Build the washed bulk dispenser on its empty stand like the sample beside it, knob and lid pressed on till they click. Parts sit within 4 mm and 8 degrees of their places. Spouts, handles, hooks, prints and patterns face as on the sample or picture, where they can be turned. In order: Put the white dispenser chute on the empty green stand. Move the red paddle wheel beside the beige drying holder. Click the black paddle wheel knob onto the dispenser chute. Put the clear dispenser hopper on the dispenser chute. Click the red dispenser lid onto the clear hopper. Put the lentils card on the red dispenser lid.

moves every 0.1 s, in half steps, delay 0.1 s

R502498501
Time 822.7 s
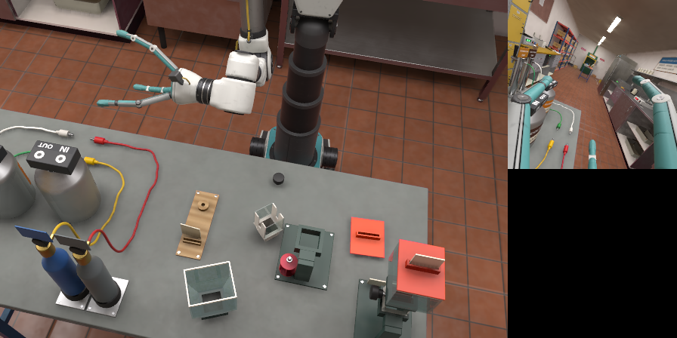C556 R423711455404507528528503596175t500404700i583548700m417548700e505755513

R504500501499496502500t500506500i495497500m505497500
R507504496499488506500t500512500i490494500m510494500
R511508493498476511500t500511500i490494500m510494500
R513514487497464515500t500511500i491495500m509495500
R517518484496456517500t500511500i490495500m510495500
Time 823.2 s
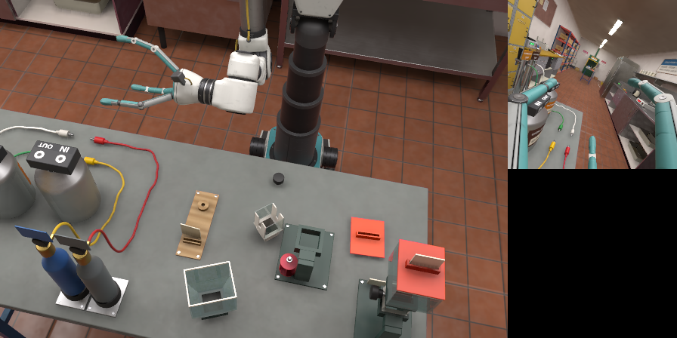C556 R424712454402504521521504598154t500417700i572541700m428541700e503756520

R518520481494452520500t500511500i491495500m509495500
R518520479494450520500t500511500i491495500m509495500
R517520477494450518500t500511500i491494500m509494500
R515520476494448516500t500501500i498499500m502499500e424498613
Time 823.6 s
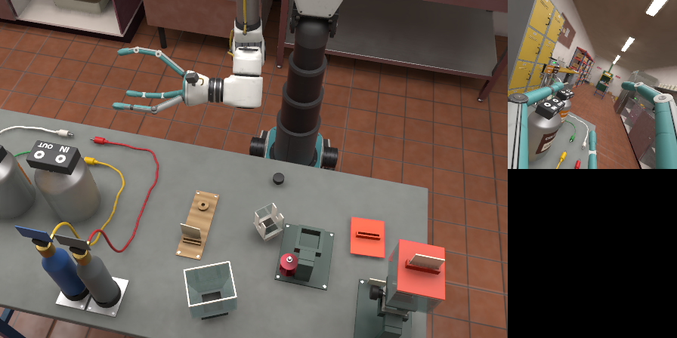C556 R426715449400494496496508600125t500432700i560535700m440535700e497759537

R514520474491448514500t500510500i487492500m513492500e417490608
R514520474491448514500t500503500i498499500m502499500
R514520472491448513500t500500499
R514520472493448512500t500498500i503502500m497502500
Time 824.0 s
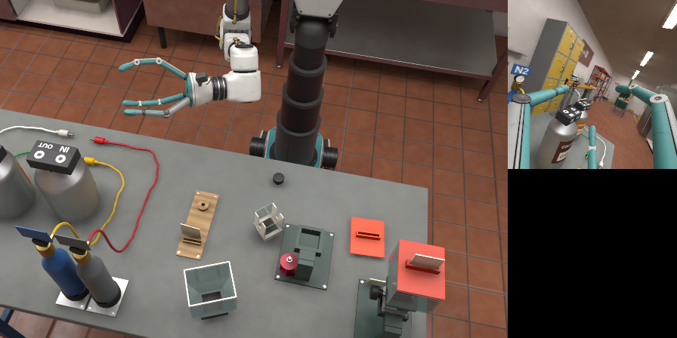C556 R428717443406486470468511594108t500439700i552530700m448530700e484757553

R513520470492448510500
R511518469492448508500
R511518467491448506500
R510518465491446506500
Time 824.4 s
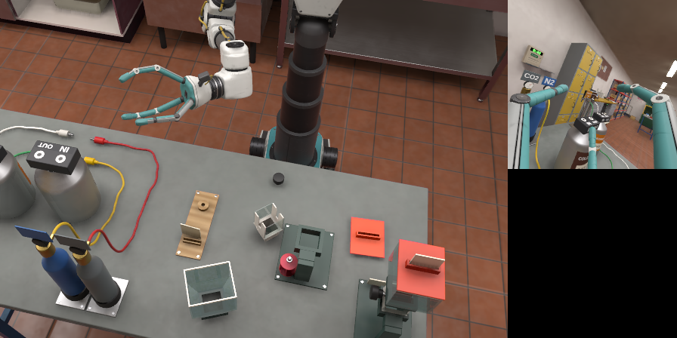C556 R430720438416479449446512583112t500438700i554531700m446531700e473753563

R510518463493446506500
R511518460495446503500
R511516458497446503500
R510516455496446501500
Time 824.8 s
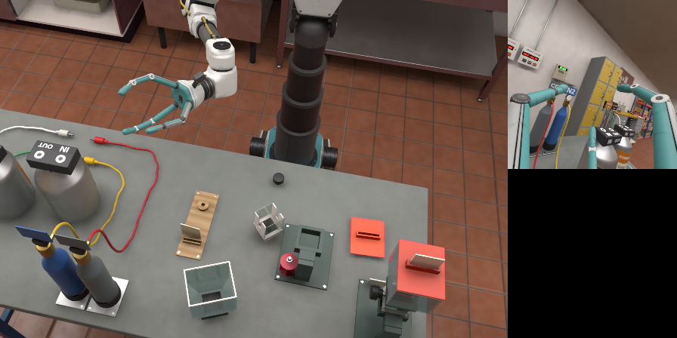C556 R433723431434475429425514564112t500438700i554531700m446531700e458745571

R509516453498446500500e400432512
R511514450500446500500
R513514450502446500500
R512512448504446499500
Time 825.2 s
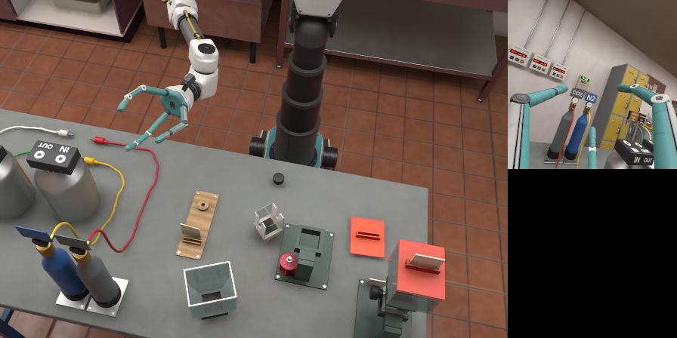C556 R436725421460473412408514537112t500438700i554531700m446531700e440733573

R512512446506446501500
R515510443510446500500
R517508441513448501500
R521506440515448503500
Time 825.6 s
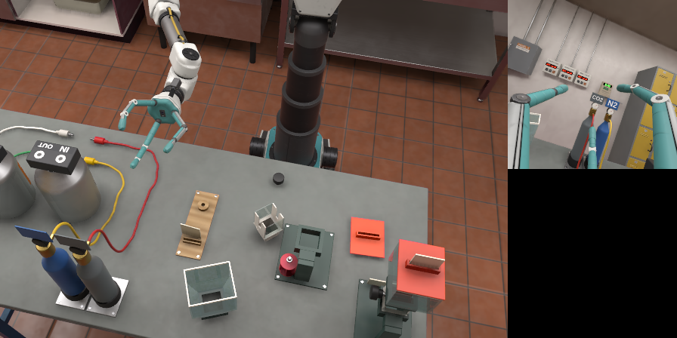C556 R439727413484475405402514513112t500438700i554531700m446531700e432727570

R522504437517450504500
R526504438522452507500
R530500437525454509500e435438433
R537496438529456511500e433432427
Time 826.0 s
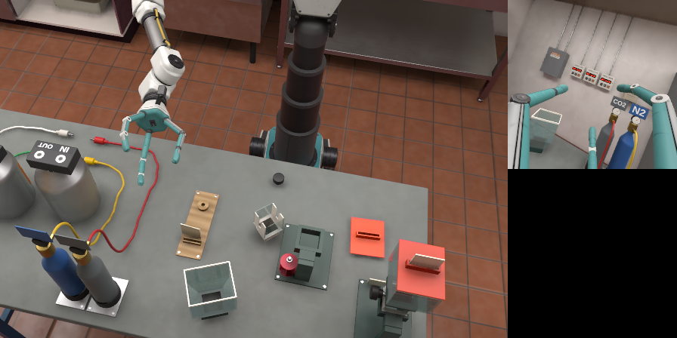C556 R445729402514484402402512484112t500438700i554531700m446531700e421718560

R541494441532458513500e441434426
R549488447534464514500e487496444
R550486459532472515500e525546457
R550484468530480515500e534556461
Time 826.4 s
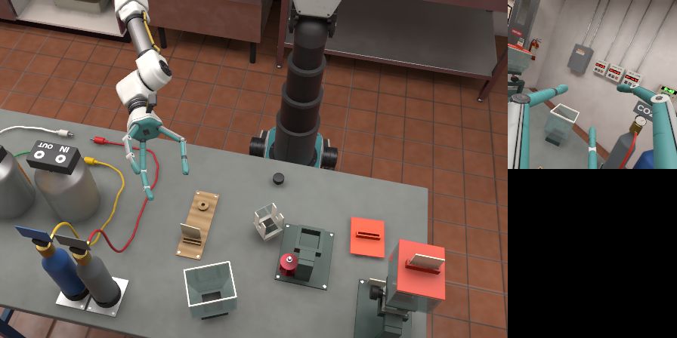C556 R451730394534499406406510467112t500438700i554531700m446531700e416713552

R560482475533484517500
R571478477538486520500
R584476482544492520500
R595470492548500519500
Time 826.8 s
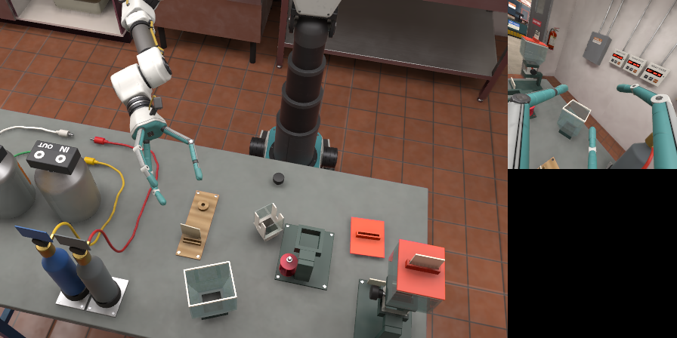C556 R461729389543521412410508458112t500438700i554531700m446531700e422724542

R602468504548508519500
R609464517547516516500
R611464527546524512500
R612464537543530508500
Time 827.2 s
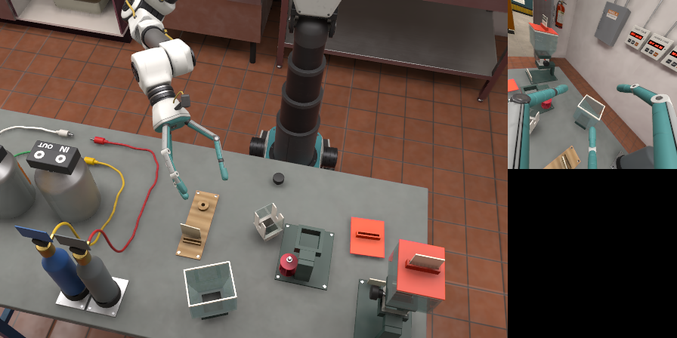C556 R477727390537547420408509463112t500438700i554531700m446531700e428728527

R602466541538532505500
R587470539532528503500
R561478531521522503500
R536486520
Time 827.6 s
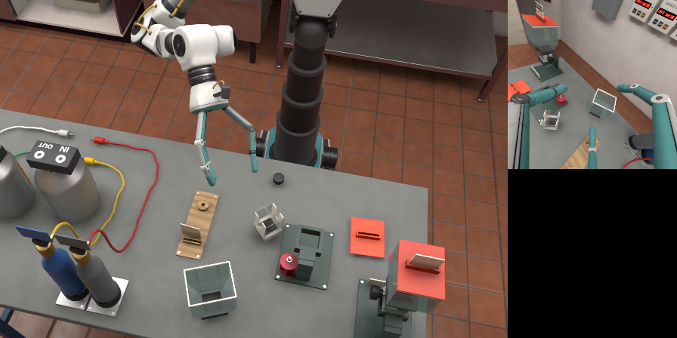C556 R491723396523563426403512480112t500438700i554531700m446531700e436731510

R517494510506506501500
hold
R503498503
hold
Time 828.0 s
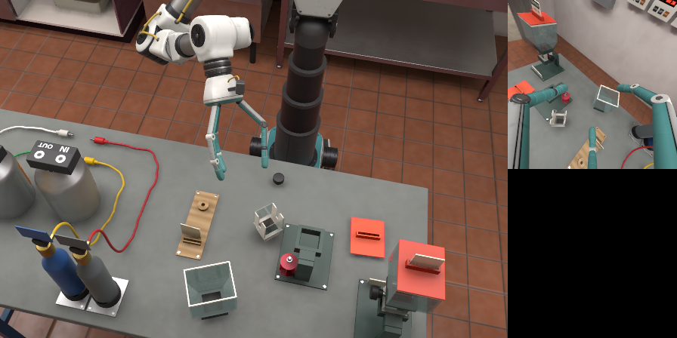C556 R494722398520566428402513485112t500438700i554531700m446531700e438731508

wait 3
R505496503
R507496504
hold
hold
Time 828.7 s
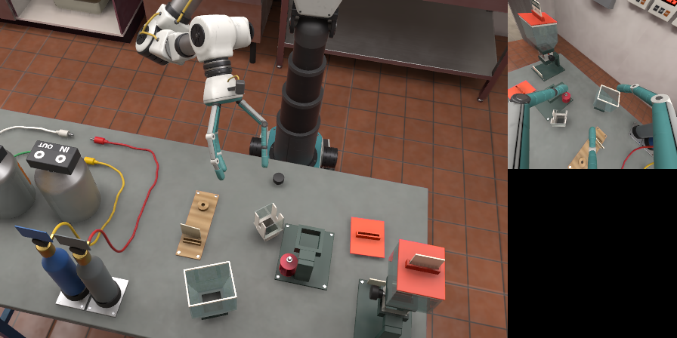C556 R494722398520566428402513485112t500438700i554531700m446531700e438731508

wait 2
R504506501500498502500t500504500i497498500m503498500
R507516502500496502500t500510500i492495500m508495500
R511530502501492504500t500511500i490494500m510494500
R513540503501490504500t500511500i490494500m510494500
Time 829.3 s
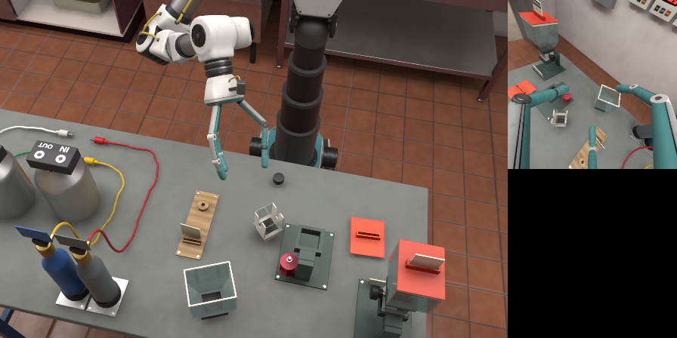C556 R494724398520566428402512484098t500446700i548528700m452528700e438732508

R515548503499488504500t500512500i490494500m510494500e489504533
R515550505499488504500t500512500i490494500m510494500
R515552505501488504500t500512500i489494500m511494500
R515552505501488504500t500513500i489494500m511494500
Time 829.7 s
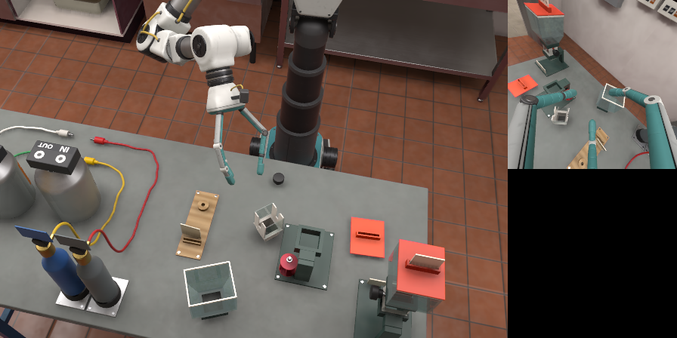C556 R496730398523567429403510479071t500460700i537521700m463521700e437733512

R517552502501488504500t500513500i489494500m511494500
R515552503499486504500t500512500i489493500m511493500
R515552503499486504500t500506500i495497500m505497500
R515554505501486504500t500503500i495497500m505497500
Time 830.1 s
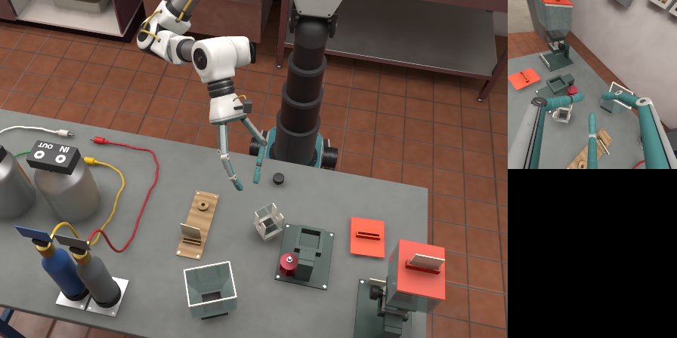C556 R498739399526568431404508472038t500477700i523513700m477513700e437734515

R517552504501488504500
R515554505501488504500
R515552503499488504500
R515552503499486504500
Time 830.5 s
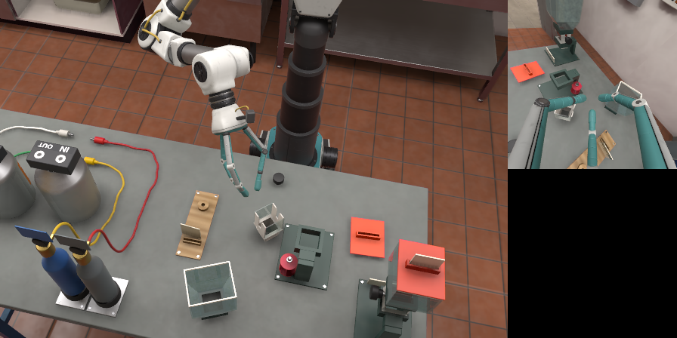C556 R501747399529569433406507466028t500480700i518510700m482510700e437735519

R515552503499486506500
R515554503501488506500e493498512
R515552503501488504500
R513552503499488504500
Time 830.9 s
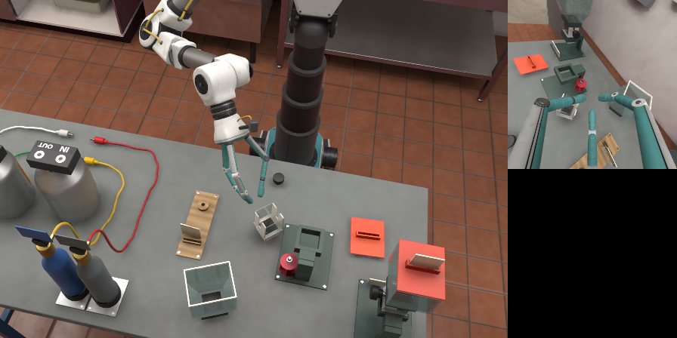C556 R503756400532569435409504459028t500480700i518510700m482510700e437736521

R515552503499486504500
R513552503499486504500
R513552503499488504500
R513552503501488504500
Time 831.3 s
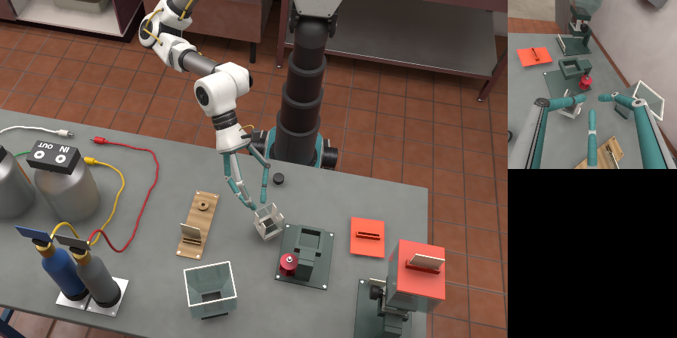C556 R505764400535570437412502453028t500480700i518510700m482510700e437736522

R511544504501490504500
R509536502501492504500
R506522501500494502500
hold
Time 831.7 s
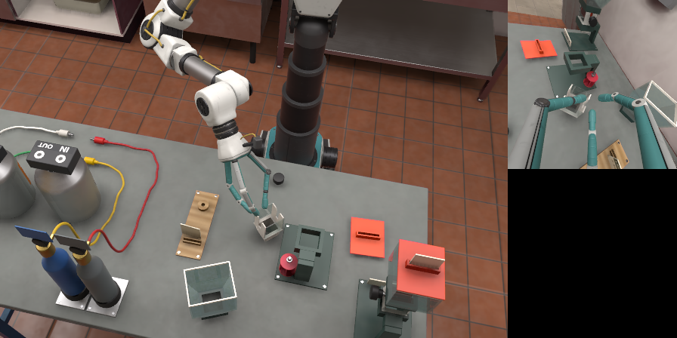C556 R506772400537571440415500447028t500480700i518510700m482510700e438737523

hold
hold
hold
R507516494498502500500
R513534485
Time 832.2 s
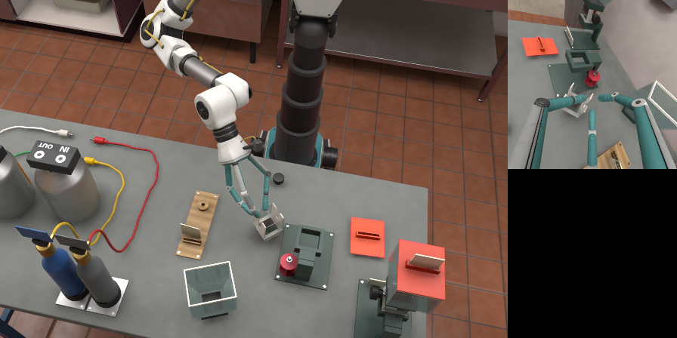C556 R507774400538571441416500446028t500480700i518510700m482510700e438737523

R517552477
R518556473
R515548478
R513534485
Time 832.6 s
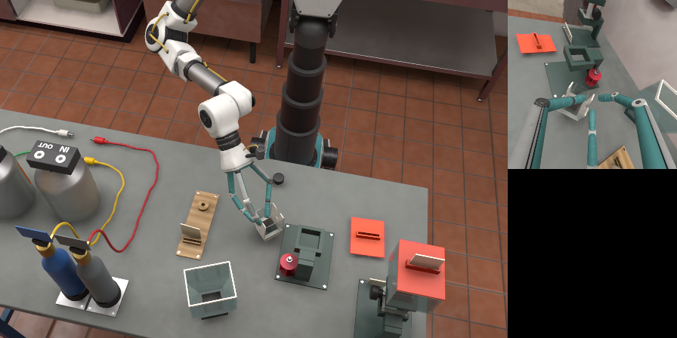C556 R509781396537571440415500447028t500480700i518510700m482510700e443740522

R508520492
hold
hold
hold
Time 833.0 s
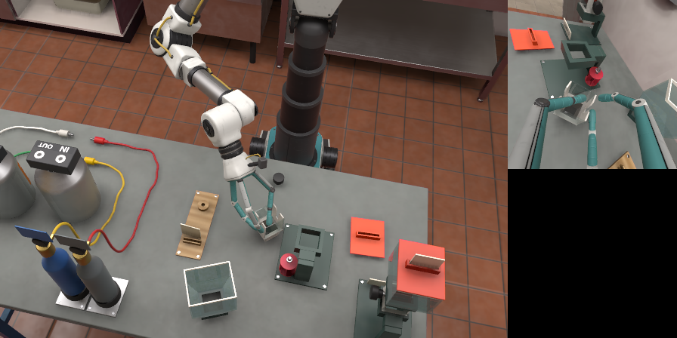C556 R510785395537570440415500447028t500480700i518510700m482510700e444741521

hold
Rt500504500i497498500m503498500
Rt500506500i495497500m505497500
Rt500506500i495497500m505497500
Rt500506500i495497500m505497500
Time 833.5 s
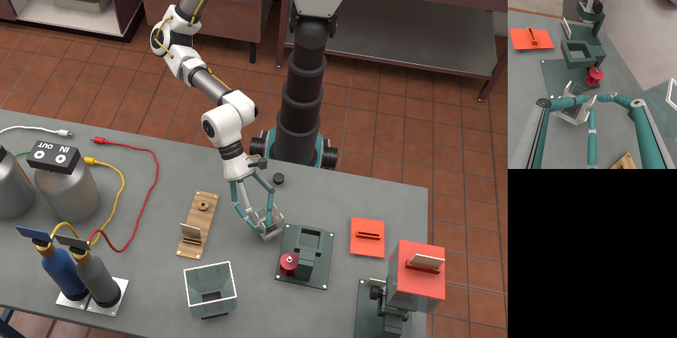C556 R510785395537570440415500447021t500484700i515508700m485508700e444741521

Rt500506500i495497500m505497500
Rt500506500i495497500m505497500
Rt500506500i494497500m506497500
Rt500501499i494497499m502499499
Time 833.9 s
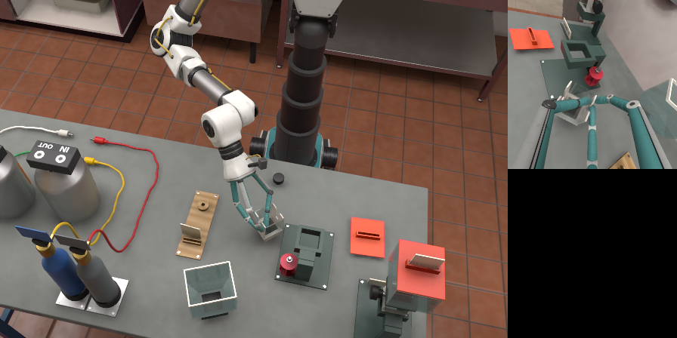C556 R510785395537570440415500447007t500491700i509505700m491505700e444741521

Rt500504498i497498498m503498498
Rt500515494i486490492m515490492
Rt500526489i474483485m528483485
Rt500532485i466478479m535478479
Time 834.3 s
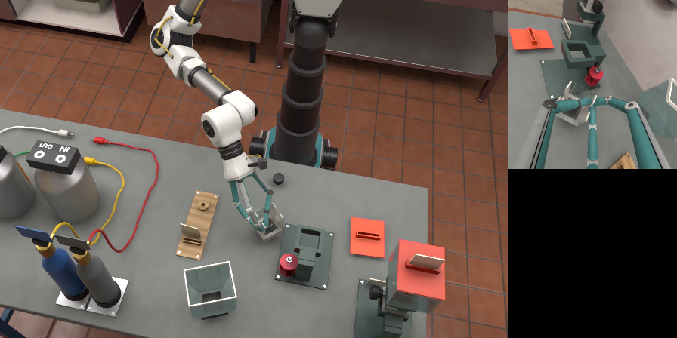C556 R510785395537571440415500447001t500493699i505504699m495504699e444741521

hold
Rt500529486i467477480m532477480
hold
Ri468477480
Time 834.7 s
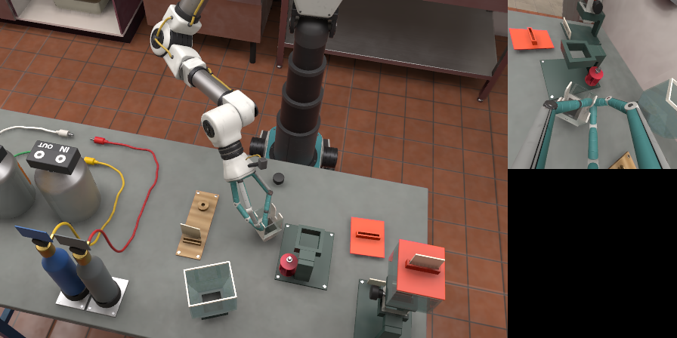C556 R510785395537571440415500447000t500494699i504504699m496504698e444741521

hold
hold
R502480501
R502458501500502500500e488490493
R507424502500514500500i469476480m532476480e500498490
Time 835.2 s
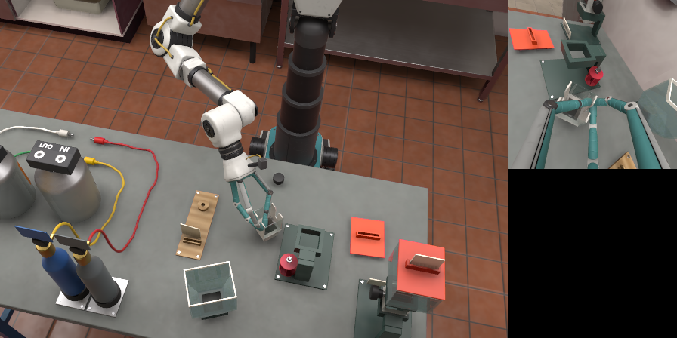C556 R510784395537571440415500447000t500494699i504504698m496504698e444741521

R511398502500528500500e521510485
R518378500500542500500e547524474
R524370496500548500500e568528457
R535368490500552500500i469476480m531476480e588528436
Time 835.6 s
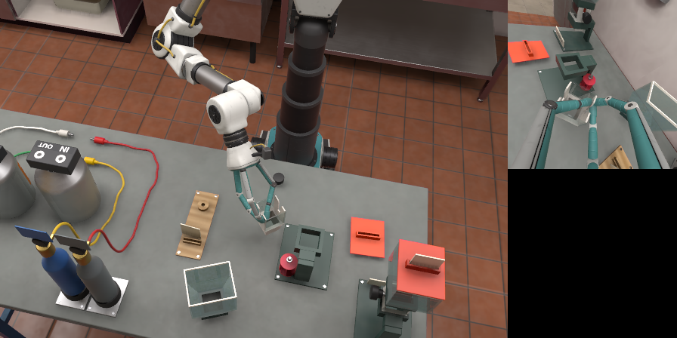C556 R511769395529571435409500460000t500494699i504504698m496504698e449743517

R548374485500552500500e605524415
R568392474500552500500e626518400
R588418465500552500500e643510394
R602460455500552500500m530475480e652504406
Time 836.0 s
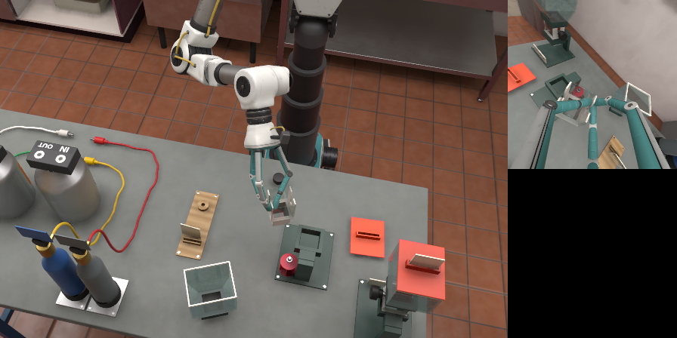C556 R515753392513571430402500482000t500494699i504503698m496504698e462746507

R608500454500552500500e649500425
R590530462498544500500
R566540474498536500500t500530486i470475481m530475481
R536532487
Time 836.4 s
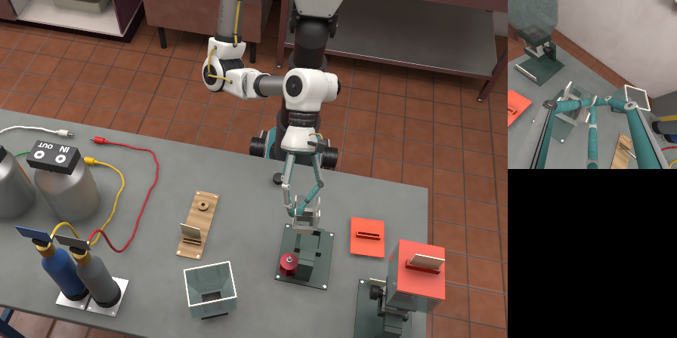C556 R529750385494571430400501510000t500494699i504503698m496503698e485747494

R518518496498512500500
hold
hold
hold
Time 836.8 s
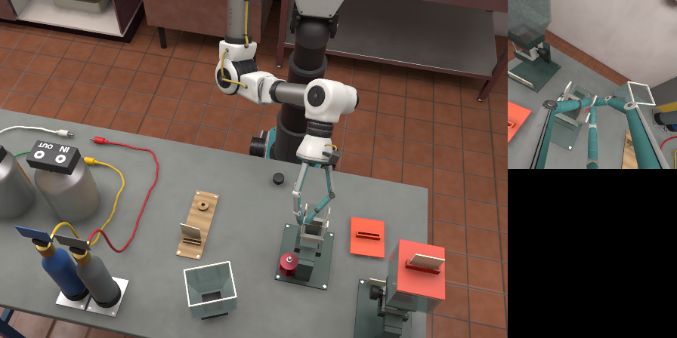C556 R533754383487570430402500519000t500494699i504503699m496503698e492747494

hold
R502504501
R500510502502502501500i471475481m529475481
R500518500
R502522501
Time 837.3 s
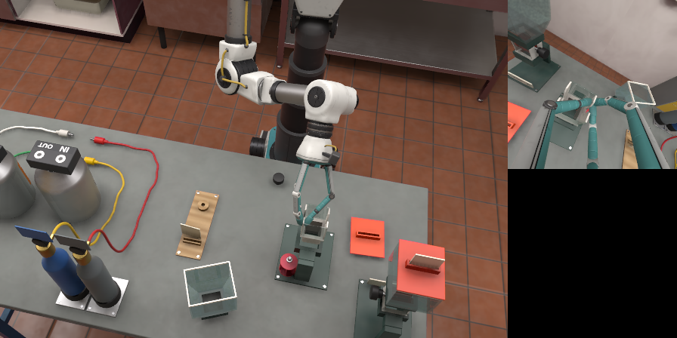C556 R533755383486571431402500520000t500494699i504503699m496503698e492747494

R502526501
R502528501
R502528501e490504509
R502528501i472475481m528474481
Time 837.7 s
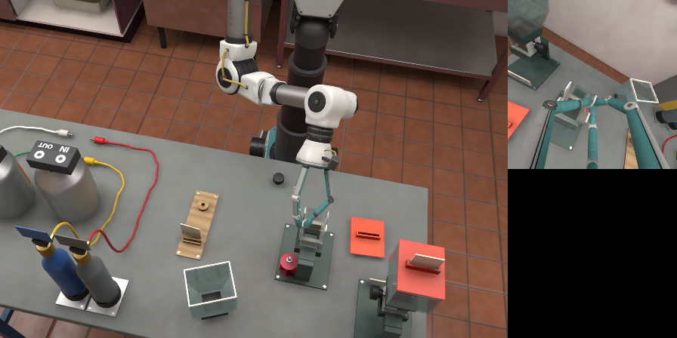C556 R533760383485571431402500521000t500493699i504503699m496503698e492748496

R502526501
R502526501
R502526501
R502526501
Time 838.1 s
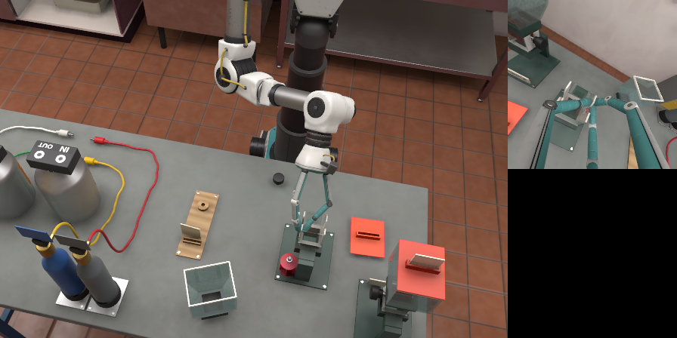C556 R533763383485571431402500520000t500493699i504503699m496503698e491748497

R502524501
R502518501t500531485i473475481m527474482
R502510501
R502504501
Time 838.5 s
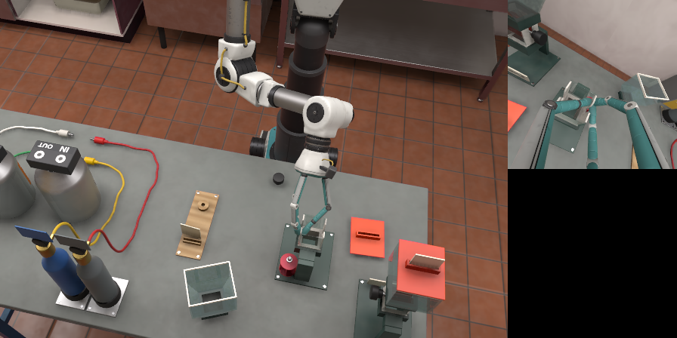C556 R533768383485571431402500520000t500493699i504503699m496503698e491749498

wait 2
Rt500516493i486487492m514486492
Rt500501500i499500500m500500501
R502500501t500499500i501500500m499500500
Rt500499500i501500500m499500500
Rt500499499i501500499m498500499
Rt500498500i502500500m498500500
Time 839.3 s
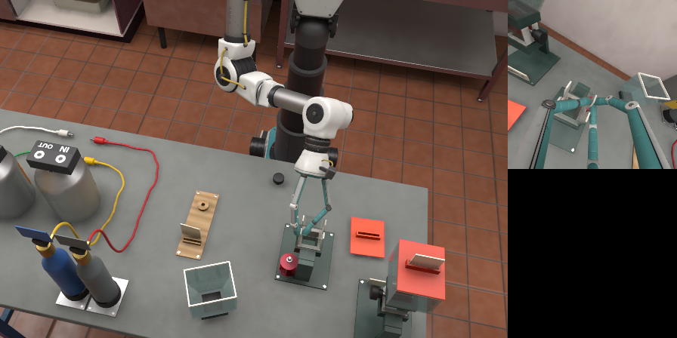C556 R533768383485571431402500520003t500490699i506504699m495504699e491749499

Rt500491500i509504500m490504500
Rt500489500i513507500m486507500
Rt500493500i509505500m490505500
Rm497502501
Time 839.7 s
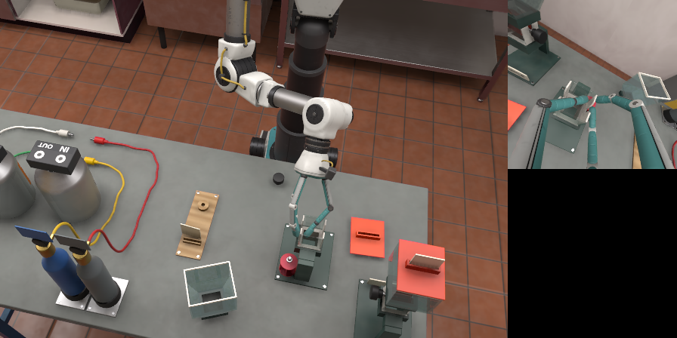C556 R533769383485571431402500520022t500482699i514508699m486508699e491749499

Ri500500501
hold
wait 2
R503480505
R503460512500498500500e494496491
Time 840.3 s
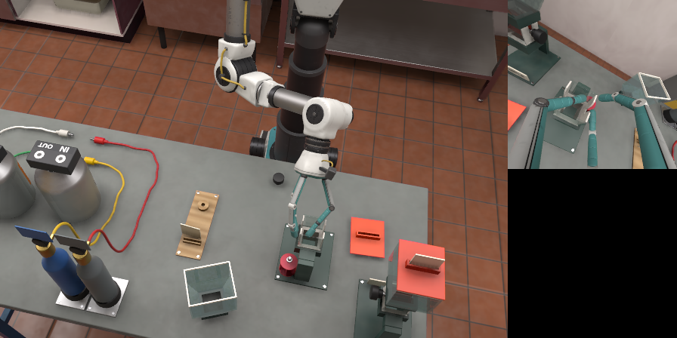C556 R533768383485571431402500520028t500480699i518510700m482510700e491749499

R498434517496492501500e480494493
R489424521492482502500t500502501i497498500m503498500e457496500
R461438519488470503500t500504501i495497500m505497500e417498524
R438464517484462502500t500505500i495497500m505497500e380498547
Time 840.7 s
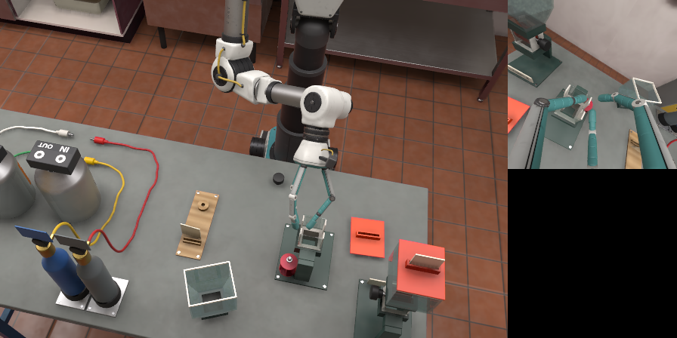C556 R531758385490569428401500513023t500482700i515509700m485509700e486749499

R427506511482456500500t500502500i499499500m501499500
R430540508479452499500t500508498i491495497m509495497
R442568506479450499500t500503500i498499500m502499500
R452582505479450497500t500505498i494496498m506496498
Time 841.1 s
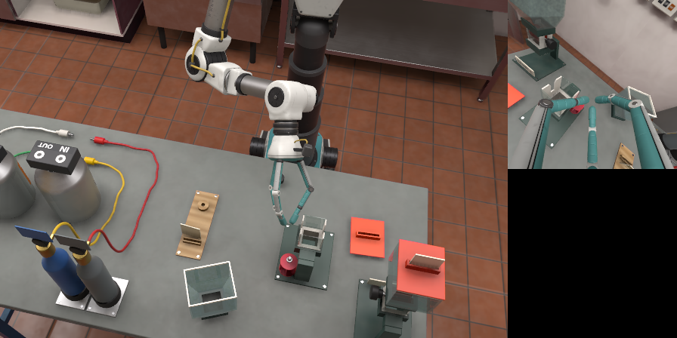C556 R521761386509561421401500489007t500489699i508505698m492505698e464748510

R464590503479450497500t500499501i502501501m497501501e382466573
R469594501480450494500
R476596502480450493500t500498501
R480596501481450490500
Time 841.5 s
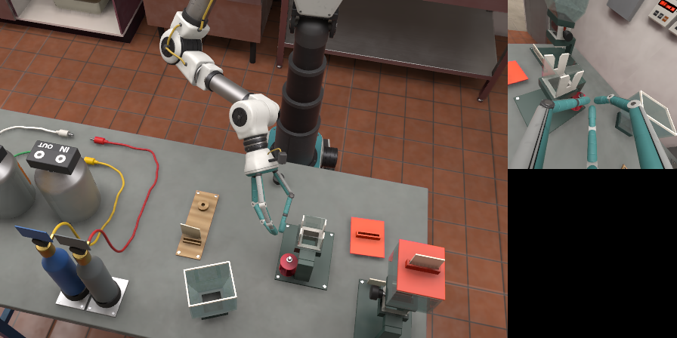C556 R518775386531553421407499463011t500488700i510505699m490506699e448743520

R484596502481450490500
R485594499483450488500
R487580499485458489500
R487564497487466491500
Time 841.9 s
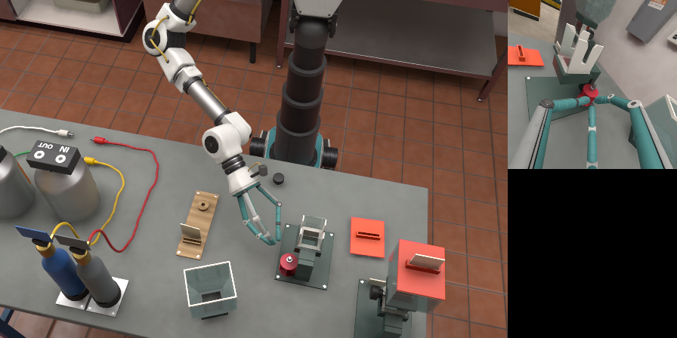C556 R517790386554543427420500440011t500488699i510506699m489506699e438735516

R490538500
hold
hold
R502498501500498500500
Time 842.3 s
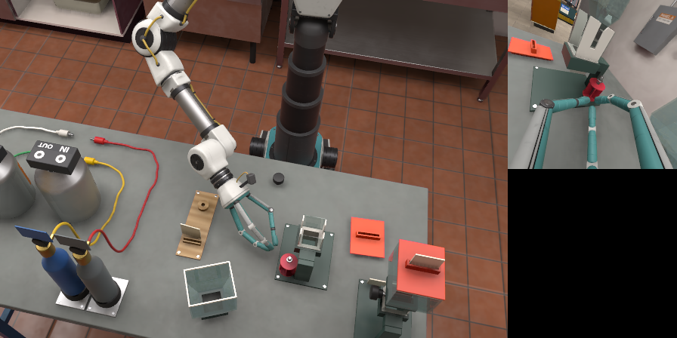C556 R516795386561539431425500434011t500488699i510506699m489506699e435731511

hold
hold
hold
R512504491
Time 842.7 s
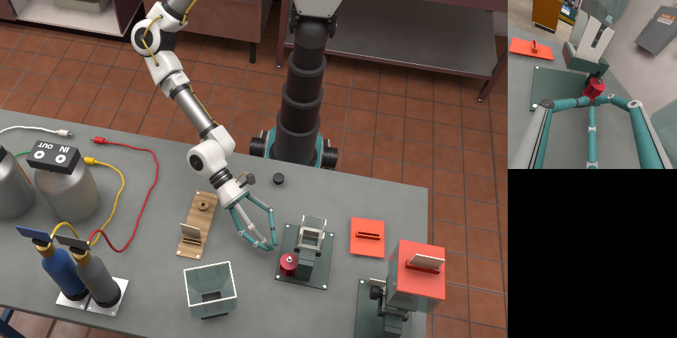C556 R516795386561539431425500433011t500488699i510506699m489506699e435730511

R522512480
R534518469
R537520464
R535518467
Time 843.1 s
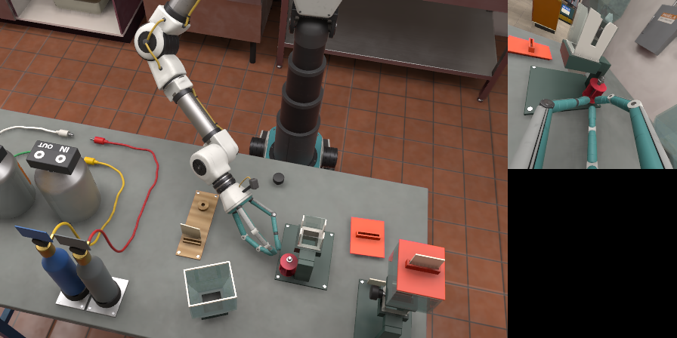C556 R519797383561539431425500433011t500488699i510506699m489506699e437731508

R528514471
R522510478
R517506484
hold
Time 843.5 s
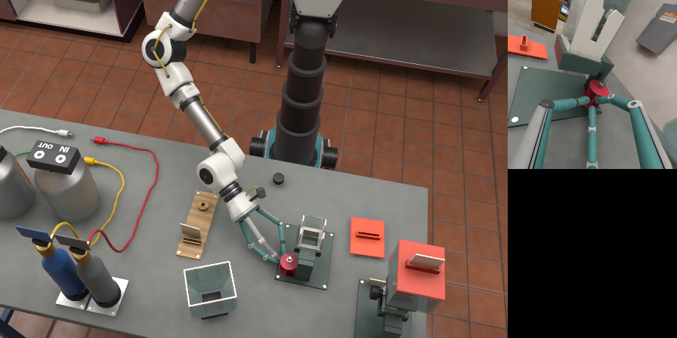C556 R523799378561539431425500433011t500488699i510506699m489506699e442733503

hold
Ri503500501m499500501
hold
Ri504500501
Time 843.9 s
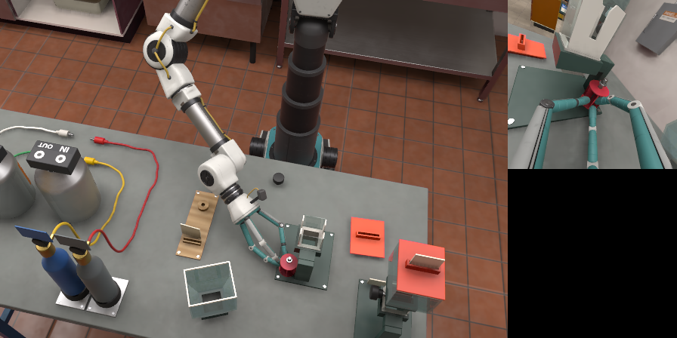C556 R523800377561539431425500433010t500488699i509506699m491506699e443733502

Rm497500501
Rt500503500i500498501m501498501
Rt500505500i498497500m503497500
Rt500505500i497497500m503497500
Rt500505500i497497500m504497500
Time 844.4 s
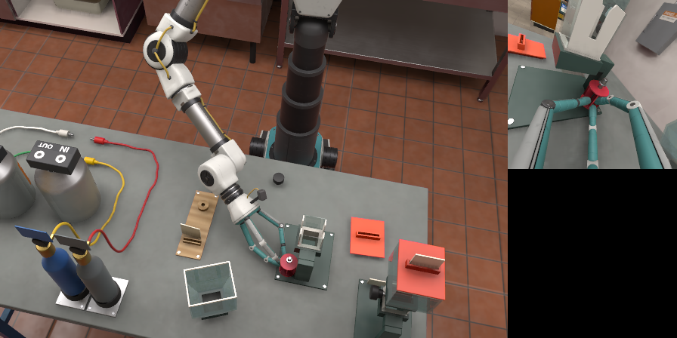C556 R523800377561539431425500433005t500491699i507505699m493505700e444733502

Rt500499500i497497500m504497500
Rt500502499i499498499m502498499
Rt500513494i486491493m514491492
Rt500525489i474484485m527484485
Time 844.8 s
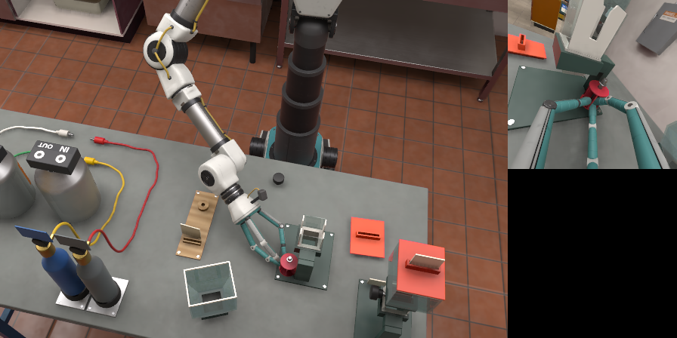C556 R524800377561539431425500433002t500491700i505504700m494504700e444733502

Rt500531486i465479479m535479479
Rt500529486m534479479
Rt500528487
hold
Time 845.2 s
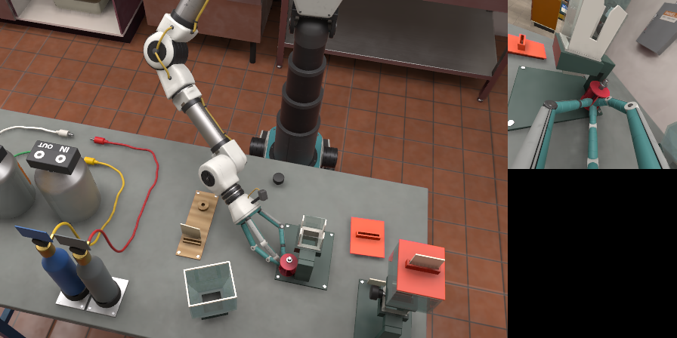C556 R524800377561539431425500433000t500495698i503504698m496504699e444733502

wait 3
R500498502
hold
hold
R500494502
R500490502
R500486502
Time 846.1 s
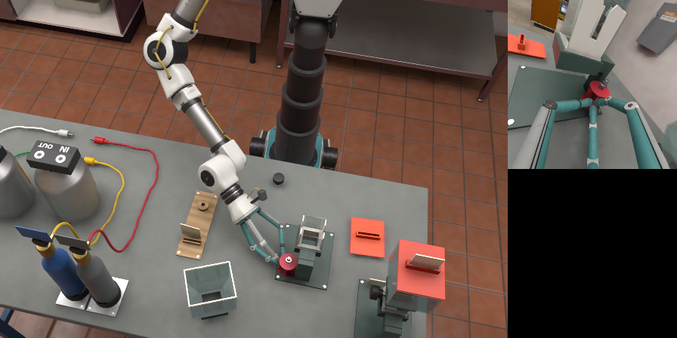C556 R524800377561539431425500433000t500495698i503504698m496504699e443733502

R500486502
hold
hold
R502494501
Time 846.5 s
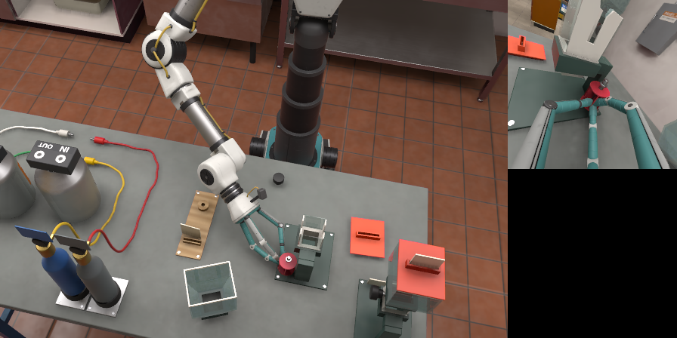C556 R523798377561539431425500433000t500495698i503504698m496504699e443733502

hold
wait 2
R492496508
R479492515
R457486529500502500500
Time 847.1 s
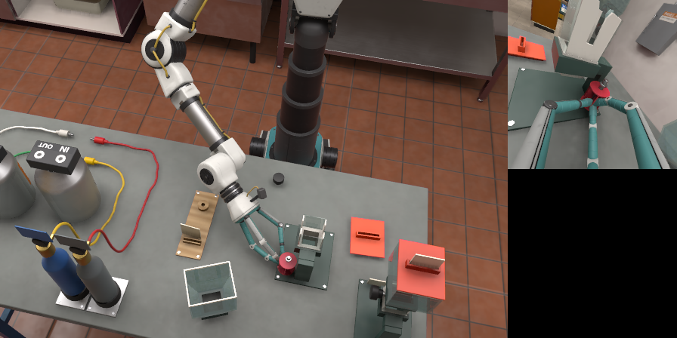C556 R523798377561539431425500433000t500495698i503504698m496504699e442733502

R437476540
R432460549498506500500
R429442554498510500500
R432436559498514499500
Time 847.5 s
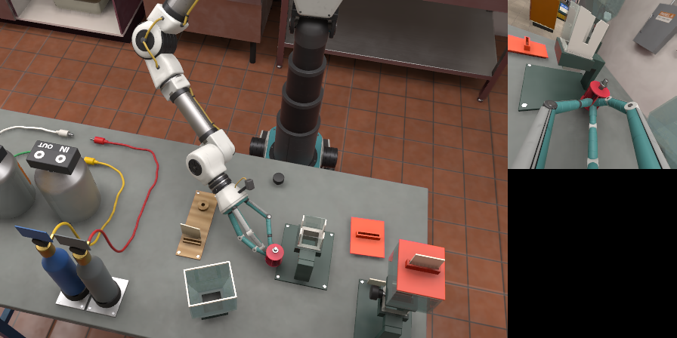C556 R513794383560539430424500435000t500495698i503504698m496504699e436730508

R429438566498516499500
R428446571498516500500
R425454573498516500500
R424462578498516500500
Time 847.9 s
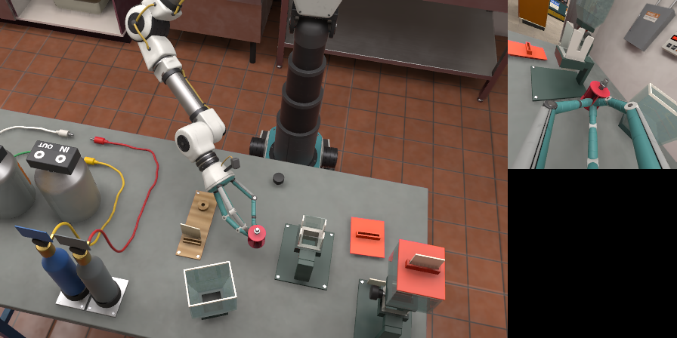C556 R500785394553539425418500442000t500495698i503504698m496504699e428729528

R424470580498516500500
R425476582498516500500
R423482582498516500500
R423490582498516499500
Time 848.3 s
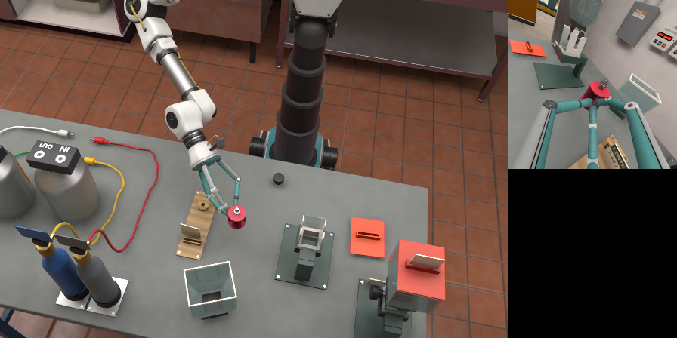C556 R487781406547539420414499449000t500495698i503504698m496504699e425727546

R423500582498516499500
R425512582498516500500
R426524579498516500500
R435544573498516500500
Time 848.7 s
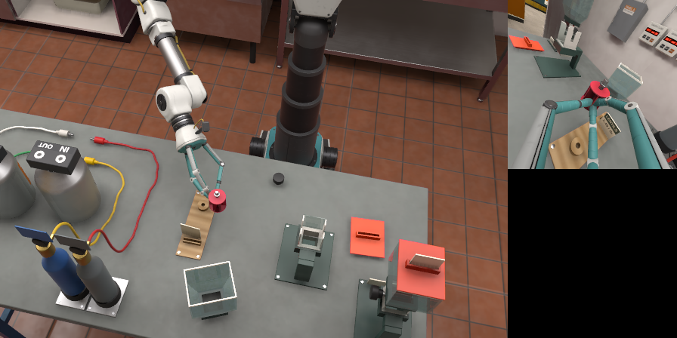C556 R475782418540538417410499456000t500495698i503504698m496504699e427725562

R445560562498516500500
R463564544498514500500
R480556527498512500500
R493536514
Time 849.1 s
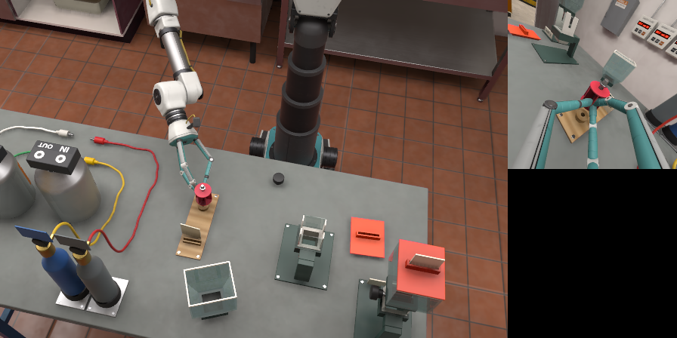C556 R467791425534537413407499463000t500495698i503504698m496504699e433728571

R499518506
hold
hold
hold
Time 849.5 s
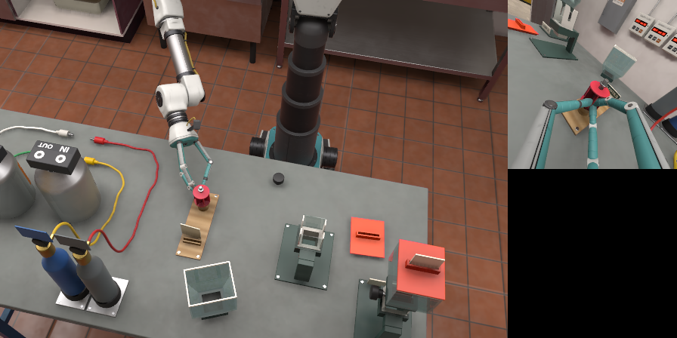C556 R466794426532537413406499465000t500495698i503504698m496504699e436730572

hold
R502502500
R504506499
R504510499498500499500
R504512501
R502514501
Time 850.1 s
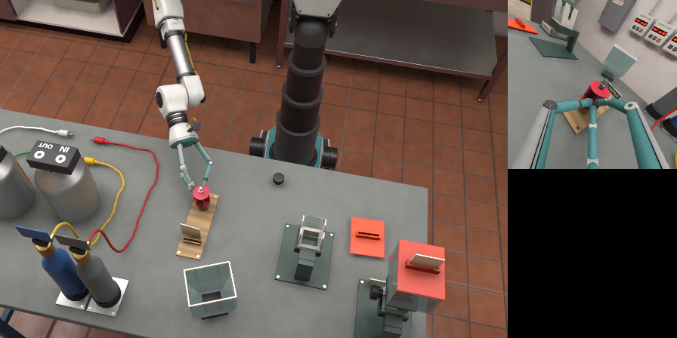C556 R467795426532536413406499465000t500495698i503504698m496504699e436731571

R502512501
R502512501
R502512501
R502512501
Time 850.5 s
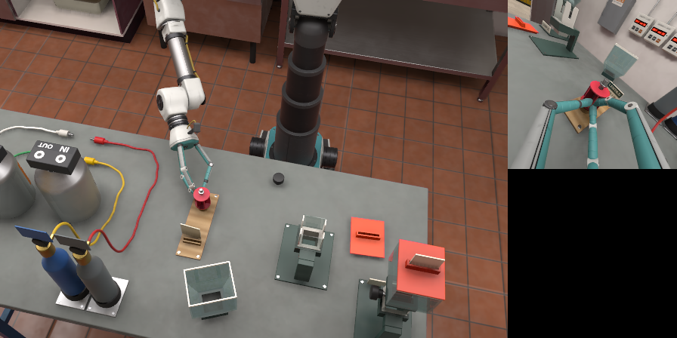C556 R467797426533536412406499465000t500495698i503504698m496504699e437732571

R502510500
R502508500
hold
R502500501
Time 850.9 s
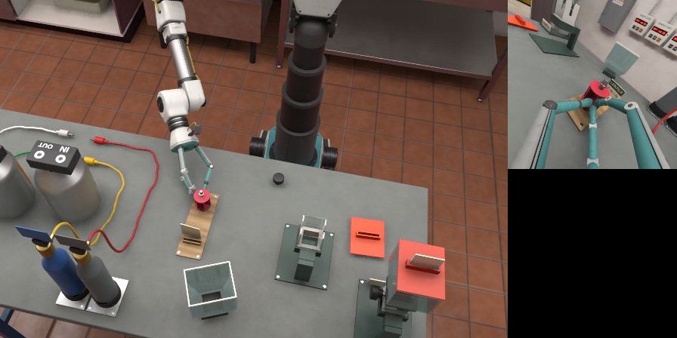C556 R467799426533536412406499465000t500495698i503504698m496504699e438732570

hold
hold
Rt500514494i482489491m518489491
Rt500501500i500500501m500500501
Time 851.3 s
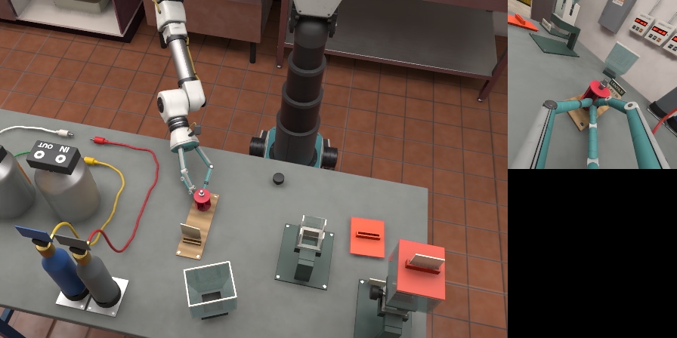C556 R467799426533535412406499465000t500495698i503504698m496504699e438732570

Rt500499500i501500500m499500500
Rt500499500i501500500m499500500
Rt500499499i501500499m498500499
Rt500499499
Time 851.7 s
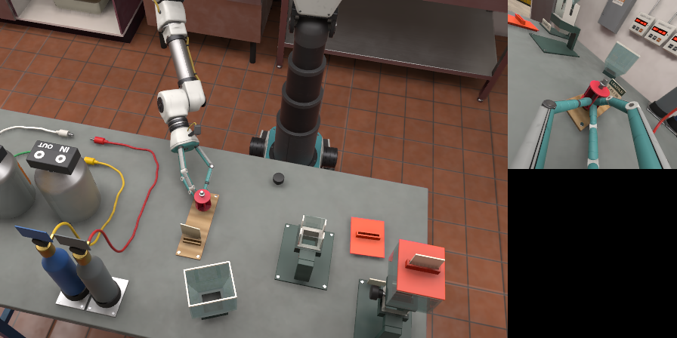C556 R467799426533536412406499465003t500492699i506505699m495505699e438732570

hold
hold
Rm498500500
hold
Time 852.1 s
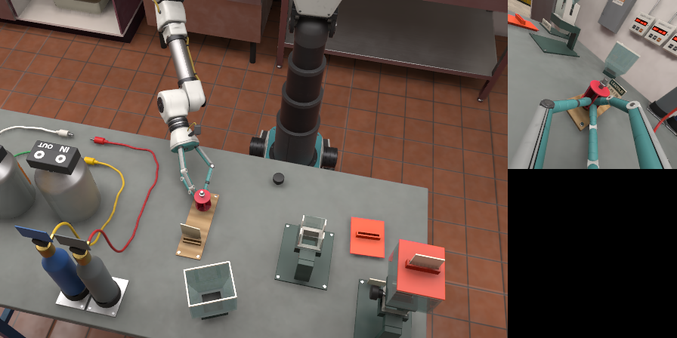C556 R467799426533536412406499465004t500491698i507505699m494505698e438732570

Rm498501501
hold
Rm498501501
Rt500501500
hold
R498494509m497500501
R493488524
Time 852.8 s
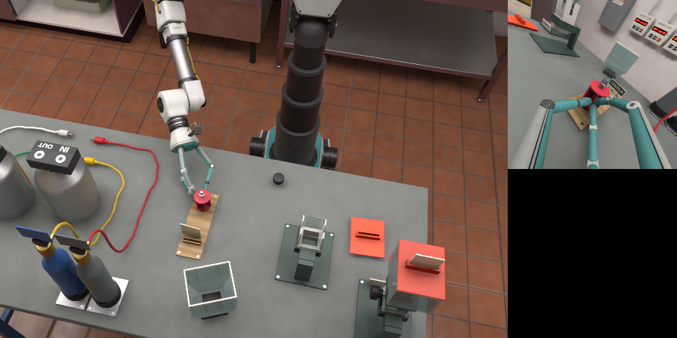C556 R467799426533536412406499465004t500491698i507505699m494506699e438732570

R490480545501500504500t500494501i506503500m490504501
R490470562504498509500t500487501i512506500m487506500
R503466563509494519500t500482501i516508501m486508500
R524466550515490529500t500484501i515508501m488507500
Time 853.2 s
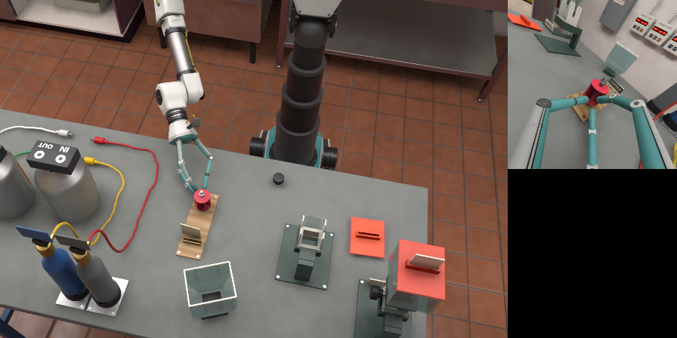C556 R465796434532539413407496464032t500478699i518511699m480512699e436727577

R547472532519486537500t500490500e468460512
R562476520522482542500e458464487
R567478513523480544500i502501500e444462464
R568478508525478543500i501500500e437464443
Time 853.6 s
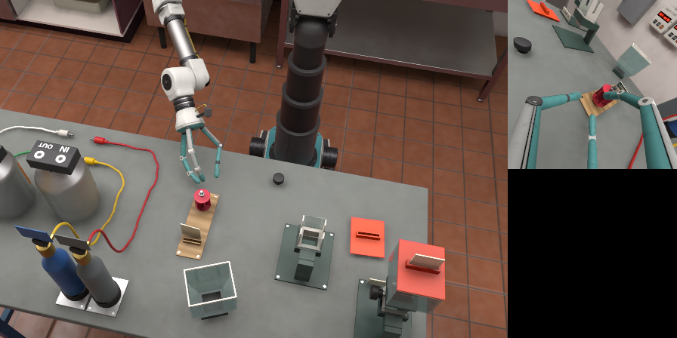C556 R471794438530552420411484457051t500468699i527516700m472516700e433723579

R567480507524476541500e435466425
R569482506526476539500e437470410
R569484506526474539500e448480401
R569484504528472539500e463492396
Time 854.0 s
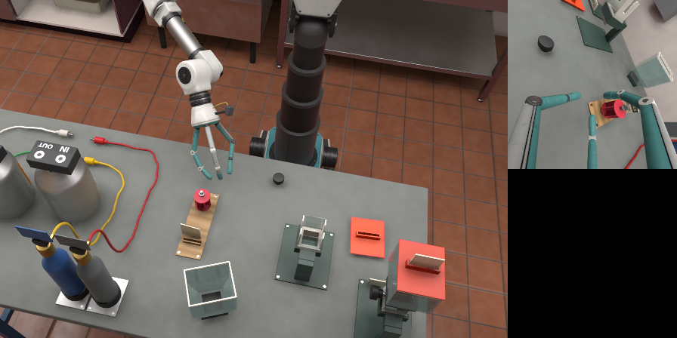C556 R481792440525567431422471444052t500468699i528516700m472516700e424719569

R569486504527470537500e479508396
R569486504529468536500
R571488504531466534500
R573486503531466534500
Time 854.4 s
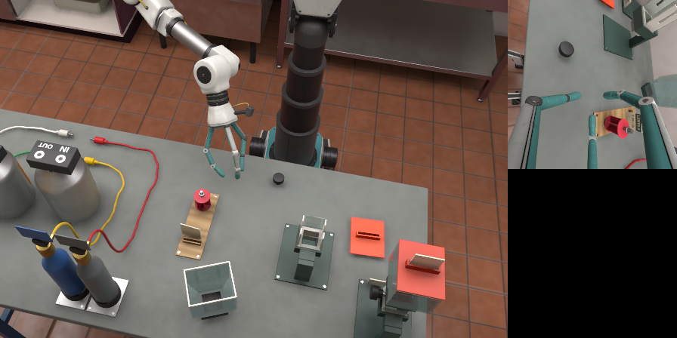C556 R491791441520581444438466429052t500468699i528516700m472516700e421720554

R572488501530466532500
R574488501532464529500
R572490499531464528500
R574490499533462525500
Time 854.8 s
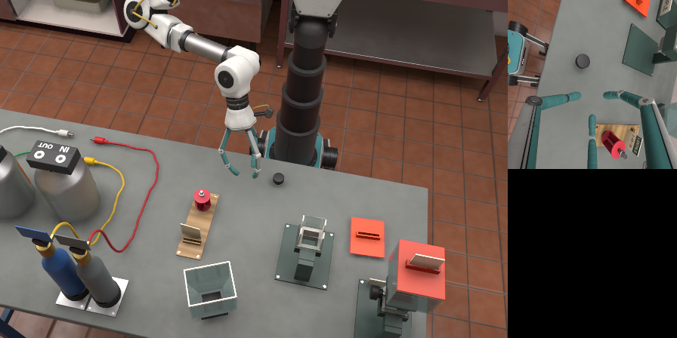C556 R502791443514591461458470414052t500468699i528516700m472516700e426728536

R573492497533462525500
R573492497532462523500
R573494497534462521500
R573498497533462519500
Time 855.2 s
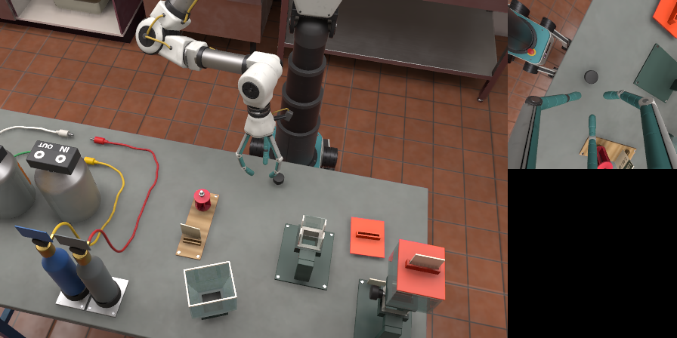C556 R514790443507598482483483403052t500468699i528516700m472516700e439735513

R566502499533464517500
R553506498528470512500
R537506499520478507500
hold
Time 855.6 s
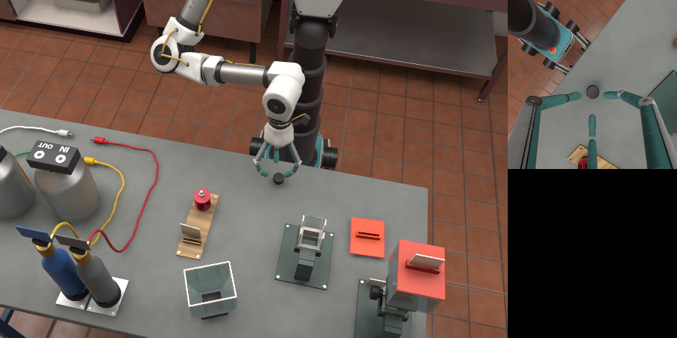C556 R521791444501600497499497400052t500468699i528516700m472516700e448736501

R511502502
hold
hold
R502498501
hold
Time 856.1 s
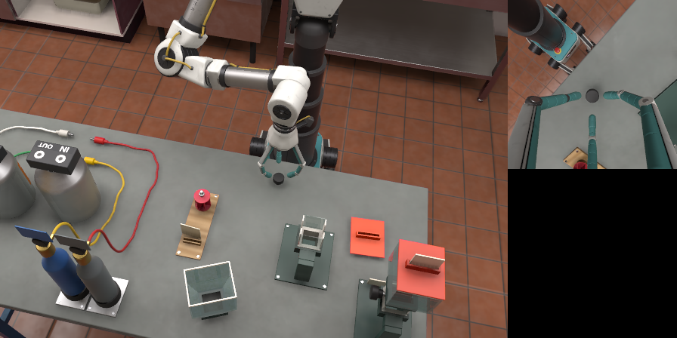C556 R523792444500600500503500400052t500468699i528516700m472516700e451736498

R502508501
R502524501500500502500e497498503
R502542501
R502552501
R502548501t500504500i496498500m504498500
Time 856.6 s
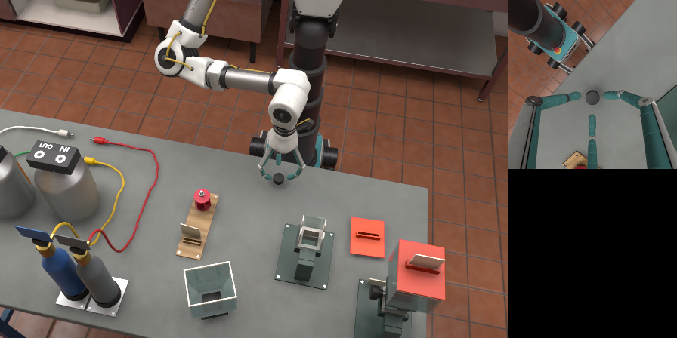C556 R523797444500600500503500400052t500468699i528516700m472516700e451736498

R502540501t500507499i490494498m510494498
R502526501498500500500t500501500i499499500m502499500
Rt500504500i495497499m505497499
Rt500499501i503502501m497502501
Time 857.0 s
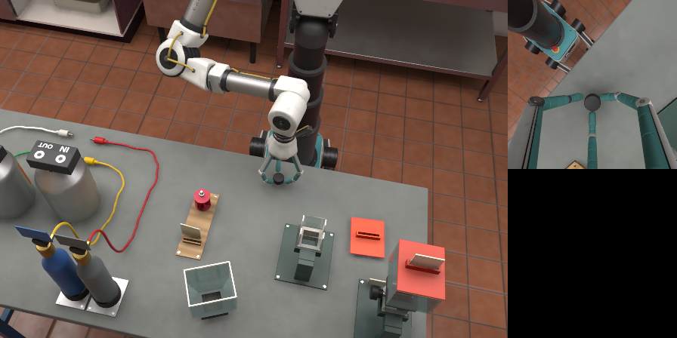C556 R523802444500600500503500400040t500472699i523513699m478513699e452737499

hold
hold
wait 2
Rt500505500i496497500m504497500
hold
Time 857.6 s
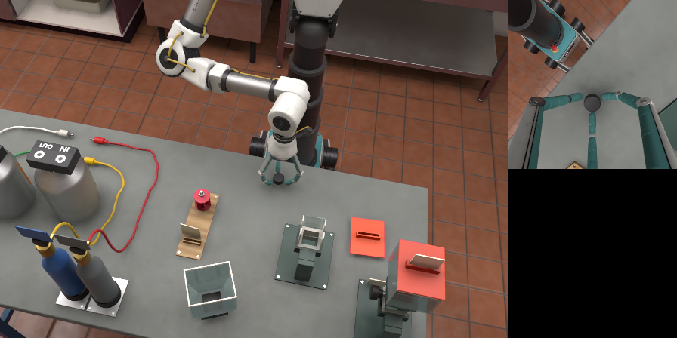C556 R523802444500600500503500400043t500472700i524514699m476514700e452738500

Rt500505500i496498500m504497500
Rt500505500i496498500m504498500
Rt500505500i496498500m504498500
Rt500501500i499500500m501500500
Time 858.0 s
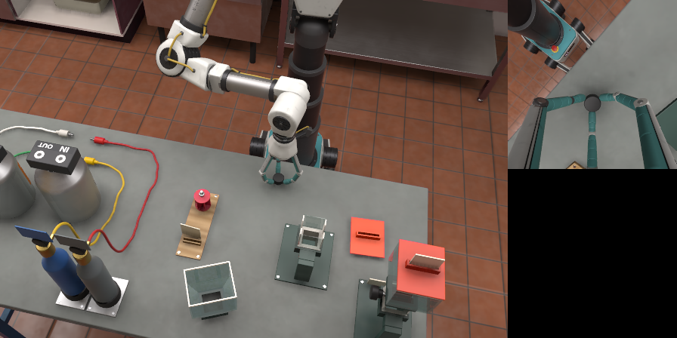C556 R523802444500600500503500400032t500478700i520511700m481511700e452738500

Rt500511496i486491495m515492495
Rt500523491i471483487m529483487
Rt500531487i461477480m539477480
Ri461477480
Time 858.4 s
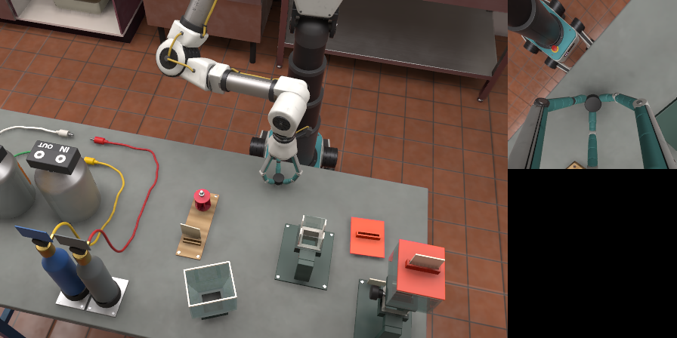C556 R523802444500600500503500400027t500482698i518511699m483511699e452737500

Rt500528489
Rm538476480
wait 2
R500480502
R498456500
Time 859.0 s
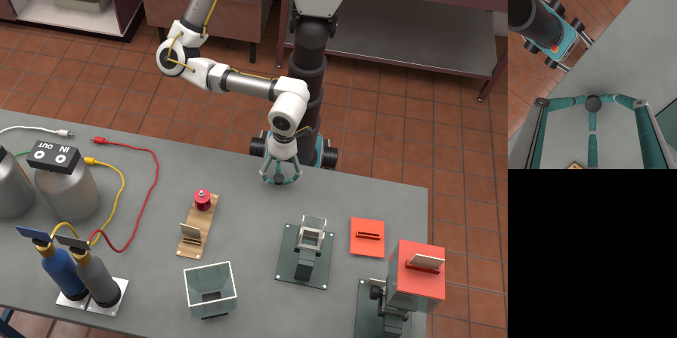C556 R523802444500600500503500400026t500482698i518511699m483511699e452738500

R489420496e477476481
R473390490e451444460
R448378480498500500500e422410449
R421380470e400384452
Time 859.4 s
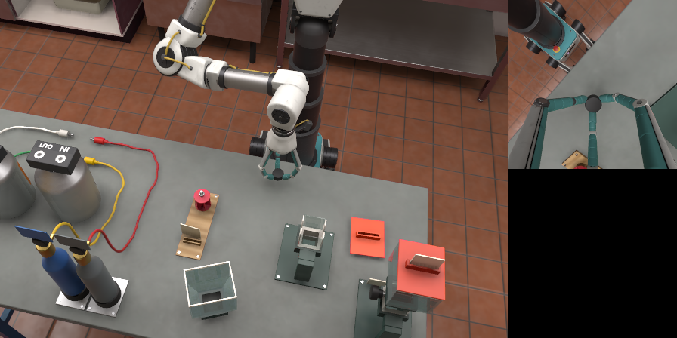C556 R522793444500600499503499400026t500482698i518511699m483511699e449735497

R399394463e394378470
R387408457498500500500e402390495
R378422453
R371436451
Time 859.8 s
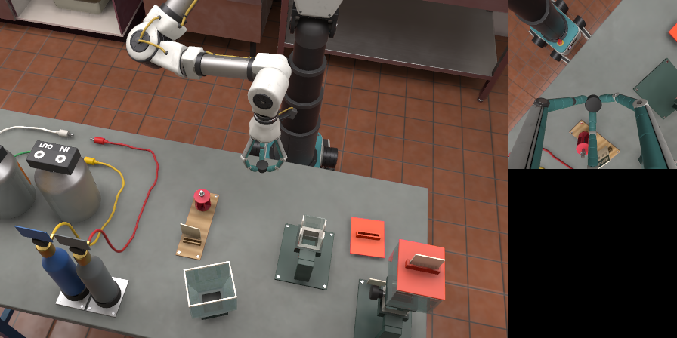C556 R505775437499600498503498400026t500482698i517511699m483511699e431714492

R366454448
R361470445498500500500
R364498446
R373524450496500501500
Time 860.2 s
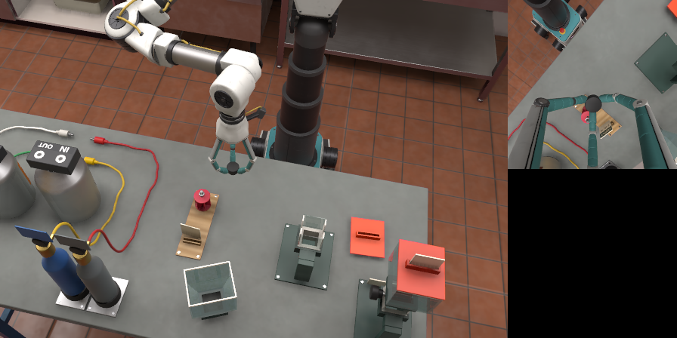C556 R485768428500600497503498400026t500482698i517511699m483511699e422705497

R403548464
R437558476
R469546489
R487528497499500502500
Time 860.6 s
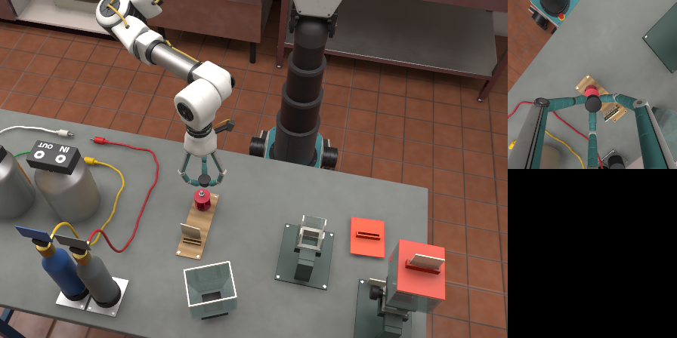C556 R470774422500600497503497400026t500482698i517511699m483511699e419704500

R498510500
hold
Rt500527490i461476480m539477480
hold
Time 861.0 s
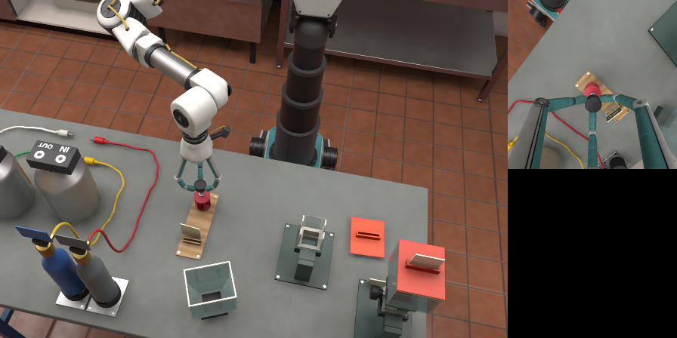C556 R468778421499600496503496400026t500482698i518511699m483511699e419705501

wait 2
R502500501
R502506501
R502512501
R502516501
R502520501
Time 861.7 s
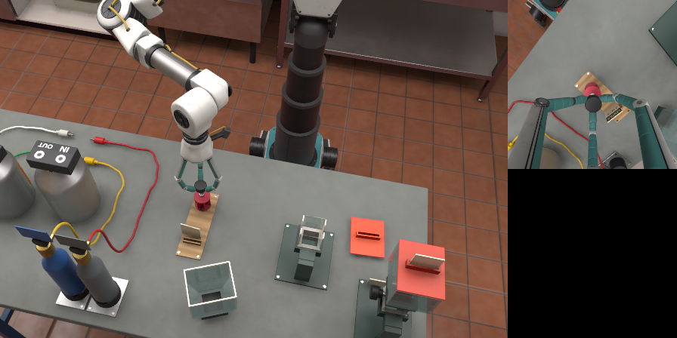C556 R468779421499600496503496400026t500482698i518511699m483511699e420706501

R502520501
R502518501
R502514501
R502508501498500500500
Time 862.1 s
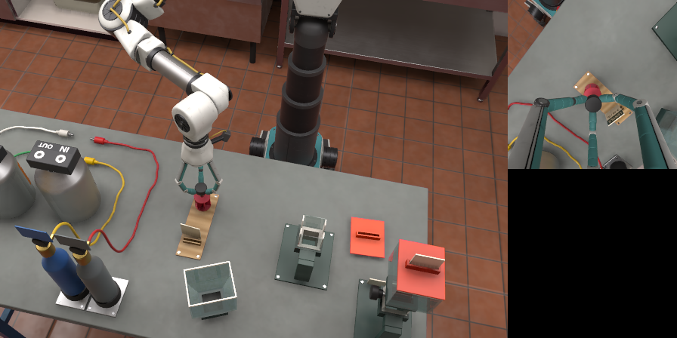C556 R468782421499600496503496400026t500482698i518511699m483511699e420707502

R502502501
Rt500526490i460477479m539476479
hold
hold
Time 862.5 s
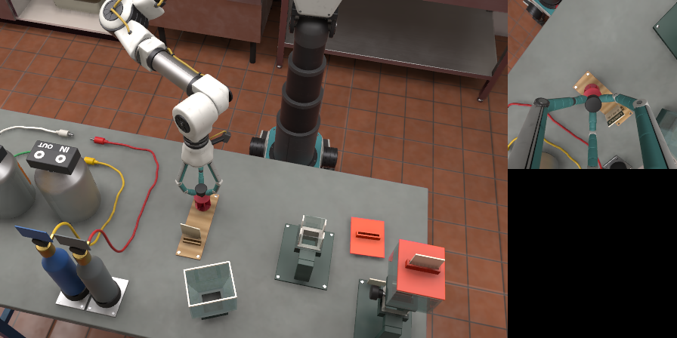C556 R469783421499600495503495400026t500482698i517511699m483511699e420707502

R502508501
R502514501
R502520501
R500524502i461478480m539478479
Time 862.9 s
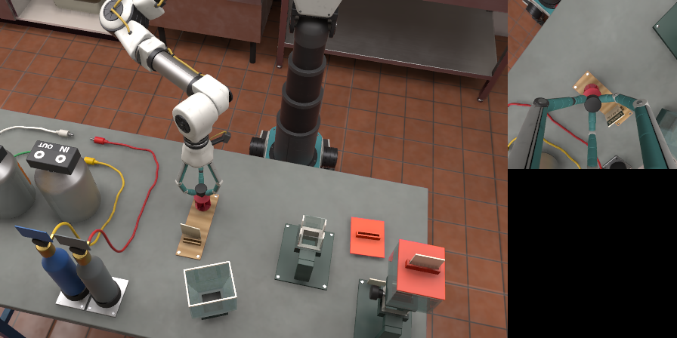C556 R469783421499600495503495400026t500481698i517511698m483510699e420707502

R500524502
R501524504t500530489i463478482m538479482
hold
hold
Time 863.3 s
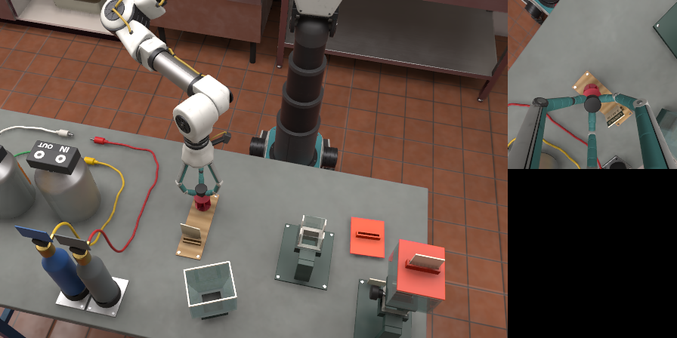C556 R469783421499600495503495400026t500481698i517510698m483509698e421708502

R501504504
R501484504
R500454502501500496500
R502424501498504492500e477464506
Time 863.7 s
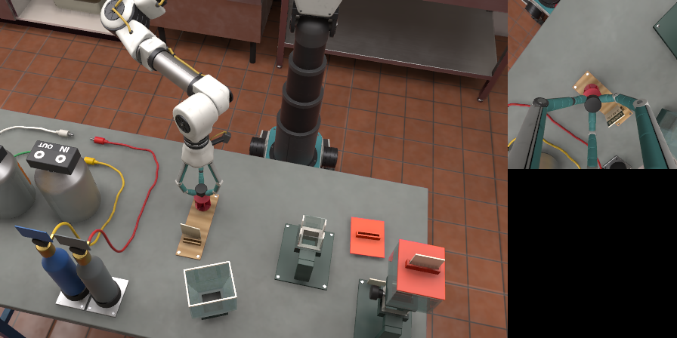C556 R469783421499600495503496400026t500481698i517511698m483510699e420707502

R506402499495508479500
R513400495494512466500
R523410486492516457500
R534418480493518452500
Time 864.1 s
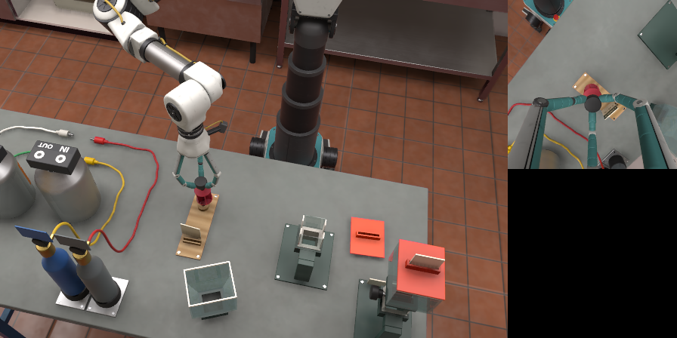C556 R470770421510599493498493400026t500481698i517511699m483510699e415701505

R543428475493518452500
R548436470494518450500
R554444467494518450500
R559450463496518450500
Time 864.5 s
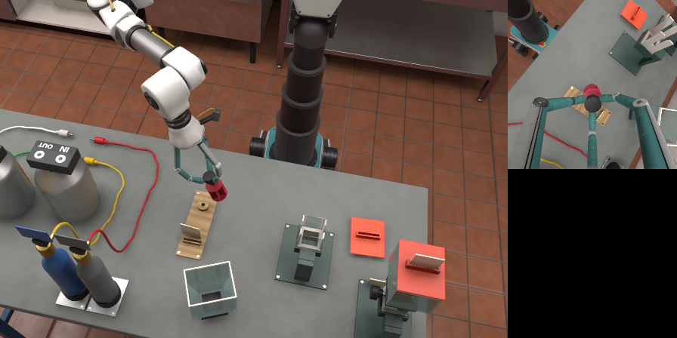C556 R476760417531594488488492401026t500482698i517511699m483510699e414699507

R563458462498516449500
R564462460498516449500
R566468459498514449500
R568472459500514449500
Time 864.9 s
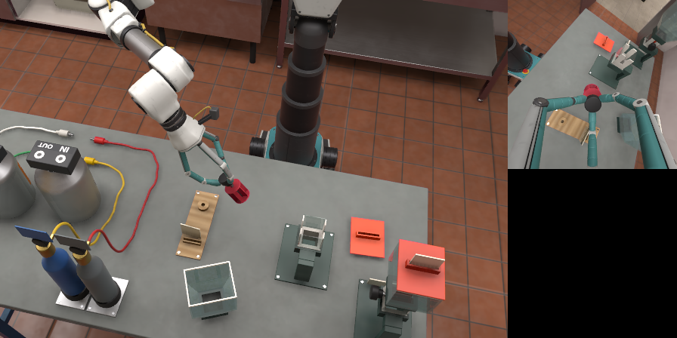C556 R487753411554583484477496403026t500482698i517511699m483510699e414701508

R570478459500514449500
R572482456502514448500
R574488456502512446500
R574492456504510448500
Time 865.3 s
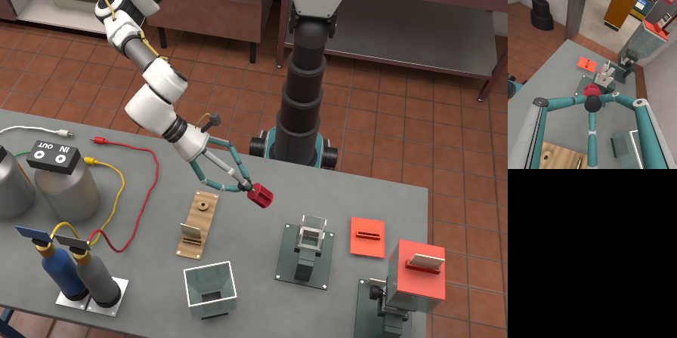C556 R499748404573565479470503405026t500482698i517511699m483510699e418707506

R576500455504510448500
R576506455506510447500
R576516457506508447500
R574526458506506447500
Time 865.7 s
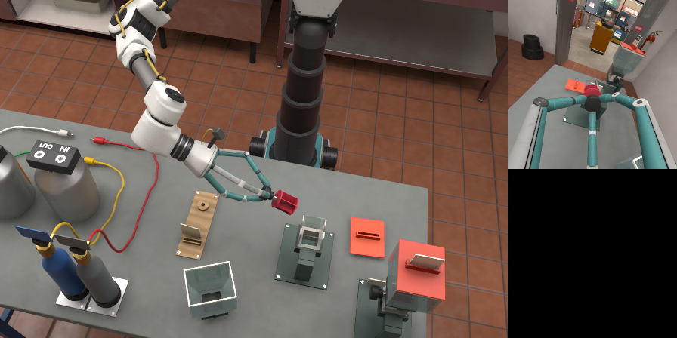C556 R511746396587543477468515407026t500482698i517511699m483510699e426716503

R569542461506506447500
R562554467506504449500
R546560477506504455500
R530552487504502464500
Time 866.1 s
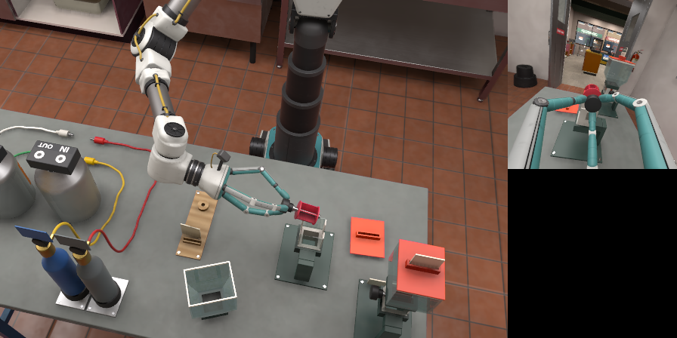C556 R522750390595519475471528408026t500482698i517511699m483510699e439727498

R516536496503502477500
R508518500
hold
hold
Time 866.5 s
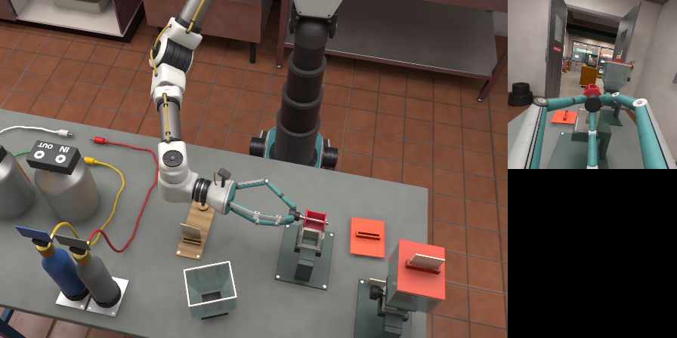C556 R526756388597503474475534409026t500482698i517511699m483510699e448734496

hold
hold
R500502502500498498500
R500504500499496496500
R500512500
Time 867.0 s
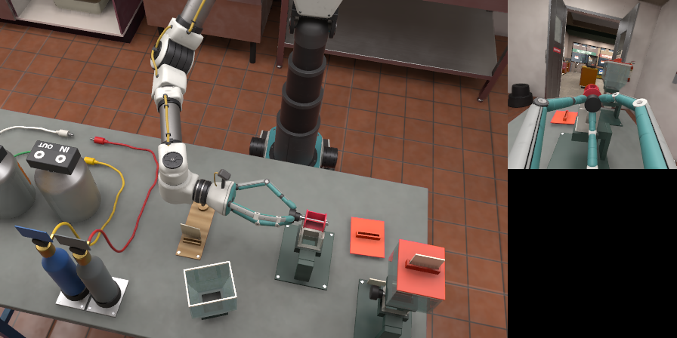C556 R526757388597503475475534409026t500482698i517511699m483510699e449734496

R502520500
R505526503
R503528503
R503530503
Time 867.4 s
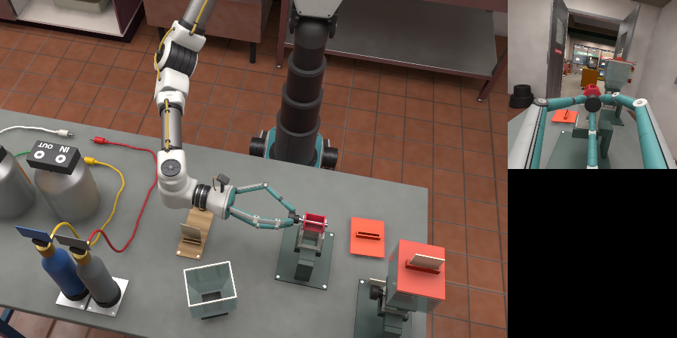C556 R526761388597501476477534409026t500482698i517511699m483510699e452734494

R502532501e513498485
R502530501
R502530501i462478481m538477481
R502530501
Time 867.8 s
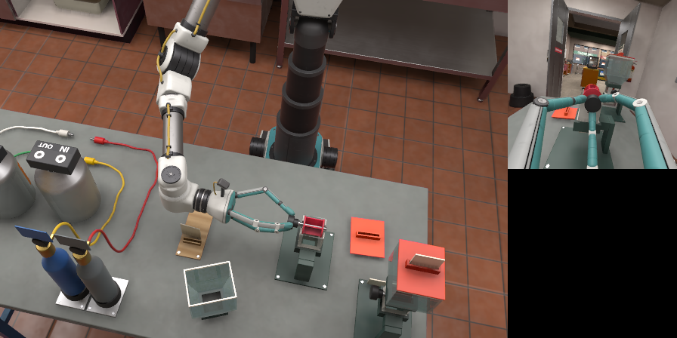C556 R526765388597501476477534409026t500482698i517511699m483510699e453734493

R503530503
R502530501
R502530501
R502526501
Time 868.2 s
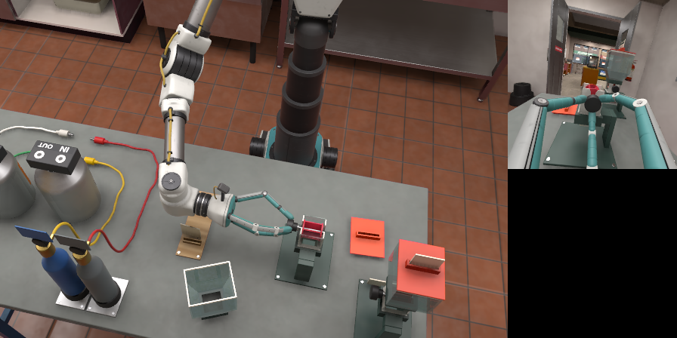C556 R526771388597501476477534409026t500481698i517511698m483509699e456735491

R501520504
hold
R501504504
hold
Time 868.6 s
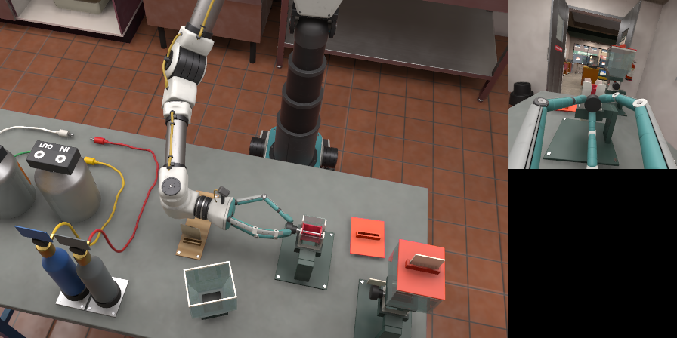C556 R526774388597501476477534409026t500481698i517511698m483509699e458735490

hold
hold
Rt500515495i480488492m520489492
Rt500501500i500500501m500500501
Rt500499500i501501500m499500500
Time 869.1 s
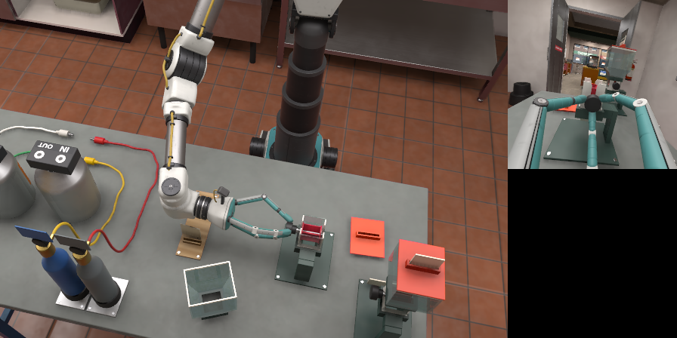C556 R525774388597501476477534409027t500481698i518511699m483510699e458735490

Rt500499500m499500500
R502498501t500498499i500501499m499500499
Rt500498500i501501500m498501500
Rt500493501i505503500m494503500
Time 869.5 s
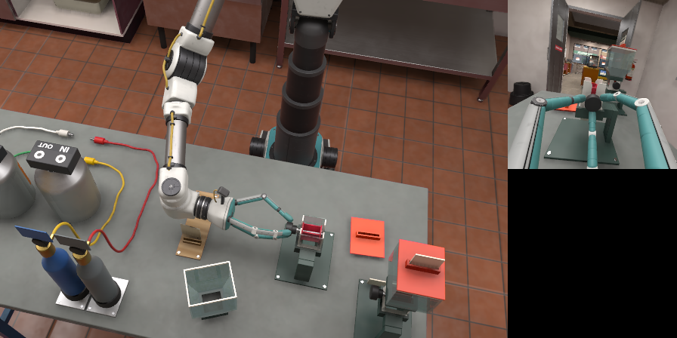C556 R525774388597501476477534409033t500478698i520513699m481511699e458735490

Ri505502500
Rm496502500
Rt500498501
hold
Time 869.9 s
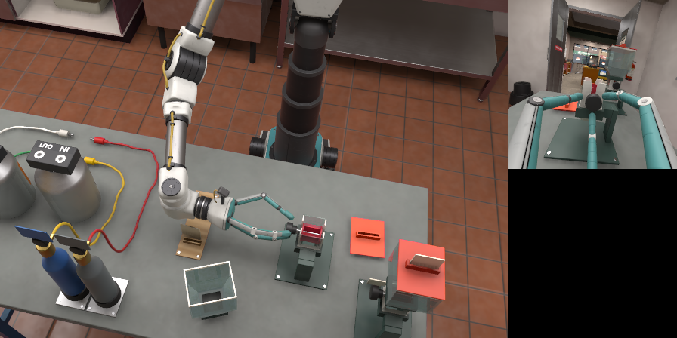C556 R525774388597501476477534409045t500472699i525515699m475514699e458735490

hold
R489496505t500498500i502501500m498502500
R475494508t500492500i507504500m493505500
R459490510501506504500t500487500i511506500m488507500
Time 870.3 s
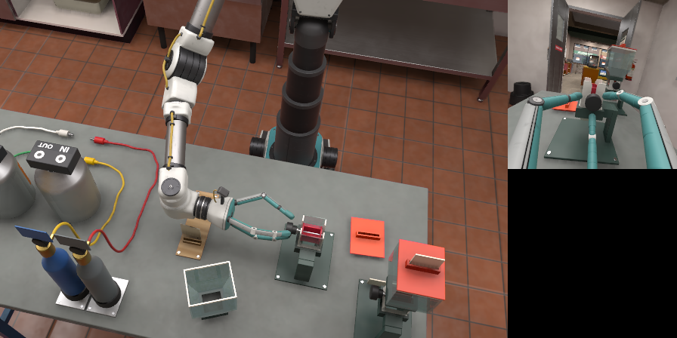C556 R525774388597501476477534409049t500469700i527515699m473515699e458735490

R451488512504512507500t500484500i514508500m486508500
R450486506507518513500t500484500i515509500m485508500
R452484499510524516500t500484500i515509500m485508500e437494562
R457484492510528518500t500484500i515509500m485508500e436490560
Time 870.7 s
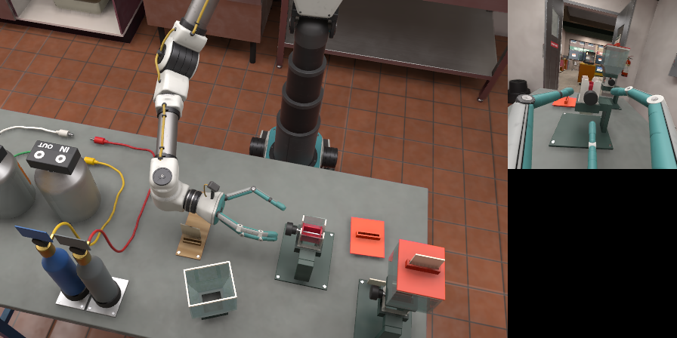C556 R516773388595507469468536412096t500445700i547527699m453527700e449735498

R459484485510530518500t500484500i515508500m486509500e437484556
R463486484512530518500t500484500i515508500m486509500e442482551
R465484482514532517500t500487500i511506500m489507500
R466484479514532517500
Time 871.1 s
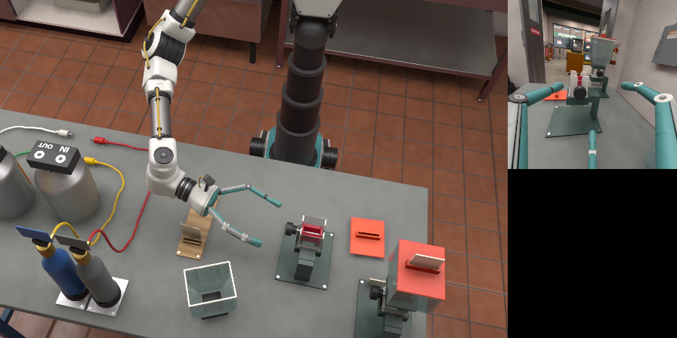C556 R510772385588518457453537420135t500426700i564537699m436537700e442733504

R468484479514532517500m497501500
R468484477514532515500i501501500
R470484476516532515500
R469484474516532515500
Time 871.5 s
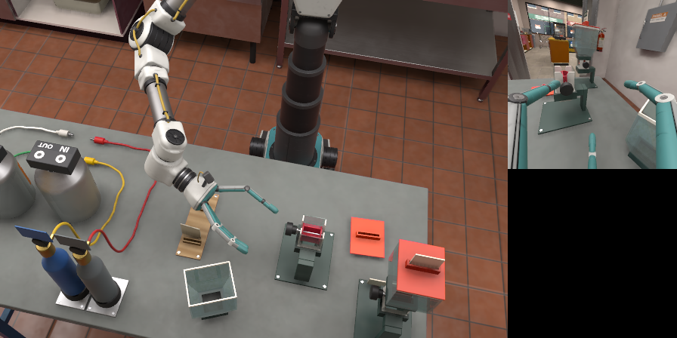C556 R503771380576531443436538434144t500421700i568539699m432539700e432727509

R470484476518532514500
R470484476517532512500
R472484476517532510500
R473484474517532510500
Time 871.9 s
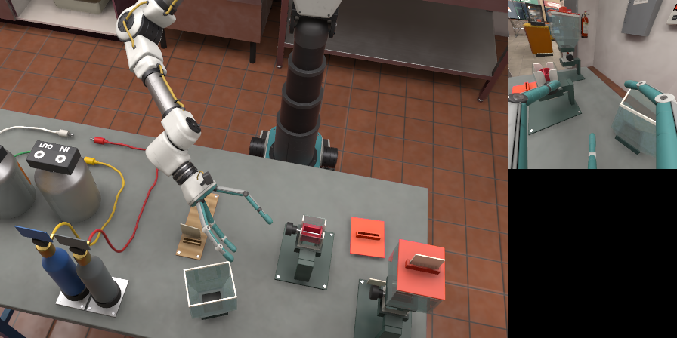C556 R498770376565541436424538447145t500421700i568539699m432539700e427721509

R475484473519532510500
R473486472519532510500
R473486472519532510500
R468488471519534510500
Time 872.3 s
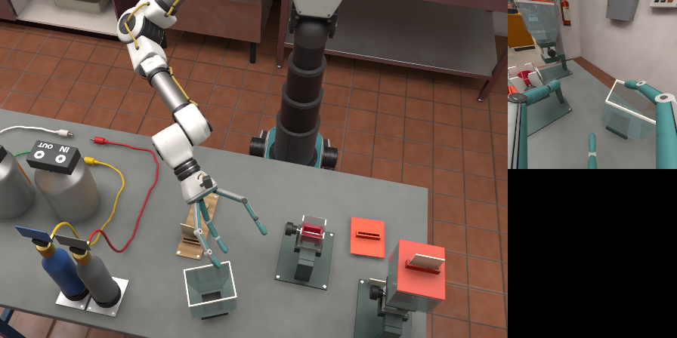C556 R492769370550552431414538466145t500421700i568539699m432539700e428723508

R470488470518534508500e529518477
R468488469520534507500e528514473
R470490468520534507500e529510464
R470490468520532506500
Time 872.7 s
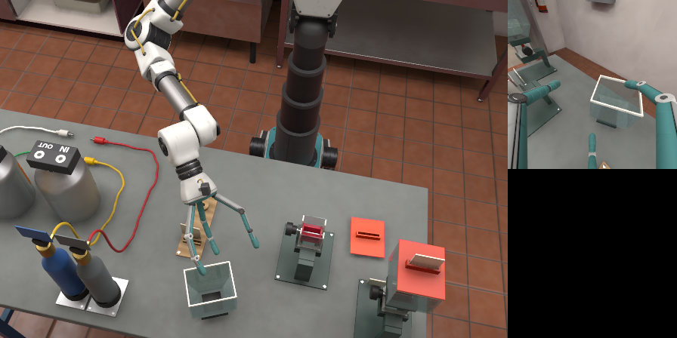C556 R486768365536561429408537486145t500421700i568539699m432539700e433726504

R472494470520532506500
R472494470520532506500
R474498469522532505500
R479502474519528504500
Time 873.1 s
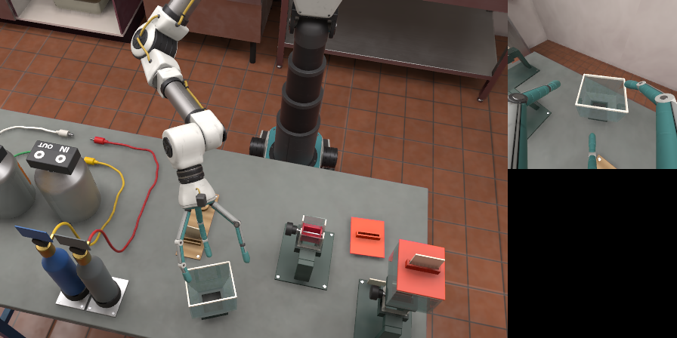C556 R480768360522569432407535505145t500421700i568539699m432539700e438727498

R485504481515522503500
R491504490509514502500
R497502497504508501500
hold
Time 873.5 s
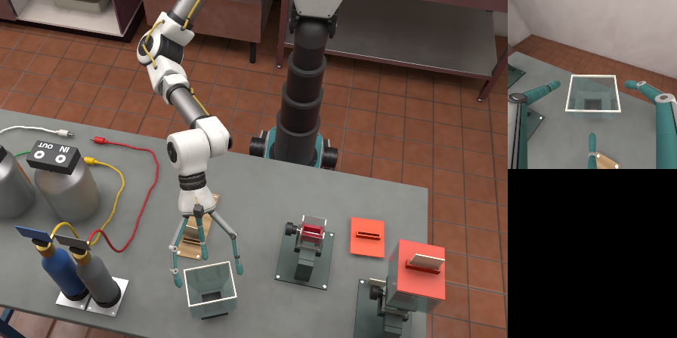C556 R478770358515574435407534517145t500421700i568539699m432539700e442727493

hold
hold
hold
R504514493
R508534484
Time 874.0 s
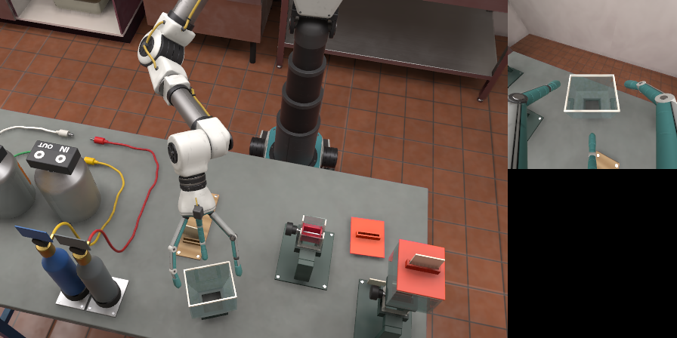C556 R477770358514574435407533518145t500421700i568539699m432539700e442727493

R510554473
R512566466
R510566465e537506473
R511560469t500502500i498499500m502499500
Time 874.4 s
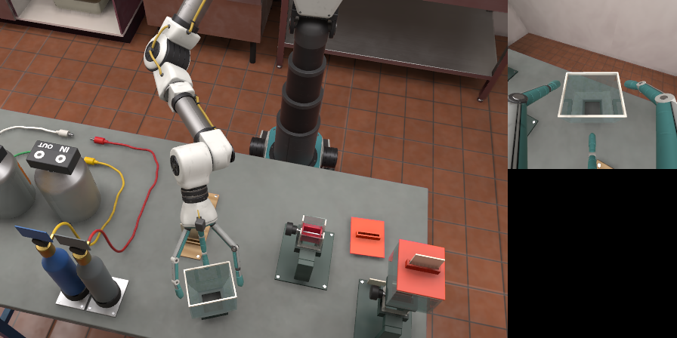C556 R479778354515574435407534518145t500421700i568539699m432539700e446728491

R507544476t500503500i495497501m505498501
R506532484t500511501i485491502m514492502
R504518491t500501500i497498500m502499500
R503508497i505503499m495502499
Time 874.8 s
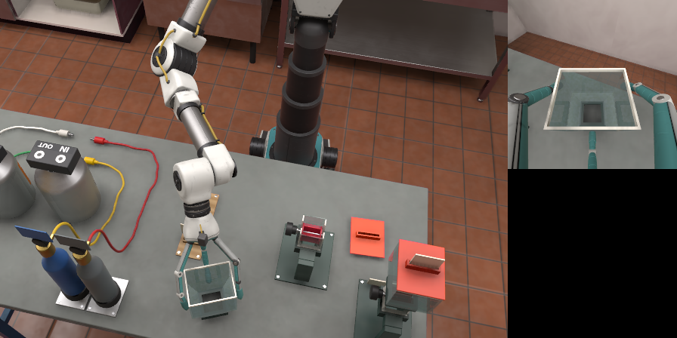C556 R479786349515574435407534518126t500429700i559534701m441534701e451729487

Rt500495499i508505498m492504498
Ri504502499m497502499
hold
hold
Rt500505500i495497500m504497500
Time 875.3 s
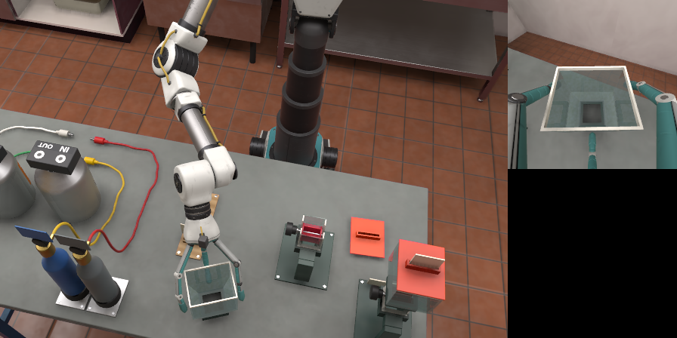C556 R479787349514574435407533518141t500423699i566538699m434538699e452729487

hold
Rt500505500i494497500m505497500
Rt500505500i494497500m505498500
Rt500506500i494497500m505498500
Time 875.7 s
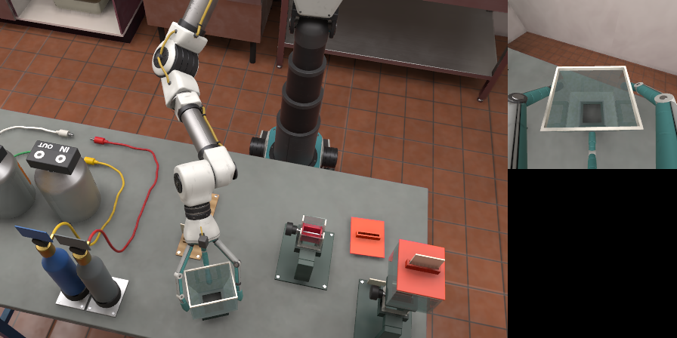C556 R480787349514574435407533518126t500430699i559535699m441534699e452729487

Rt500500501i499499500m505497500
Rt500502501i498498501m502499501
Rt500515501i482489501m516491501
Rt500528499i466480499m531482499
Rt500537498i455473495m542475495
Rt500535498i456472494m541476495
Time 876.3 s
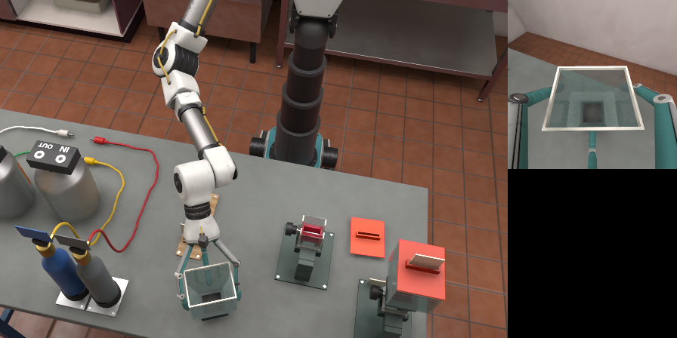C556 R479786349514574435407533518120t500433699i557535699m444533700e452729487

Ri456470494
Rt500533498
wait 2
R502480501
R503458503500498500500
R510422506500486500500
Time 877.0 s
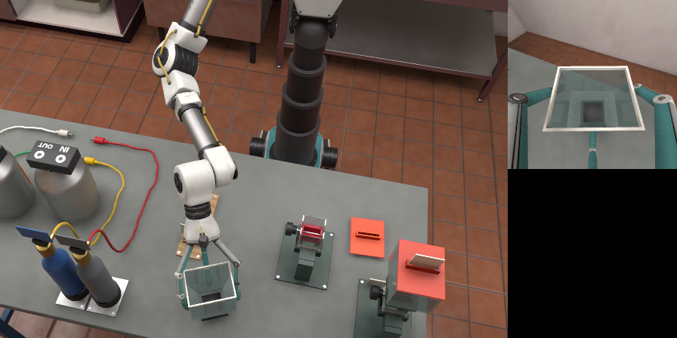C556 R479786349514575435407533518119t500434699i557535699m445533700e452729487

R522392513500472500500i457468494m540477495e449452492
R540376523500460500500e440442490
R555374532500452500500
R572380542500450500500
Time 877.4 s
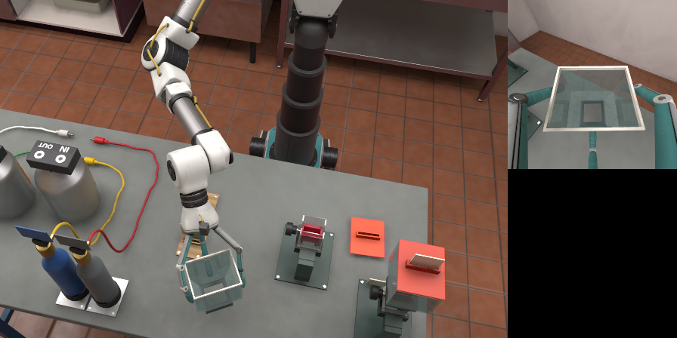C556 R483771351523574437406533505119t500434699i557535699m445533700e446724486

R581388546500448500500
R590394550500448500500
R595402553500448502500
R600408556502448501500
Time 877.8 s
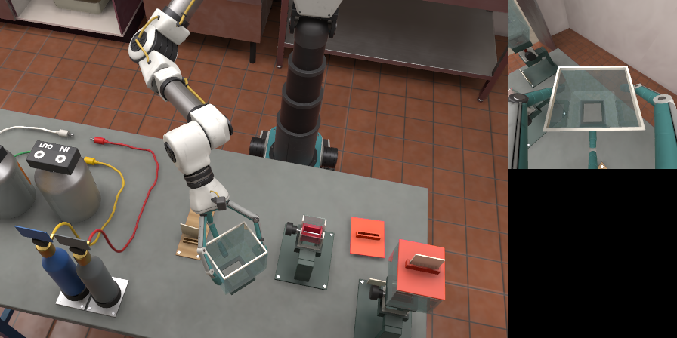C556 R496754358539574446408533479119t500434699i557535699m445533700e440717484

R604414557502448501500
R609420558502448500500i457467494e502462467
R611428560500448500500e508466465
R613436561500450500500
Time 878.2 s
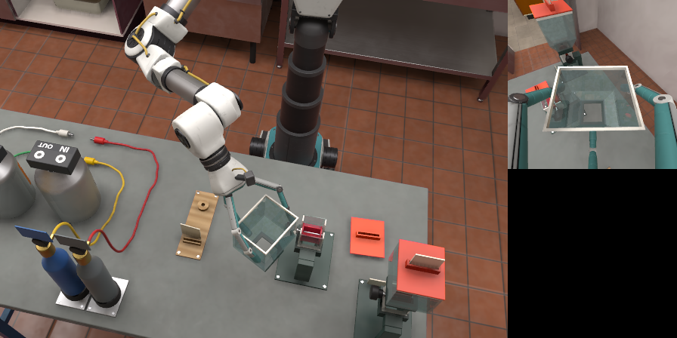C556 R512742368551575458417532455119t500434699i557535699m446533700e439711480

R616446563500450500500i458468494m539477495
R620466564500450500500
R618486562500450500500
R594516550500456500500
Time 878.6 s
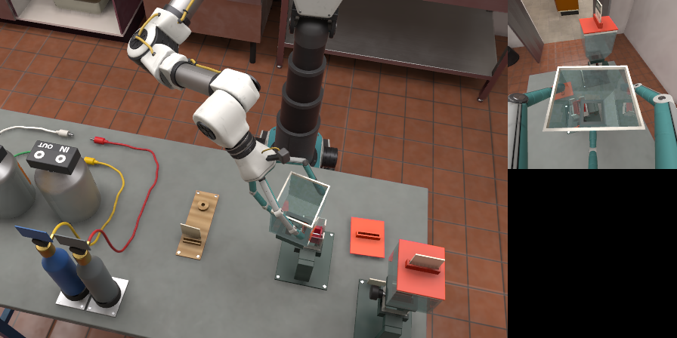C556 R531734379560575473431532435119t500434699i558534699m446533700e442707474

R563534532500464500500
R533534517
hold
R505506505500496500500
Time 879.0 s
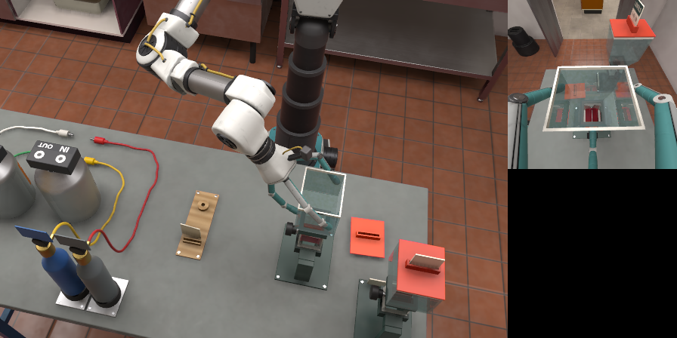C556 R541739384564575485445532423119t500434699i558534699m446533700e448709471

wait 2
Rt501534498m538478495
R502498501
R502502501
R502510501502502501500
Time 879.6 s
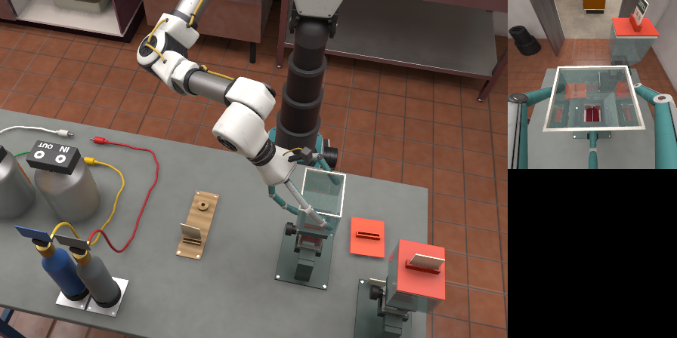C556 R541739385564575486445532423119t500434699i558535699m446533700e448709471

R502518501t501534498i459468494m537477495
R502522501
R502526501
R500526502t501534499m536478496
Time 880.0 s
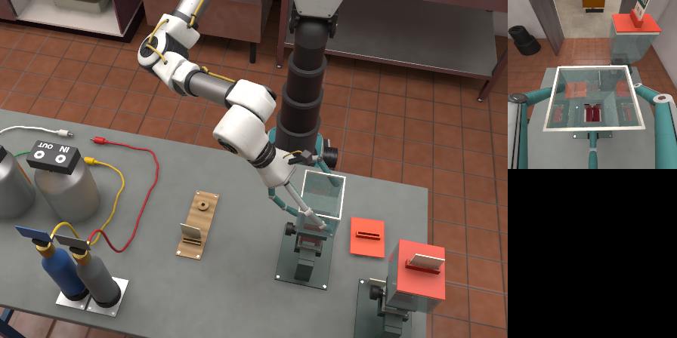C556 R541742385564576486444533424119t500434699i558534699m446533700e448710471

R501524504t501534499
R501518504t501534499
R501510504t501534498m535478496
Rt501534498
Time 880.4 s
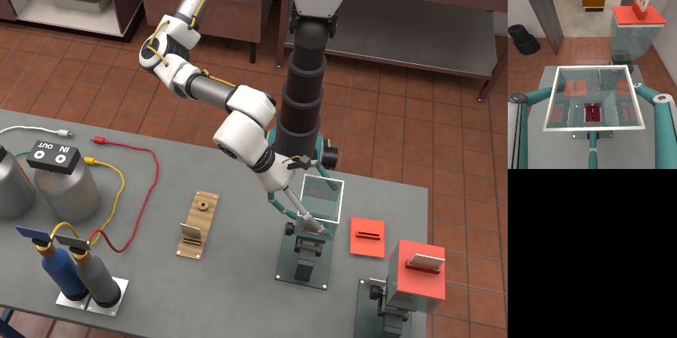C556 R541746385564576486444533424119t500434699i558534699m446533700e449711472

Rt501534498
Rt501534498i458469494
Rt501534498
Rt501534498m534478496
R502500501t501526500i468476498m526483499
Rt500509500i489492500m509494500
Rt500499500i501500500m500501500
Rt500499500i501501500m499501500
Rt500499500i501501500m499501500
Rt500499500i501501500m498501500
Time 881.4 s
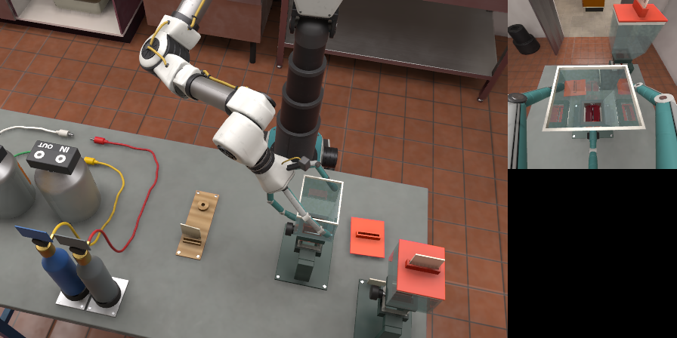C556 R541747385564576486444533424125t500431699i561536699m444534700e449712472

Rt500495500i504502500m494503500
Rt500490501i508504501m489505500
Rm490504500
Ri503501500
hold
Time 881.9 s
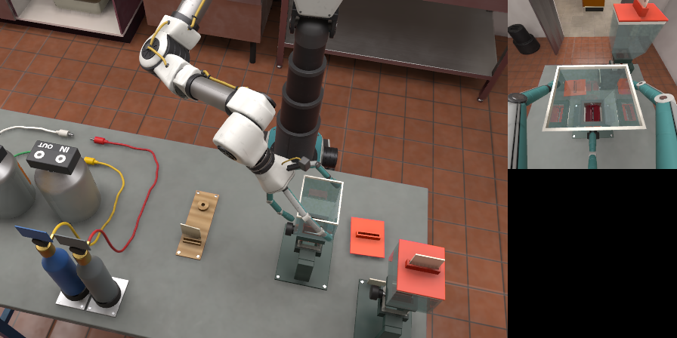C556 R541747385564576486444533424146t500420700i569540700m432539700e449712472

Rt500501500
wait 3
R497488503
R489476507
R479460507
R472448511
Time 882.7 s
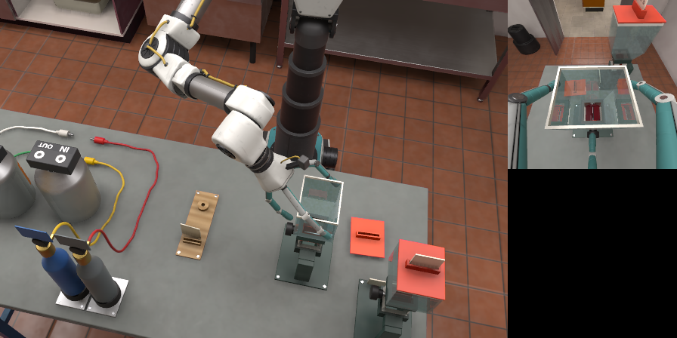C556 R539744385564576486444533424145t500421700i568539699m432539700e447711473

R465442510
R464438511
R465436517499498502500
R467434524498496507500t500502500i498499500m501499500
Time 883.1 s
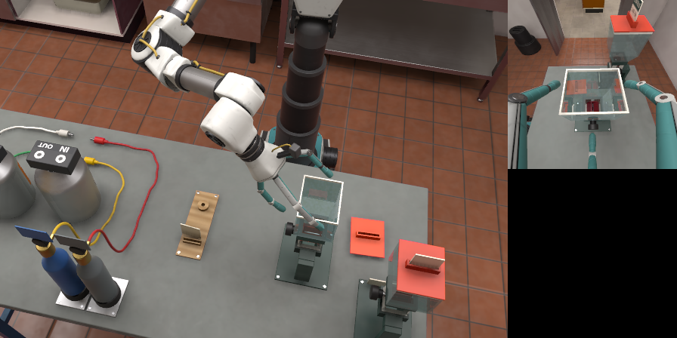C556 R534737386564576486444533424145t500421700i568539699m432539700e444708473

R480434544496494511500t500508500i493496500m506496500e466462504
R494440563497490515500t500511500i490494500m509495500
R513448579496488517500t500511500i490494500m509495500
R529458586496488519500t500511500i489494500m509495500
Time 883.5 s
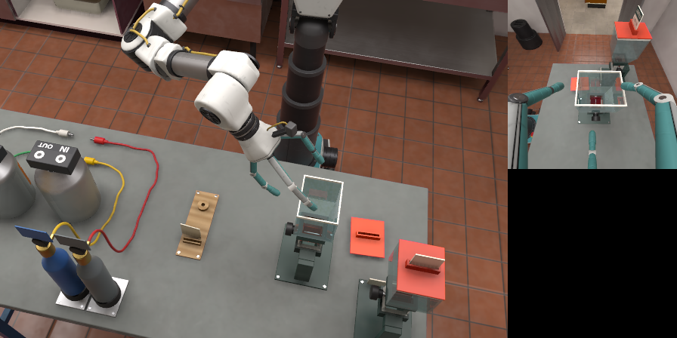C556 R530728393560579486445528421126t500431700i560534699m439535700e439703474

R543468586496488519500t500512500i489494500m509494500
R557478583496486519500t500512500i489494500m510494500
R570492576496486519500t500512500i490494500m510494500
R578502568497486521500t500512500i490494500m510495500
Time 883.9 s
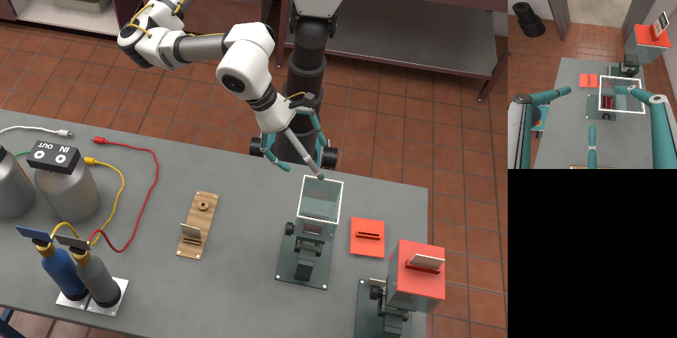C556 R536723406552584488448521417095t500447700i546527699m452528700e438700473

R585512556497486521500t500512500i490494500m510494500
R589522545497484521500t500512500i490494500m510494500
R590532534498484519500t500512500i490494500m510494500
R592540523498486519500t500512500i490494500m511494500
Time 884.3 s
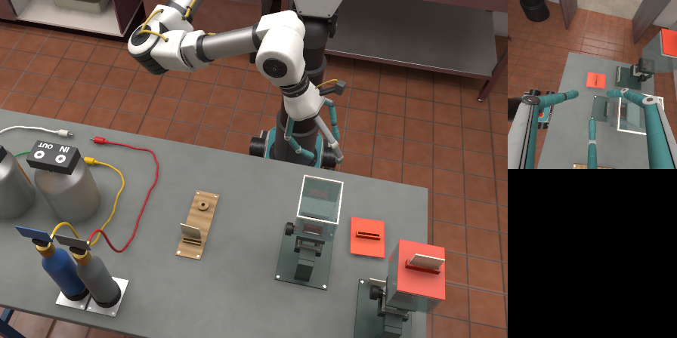C556 R548726414544589490453513413064t500464700i533519699m465520700e445699467

R590548516498486519500t500506500i490494500m511494500
R588552508498486519500t500506500i496498500m505497500
R584558500498486519500i497498500m505497500
R581562493498486519500t500504499i496497499m505497499
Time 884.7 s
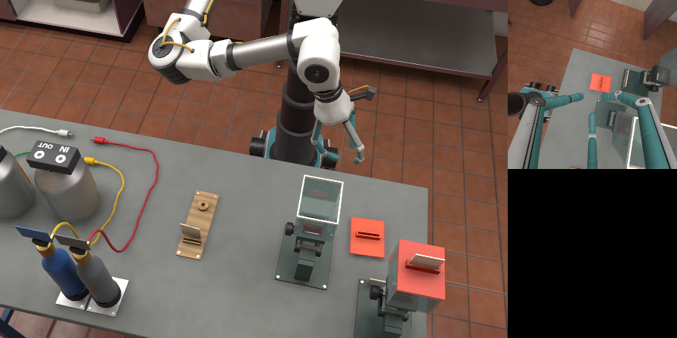C556 R562735417534594493459508409040t500475700i523513699m476514700e461700459

R575566488498486517500t500509498i488493497m512493497
R570570483498486517500t500499500i500500501m501500500
R565574480500486516500t500497501i504502501
R560576477500488516500
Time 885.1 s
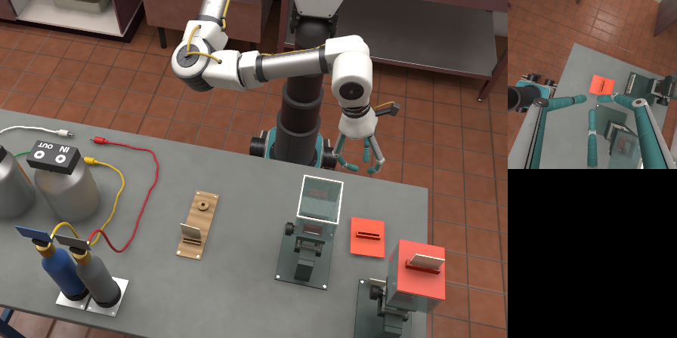C556 R573746414525597495466504406033t500477699i519511699m481511699e474701454

R556578474500488516500
R551580471499488515500e573502487
R546582468499488515500e571500489
R541584466499488515500
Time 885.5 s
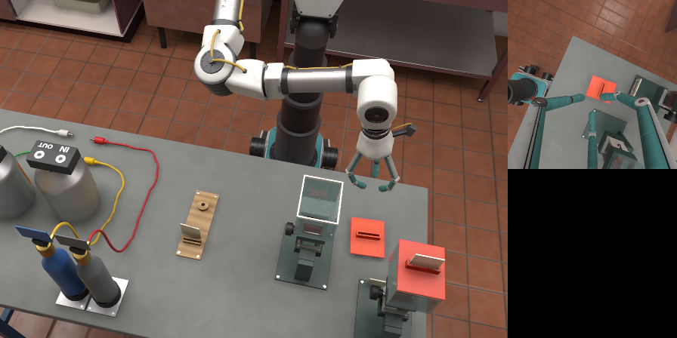C556 R580758410517598497472502404036t500476700i521512699m479512700e486701452

R533586465499488515500
R529588464499488515500
R520590464499488515500
R516590465501488514500
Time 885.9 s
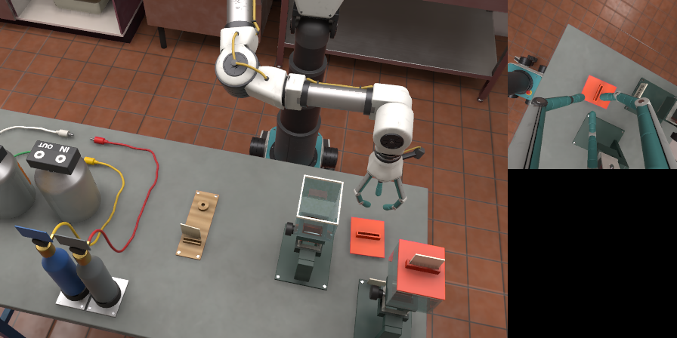C556 R584772404510600498478500402036t500476700i521512699m479512700e498702452

R510590465501486514500
R504588466501488514500
R499576469501490512500
R496560476500492510500
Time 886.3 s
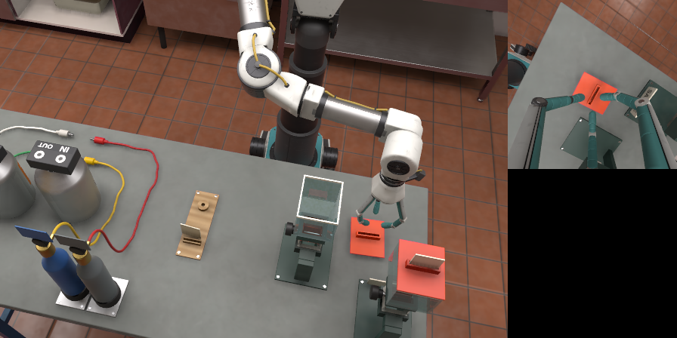C556 R585786399502600500485501401036t500476700i521512699m479512700e509704454

R497536486
R499518494
hold
hold
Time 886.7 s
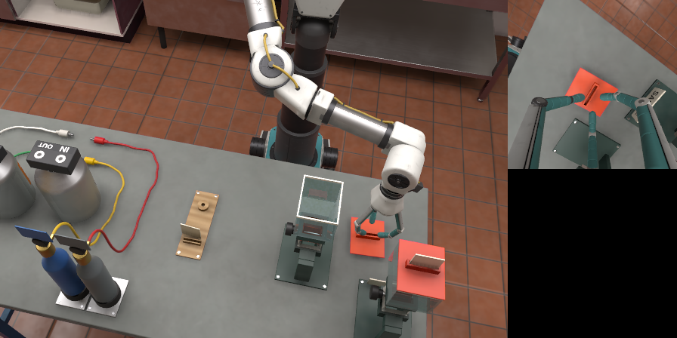C556 R584791397500600500487500401036t500476700i521512699m479512700e513704455

hold
hold
R500516502
R500534502
R501550504e519514512
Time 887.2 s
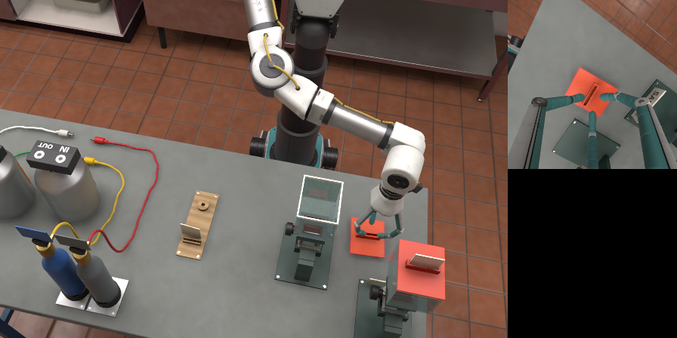C556 R584792397500600500487500401036t500476700i521512699m479512700e514704455

R503552503t500502500i498499500m502499500e524514513
R500546502t500504499i496498499m504497499e519510510
R500534502t500509497i489494497m511493496e515508511
R500520502t500501500i499500500m502499500
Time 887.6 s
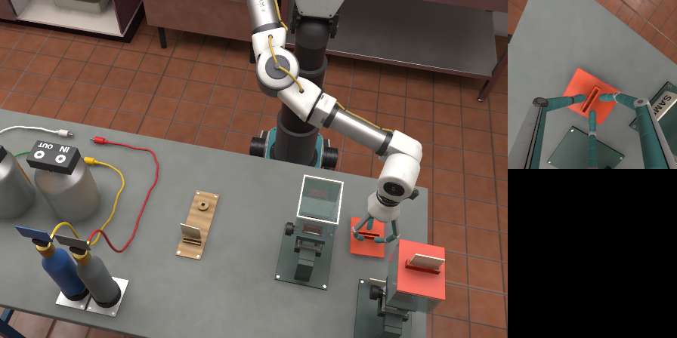C556 R584800397500600500487500401029t500479699i518510699m482510699e517707456

Rt500497501m496502501
Rt500495502i505503502m494503502
Rt500498501
hold
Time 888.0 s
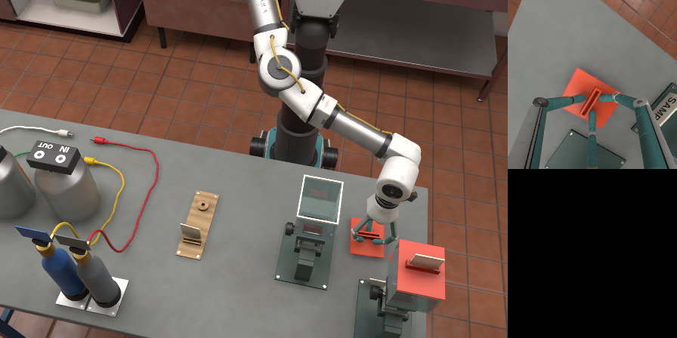C556 R584802397500600500487500401031t500478700i519511699m481511699e518707457

hold
Rt500506500i496498500m504498500
hold
Rt500506500i496497500m504498500
Rt500506499i496497500m504498500
Rt500501499i496497500m504497500
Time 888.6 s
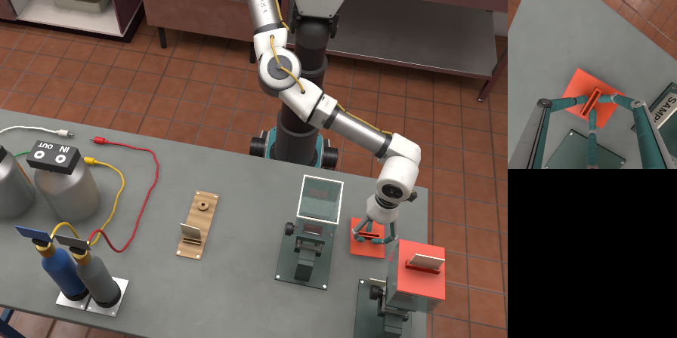C556 R584802397500600500487500401022t500484700i515509700m485509700e518707457

Ri500500499m504497500
Rm505496500
Rt500501500i501500500m505497500
Rm502498499
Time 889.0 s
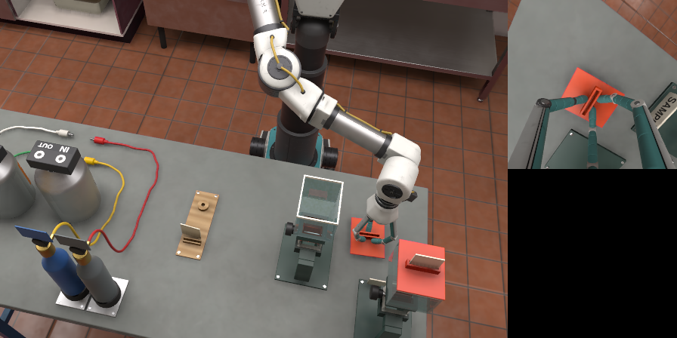C556 R584802397500600500487500401019t500483700i515509699m489507701e518707457

Rt500512496i486492495m514491493
Rt500524490i472484487m528483485
Rt500532486i466479481m536477479
Rt500531486i474480485m528476482
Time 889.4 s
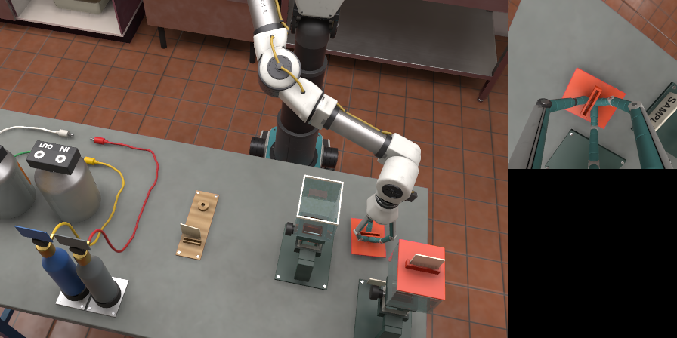C556 R584802397500600500487500401008t500485698i506507697m497507697e518707457

Rt500531487i474479485m526475483
Rt500529488i474478485m525474483
Rm525473483
hold
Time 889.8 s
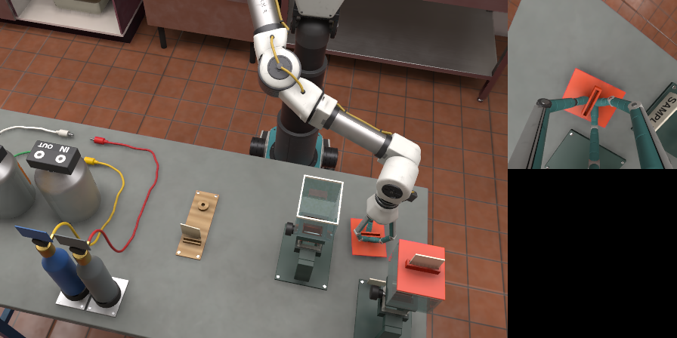C556 R584802397500600500487500401007t500486698i506506697m497507697e518707457

Rt500530487i476477485m524472483
hold
R500488502
R500470502i477478485m523472483
R500436498
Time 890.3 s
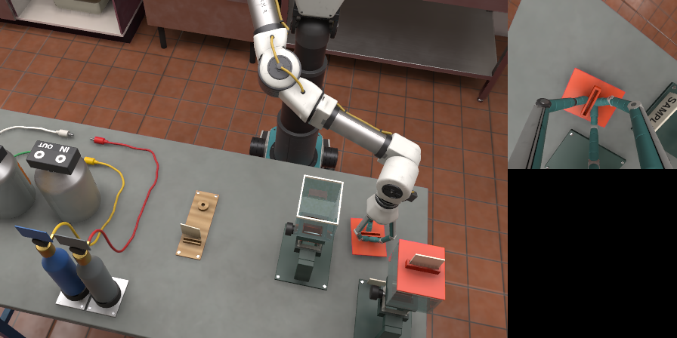C556 R584802397500600500487500401007t500485698i506505697m497506697e517707457

R501398494i478478486m522472484
R502366489500502500500
R499350486m521471484e471434466
R496342484
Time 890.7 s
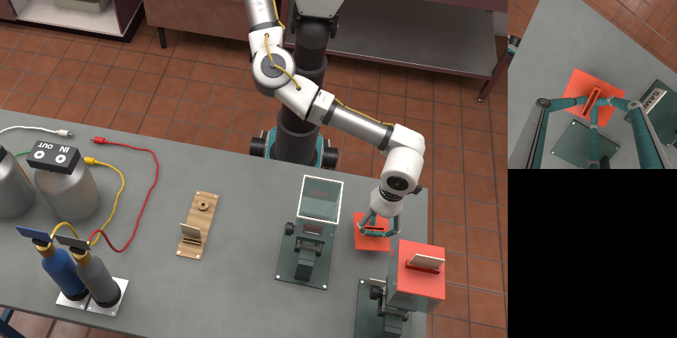C556 R584790396500600500486500401007t500485698i506505697m497506697e513703454

R493342481500502500500t500532487i479478487m520471485
R489342480502504500500
R487342480i480478487m519470484
R483342481502504500500e489420478
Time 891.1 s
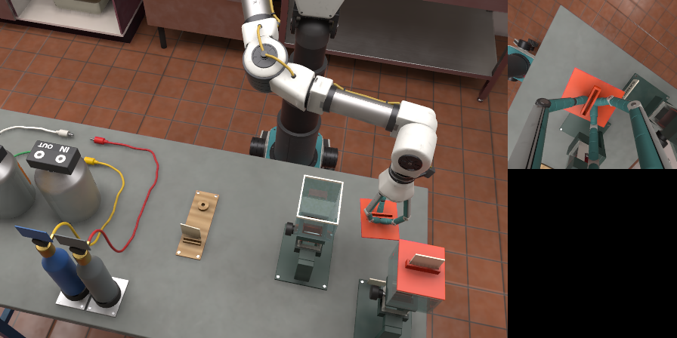C556 R583766393500600500485500401007t500484698i506505697m497505697e509693449

R475342479t500533486i481478488m518470485e487416479
R466346479500504500500e483414479
R456348478i482478488m517469485e477406481
R443356479502504501500e468398485
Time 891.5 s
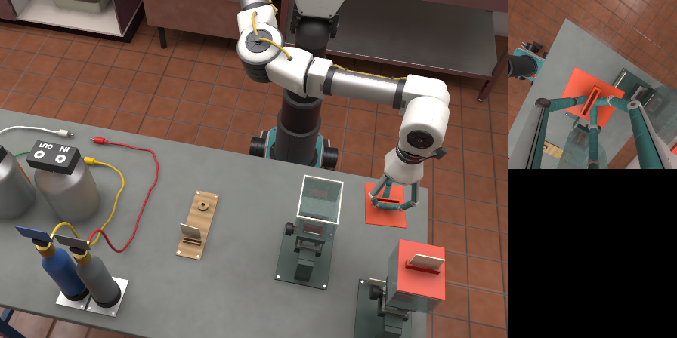C556 R579739389501600500483500401007t500484698i506504697m497505697e506677445

R429362478502506500500e454404488
R407382479502506500500i483478489m516469486
R385406482502506500500e411428499
R367442486502506500500e394452505
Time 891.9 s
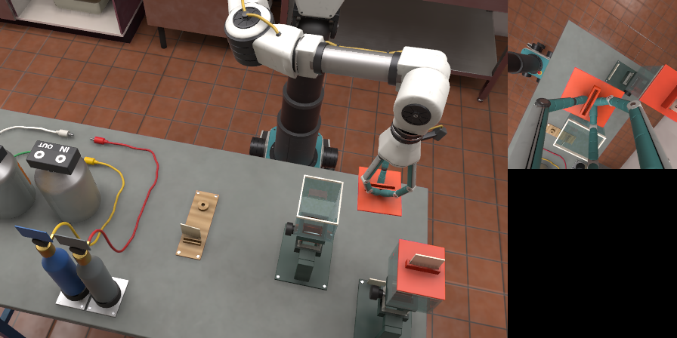C556 R567719385501600501480501402007t500483698i506504697m497504698e496664443

R356480493502508501500i484477489
R368516499502508501500
R396538502502508501500i485477489m515471486
R433540504
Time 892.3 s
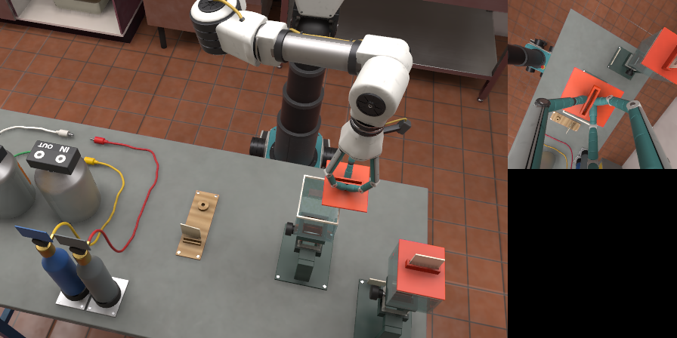C556 R546716383501600502476502403007t500483698i506503697m497504698e479663445

R468526504
hold
Ri486476488
R503500503
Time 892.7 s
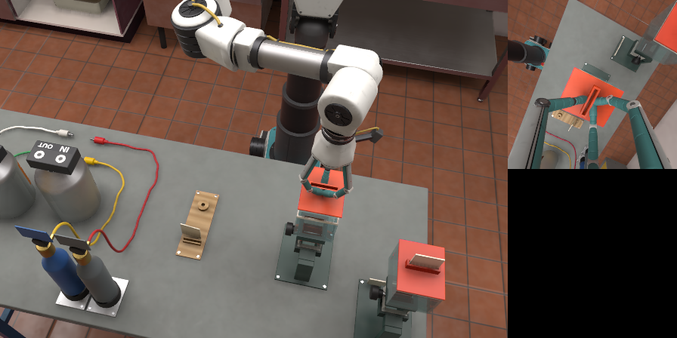C556 R540720383501600502475502403007t500483698i506503697m497504698e475665446

hold
Rt500535485m514472487
R500500502498502500500
R500506500
R500512500496504499500
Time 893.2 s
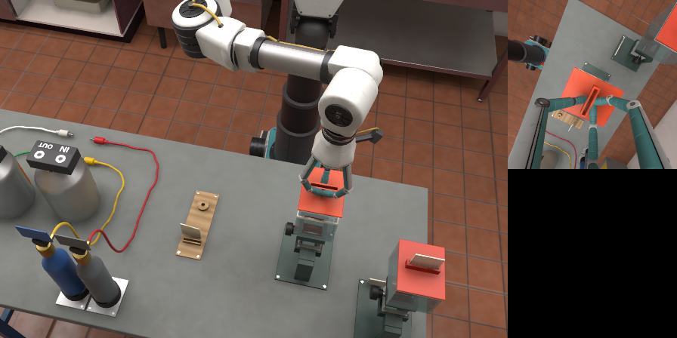C556 R540721383500600502475502403007t500483698i506503697m497504698e475665446

R498514499
R498516500496504499500
R500518500
R502518501
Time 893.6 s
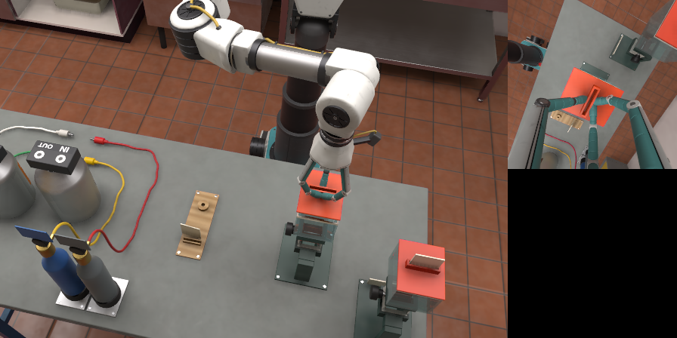C556 R539723383501600500473500404007t500483698i506503697m497504698e473667446

R502518501
R502516501
R502514501
R502510501
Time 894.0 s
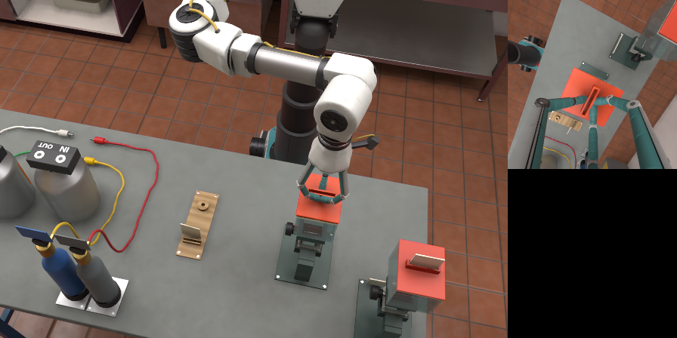C556 R539726383501600500472500404007t500483698i506503697m497504698e473668447

hold
hold
R503510503
R503516503
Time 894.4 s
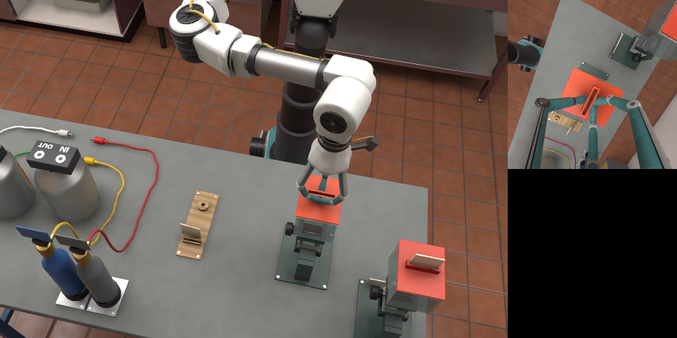C556 R539727383501600499472500404007t500483698i506503697m497504697e473669447

R503522503
R503528503
R502528501
R502528501t500533488i470483483m531480481
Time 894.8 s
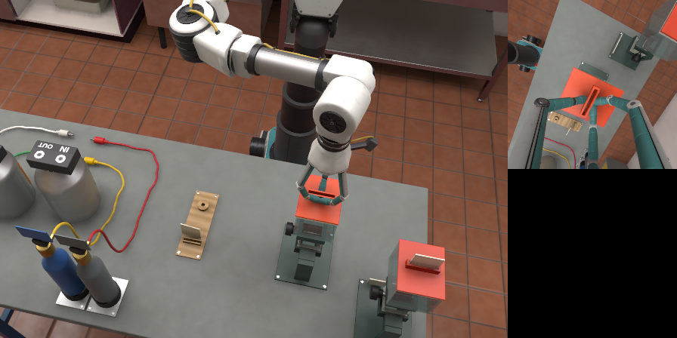C556 R539727383501600499472499404007t500483698i507503697m497504697e473670447

hold
hold
hold
hold
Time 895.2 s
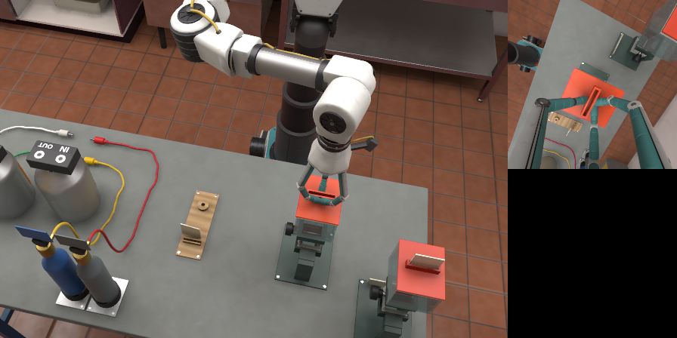C556 R539728383501600499472500404007t500485697i506505696m498506697e474670447

R500512500
R500502500t500523492i477486488m523483487
R500498500t500508498i492495497m508494497
R500496502t500499500i501500500m499500500
R501494504t500499500i501501500m499501500e496488499
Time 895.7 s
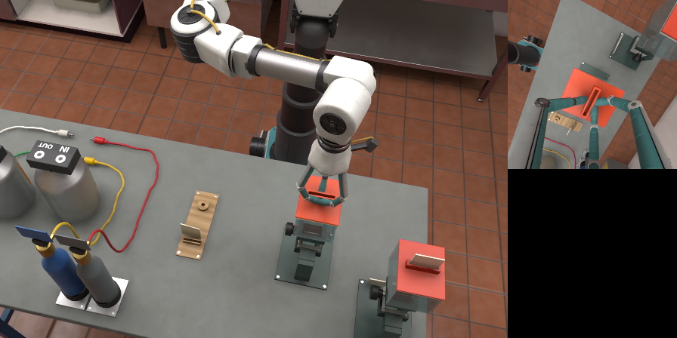C556 R539727383501600500472500404009t500483698i507505697m498506698e474670447

R501494504t500499500i501501500m499501500e494492501
R503488503t500499500i501501500m498501500
R503484503t500495500i506503500m493503500
R503484503t500491501i510505502m486505501
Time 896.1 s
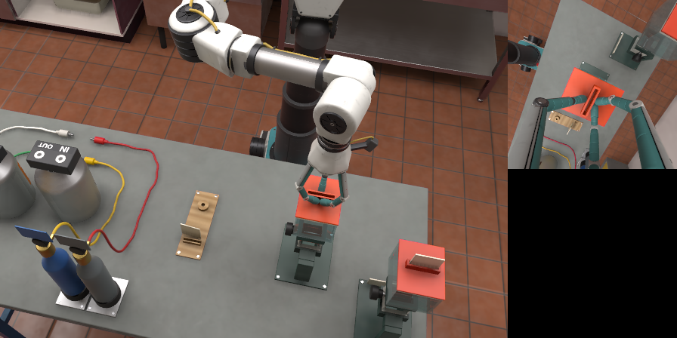C556 R539726383501600500472500404016t500479698i510508697m494508698e473668447

Rt500491501i510504502m487504501
Rt500497501m491502501
Rt500502501i503501501
Rt500504500m498500500
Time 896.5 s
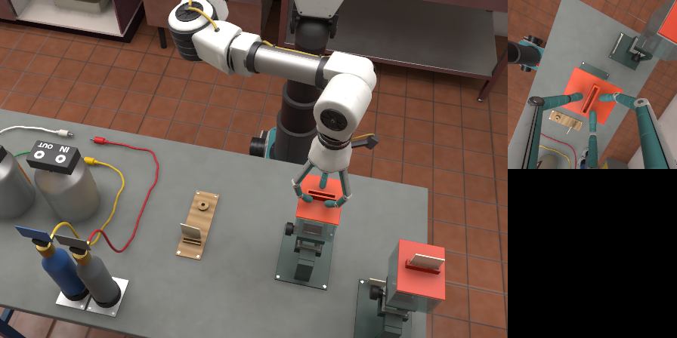C556 R539725383501600500472500404036t500473700i520512699m480512699e473668447

Ri501501500
R502496501
R502480501i501500500
R499462502
R471448507496500493500
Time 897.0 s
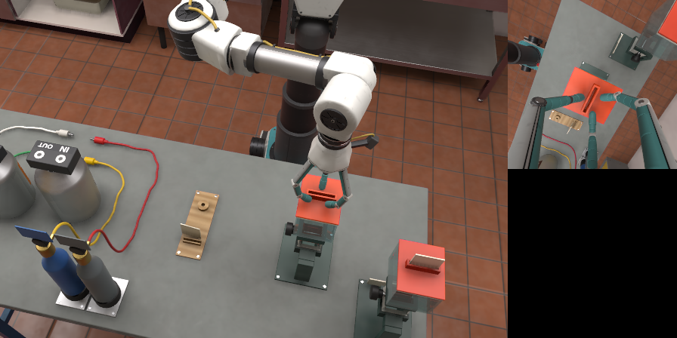C556 R539724383501600500472500404036t500475699i521512699m480512699e473667446

R436446515494500483500t500502500i498499500m501499500
R396468521492500477500i496498499m503498500
R371496527492500475500t500512496i484491494m515491495e353528566
R363526529494500477500t500503500i498499500m502499500
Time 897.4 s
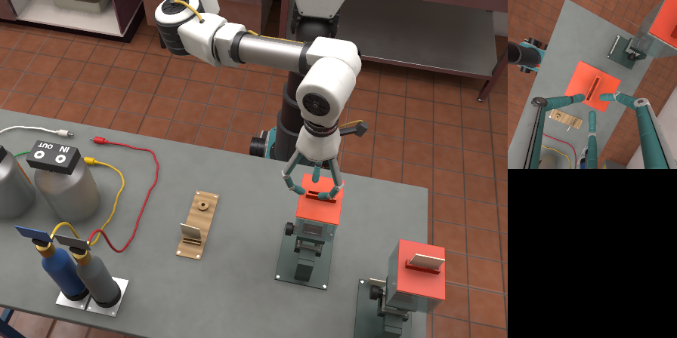C556 R530717384509600497472499404030t500478699i518510699m482510699e457668452

R365544530495500479500t500507499i492495498m508495498
R370560531495500481500t500496502i507504503m493504503
R374568530496500482500m495503502
R377576529494500483500
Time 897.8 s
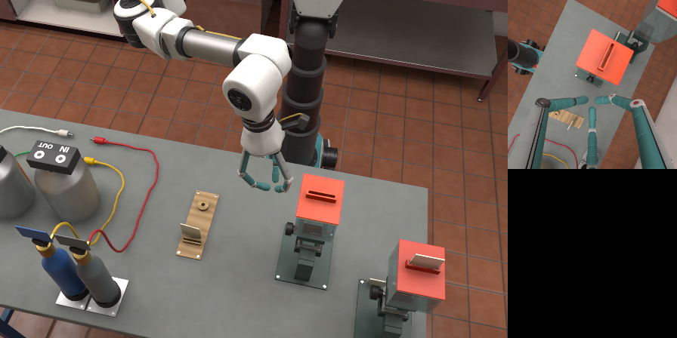C556 R511723387520598494472500404015t500484698i511506697m489507697e441673462

R379582529494500483500
R383586528494500483500e422540595
R385592527496500484500
R387594527496500484500
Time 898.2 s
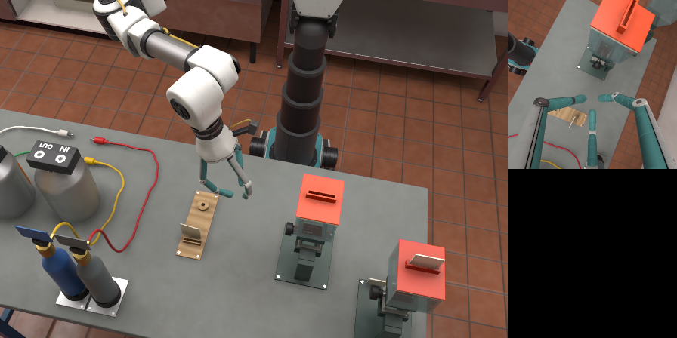C556 R490737391530595491472500404027t500480699i518510699m483510699e424682480

R392598528494500483500
R393602527493500481500
R397606527493500481500
R403612525493500481500
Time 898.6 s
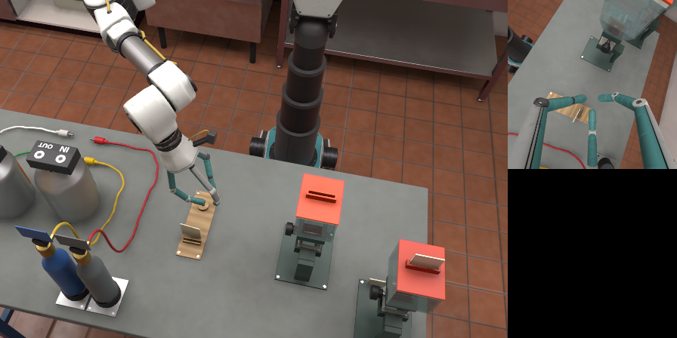C556 R476750394538592489472500404027t500480699i518510699m483510699e418686490

R409616522493500479500
R417624522492500477500
R428626519492502473500e504546526
R450614514492502473500
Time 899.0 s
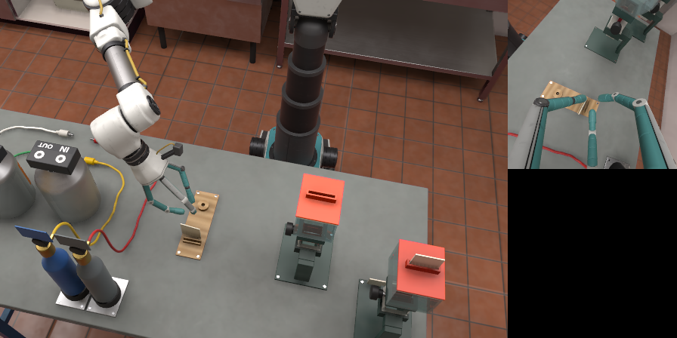C556 R462768397548587487473500404027t500480699i518510699m483510699e415692498

R471594509491502478500
R489558505494500485500
R499530502496500493500
hold
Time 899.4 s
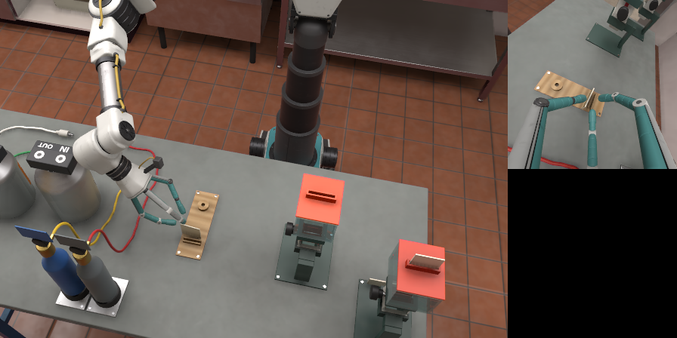C556 R456784399560578483472500404028t500480699i518510699m483510699e417700500

hold
R503498503
hold
R505500503
R512514499
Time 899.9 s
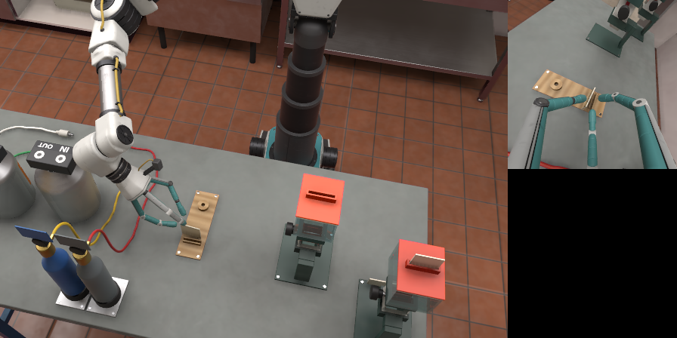C556 R456785399560578482472500404028t500480699i518510699m483510699e417700500

R522532497
R528548495500502498500
R531554493t500502500i498499500m502499500
R526546496t500503499i496498499m504498499
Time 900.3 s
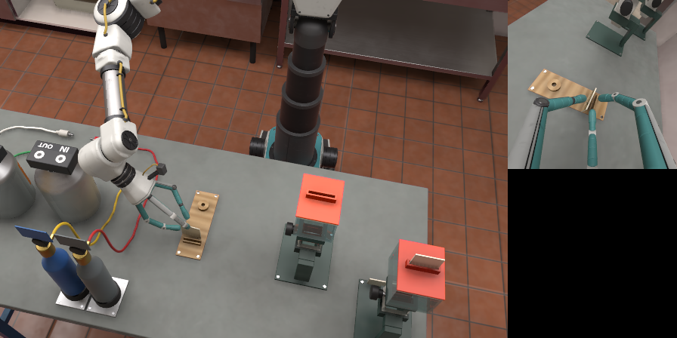C556 R458790398561578482472500404027t500480699i518510699m483510699e419702499

R520534497t500510497i486492495m514492495
Rt500501500i498499500m502499500
Rt500506499i492495498m508495498
R504500501t500496502i507504503m493504503
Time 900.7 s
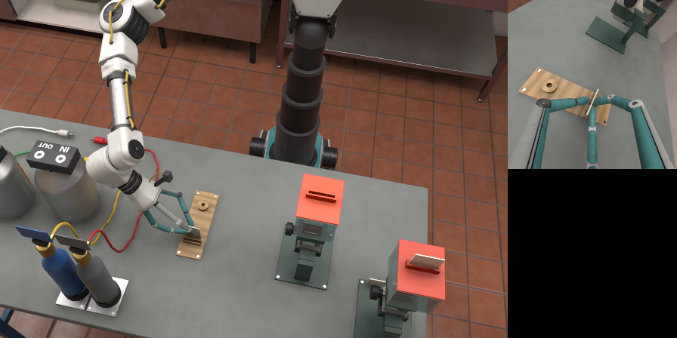C556 R461796397561577482471500404012t500486698i510506697m490506698e422706497

hold
hold
hold
hold
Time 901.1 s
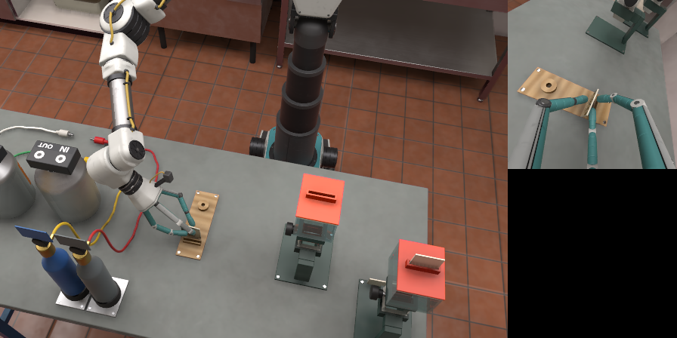C556 R461796397561577482471500404022t500483699i515509699m485509700e422706497

hold
hold
hold
hold
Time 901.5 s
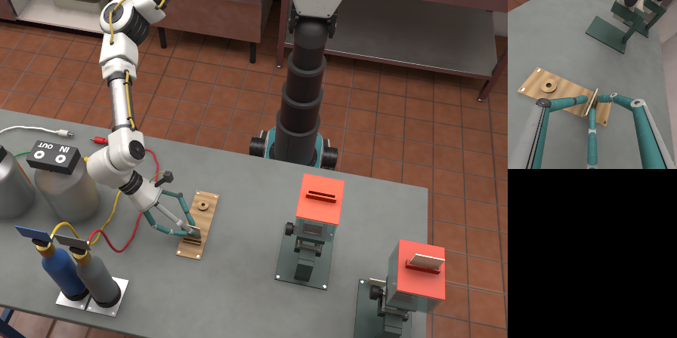C556 R461796397561577482471500404022t500483699i515509699m485509700e422706497

hold
hold
hold
hold
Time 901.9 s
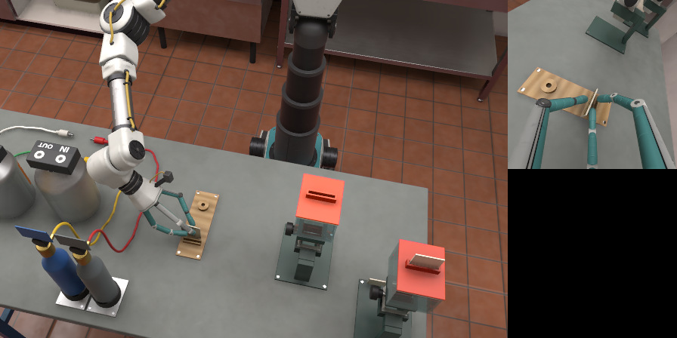C556 R461796397561577482471500404022t500483699i515509699m485509700e422706497

hold
hold
hold
hold
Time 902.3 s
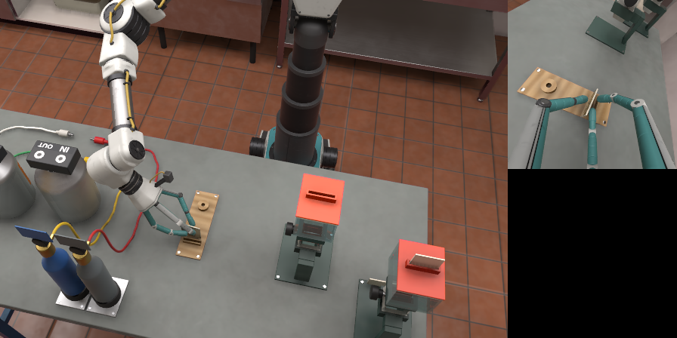C556 R461796397561577482471500404022t500483699i515509699m485509700e422706497

hold
hold
hold
Rt500504500i496498500m504497500
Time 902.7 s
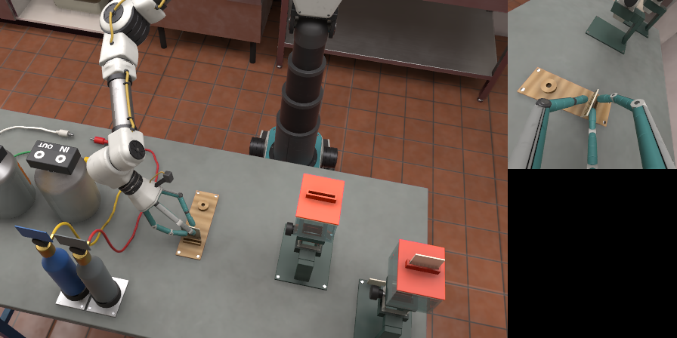C556 R461796397561577482471500404022t500483699i515509699m485509700e422706497

hold
Rt500505500i496498500m505497500
Rt500504500i496497500m505498500
Rt500504500i496497500m505498500
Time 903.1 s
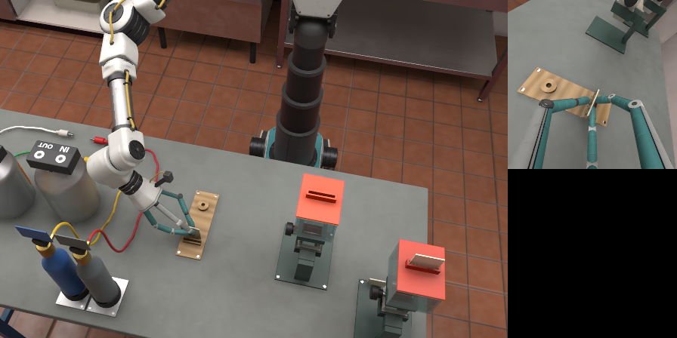C556 R461796397561577482471500404009t500489699i510506700m491505700e422706497

Rt500505500i496497500m505497500
Rt500500501i495498500m505497500
Rt500499500i495497500m500499500
Rt500503499i499499499m502498499
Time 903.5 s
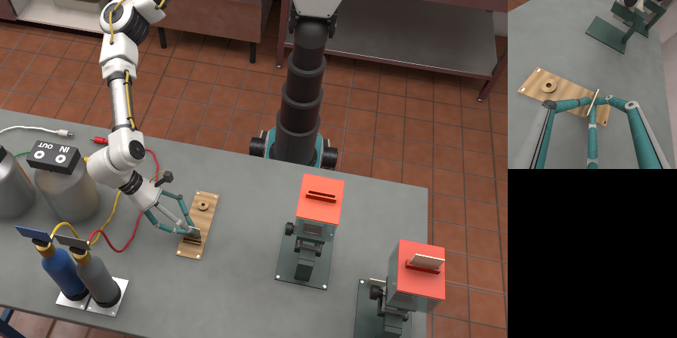C556 R461796397561577482471500404003t500489700i506504700m494504700e422706497

Rt500508497i494496496m508495496
Rt500513496i488493494m514492494
Rt500514495i484490493m517490492
hold
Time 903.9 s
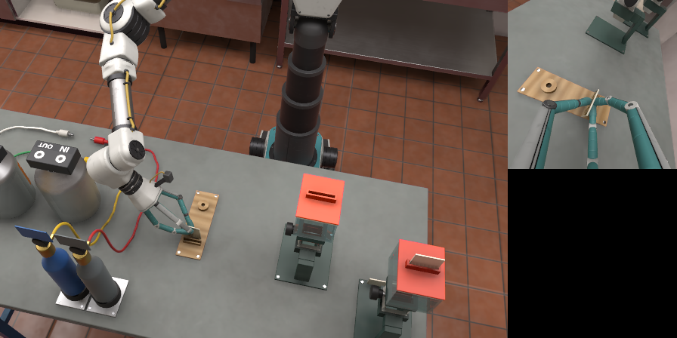C556 R461796397561577482471500404000t500492699i505504699m496504700e422706497

Ri486491493m516489492
Rm516490492
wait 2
R502480501
R504458501
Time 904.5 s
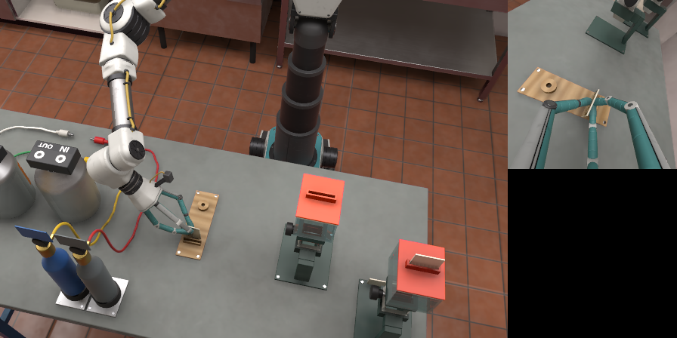C556 R461796397561577482471500404000t500492699i504503699m496503699e422706497

R518422498500498500500e481468507
R536394496500498498500e477460506
R556376493499496494500e476454504
R568370492499496494500e482460500
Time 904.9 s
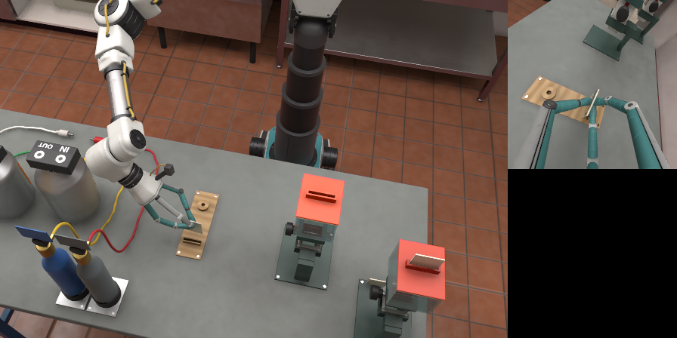C556 R465783396561577482472500404000t500492699i504503699m496503699e418700498

R573370489498496492500e486464495
R577370488498496492500
R579372487498496492500
R583372486498496492500
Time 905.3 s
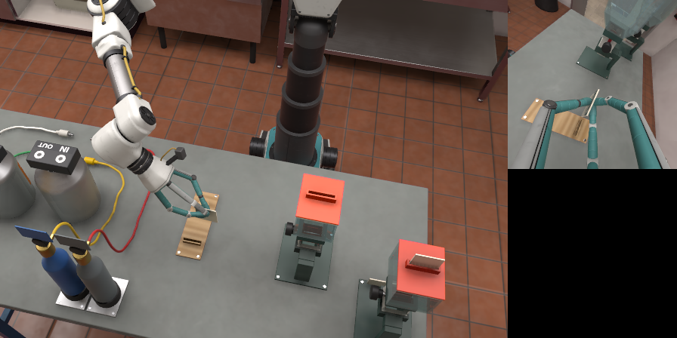C556 R475765395564575483474500404000t500492699i504503699m496503699e417696498

R585372486499496494500
R586374488499496494500
R586374488499496494500
R587376487498496492500e512470462
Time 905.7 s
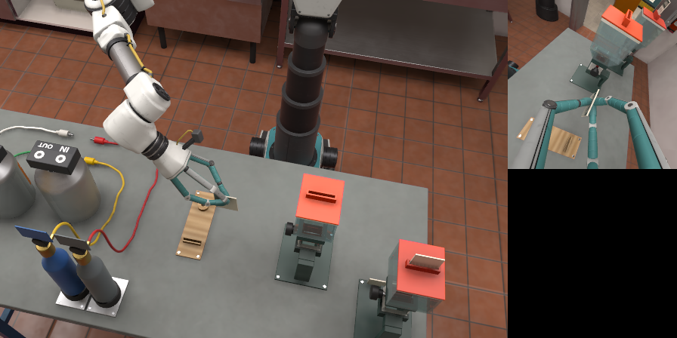C556 R488746392567572483476500403000t500492699i504503699m496503699e417692495

R589378487500496492500e515468457
R593378484500496492500
R593382486500496492500
R595382485498496492500
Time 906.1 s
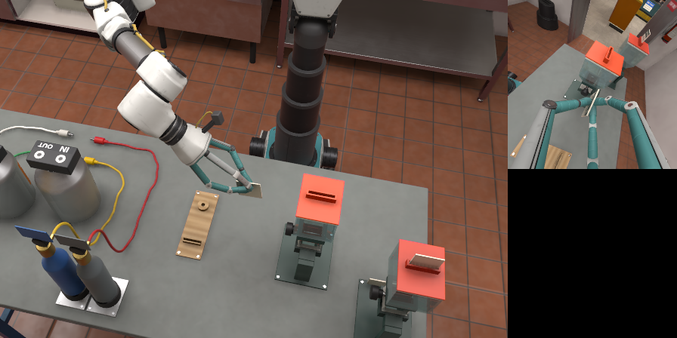C556 R503725390570569485478501403000t500492699i504503699m496503699e420686486

R599386485498496492500
R603388484498496492500
R611398482
R615414481499498494500
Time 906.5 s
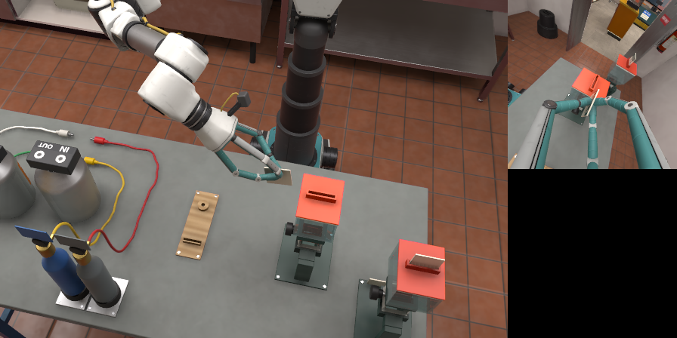C556 R517710388573567486480501402000t500492699i504503699m496503699e424683480

R615460481498498492500e551492445
R607508483498496492500
R578548490
R546562495499498494500
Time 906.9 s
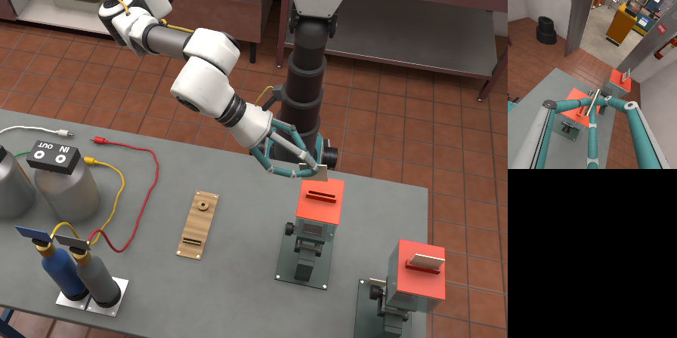C556 R535705385576564487482502402000t500492699i504503699m496503699e434682470

R520550499
hold
hold
hold
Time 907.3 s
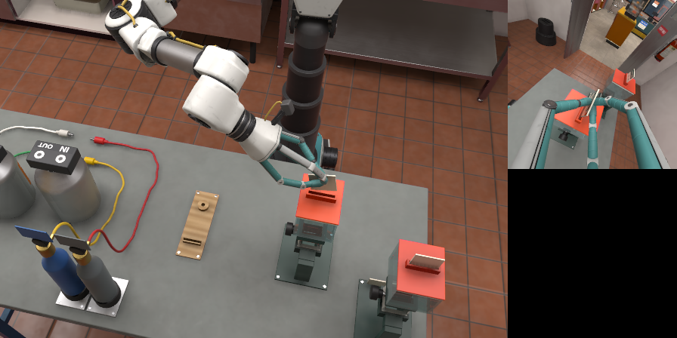C556 R538711384577563487482502402000t500492699i504503699m496503699e435685470

hold
hold
R502504501500500502500
R502508501
R500512502500502502500
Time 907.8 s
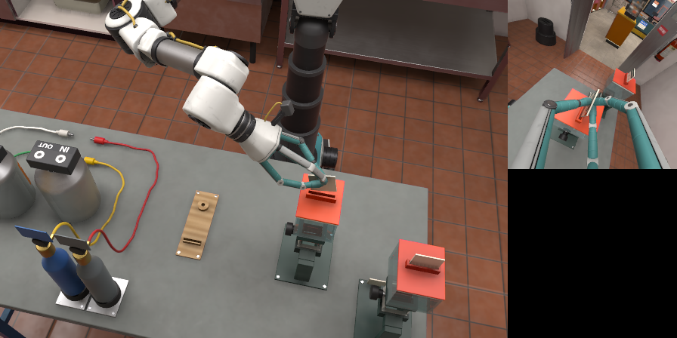C556 R538712384577563487482501402000t500492699i504503699m496503699e435686470

R500514502
R497512503
R497508505500500502500
R503502503503500512500
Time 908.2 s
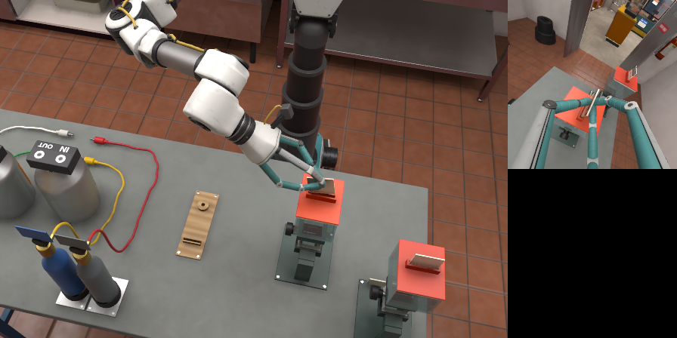C556 R537714384576563486481502402000t500492699i504503699m496503699e434687471

R513500501506500523500
R522502499507500531500
R526508496506500535500
R522514497505500530500
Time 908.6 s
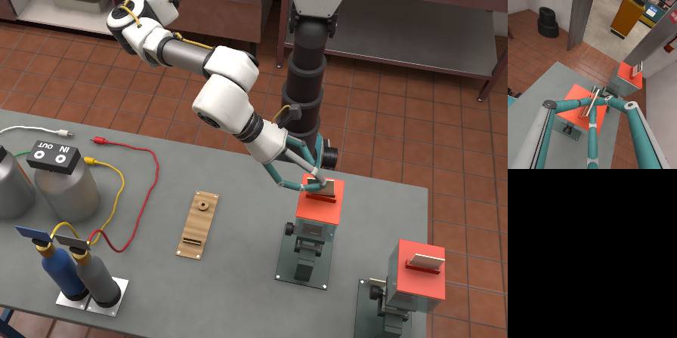C556 R538715384569571488481502402000t500492699i504503699m496503699e437684468

R516516498503500520500
R509518502503500512500
R504516501
hold
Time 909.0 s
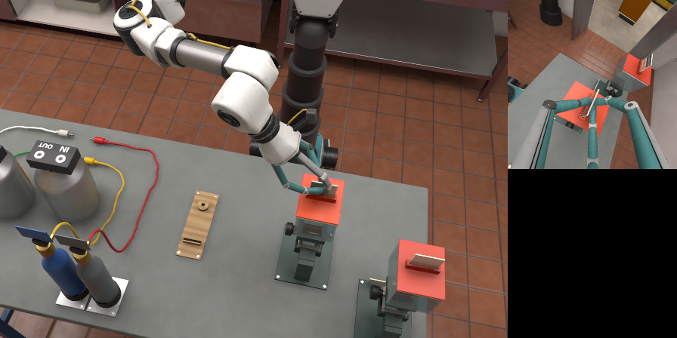C556 R540719384561579490481502402000t500492699i505503699m496503699e441680463

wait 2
Rt500510497i489493496m512492495
Rt500503499i496498499m504497499
Rt500499500i501500500m499500500
Rt500499500i501500500m499500500
Rt500499500i501501500m498501500
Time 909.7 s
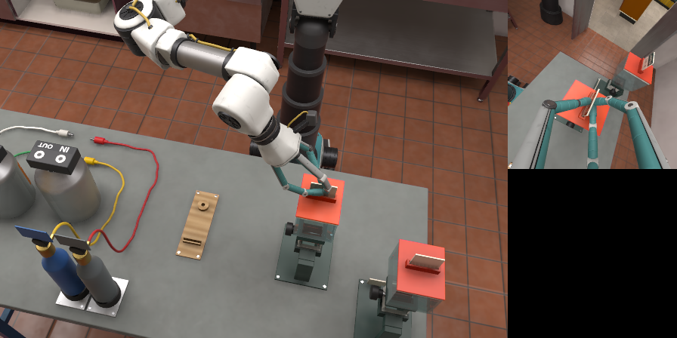C556 R539719384560579490481502402002t500491700i506504699m495504700e442680463

Rt500498500i502501500m498501500
R503498503t500495499i505503499m493503499
Rt500492500i507504500m491504500
Rt500495500i506503500
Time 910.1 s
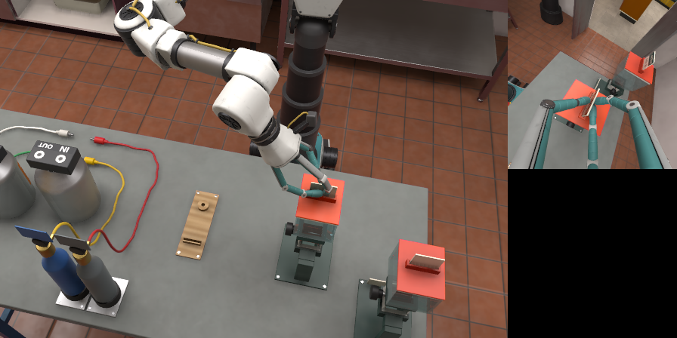C556 R539720384560579490481502402012t500486699i510506699m490506699e442681463

hold
R500496502
R489484505
R475470508
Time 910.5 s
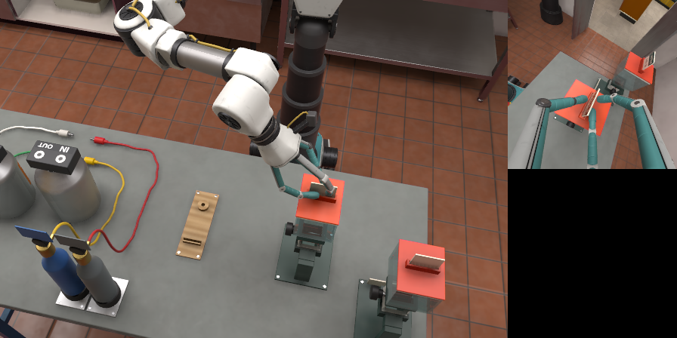C556 R539720384560579490481502402022t500483699i514509699m485509700e441680463

R455450519e466474520
R444438532i501500500e452468532
R447434554
R456438576
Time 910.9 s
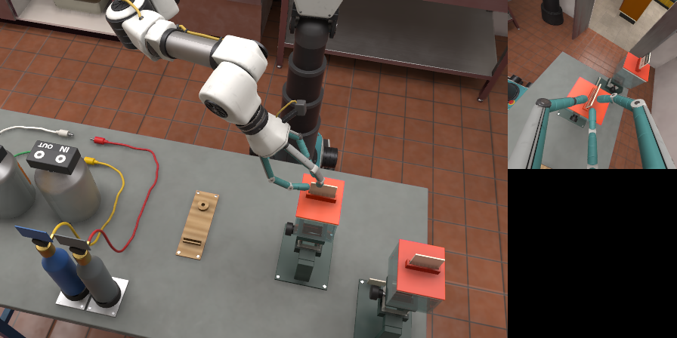C556 R532713386560579490481502402022t500483699i515509699m485509700e437678465

R469450596
R480456606
R489462610
R495468610
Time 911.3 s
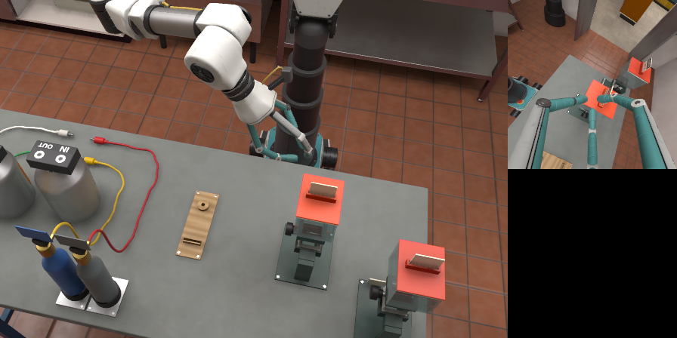C556 R527705400560579489481502402022t500483699i515509699m485509700e428674474

R498476597
R501480580
R502488551
hold
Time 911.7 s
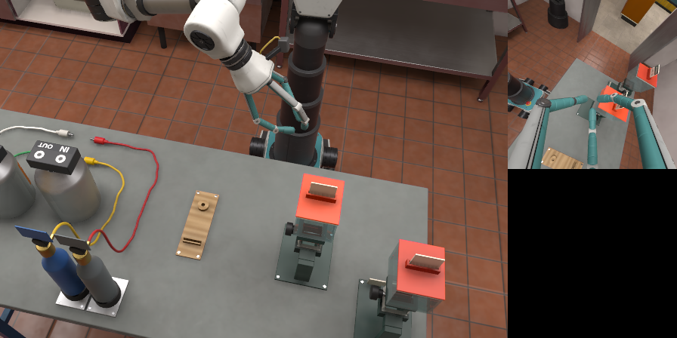C556 R526701415560579489481502402022t500483699i515509699m485509700e420673483

hold
hold
R503498503
hold
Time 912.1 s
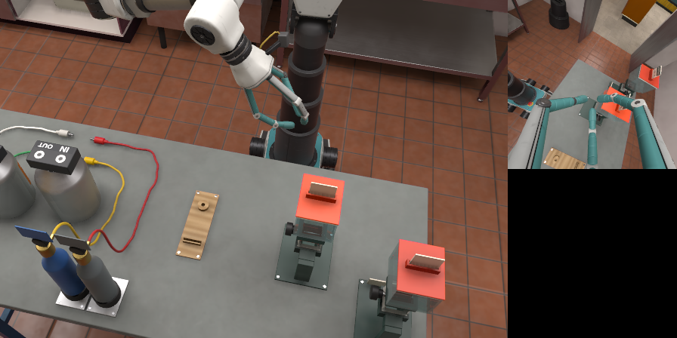C556 R526701416560579490481502402022t500483699i515509699m485509700e419673483

hold
hold
hold
hold
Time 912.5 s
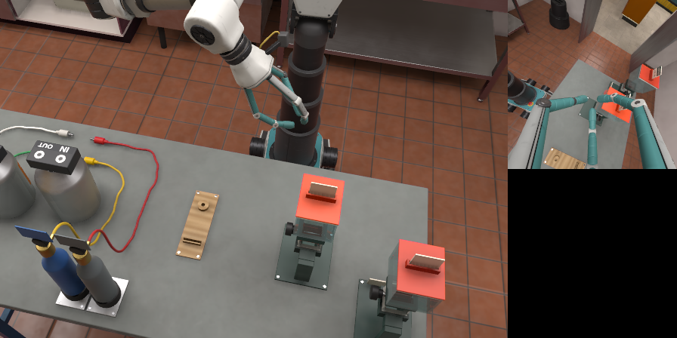C556 R526701416560579490481502402022t500483699i515509699m485509700e419673483

hold
hold
hold
hold
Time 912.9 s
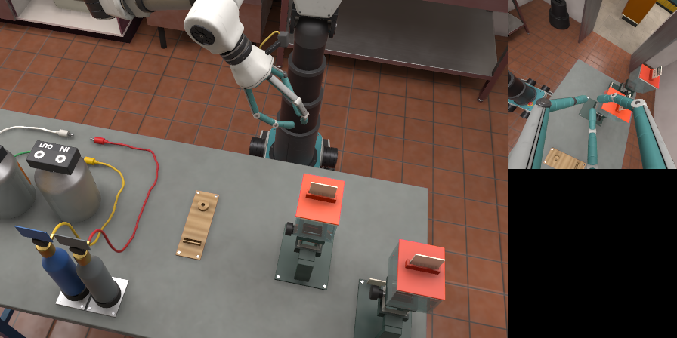C556 R526701416560579490481502402022t500483699i515509699m485509700e419673483

done
